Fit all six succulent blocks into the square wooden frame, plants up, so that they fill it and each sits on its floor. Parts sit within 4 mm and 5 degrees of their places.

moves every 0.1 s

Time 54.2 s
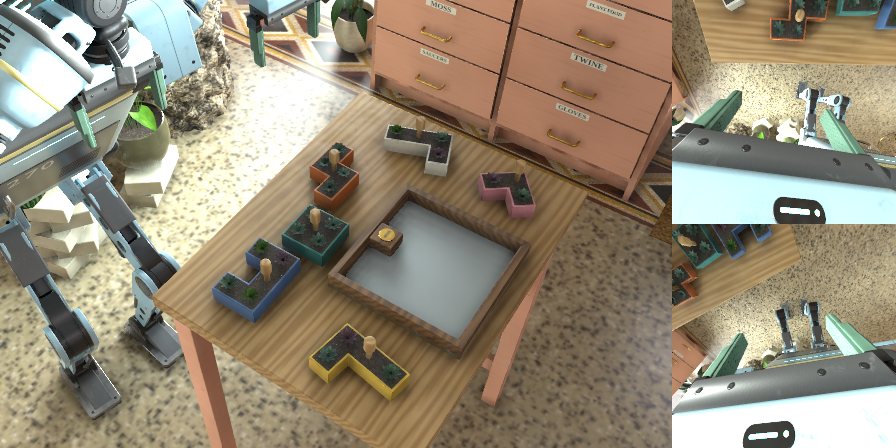C550 R422684454500600500427500432110e373666406 L479698516500600500427500432110e463665589

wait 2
R500501500 L500501500
Re499498498 Le501497501
Re499495497 Le502494502
Re499494496 Le502493502
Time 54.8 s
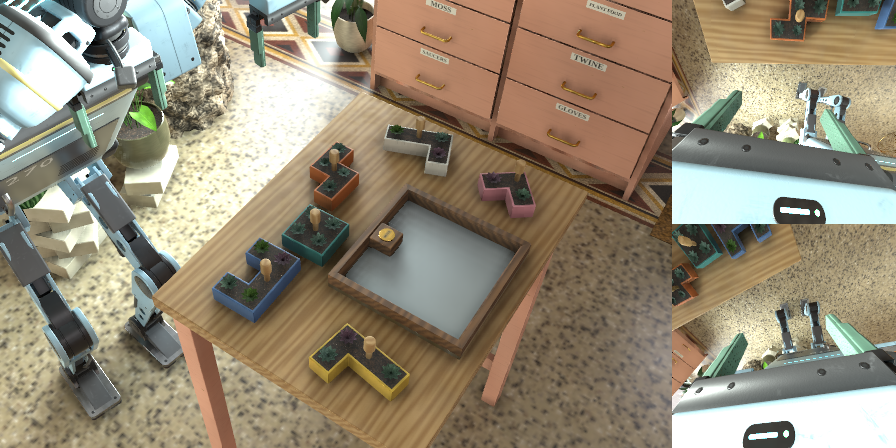C550 R422684454500600500427500432110e373665406 L479698516500600500427500432110e463664589

Re499495496 Le502493502
Re499493496 Le503491502
R500501500e499492496 Le503490503
Re498491495 Le503490503
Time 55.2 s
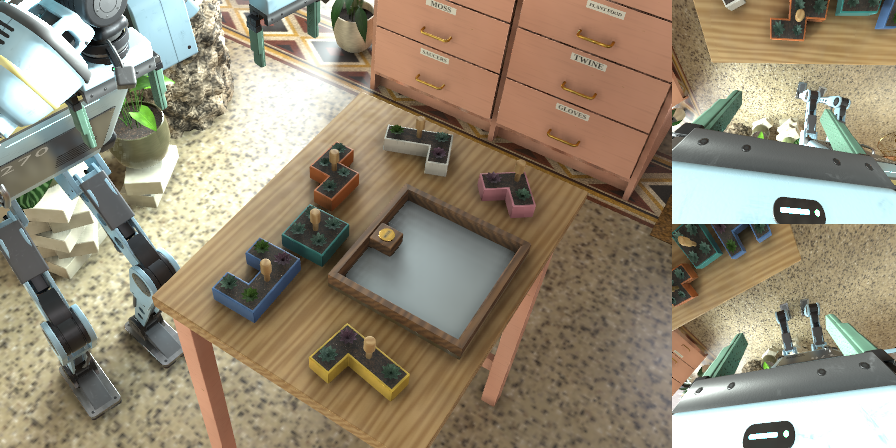C550 R422685454500600500427500432110e373662404 L479698516500600500427500432110e464660590

Re498491495 Le503489503
Re498491496 Le503488502
Re499491496 Le503489502
Re498491496 Le504489502
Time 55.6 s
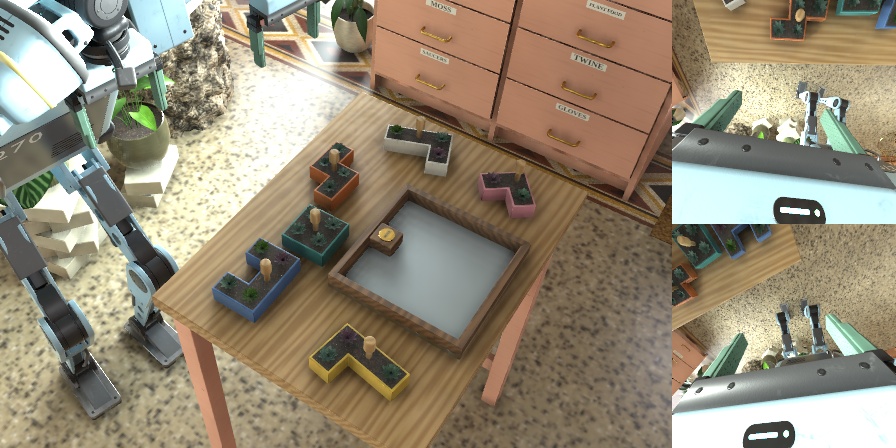C550 R422685454500600500427500432110e372658402 L479698516500600500427500432110e466655591

Re498490496 Le504488502
Re498489497 Le503487502
Re498489497 Le502486501
R499500500e497489498 L500500500e502486501
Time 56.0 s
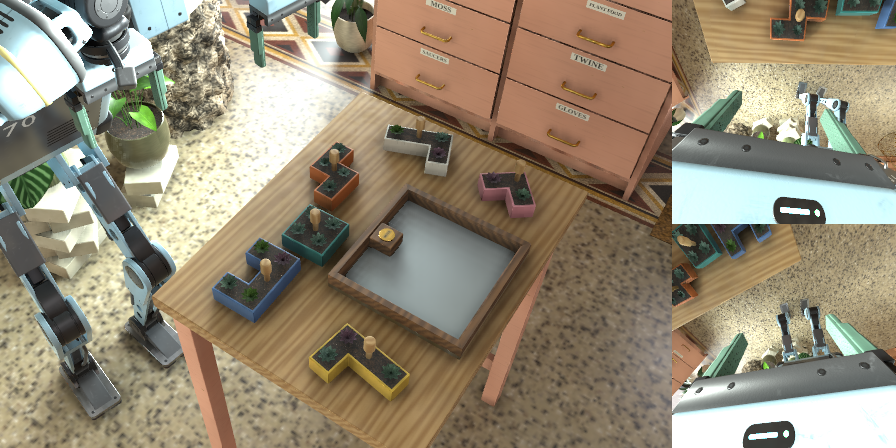C550 R422685454500600499427500432110e371653401 L479699516500600500427500432110e467649592

Re497490498 Le502488501
Re498492499 Le502489501
Re499493499 L500499500e502491501
R500499500 Le501492500
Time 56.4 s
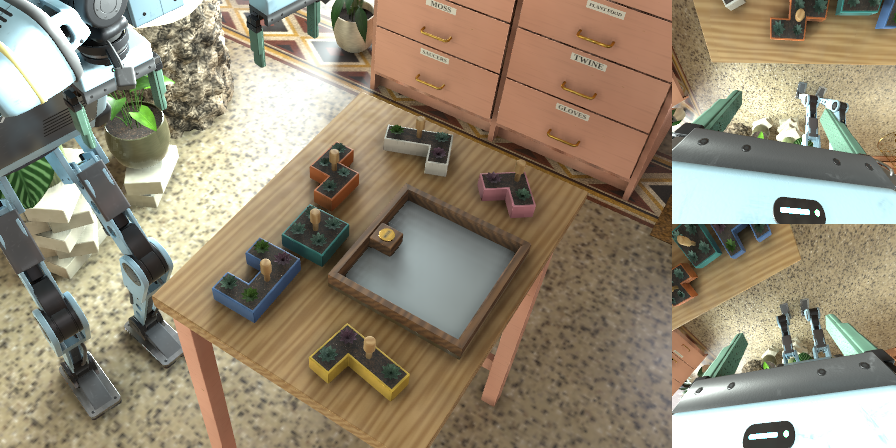C550 R422685454500600500427500432110e370649400 L479698516500600500427500432110e468644593

L500499500
R500499501e499497500 Le500497500
hold
hold
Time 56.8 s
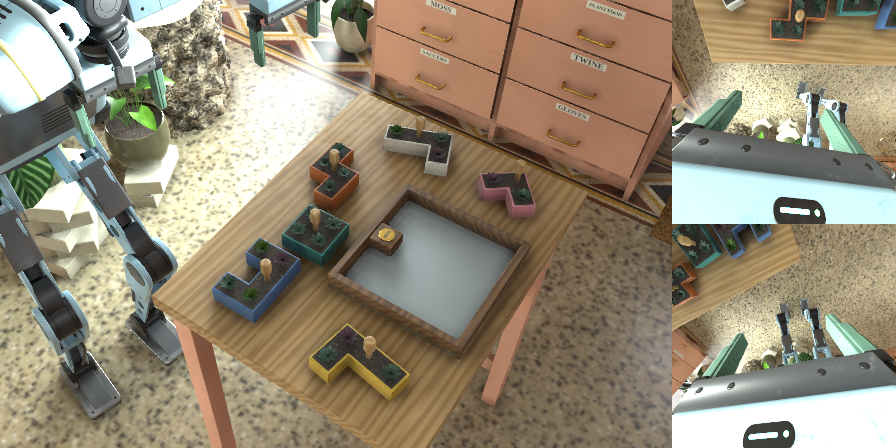C550 R422684454500600500427500432110e370648400 L479698516500600500427500432110e468642593

hold
hold
R500499500 B502500499
B512503495
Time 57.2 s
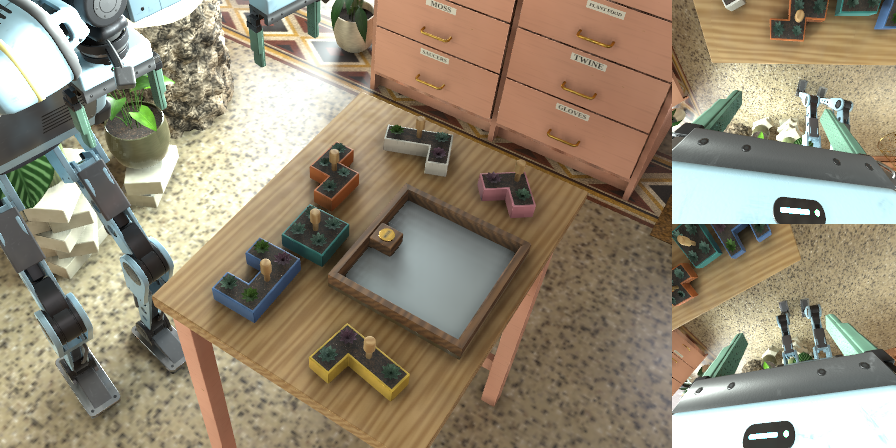C550 R422684454500600500427500432110e370648400 L479698516500600500427500432110e468642592

B526506489
B540509483
B549510479
B551510479
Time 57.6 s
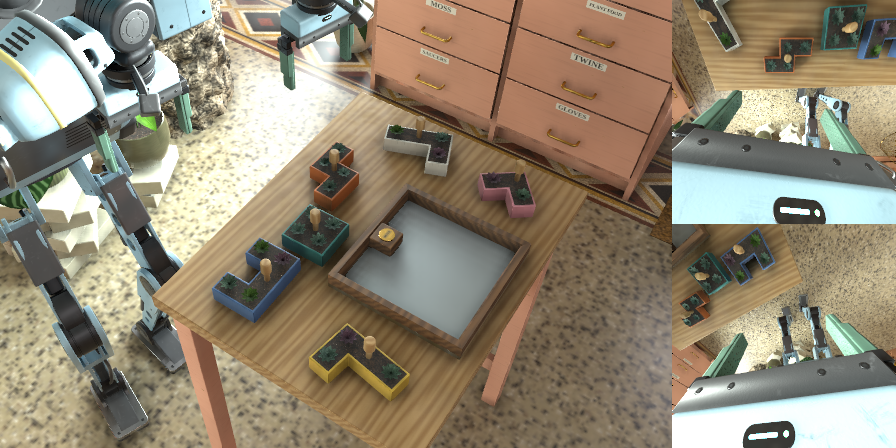C550 R434685439500600500423500436110e378648390 L495699498500600500423500436110e485643577

B544509481
B531507486
B515504493
hold
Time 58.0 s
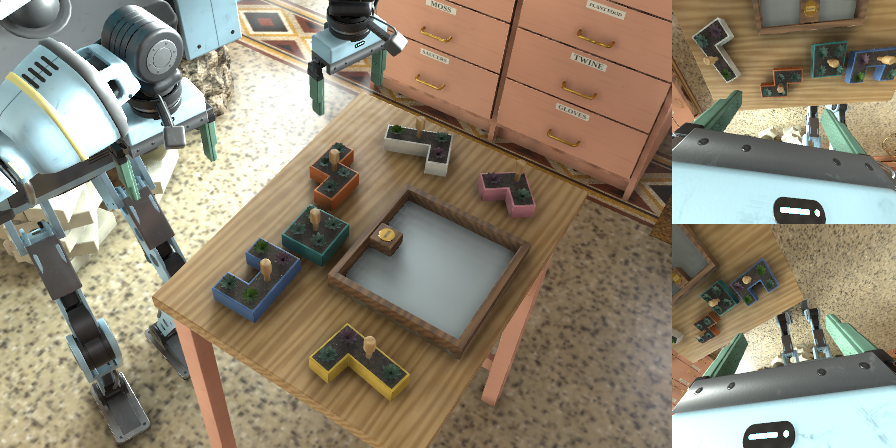C550 R442685429500600500421500439110e385648380 L504699485499600501421500439110e500642563

hold
hold
hold
hold
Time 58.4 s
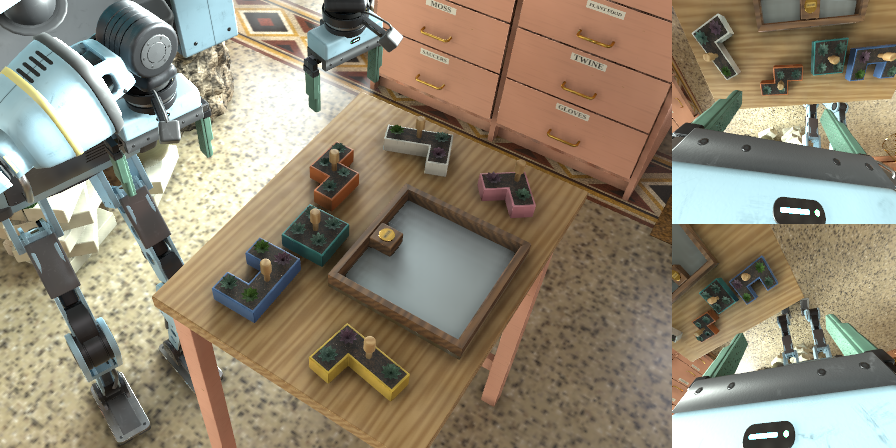C550 R441685430500600500421500439110e384648381 L503698486500600500421500438110e500642564

hold
hold
hold
hold
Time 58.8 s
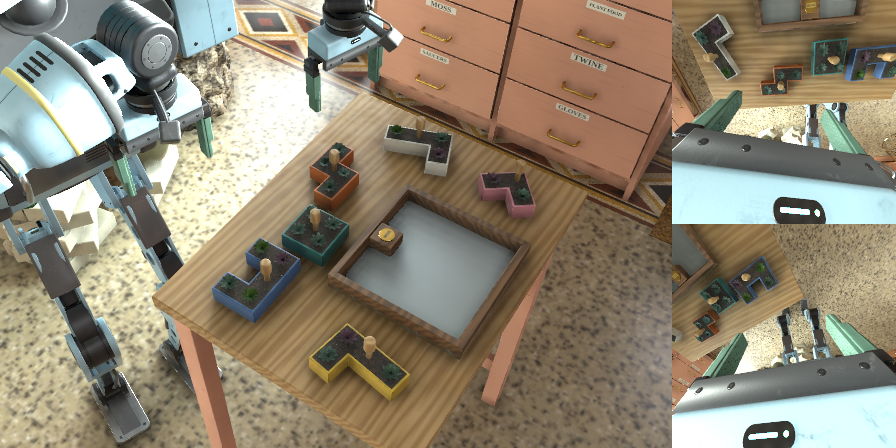C550 R441684430500600500421500439110e384648381 L503698486500600500421500438110e500642563

R495502495e493495497 L499507502500500500460
R487505490e481490491 L497516505500500500460
R477509483e473498483 L494528507500500500460
R469512476e468507478 L492539509500500500460
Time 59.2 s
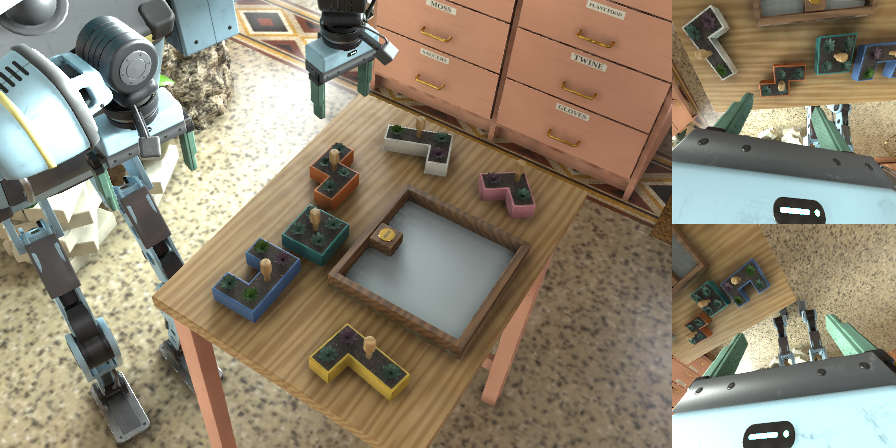C550 R433688424500600500421500439110e377646377 L501708489500600500421500438074e501648565

R465515472 L492546509499499500460e503528510
R463516471 L494548508499499500471
R461517470 L495544506
R461518470 L497537504
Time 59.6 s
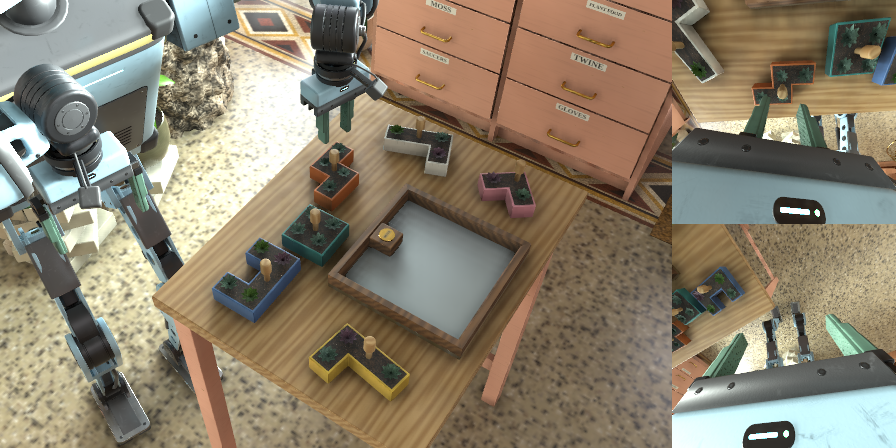C550 R417695411501600500421500439110e359652366 L499728492499600500422499438038e502657568

R462519471 L499525501
R463521471e451517489 L500514500
R464523472e451515493 L500506500
R465525473
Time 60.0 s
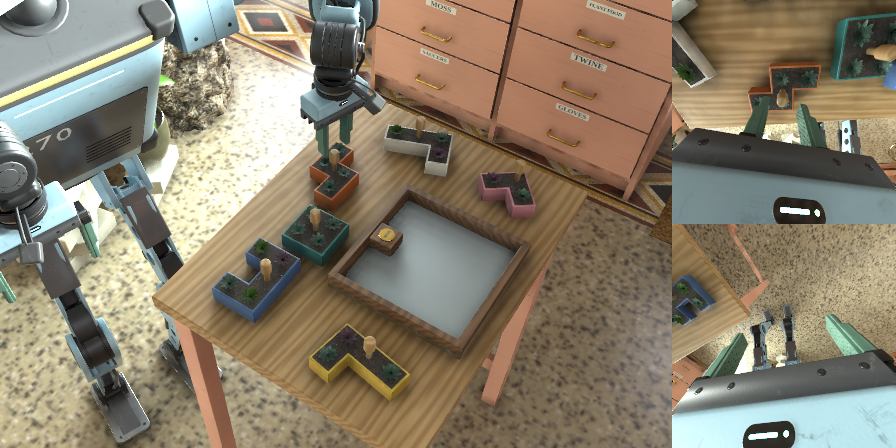C550 R401705398500600500421500439110e337660361 L499734492499600500422499438038e504660567

R470529477
R477531483
R487527490
R496519496
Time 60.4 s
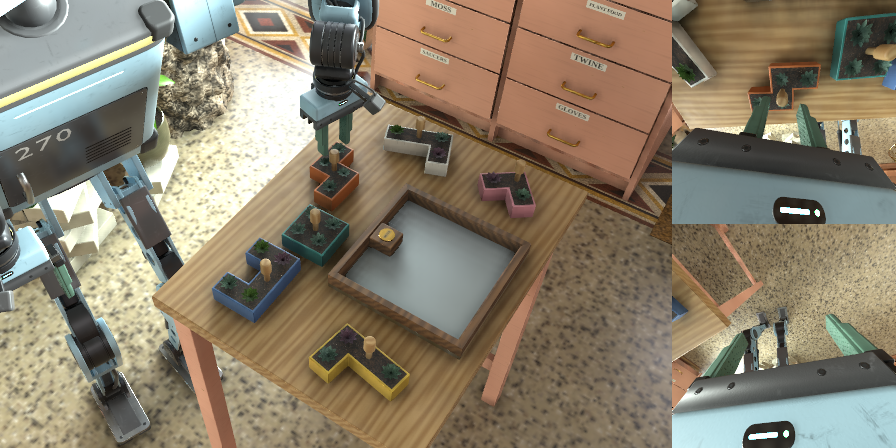C550 R392717392500600500421500439110e322670361 L499734492500600500422500438038e504660567

R500510500
hold
hold
hold
L501507501
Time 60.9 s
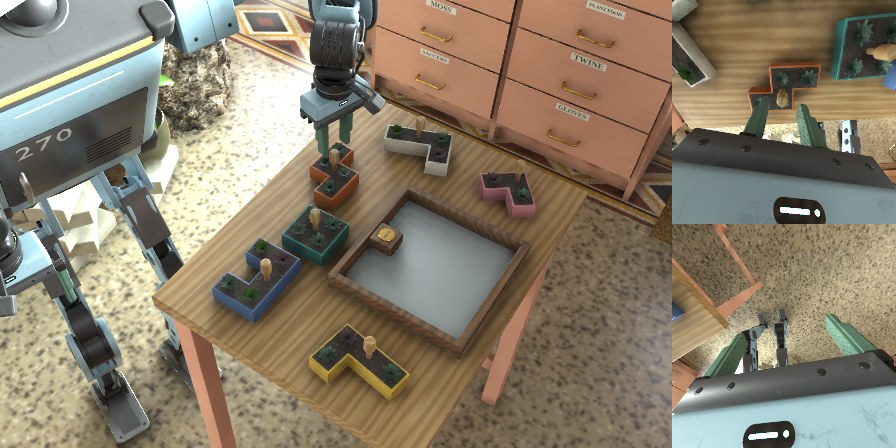C550 R392719392500600500421500439110e322671361 L499734492500600500422500438038e504660567

L502515501
L501520500
L500522500
L500517500
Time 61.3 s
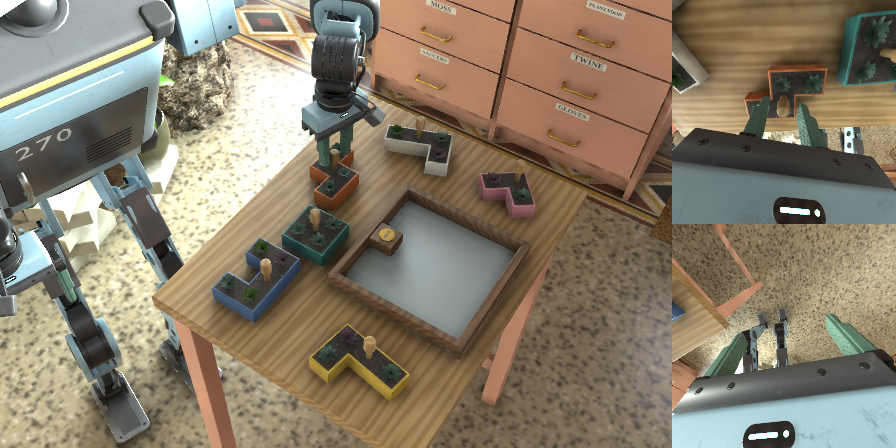C550 R392718392500600500421500439110e322671361 L499742493499600500422500438038e505665566

L501509500500500500462
L501504500
L500502500
hold
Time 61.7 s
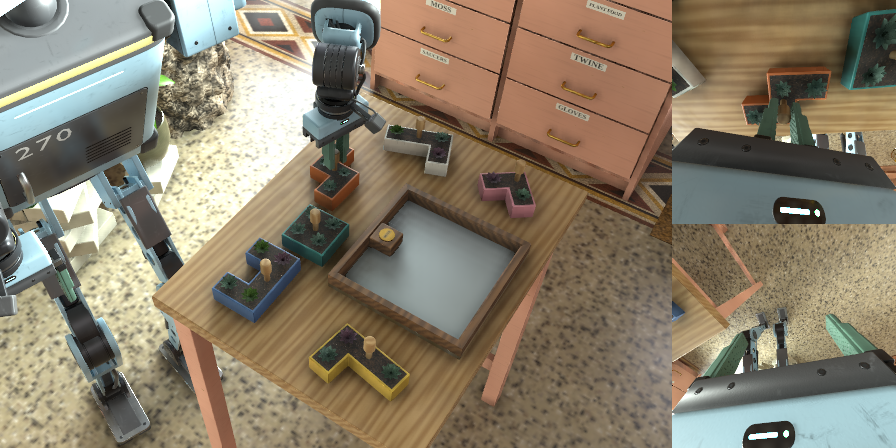C550 R392718392500600500421500439110e322671361 L499744493499600500422500438017e506667566

hold
L500493499500499500500
L501485496500497500500
L506476488500492499500
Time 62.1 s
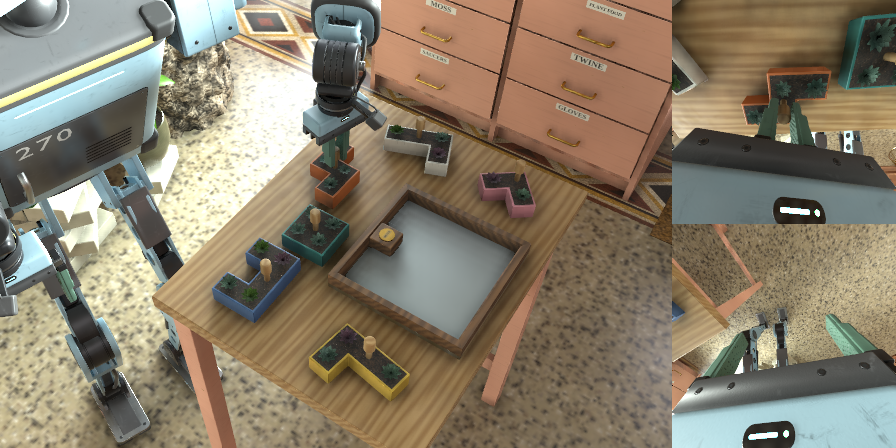C550 R392718392500600500421500439110e322671361 L500741492500600500423500436017e505667566

L510470480500486500500e508558491
L514473475500482500500e511572475
L516479470500479500500e513563459
L516483466500477500500e513547451
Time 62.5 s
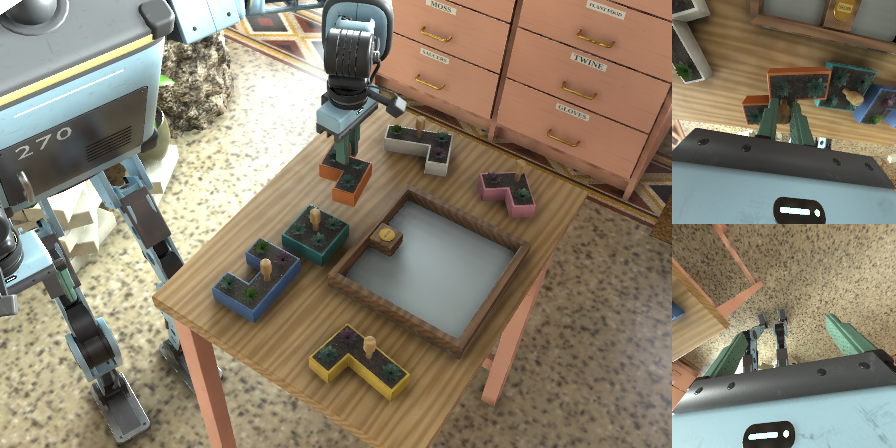C550 R392719392500600500421500439110e322671361 L505730481499600500442500418017e510693556

L518486460500473500500e513527448
L520490454500468500500e513510448
L522494452500467499500e512497452
L522497451499466499500e510490456
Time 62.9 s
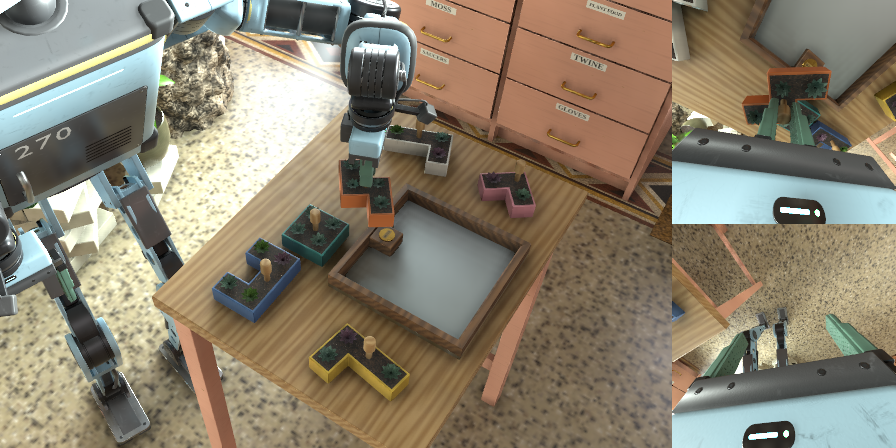C550 R392718392500600500421500439110e322670361 L514726462499600501485501401017e515699533

L522499451499466500500e508487458
L523500452499466500500e506484459
L523500452499466500500e504481459
L522501453499467500500e501479460
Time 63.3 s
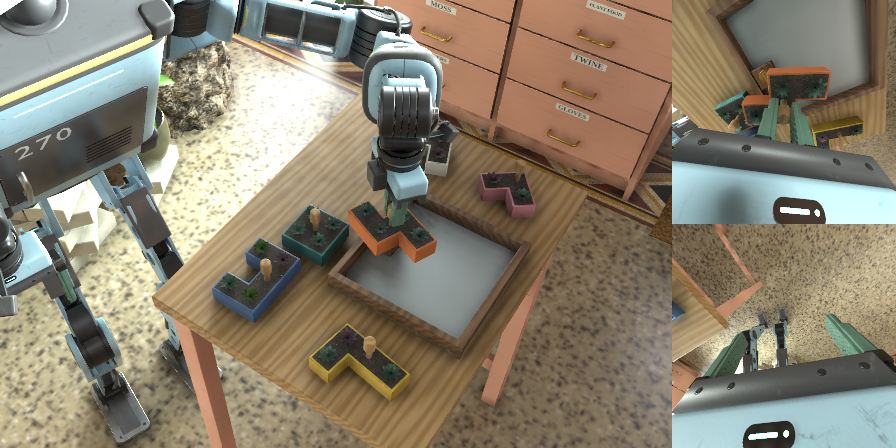C550 R392718392500600500421500439110e322671361 L523726441499600501536501407017e518692514

L520505459499471500500e498484464
L516509468499478499500e496493471
L509512482499487499500
L504511494
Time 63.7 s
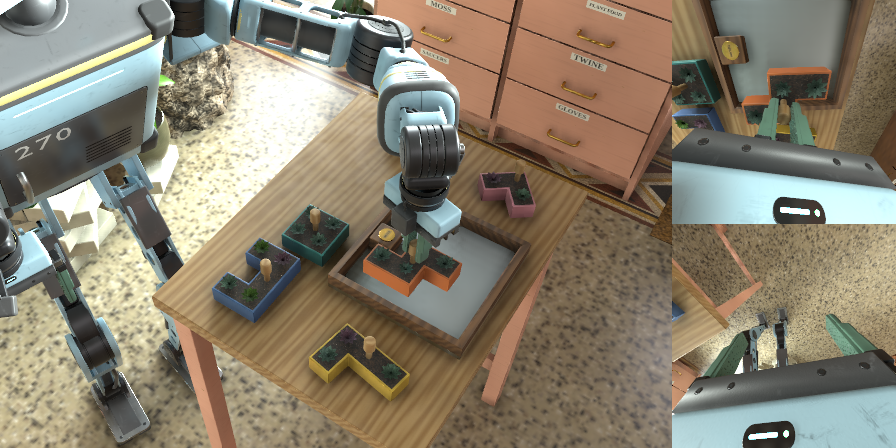C550 R392719392500600500421500439110e322671361 L530729427500600501565500424017e517688501

L501508500
hold
hold
hold
L501502501
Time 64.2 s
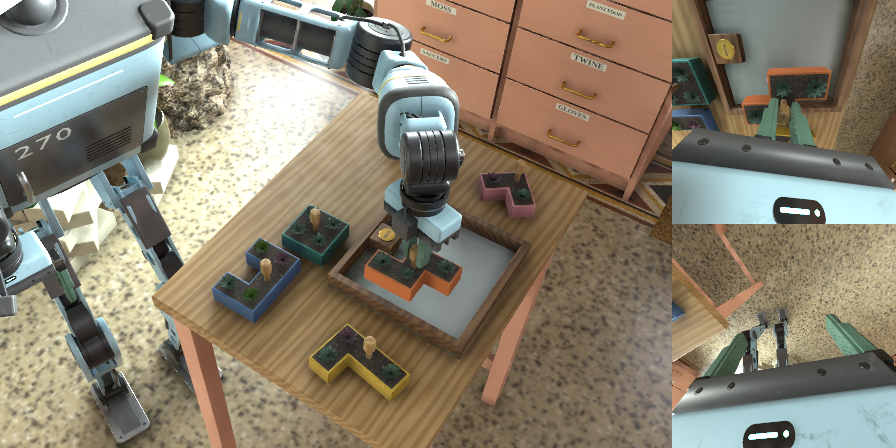C550 R392718392500600500421500439110e322671361 L530731427500600500565500424017e517689501

L501504502
L500507503
L500509502
L500512500
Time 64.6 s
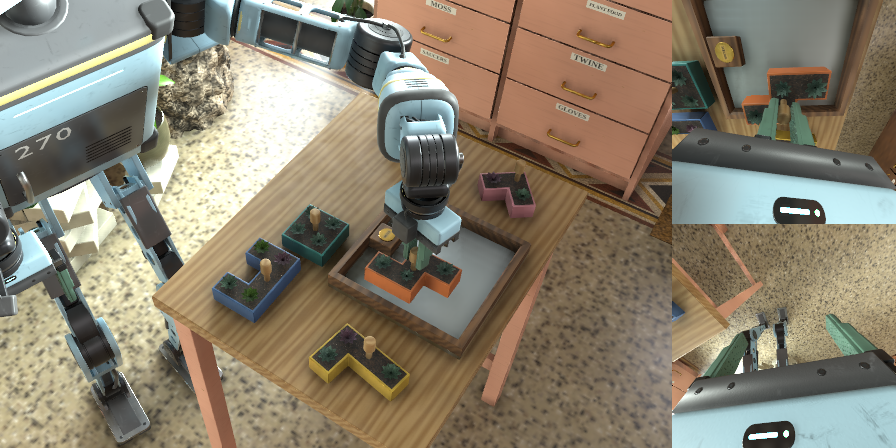C550 R392718392500600500421500439110e322671361 L530734428500600500565500424017e517691502

L500514500
L500514500
L500513500
L500511500
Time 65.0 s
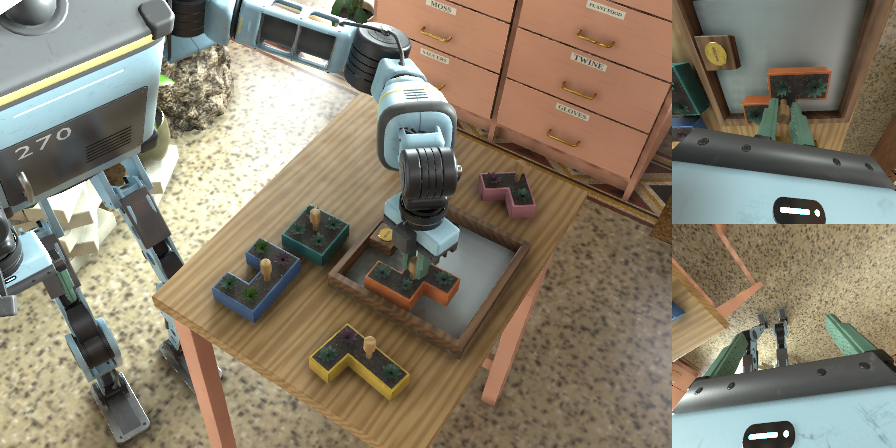C550 R392718392500600500421500439110e322671361 L530740427500600500565500424017e516694503

L500508500
L500504500
hold
hold
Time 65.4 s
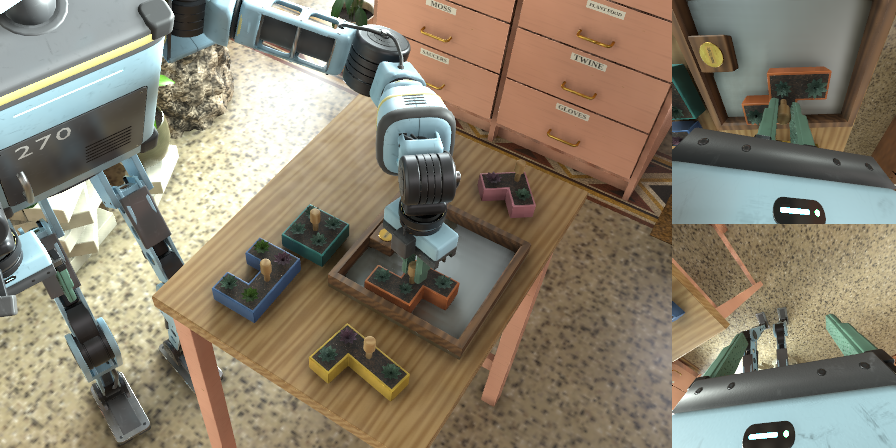C550 R392718392500600500421500439110e322670361 L530742428500600500565500424017e516695503

L500501500500500500513
hold
hold
hold
L499496500
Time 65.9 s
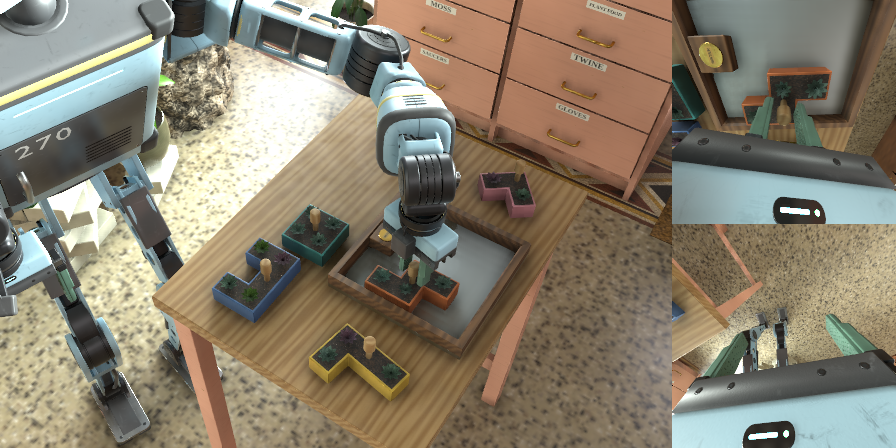C550 R392718392500600500421500439110e322671361 L530743428500600500565500424030e516695503

L499490500
L499481498
L497472495
L492473486501499500500
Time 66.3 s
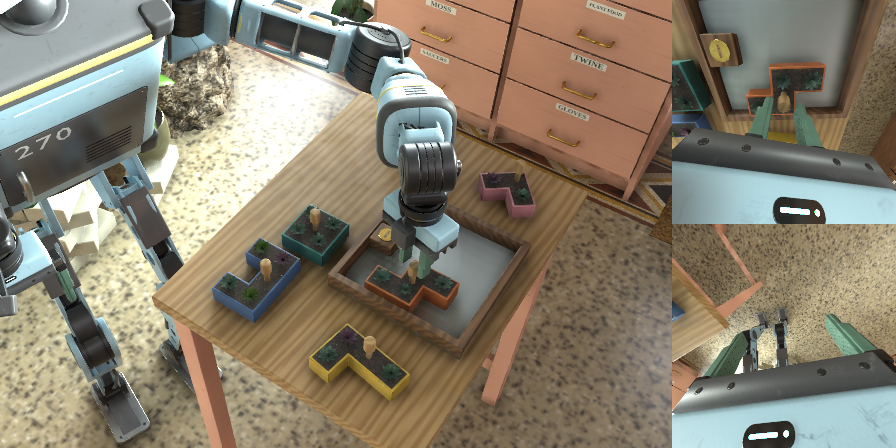C550 R392718392500600500421500439110e322671361 L530735427500600500565500424030e516692501

L485480473501498500500e494489472
L479489463500497500508e490491464
L476495458500497500500e486494460
L476499458500497500500
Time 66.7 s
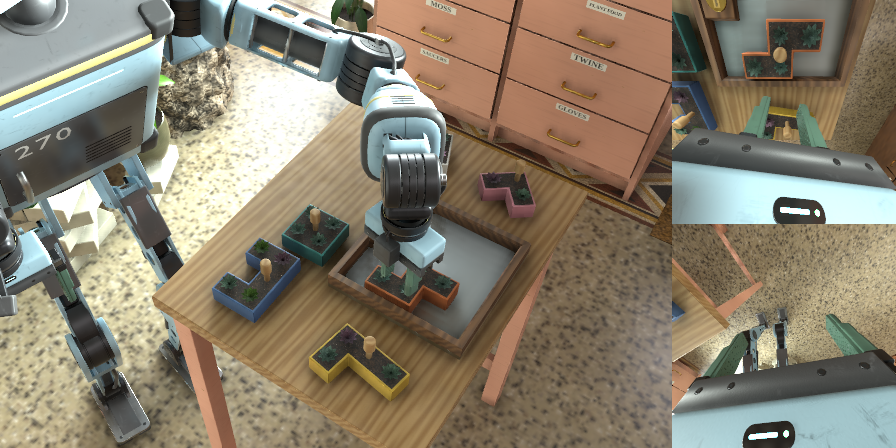C550 R392718392500600500421500439110e322671361 L521729412500600501568501427038e512688486

L476500458500497500500
L479504463500497500500
L484512473
L491515485500499499500
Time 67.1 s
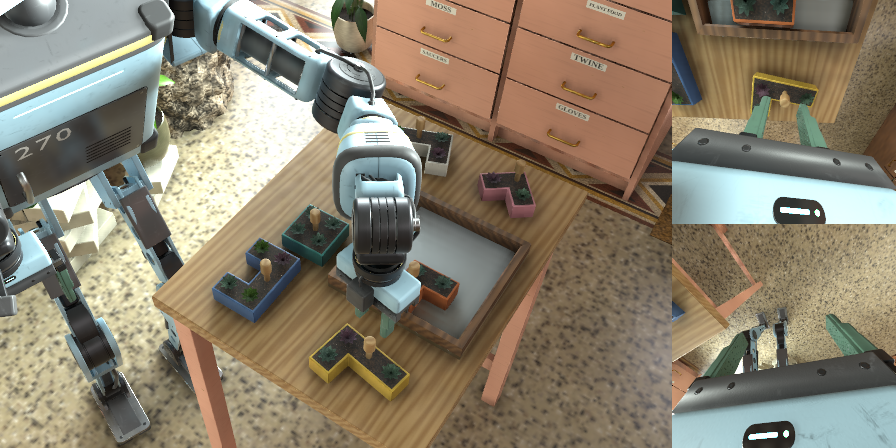C550 R392718392500600500421500439110e322671361 L512731396500600501571501430038e503688471

L497513494
L500508498499500500500
hold
hold
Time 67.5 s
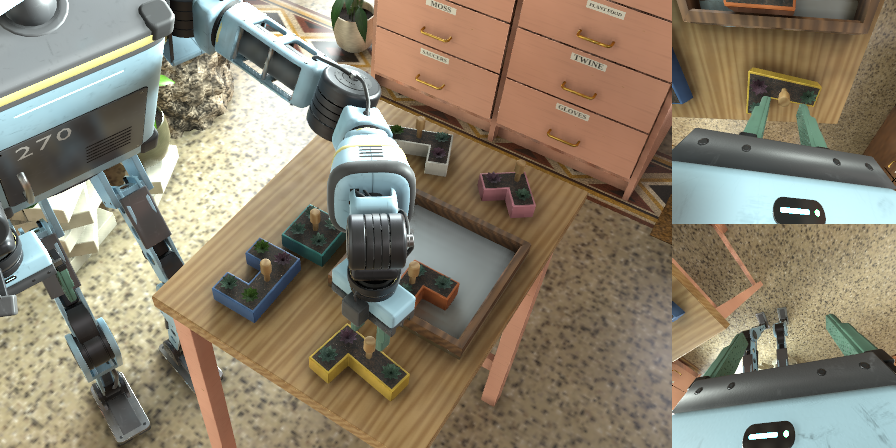C550 R392718392500600500421500439110e322671361 L511735394500600501571500430038e502689470

hold
L501507501
L502515501
L501520500
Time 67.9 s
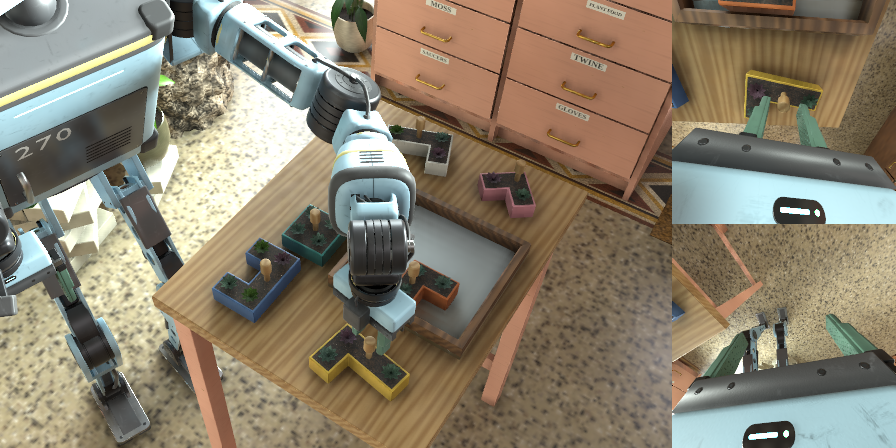C550 R392718392500600500421500439110e322671361 L512739395500600501571500430038e502691470

L500521500
L500517500
L501509500499500500462
L500504500
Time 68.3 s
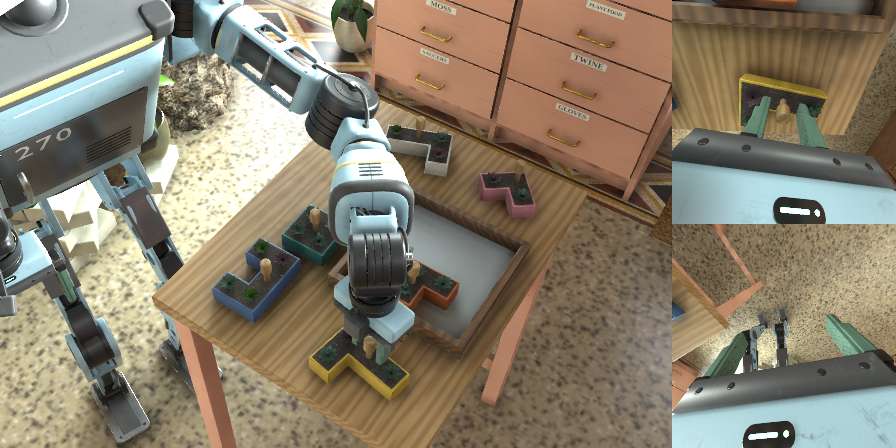C550 R392718392500600500421500439110e322671361 L512745395500600500571500430030e501694471

hold
hold
hold
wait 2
L500492500500501500500e502493500
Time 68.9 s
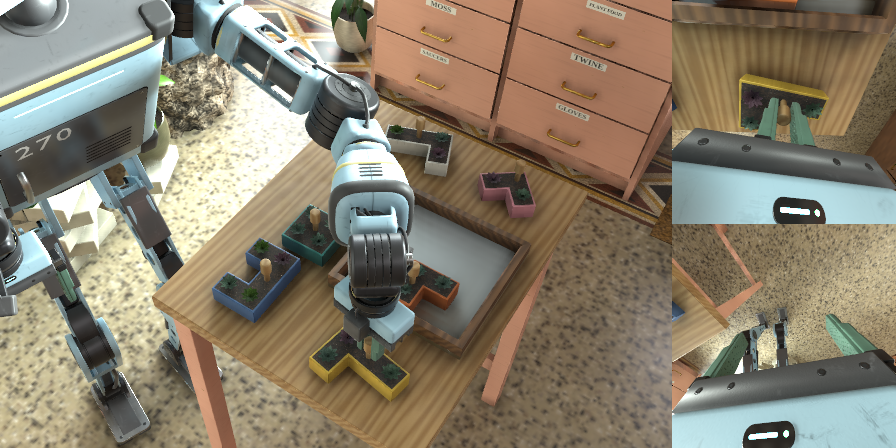C550 R392718392500600500421500439110e322671361 L512746395500600500571500430017e501695471

L501483502500503500500e504488501
L504470507500511500500
L506462512500521500500
L509463515500528500500
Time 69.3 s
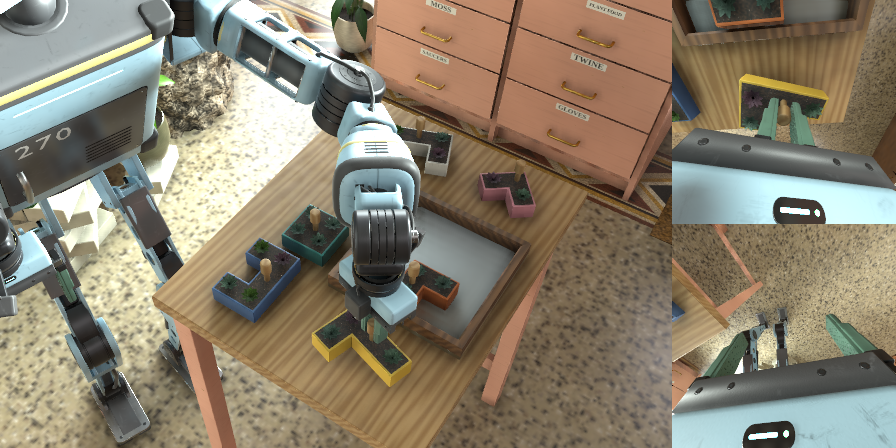C550 R392718392500600500421500439110e322670361 L513734397501600500558500418017e504689473

L510470517500532500500
L511476518500533500500
L511480518500533500500
L511484518500534500500e510490516
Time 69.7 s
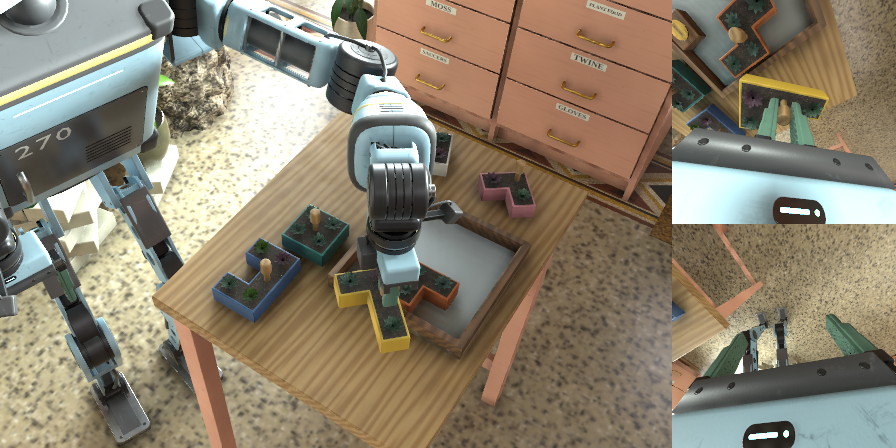C550 R392718392500600500421500439110e322671361 L518723405500600499512499401017e509684480

L511487519501534500500e509491517
L511489519501534499500e508493516
L511490518500534500500e508494516
L511492518500534500500e507496516
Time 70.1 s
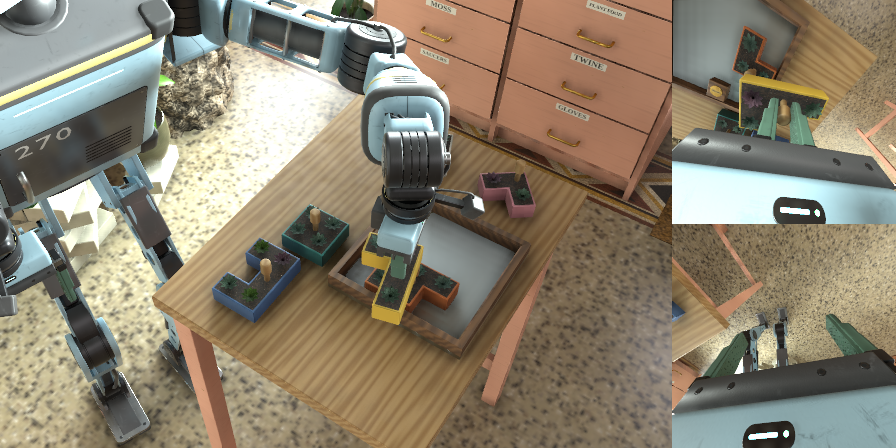C550 R392718392500600500421500439110e322671361 L523717413500600500460500408017e513680488

L510494518500534500500e507496516
L511495518500534500500
L511498518501534500500
L511497518501534500500
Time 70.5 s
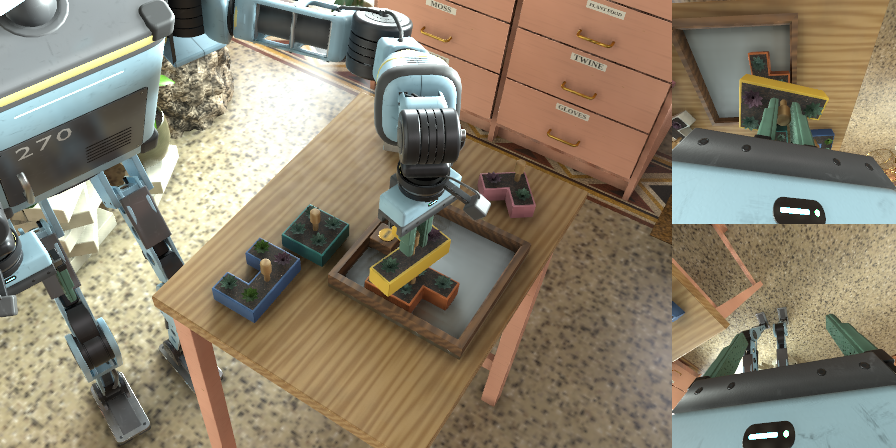C550 R392718392500600500421500439110e322671361 L528716421499600500420499441017e516679495

L511498518501534499500
L511500518500534499500
L510502518500534500500
L510504518501534500500e503499518
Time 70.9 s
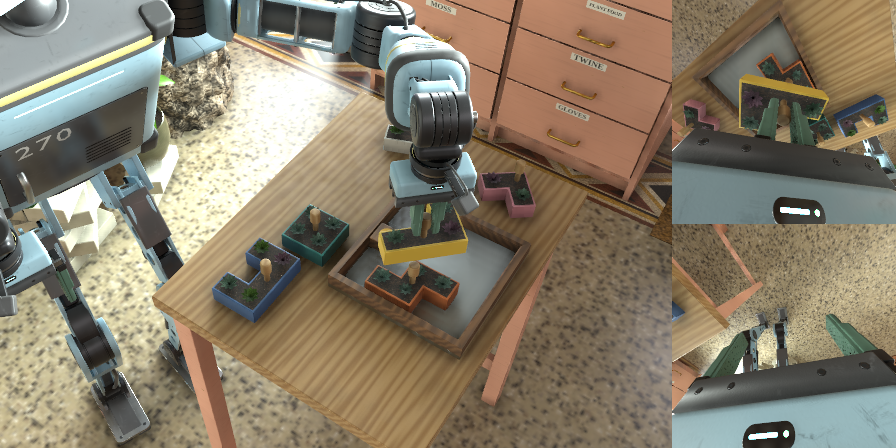C550 R392718392500600500421500439110e322671361 L533716429500600500401500489017e518680502

L511507518501534500500e503498517
L511512518500534500500
L510518518500533500500
L509525515500527499500
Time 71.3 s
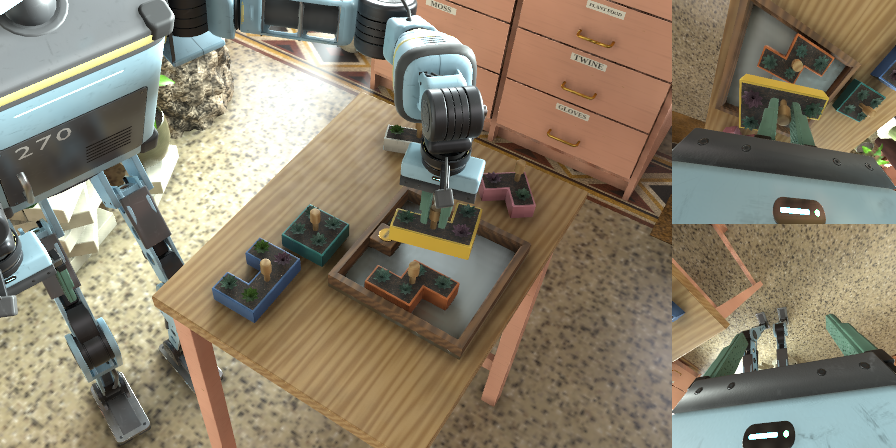C550 R392719392500600500421500439110e322671361 L537721437499600501408499540017e519681510

L507529511500521499500
L504524506501512500500
L501514501
L500506499
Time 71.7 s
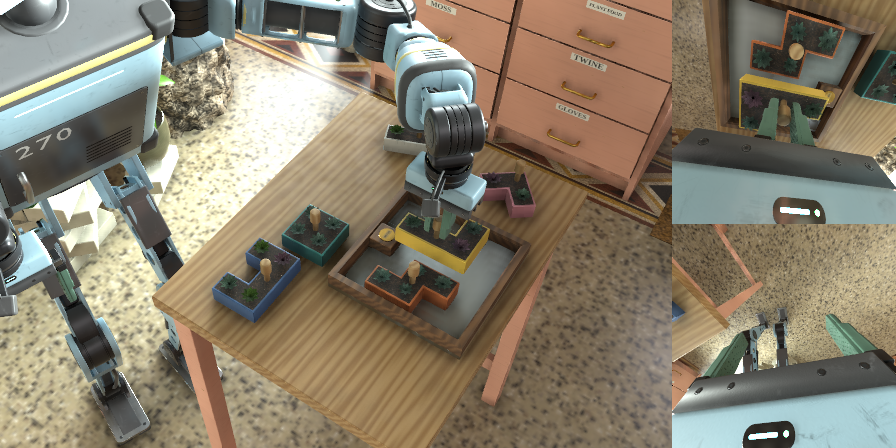C550 R392718392500600500421500439110e322671361 L540731440500600501418499557017e519685513

L500502500
hold
hold
hold
L499503500499500500500
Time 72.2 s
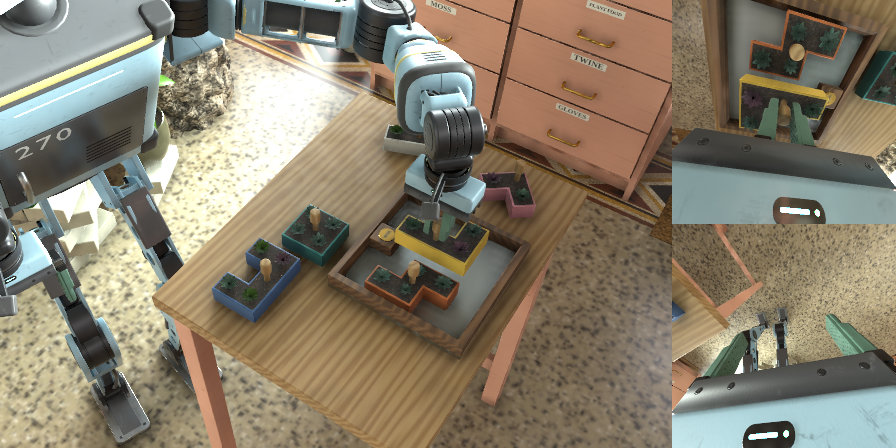C550 R392718392500600500421500439110e322671361 L539732440500600501418499557017e519685514

L498508500
L498512500
L499513500
L500514500
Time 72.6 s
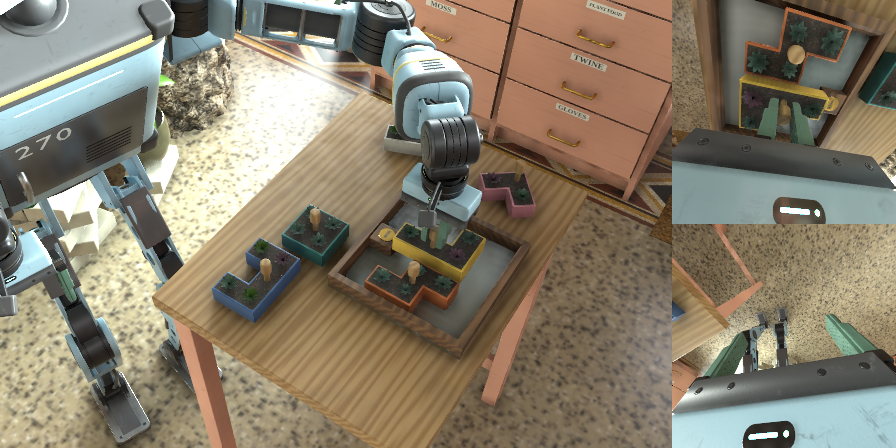C550 R392718392500600500421500439110e322671361 L539738440500600501418499557017e519687514

L500514500
L500512500
L500509500
L500505500
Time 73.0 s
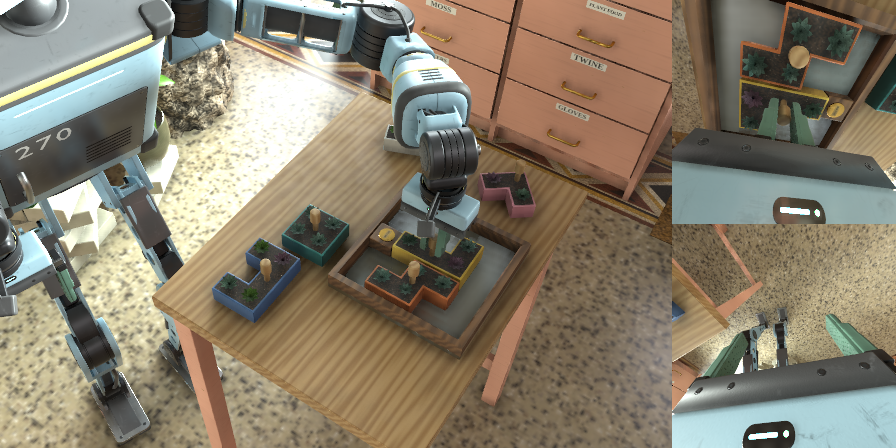C550 R392718392500600500421500439110e322671361 L539743440500600501418499557017e519689514

L500502500
hold
hold
L500501500499500500513
hold
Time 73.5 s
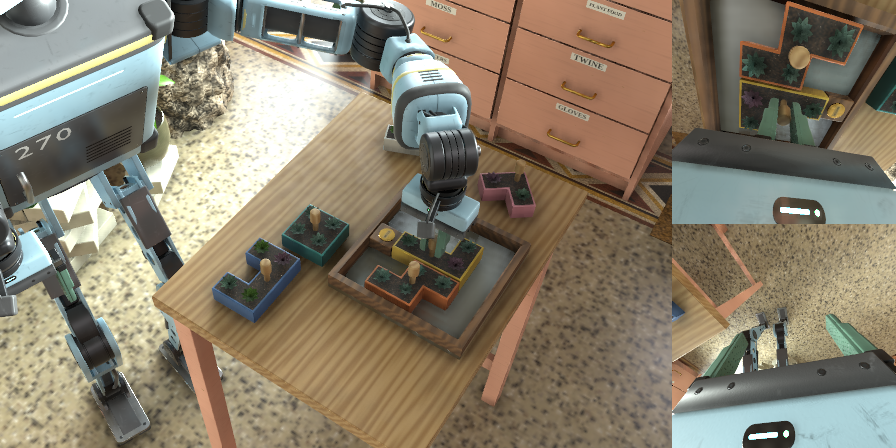C550 R392718392500600500421500439110e322671361 L539743440500600501418499557021e519690514

hold
hold
L500496500
L500488500
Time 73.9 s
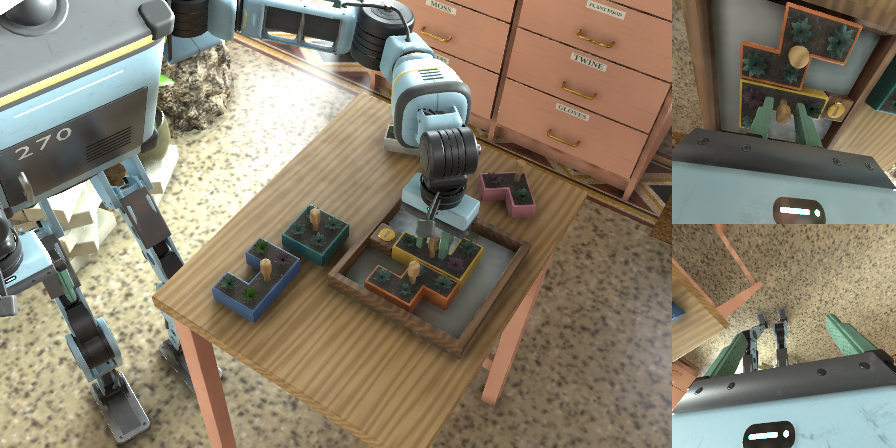C550 R392718392500600500421500439110e322671361 L539742440500600500418500557030e519690515

L497478500e502488500
L491469499
L480470497
L465481495
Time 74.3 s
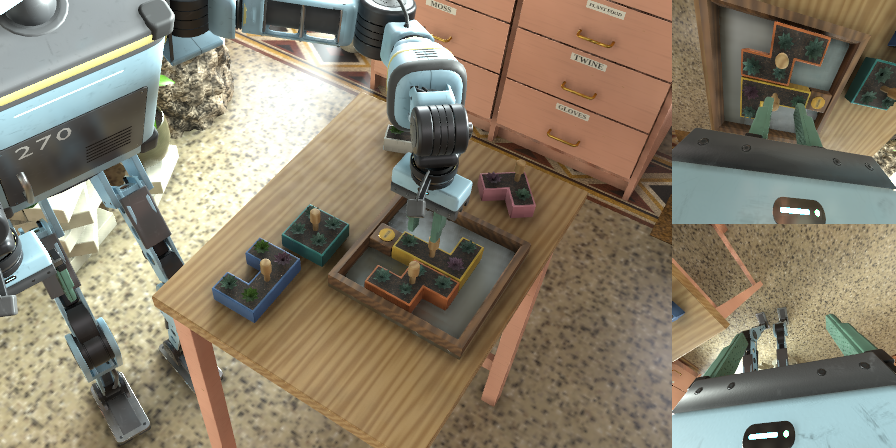C550 R392718392500600500421500439110e322671361 L532730439500600500418500557030e519685515

L454492494501500500508
L449498493
L447500492500500500500
L446500492e498503486
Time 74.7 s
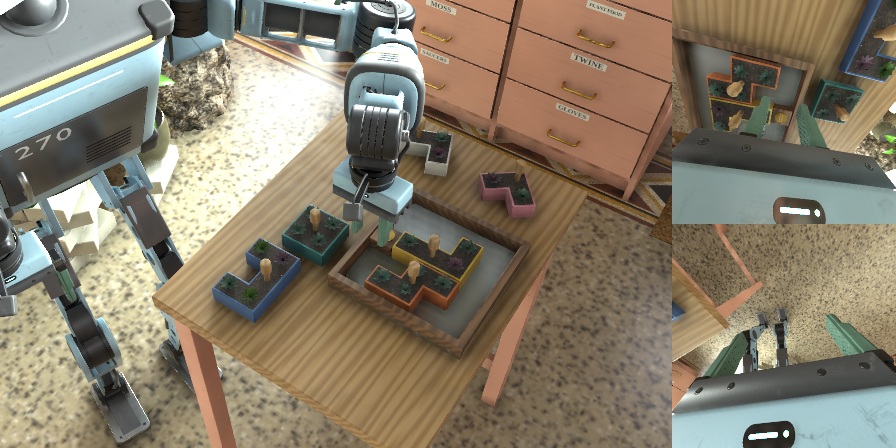C550 R392718392500600500421500439110e322671361 L510729436501600500418500557038e519686512

L447500492e498501484
L447500492e497502480
L447500492
L448500492
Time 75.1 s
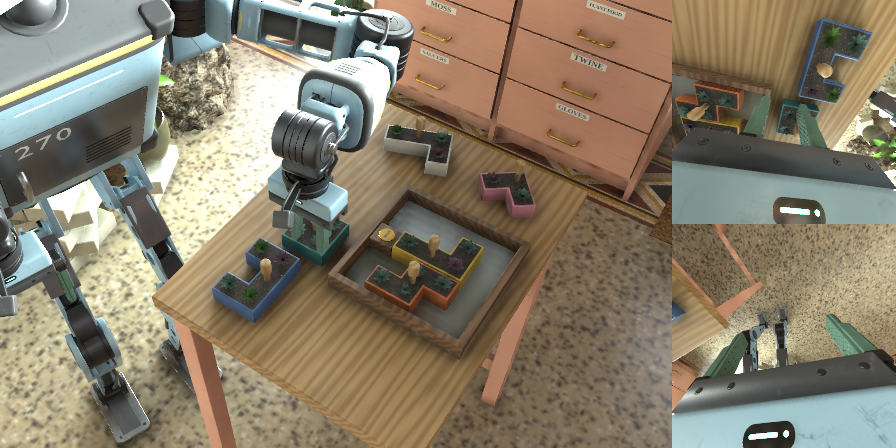C550 R392718392500600500421500439110e322671361 L486729432501600500418501557038e517687503

L452504493
L461510495500499500500
L474514497
L489514498500500501500
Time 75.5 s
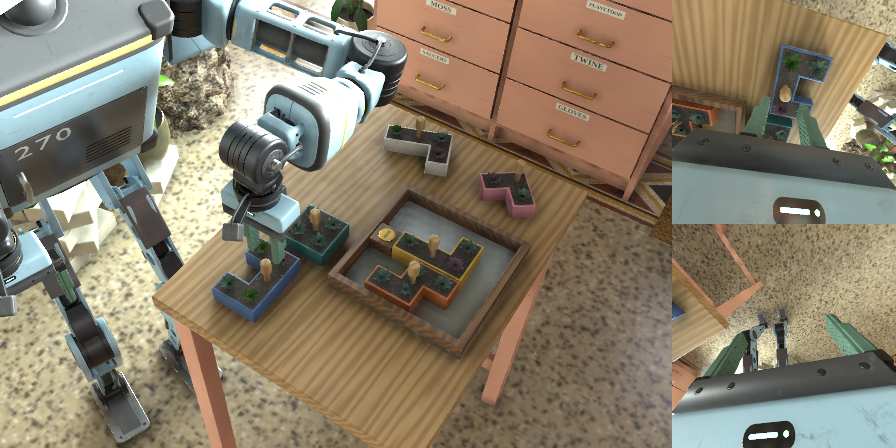C550 R392718392500600500421500439110e322671361 L471733430501600500417501556038e514691493

L498509499
L501504500
L500501500
hold
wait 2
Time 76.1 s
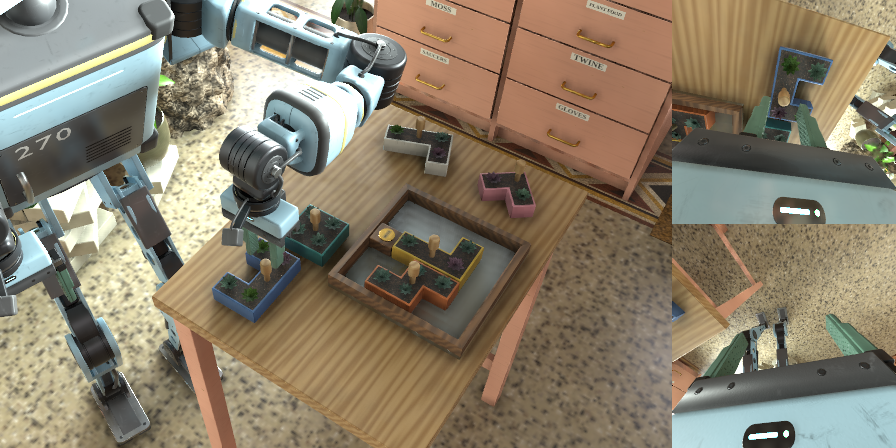C550 R392718392500600500421500439110e322671361 L471735430500600500417500556038e514692493

L499507499
L499514498
L499519498500500501500
L499520499
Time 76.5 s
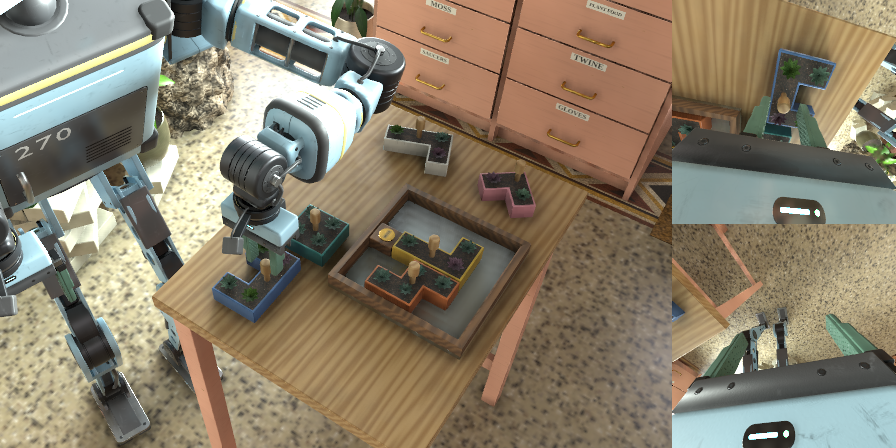C550 R392718392500600500421500439110e322671361 L471740430500600500417500556038e513695493

L500516500
L501508500500500500462
L500504500
hold
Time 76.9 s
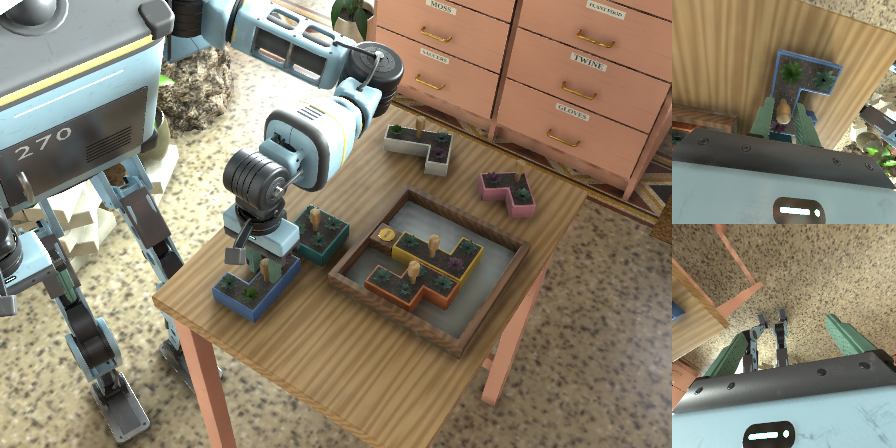C550 R392718392500600500421500439110e322671361 L471745430499600500417499556021e513697494

hold
hold
hold
hold
L501493500e502493500
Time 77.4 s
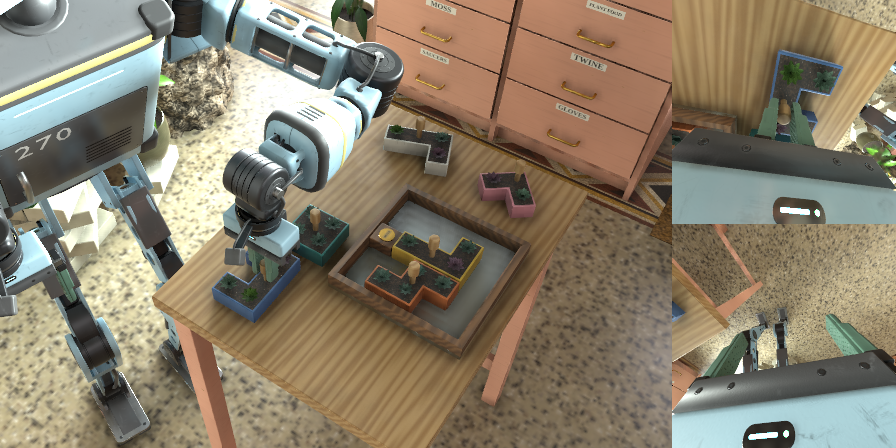C550 R392718392500600500421500439110e322671361 L471745430499600501417499556017e513697494

L503484501500498500500
L509472503500495500500
L517464504500491500500
L527462507500487500500
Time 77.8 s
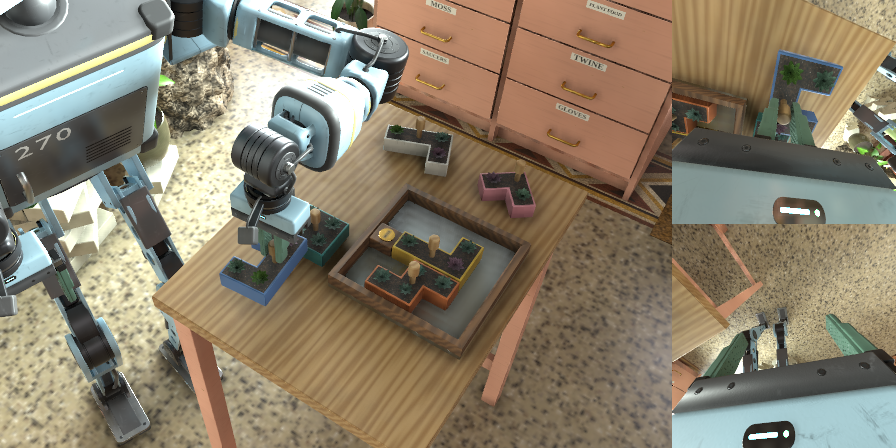C550 R392718392500600500421500439110e322671361 L476732431499600500412499548017e515691496

L536466509500483500500
L541472510500480500500
L544478511500478499500e507480524
L547483512500477499500e507477528
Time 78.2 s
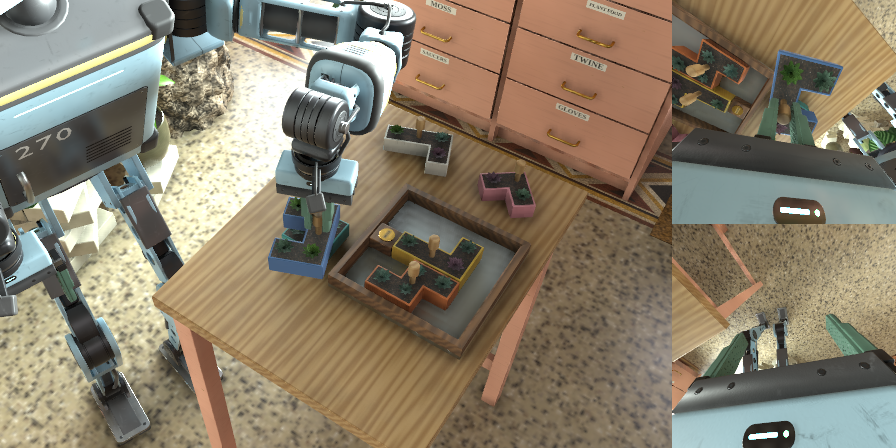C550 R392718392500600500421500439110e322671361 L495720436500600500402500518017e518684506

L549488512500476500500e505485527
L549494512500475500500e502494521
L549496512500475500500e501497517
L550498512500475500500e501498516
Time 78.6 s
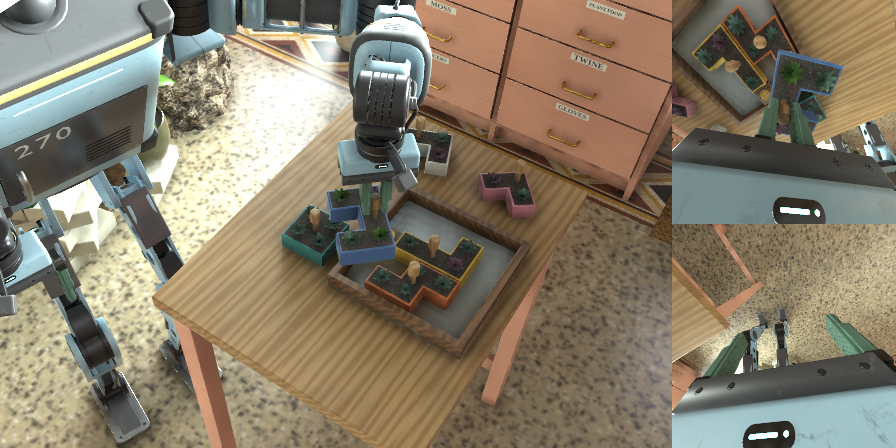C550 R392719392500600500421500439110e322670361 L517718441500600500402500479017e520679516

L550500512500476500500e501498512
L550499512500476499500
L549499512500475499500
L549499512500475500500
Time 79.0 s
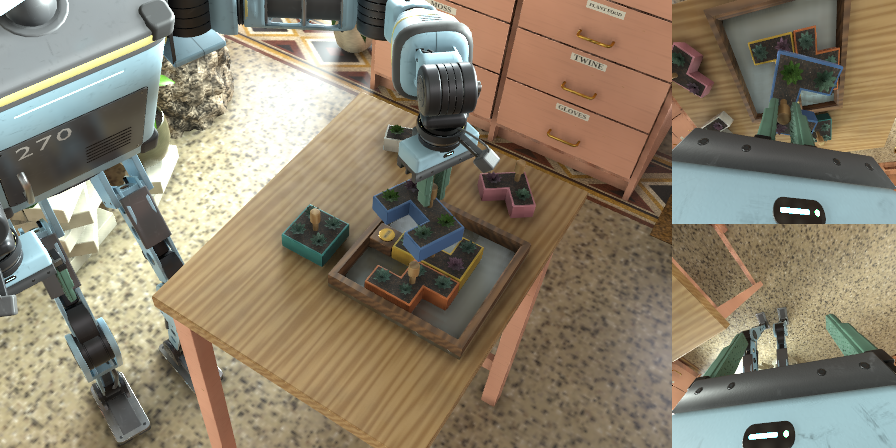C550 R392718392500600500421500439110e322671361 L539718447500600500417500444017e520679520

L549501512500476500500
L547507511500477499500
L542514510500479499500
L528524507500486500500
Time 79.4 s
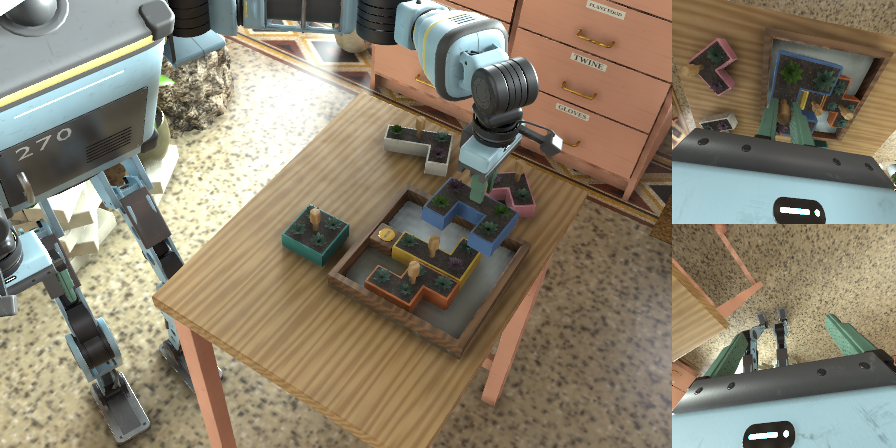C550 R392718392500600500421500439110e322671361 L559723452500600501440500420017e520679518

L514529502500493500500e499507498
L505523500
L500513500
L499507500
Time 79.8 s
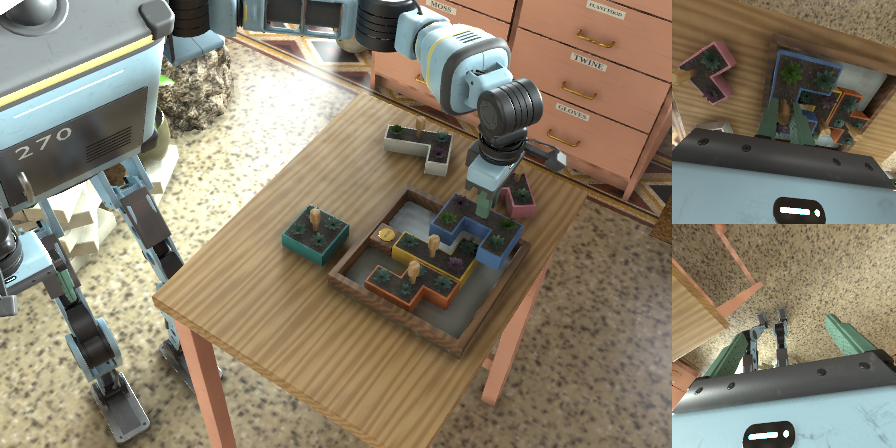C550 R392718392500600500421500439110e322671361 L561732452500600501443501418017e520682517

hold
hold
hold
L500503499499500500500
L500508499
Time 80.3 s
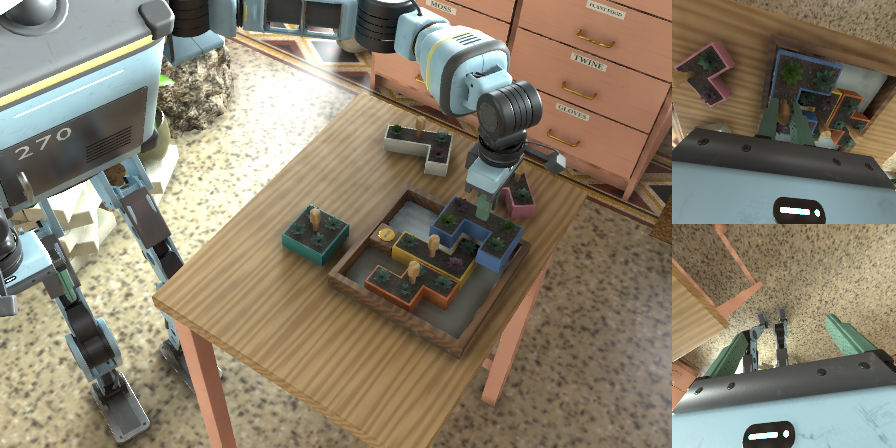C550 R392718392500600500421500439110e322671361 L561733452500600500443500418017e520683517

L500512500
L501514500
L500515500
L499515500
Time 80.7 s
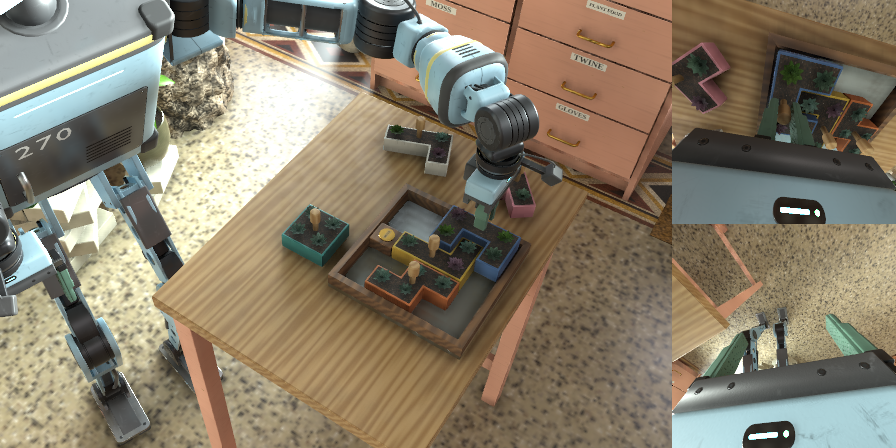C550 R392718392500600500421500439110e322671361 L561740452500600500443500418017e519685517

L500511500
L500508500
L500505500
L500502500
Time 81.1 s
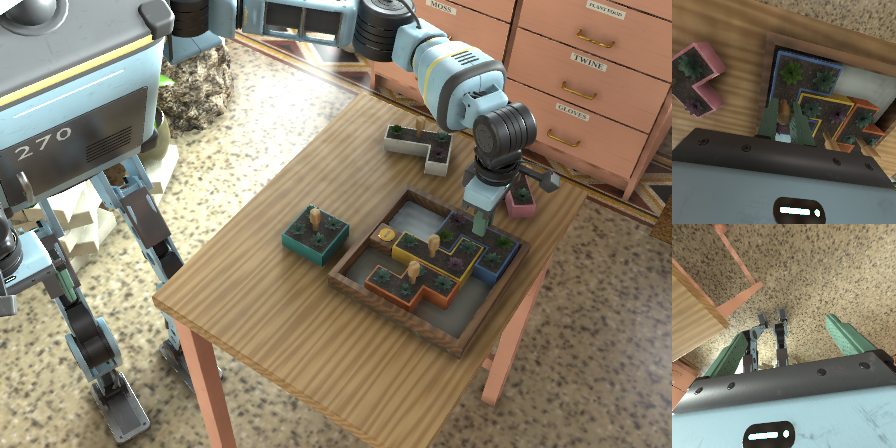C550 R392718392500600500421500439110e322671361 L561743452500600500443500418017e519687517

L500502500
L500502500499500500500
hold
hold
L500503500500500500513
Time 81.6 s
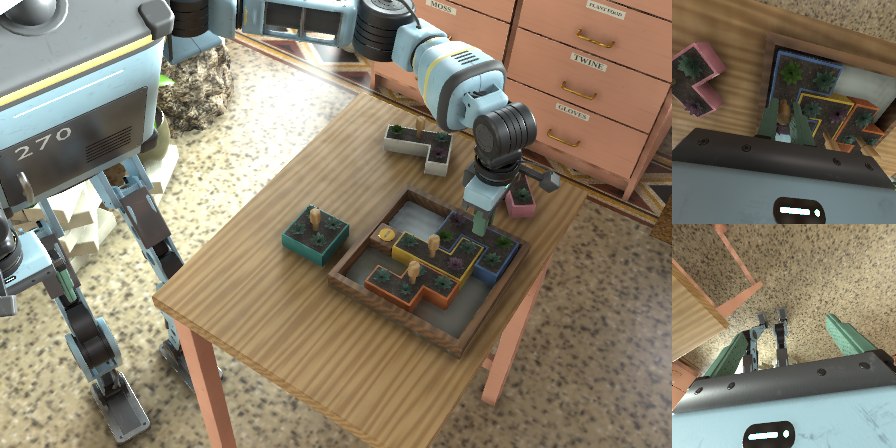C550 R392718392500600500421500439110e322671361 L561743452500600500443500418017e519687517

hold
hold
hold
hold
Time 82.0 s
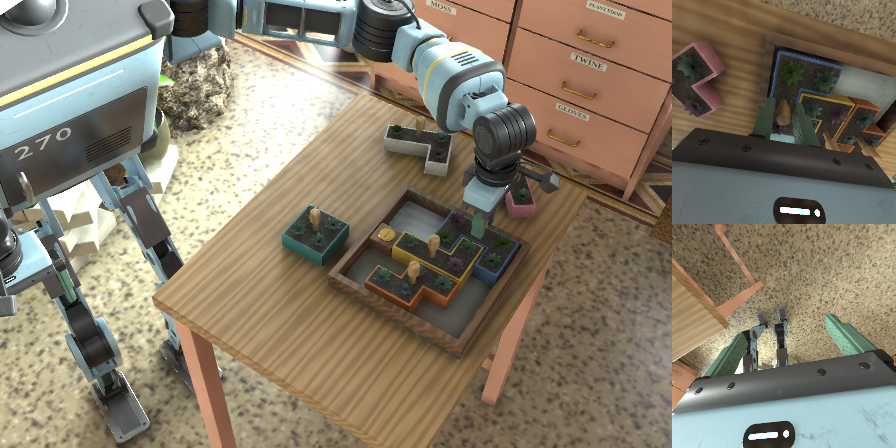C550 R392719392500600500421500439110e322671361 L561743452500600500443500418030e519687517

hold
L500495500
L500488500
L502477503
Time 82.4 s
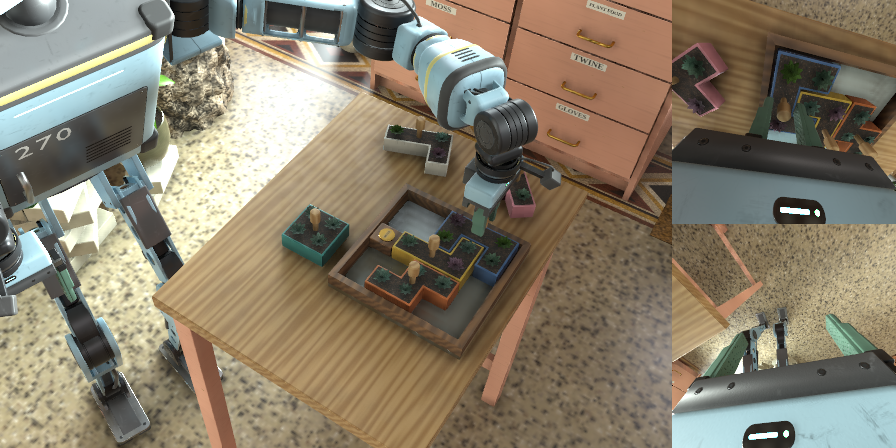C550 R392718392500600500421500439110e322671361 L561740452500600500443500418030e519686517

L505467509500499500500
L511467518500498500500
L519477529500496500500e501487515
L525489538500495500508e500490519
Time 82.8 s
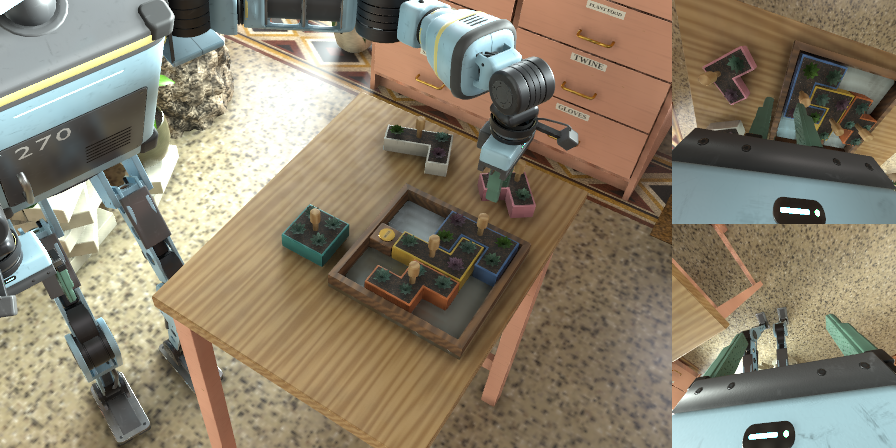C550 R392719392500600500421500439110e322671361 L568728462500600500447500415030e520681522

L528496543500495500500
L528500543500495500500
L527502542500495500500
L523506535500496500500
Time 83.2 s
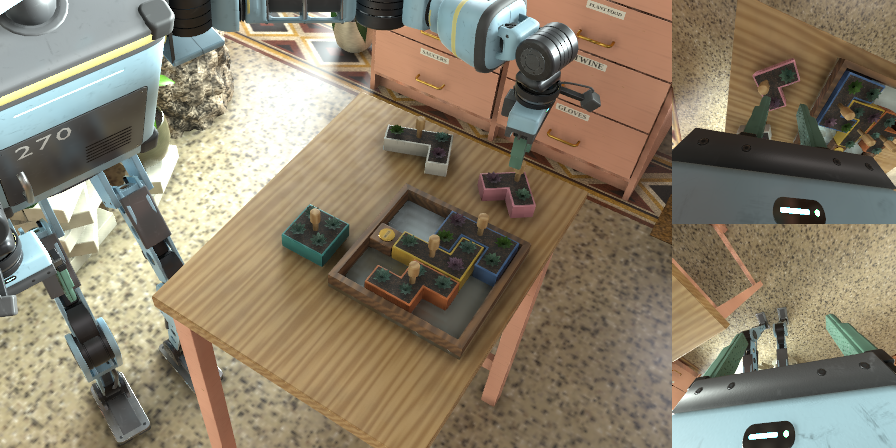C550 R392718392500600500421500439110e322671361 L580728481500600499453499412038e519680529

L516516525501497500500
L510520514501498500500
L504516505
L500509500
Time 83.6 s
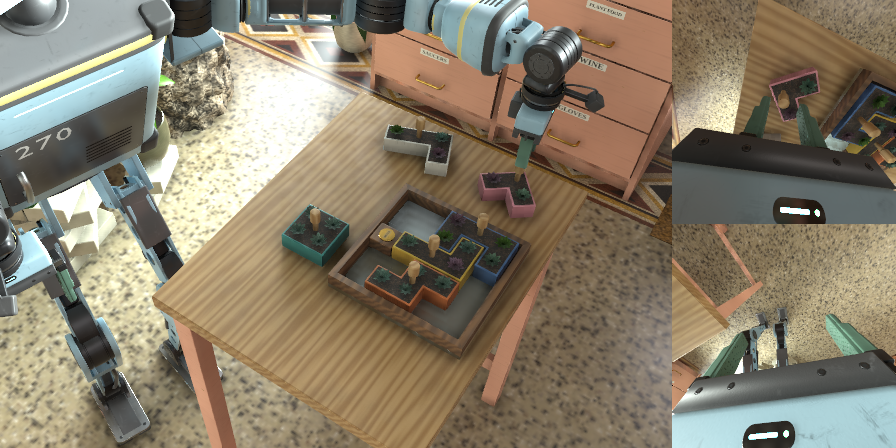C550 R392718392500600500421500439110e322671361 L583735486500600500455500411038e519682529

L499504500
L500501500
hold
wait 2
L500506500
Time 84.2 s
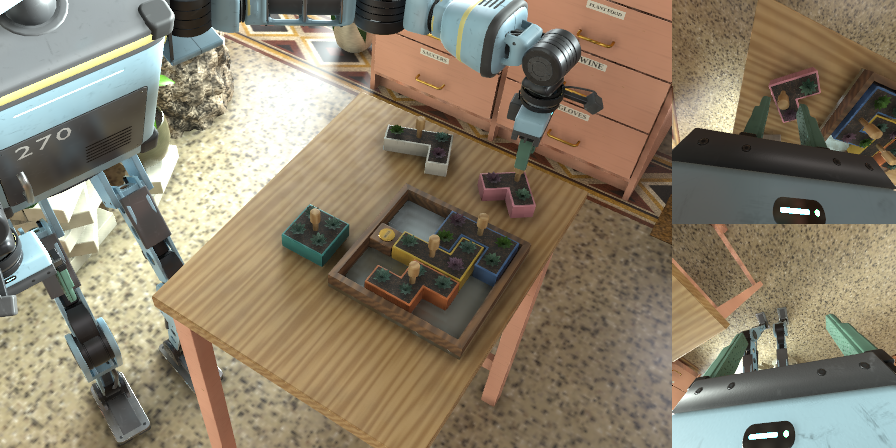C550 R392718392500600500421500439110e322671361 L583735486500600500455500411038e519682529

L499513500
L499519500
L500520500
L500515500
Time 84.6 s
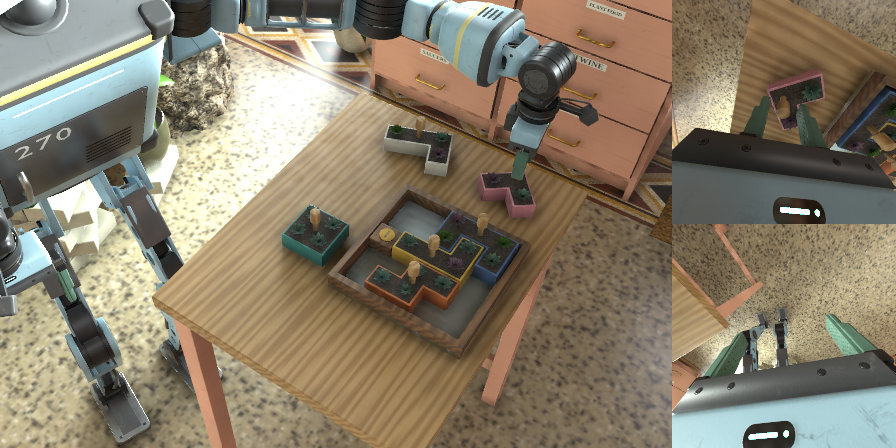C550 R392718392500600500421500439110e322671361 L583743486500600500455500411038e519685529

L500508500500500500462
L500503500
L500502500
hold
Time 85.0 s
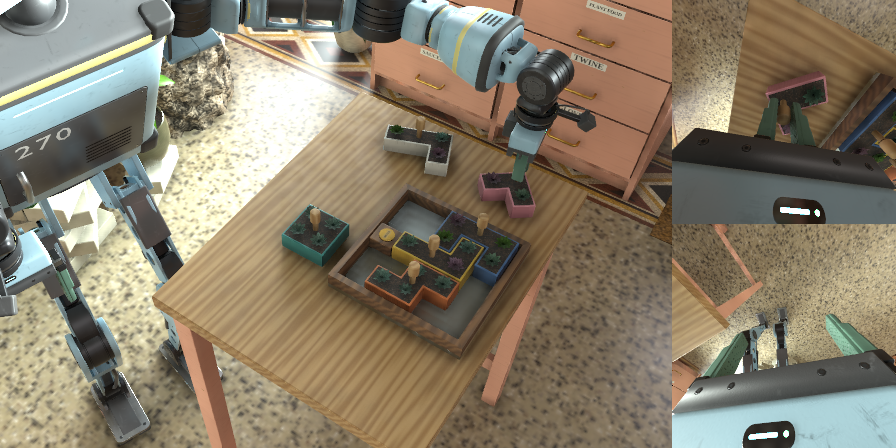C550 R392718392500600500421500439110e322671361 L583745486500600500455500411017e519686529

hold
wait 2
L500494500
L498485499500499500500
L493472496500497500500e501487506
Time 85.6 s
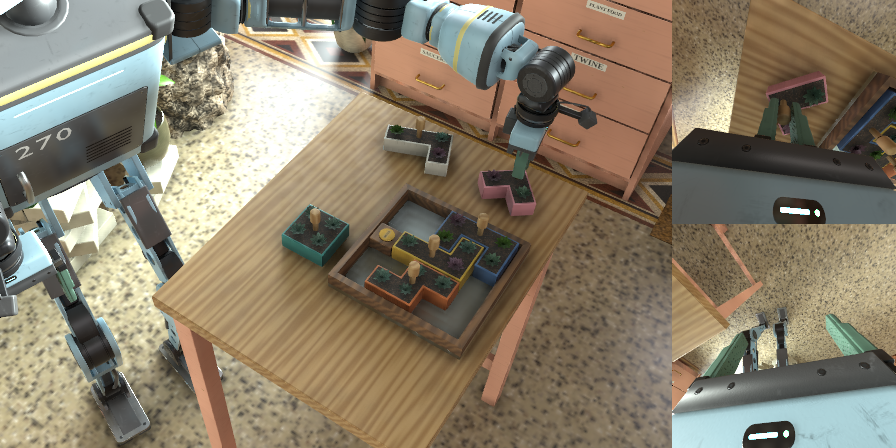C550 R392718392500600500421500439110e322671361 L582742486500600500456500410017e519685530

L486463492500495500500
L478461487500492500500
L471464482500489501500
L467470479500487501500
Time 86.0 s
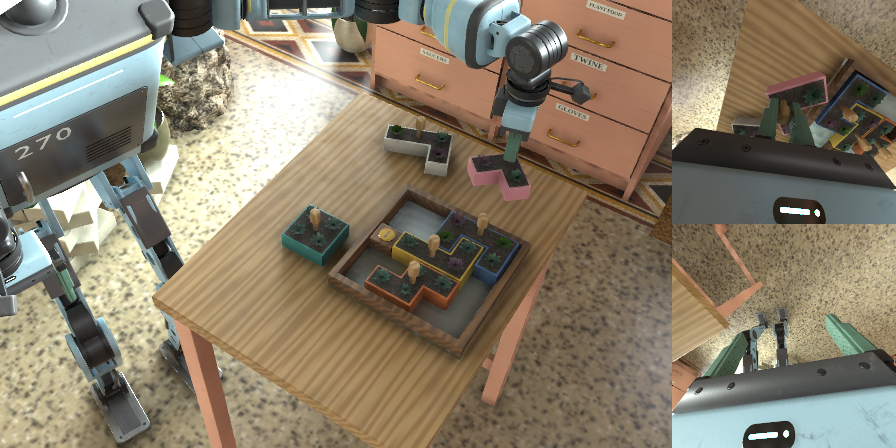C550 R392718392500600500421500439110e322671361 L573726480500600500467500406017e519679534

L463477477500486501500
L459484475500485500500
L458489474500484500500e500497500
L457495474499483501500e501497497
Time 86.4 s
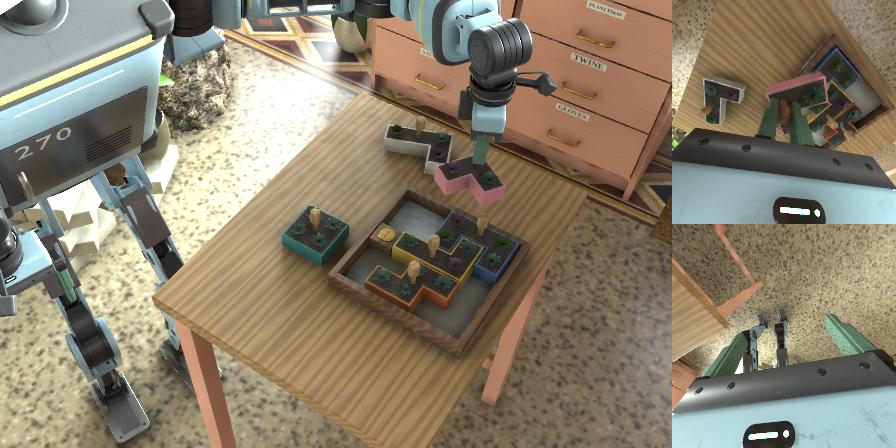C550 R392718392500600500421500439110e322671361 L556719470501600501489501401017e519678535

L457498473499483501500
L457500473500483501500
L457500473500484501500
L457500473500484500500
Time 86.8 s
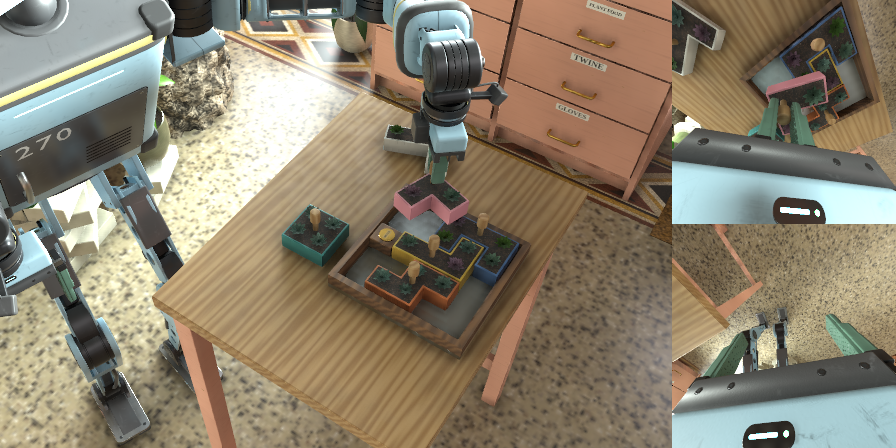C550 R392718392500600500421500439110e322671361 L537718458500600501514501401017e519679531

L457501473500483500500
L460507475500484501500
L464515477499485501500e500506481
L473524483499489500500e500506488
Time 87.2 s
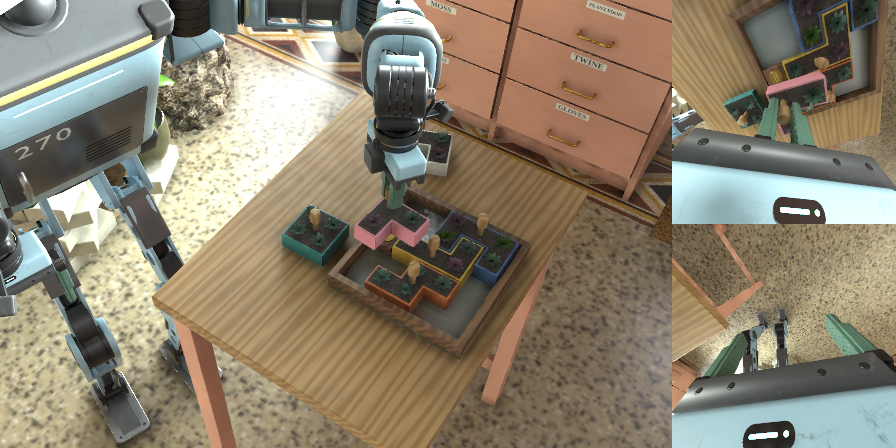C550 R392718392500600500421500439110e322670361 L519721446500600501538500407017e520681522

L484529490500494500500
L493524496
L499513499
hold
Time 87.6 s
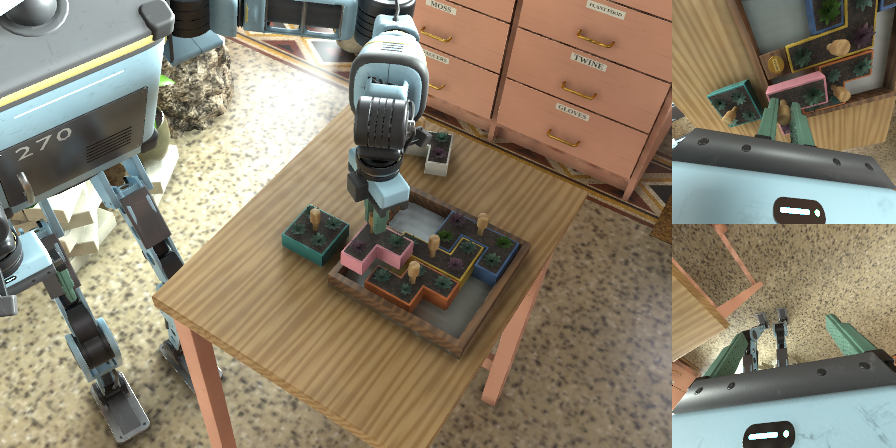C550 R392718392500600500421500439110e322671361 L515731444500600501543501409017e519685520

L500501500
hold
hold
hold
L501504500500499500500
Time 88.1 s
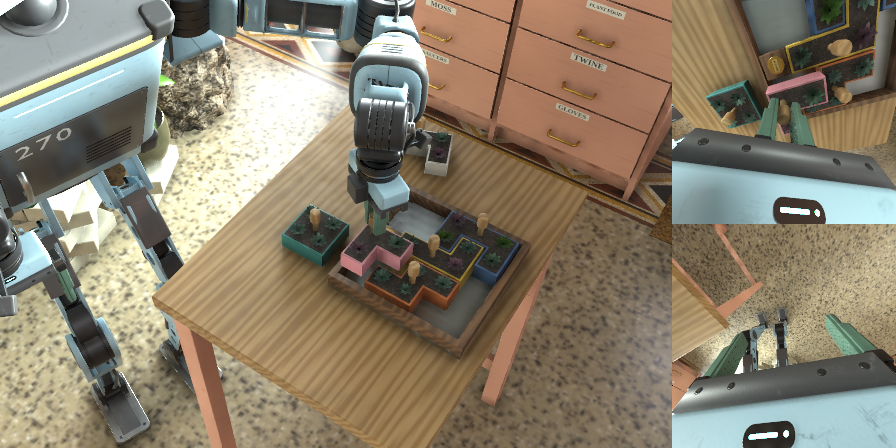C550 R392718392500600500421500439110e322671361 L515732444500600501543500410017e519685520

L502508500
L501512500
L501514500
L500515500500499500500
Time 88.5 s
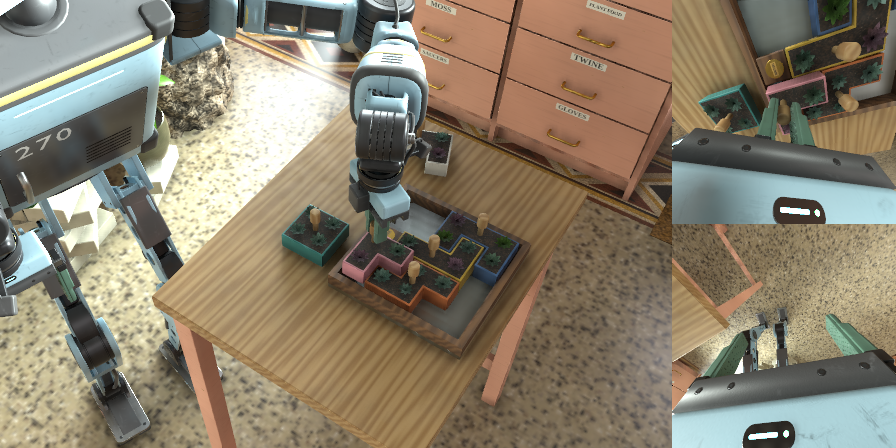C550 R392718392500600500421500439110e322671361 L516738444500600501543501410017e519687520

L500513500
L500511500
L500509500
L500505500
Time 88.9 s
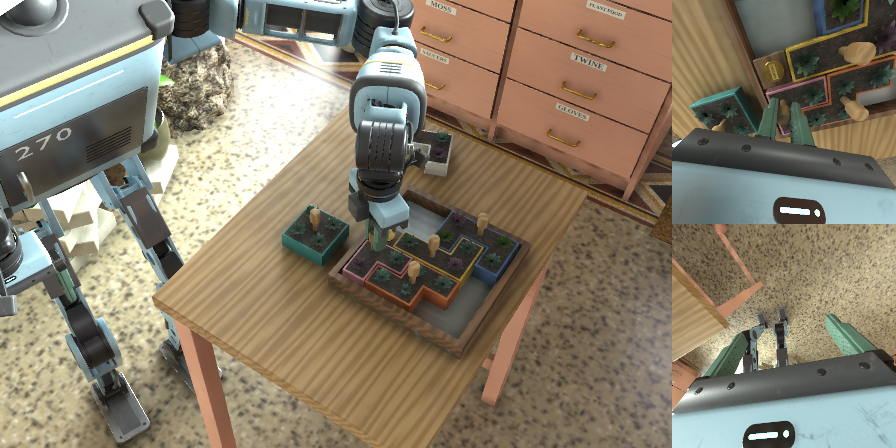C550 R392718392500600500421500439110e322671361 L516743444500600501544501410017e519689520

L500502500
L500501500
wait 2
L500501500501500500513
hold
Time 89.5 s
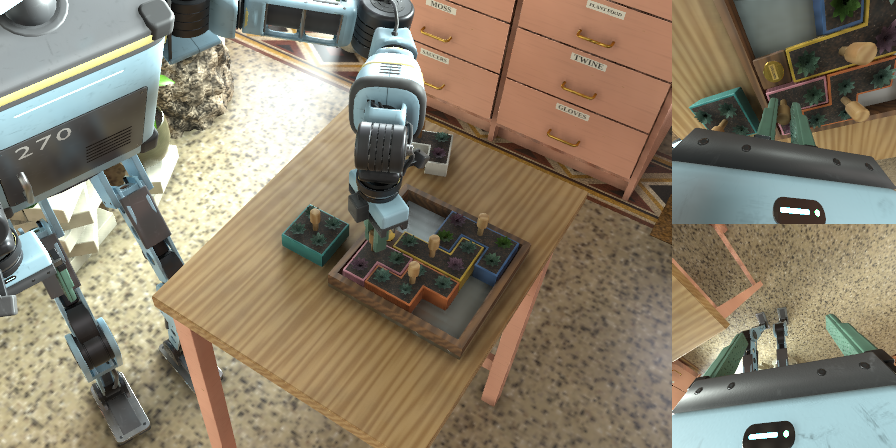C550 R392718392500600500421500439110e322671361 L516743444501600501544501410025e519689520

hold
hold
L500496500
L500490500
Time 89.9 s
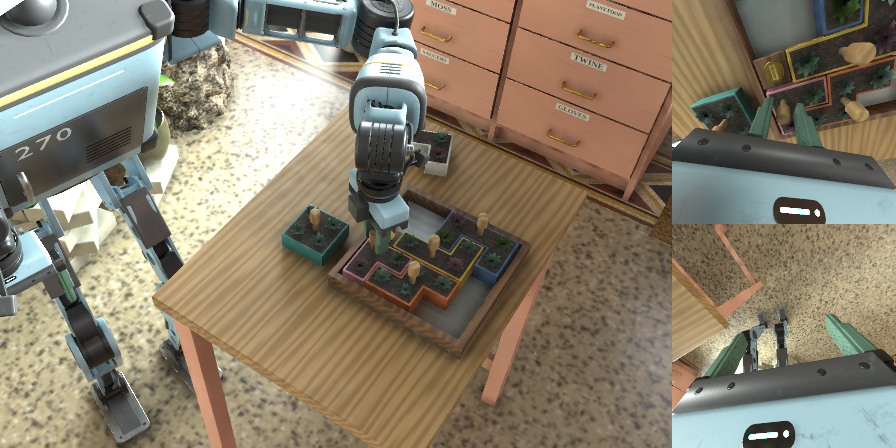C550 R392718392500600500421500439110e322671361 L516742444501600502544501410030e519689520

L497480501
L493470504
L484468509
L471474515e501488510
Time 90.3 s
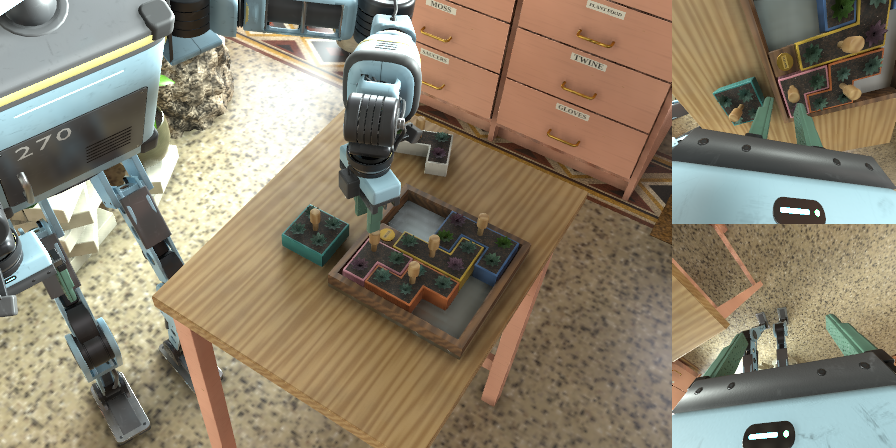C550 R392718392500600500421500439110e322671361 L510730447501600501544501410030e519685521

L462485520500500501508
L458498522
L462509519
L472516514
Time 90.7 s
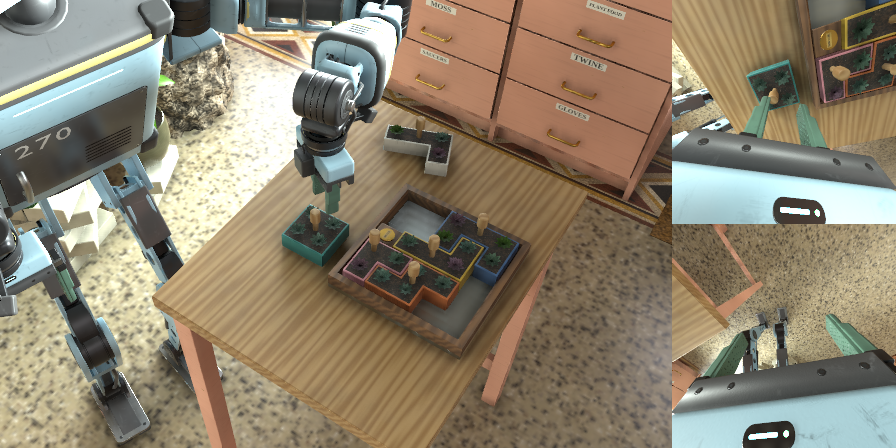C550 R392718392500600500421500439110e322671361 L494729455500600501544501410038e519684526

L484518508
L493514503
L498508500
L500504500
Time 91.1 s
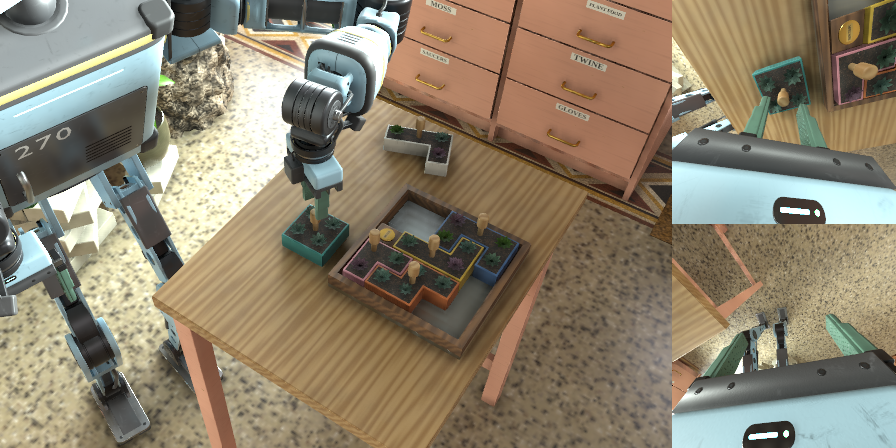C550 R392718392500600500421500439110e322670361 L491735456500600501544501410038e519687527

hold
hold
hold
L500506500
L501514501499500500500
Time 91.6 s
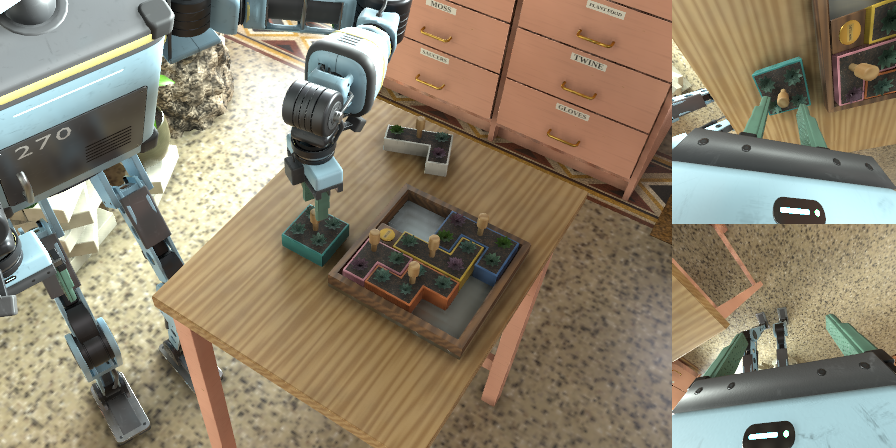C550 R392718392500600500421500439110e322670361 L491736457500600501544501410038e519687528

L501519501
L501520500
L500515500
L500509500500500500462
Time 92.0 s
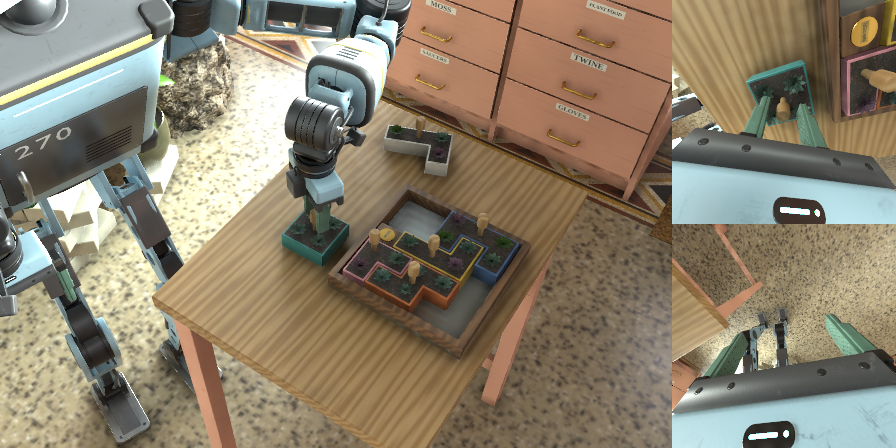C550 R392718392500600500421500439110e322670361 L491744457500600501544501410038e518690529

L500504500
L500502500
hold
L500501500
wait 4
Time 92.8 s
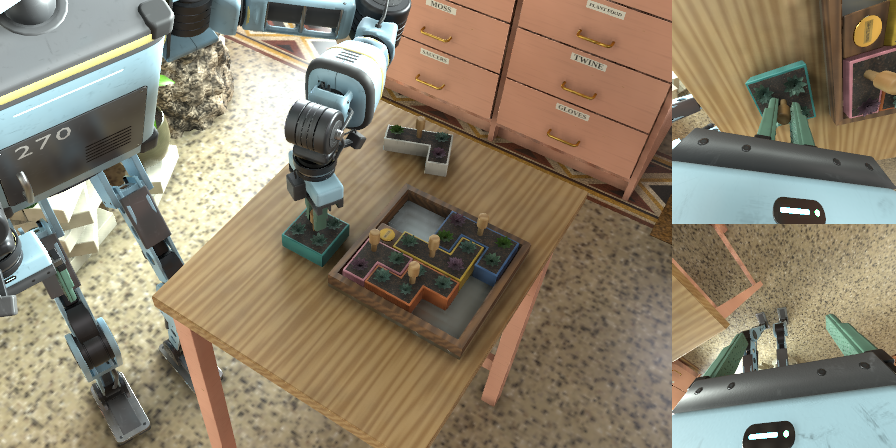C550 R392718392500600500421500439110e322670361 L491745457500600501544501410017e518691529

L500494500
L502486500e502491500
L506473501
L510463502
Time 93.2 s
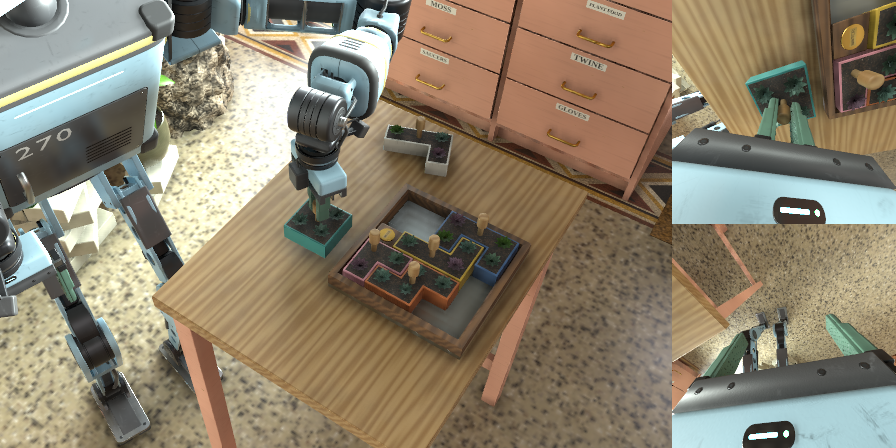C550 R392718392500600500421500439110e322671361 L493736457500600500544500410017e519687529

L519459503
L527462504
L536470505500501500500
L543480506
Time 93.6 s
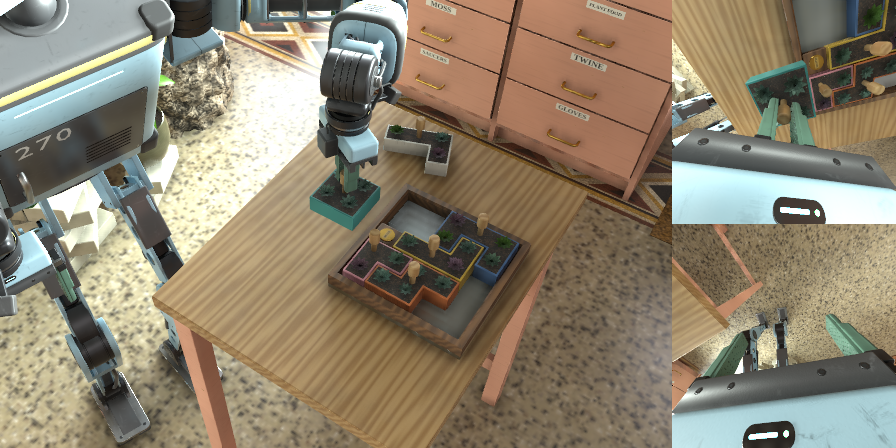C550 R392718392500600500421500439110e322671361 L506722459499600500543501410017e519681533

L547491507
L547500506
L547508506e499498506
L544513506e499499505
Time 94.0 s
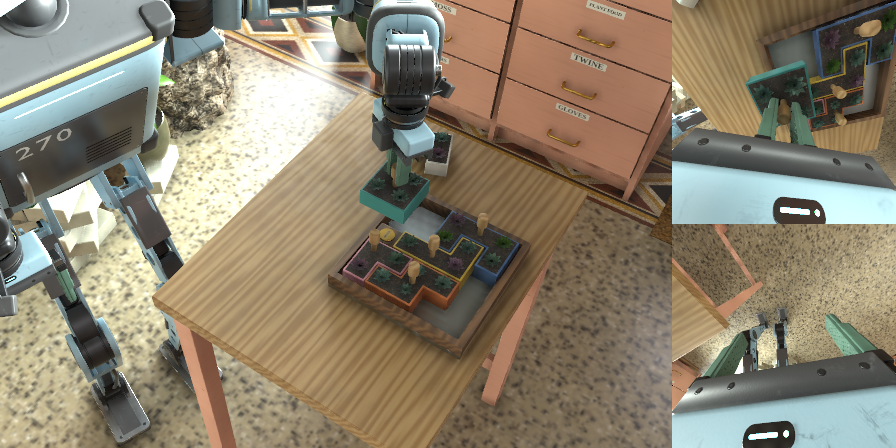C550 R392719392500600500421500439110e322671361 L527723462499600501543501410017e518680537

L535519505
L523522503
L511519501
L503511500
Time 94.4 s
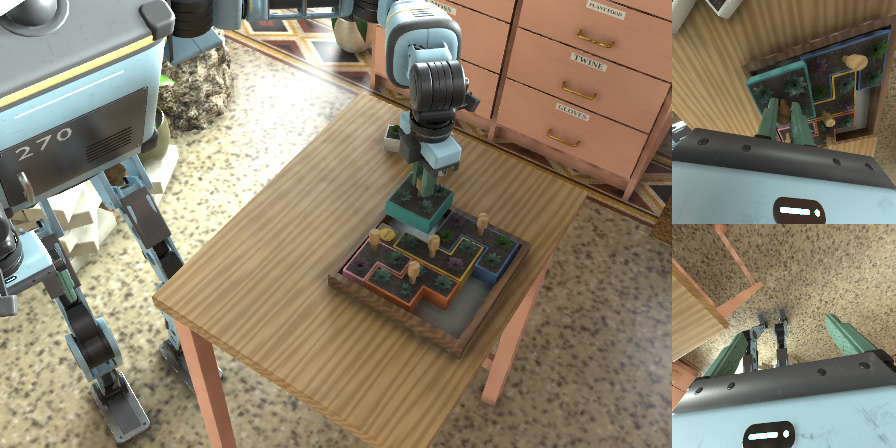C550 R392718392500600500421500439110e322671361 L536731463499600501543501410017e518682538

L499505500
L499501500
hold
hold
L500504500500501500500
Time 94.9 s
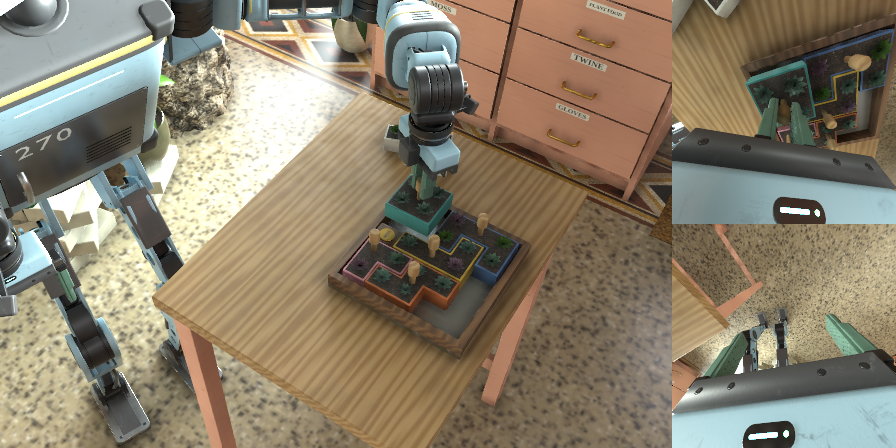C550 R392718392500600500421500439110e322671361 L536732463500600501543501410017e518683538

L500508500
L500512501
L500514501
L500514500
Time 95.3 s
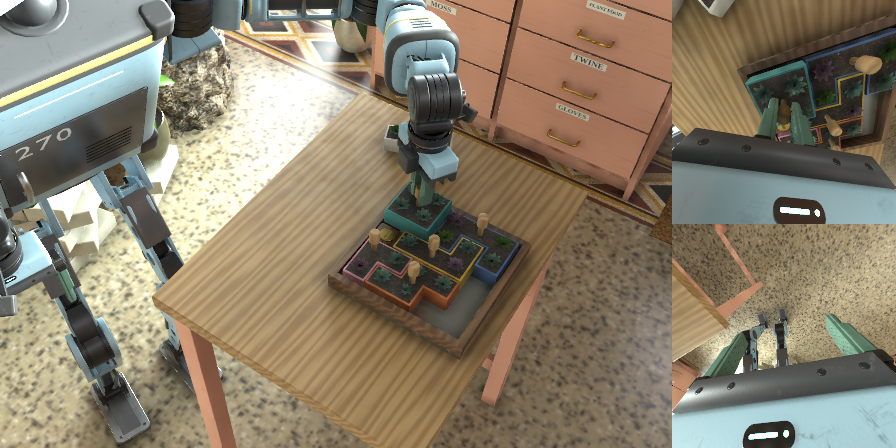C550 R392718392500600500421500439110e322671361 L536737464500600501542501409017e518684538

L500514500
L500512499
L500509500
L500505500
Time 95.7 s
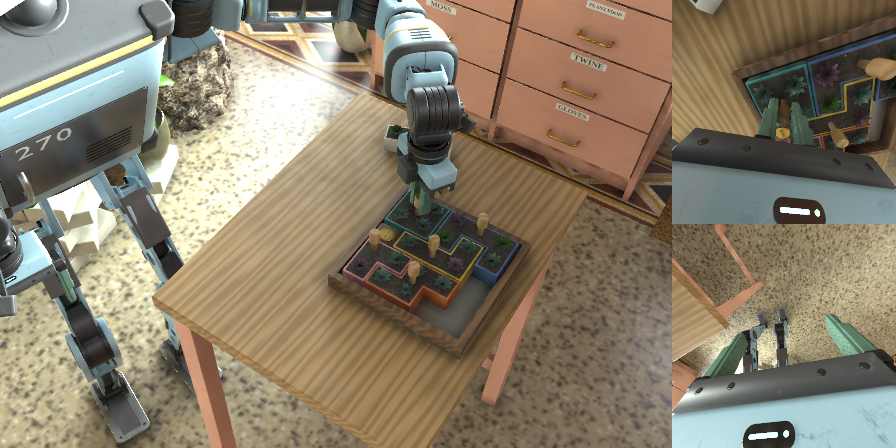C550 R392718392500600500421500439110e322671361 L536742464500600501542501409017e517686538

L500503500
hold
hold
L500503500500500500513
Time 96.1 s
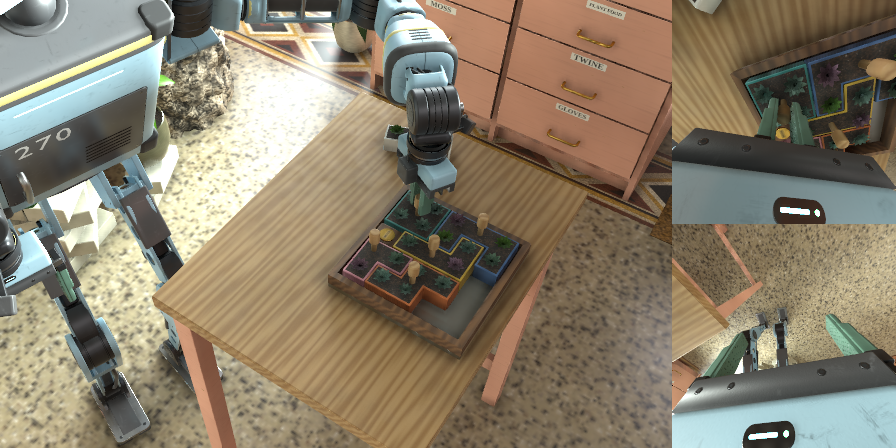C550 R392718392500600500421500439110e322671361 L536742464500600501542501409017e517686538

hold
hold
hold
L499498500
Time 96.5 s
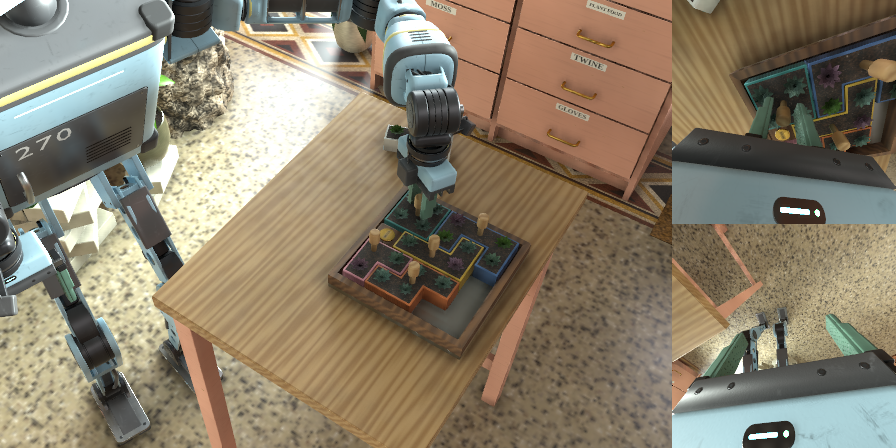C550 R392718392500600500421500439110e322671361 L536743464500600501542501409030e517686538

L499493500
L500485501
L501474507
L502467515501499499500
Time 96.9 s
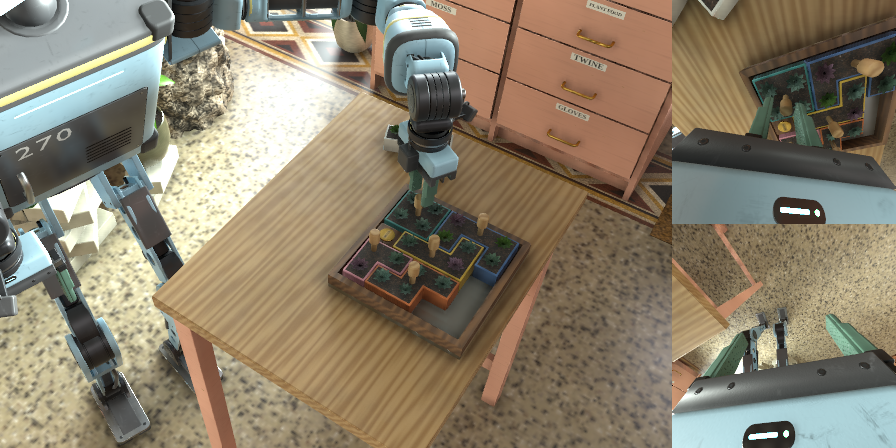C550 R392718392500600500421500439110e322671361 L536735466500600501543501410030e517684539

L503471528501498500500
L503480541500497500508
L504490548500497500500
L505497550500497500500
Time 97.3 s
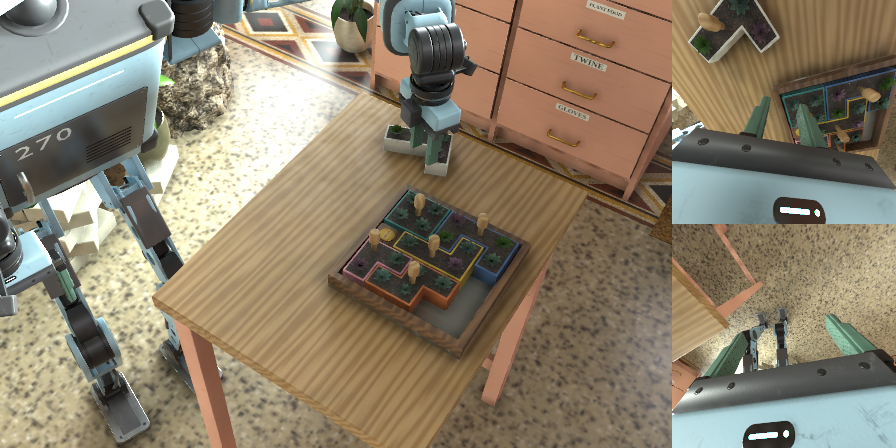C550 R392718392500600500421500439110e322671361 L537727484500600501546501411038e513679553

L504500550500497500500
L504501551500497500500
L504501549500497501500
L505503547500497501500
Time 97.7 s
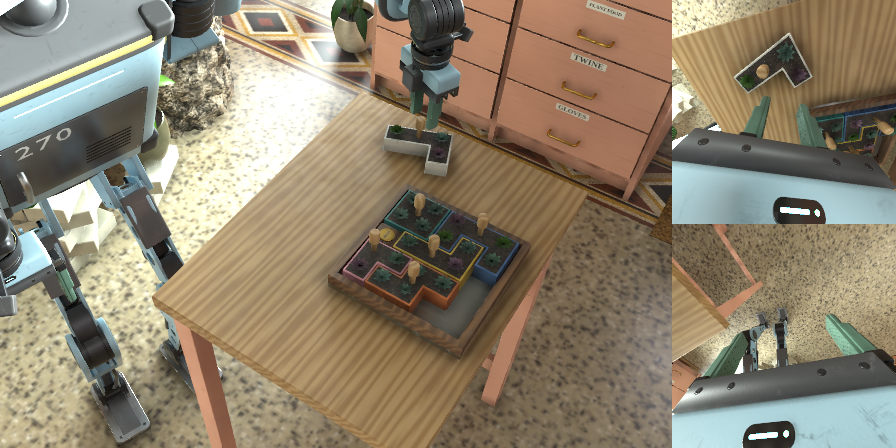C550 R392718392500600500421500439110e322671361 L539727506500600500551500414038e503673571

L504512536500498500500e482494521
L502520524501498500500
L501518511
L501512503
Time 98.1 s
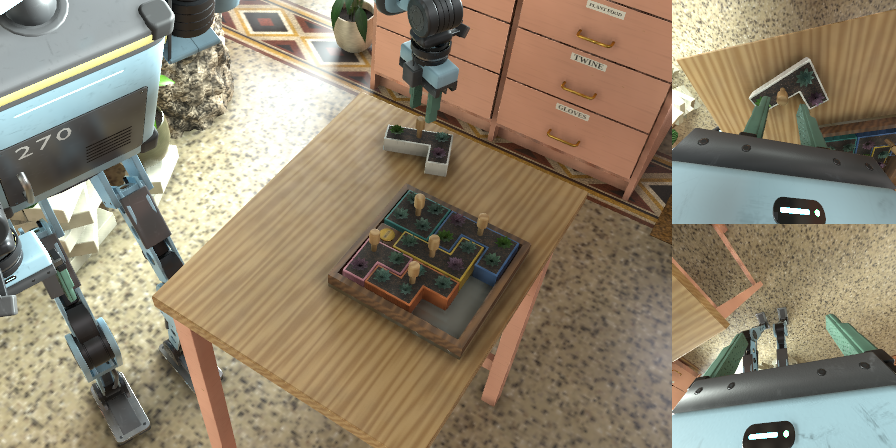C550 R392718392500600500421500439110e322671361 L540734515500600501552501415038e497671578

L500506500
hold
hold
hold
L500506501
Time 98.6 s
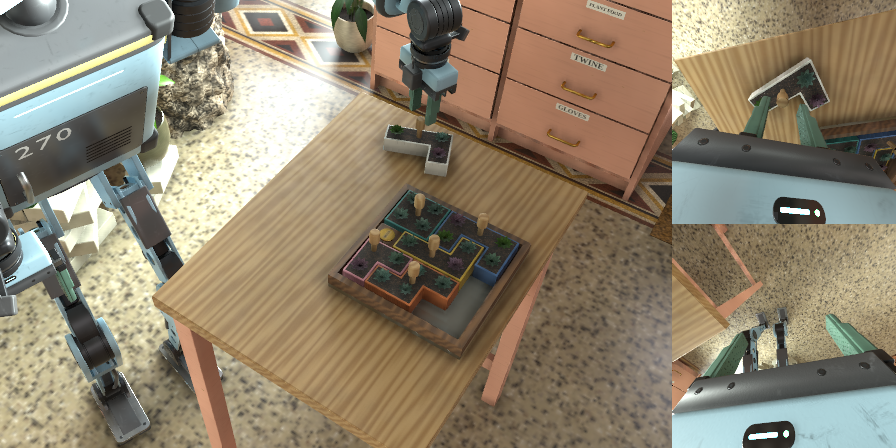C550 R392718392500600500421500439110e322671361 L540735515500600501553501415038e497671578

L500513502499500500500
L500518502
L500520501
L500515500
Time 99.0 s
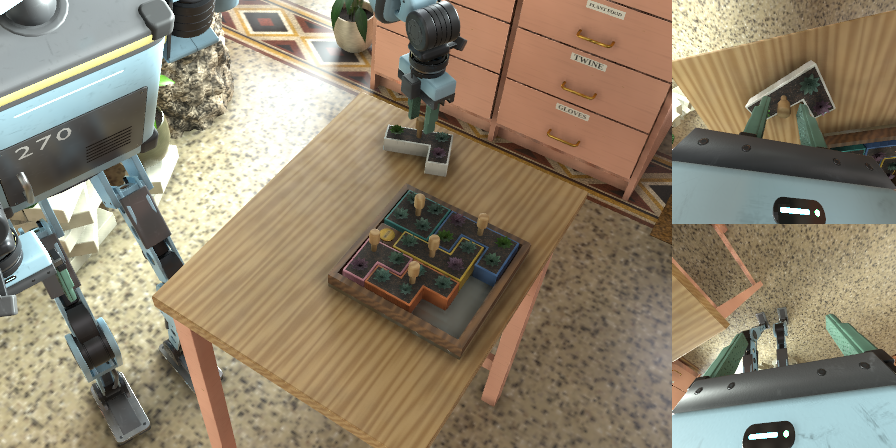C550 R392718392500600500421500439110e322671361 L540742516500600500553500415038e497671577

L500508499500500500462
L500504499
L500502500
L500501500
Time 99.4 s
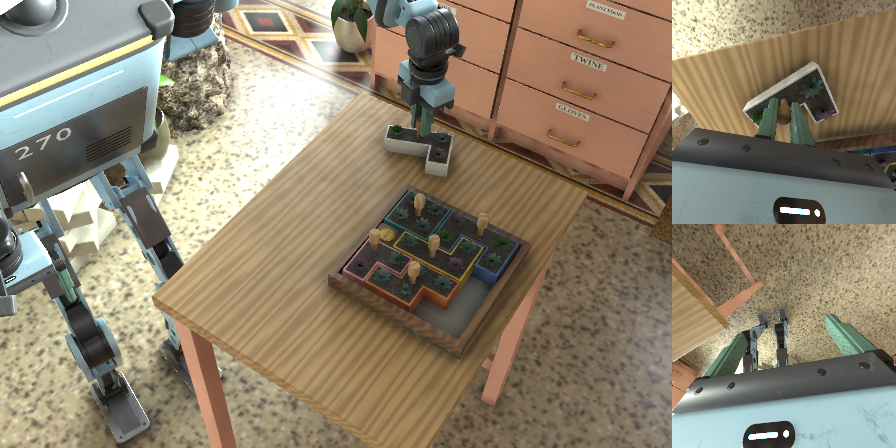C550 R392718392500600500421500439110e322671361 L540745516500600500553500415017e498671577

hold
hold
L500493499500501500500
L500484497500502500500
L501471489500506500500
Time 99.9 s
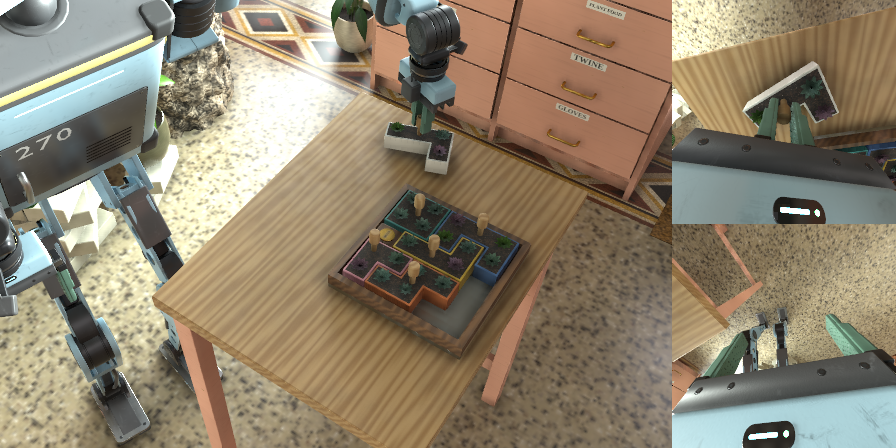C550 R392718392500600500421500439110e322671361 L540742515500600501551501414017e497671577

L502463481500512500500
L504462470500518499500
L505466462500522500500
L505473456500525500500
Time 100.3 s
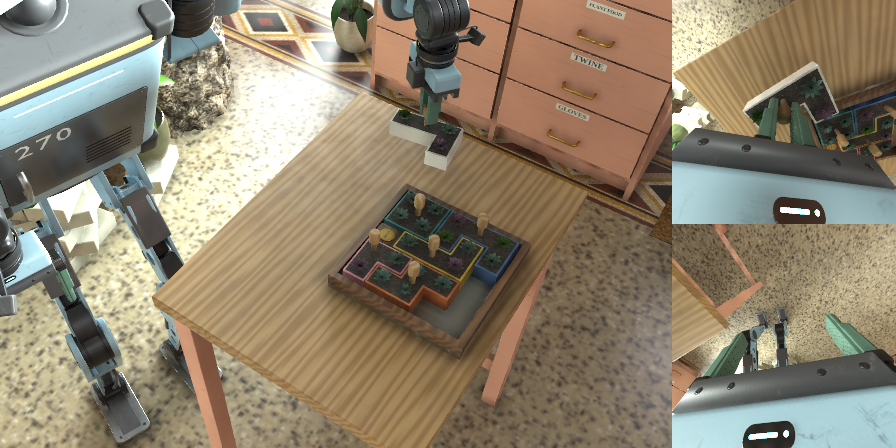C550 R392718392500600500421500439110e322671361 L542726503500600501528501404017e504674569

L505479452499527500500
L506484450499529499500e524508456
L507489449500530499500e521505454
L506494448500530499500
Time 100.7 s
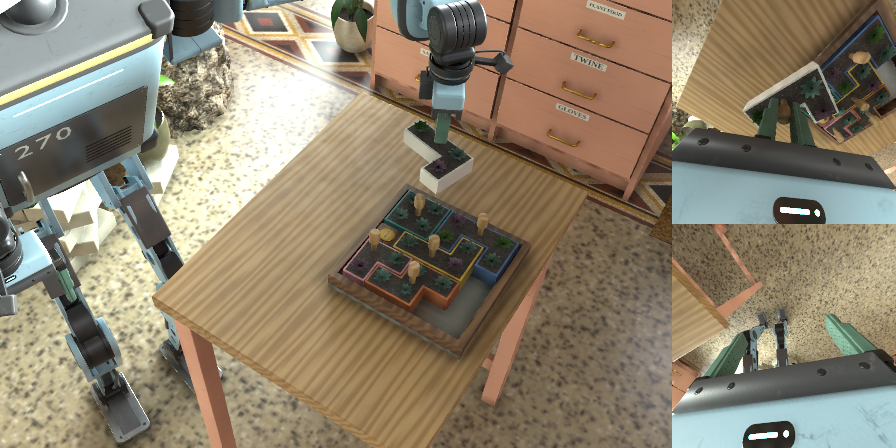C550 R392718392500600500421500439110e322670361 L544719481500600500484500401017e514677550

L506498448500530500500
L506499448500530500500
L506499447499530499500
L506499447499530499500
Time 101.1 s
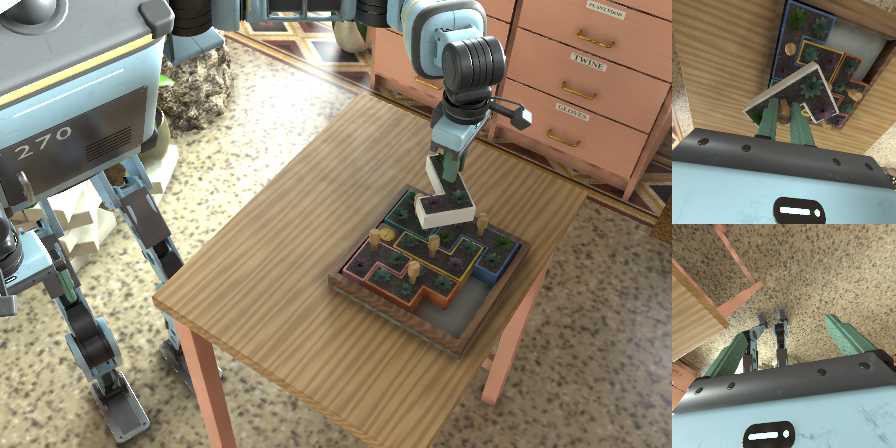C550 R392718392500600500421500439110e322670361 L547718457499600500441500419017e519680527

L506500448500531499500e501495447
L506500448500531499500
L506501448499530500500
L506506449499529500500
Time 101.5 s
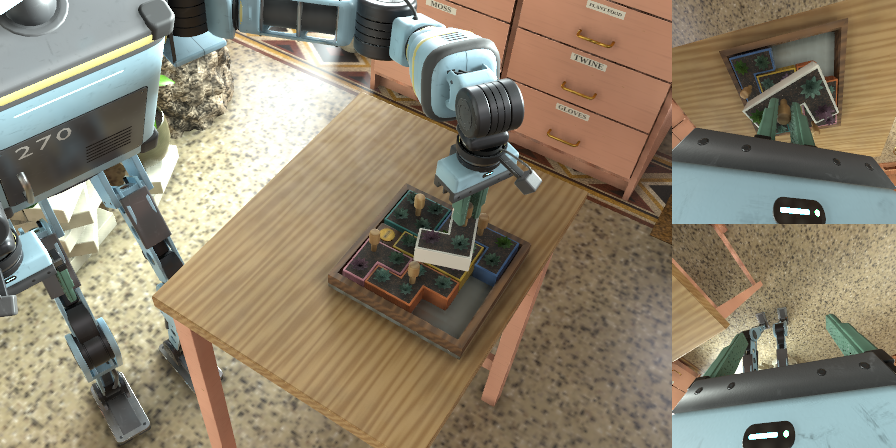C550 R392718392500600500421500439110e322671361 L549719434499600500411499454017e518678503

L506514454500527499500
L504524468500518499500
L503529483499509499500
L503524495499504499500
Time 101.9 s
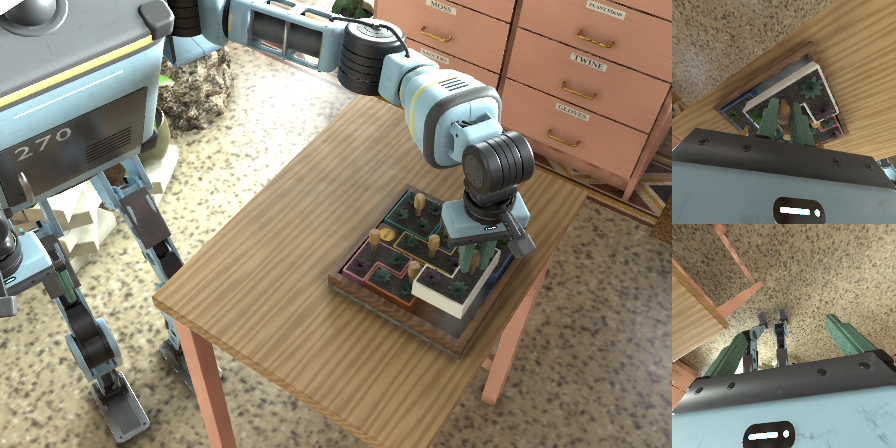C550 R392719392500600500421500439110e322671361 L551728419500600501402500482017e512680485

L501515500
L500507500
L500503500
hold
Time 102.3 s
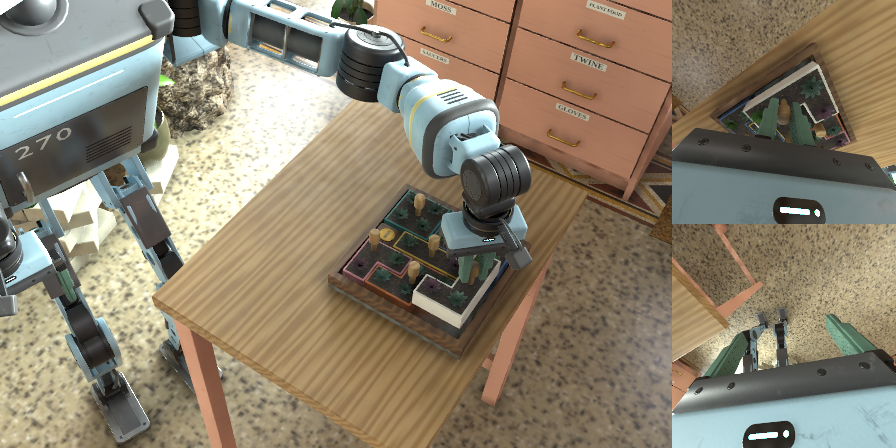C550 R392718392500600500421500439110e322671361 L551732419500600500401500483017e512682485

hold
hold
L499503500500499501500
L499507499499499501500
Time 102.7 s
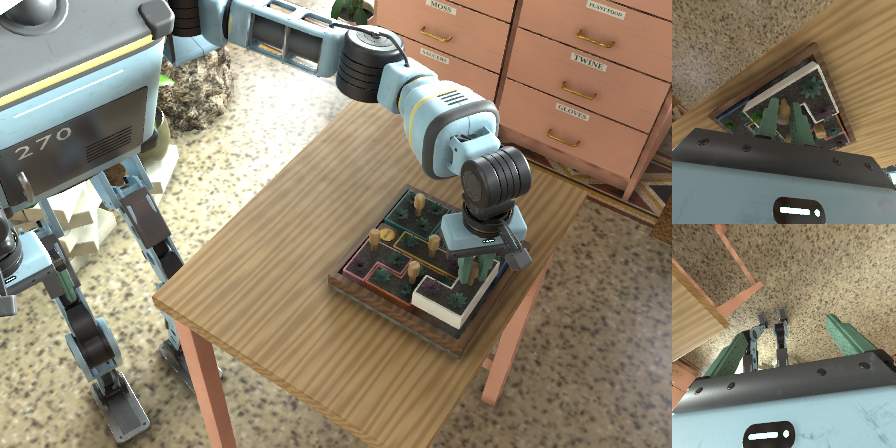C550 R392718392500600500421500439110e322671361 L551733419499600500402500482017e512682485

L500511499
L500513500
L500514499
L500513499
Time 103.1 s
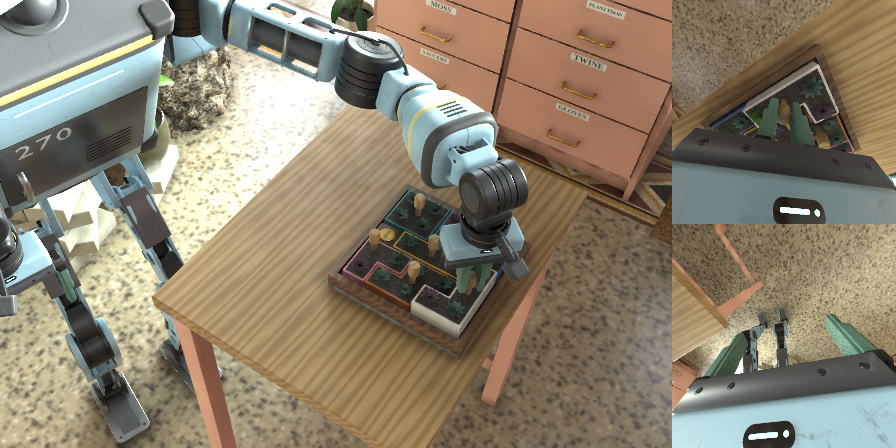C550 R392718392500600500421500439110e322671361 L551739419499600499402499482017e512685485

L500511500
L500509501
L500505500
hold
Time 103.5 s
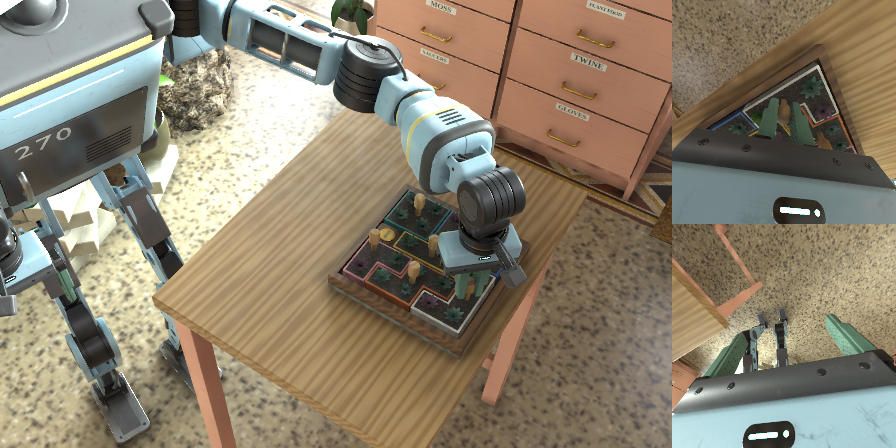C550 R392718392500600500421500439110e322671361 L551743419500600500402500482017e511687485

L500501500
hold
hold
L500501500499500501513
hold
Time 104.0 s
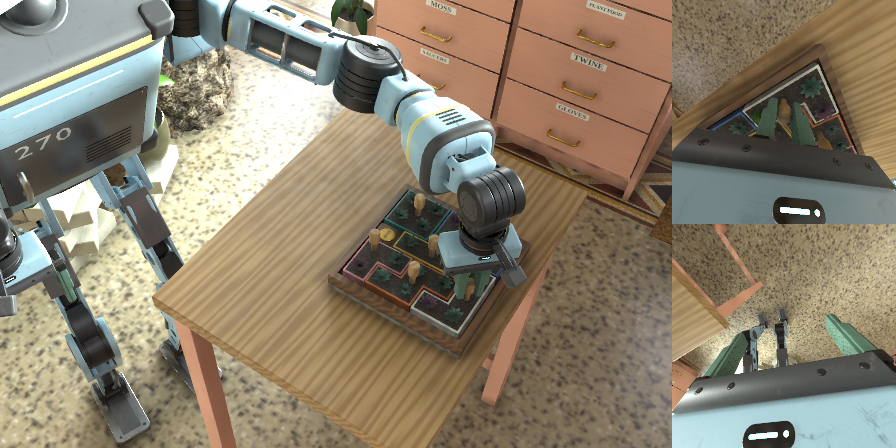C550 R392718392500600500421500439110e322671361 L551743419499600500402499482027e511687485

L500501500500500500500
L500500500
L500496500
L500489500
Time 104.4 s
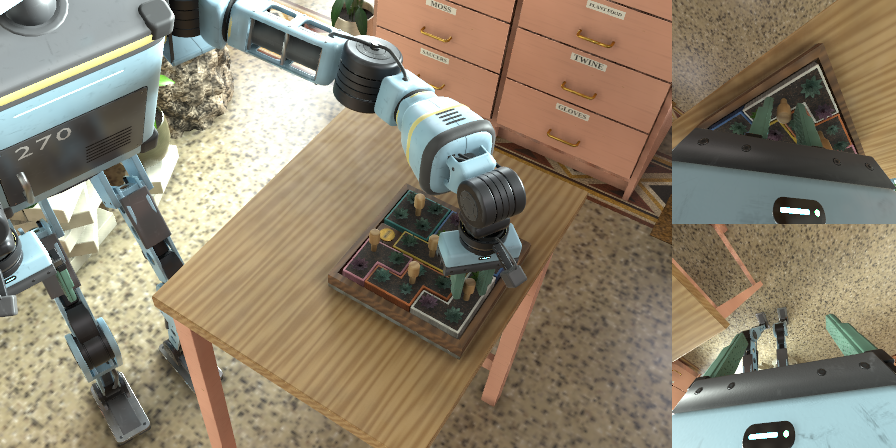C550 R392718392500600500421500439110e322671361 L551742419499600500402499482030e511687485

L500478500e502486503
L500466501
L502459508
L504457516
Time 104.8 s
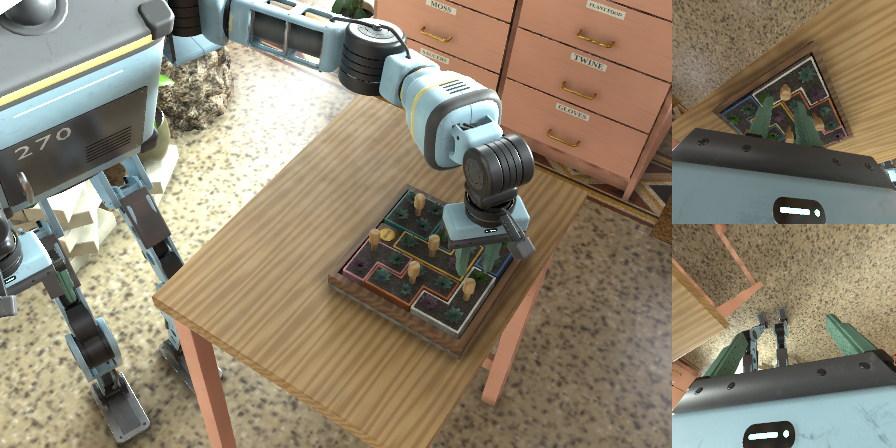C550 R392718392500600500421500439110e322671361 L552726421500600500402499482030e513680487

L507461527500500500540
L509468536500500500540
L510476540500500500540
L510485541500500501540
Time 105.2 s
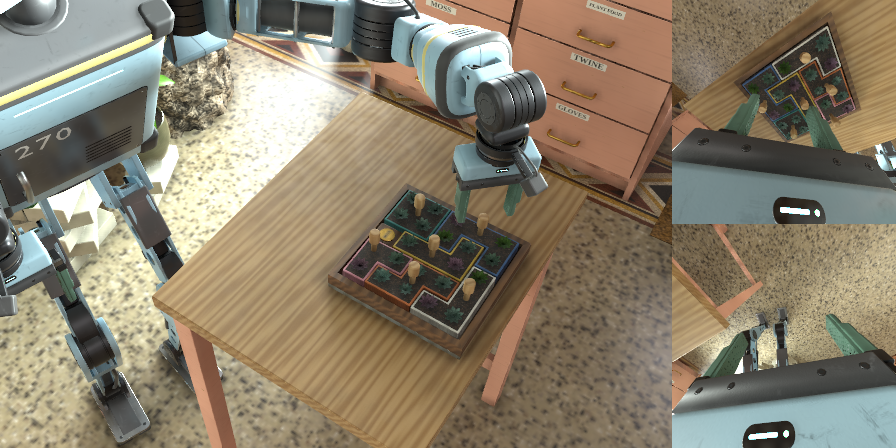C550 R392718392500600500421500439110e322671361 L556713437500600499402500482073e517675500

L509492536500500501540
L507496525501500500530
L504499514
L501500505500500500500e501497506
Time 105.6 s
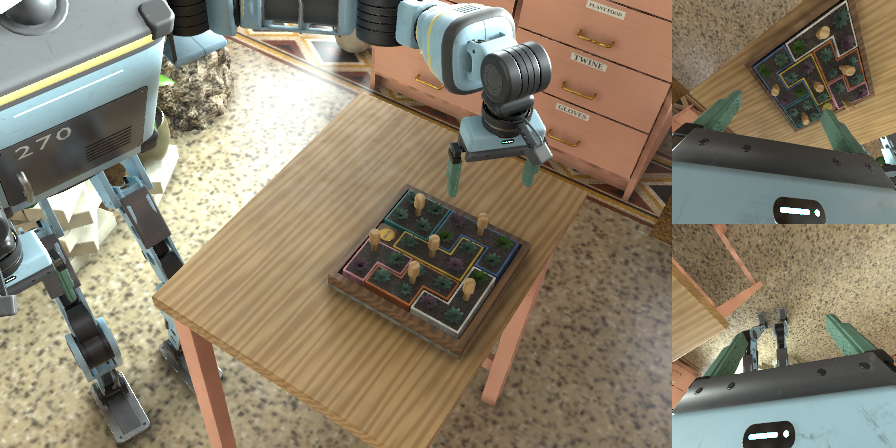C550 R392718392500600500421500439110e322671361 L558712447499600500402499482110e519675510

hold
hold
hold
hold
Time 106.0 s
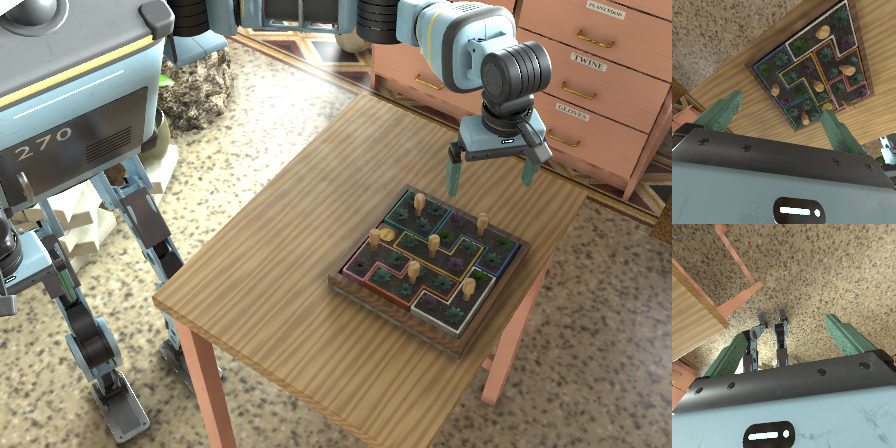C550 R392718392500600500421500439110e322671361 L558712447499600499402499482110e519675511

hold
hold
hold
hold
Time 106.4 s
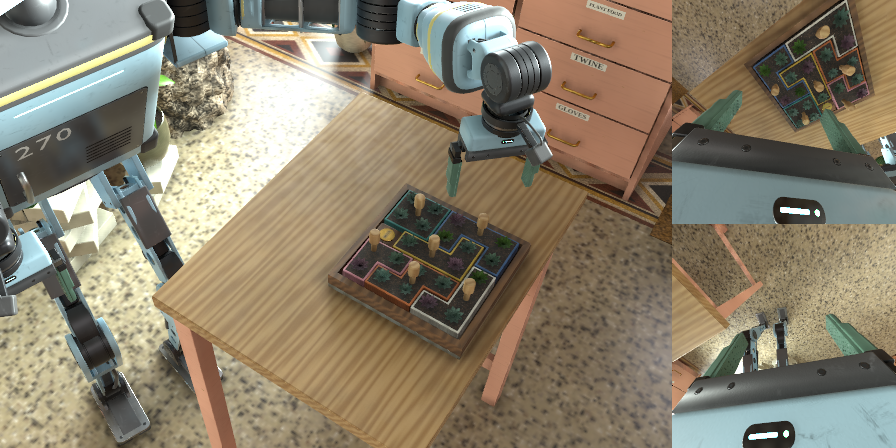C550 R392718392500600500421500439110e322671361 L558712446499600499402499482110e519675511

done
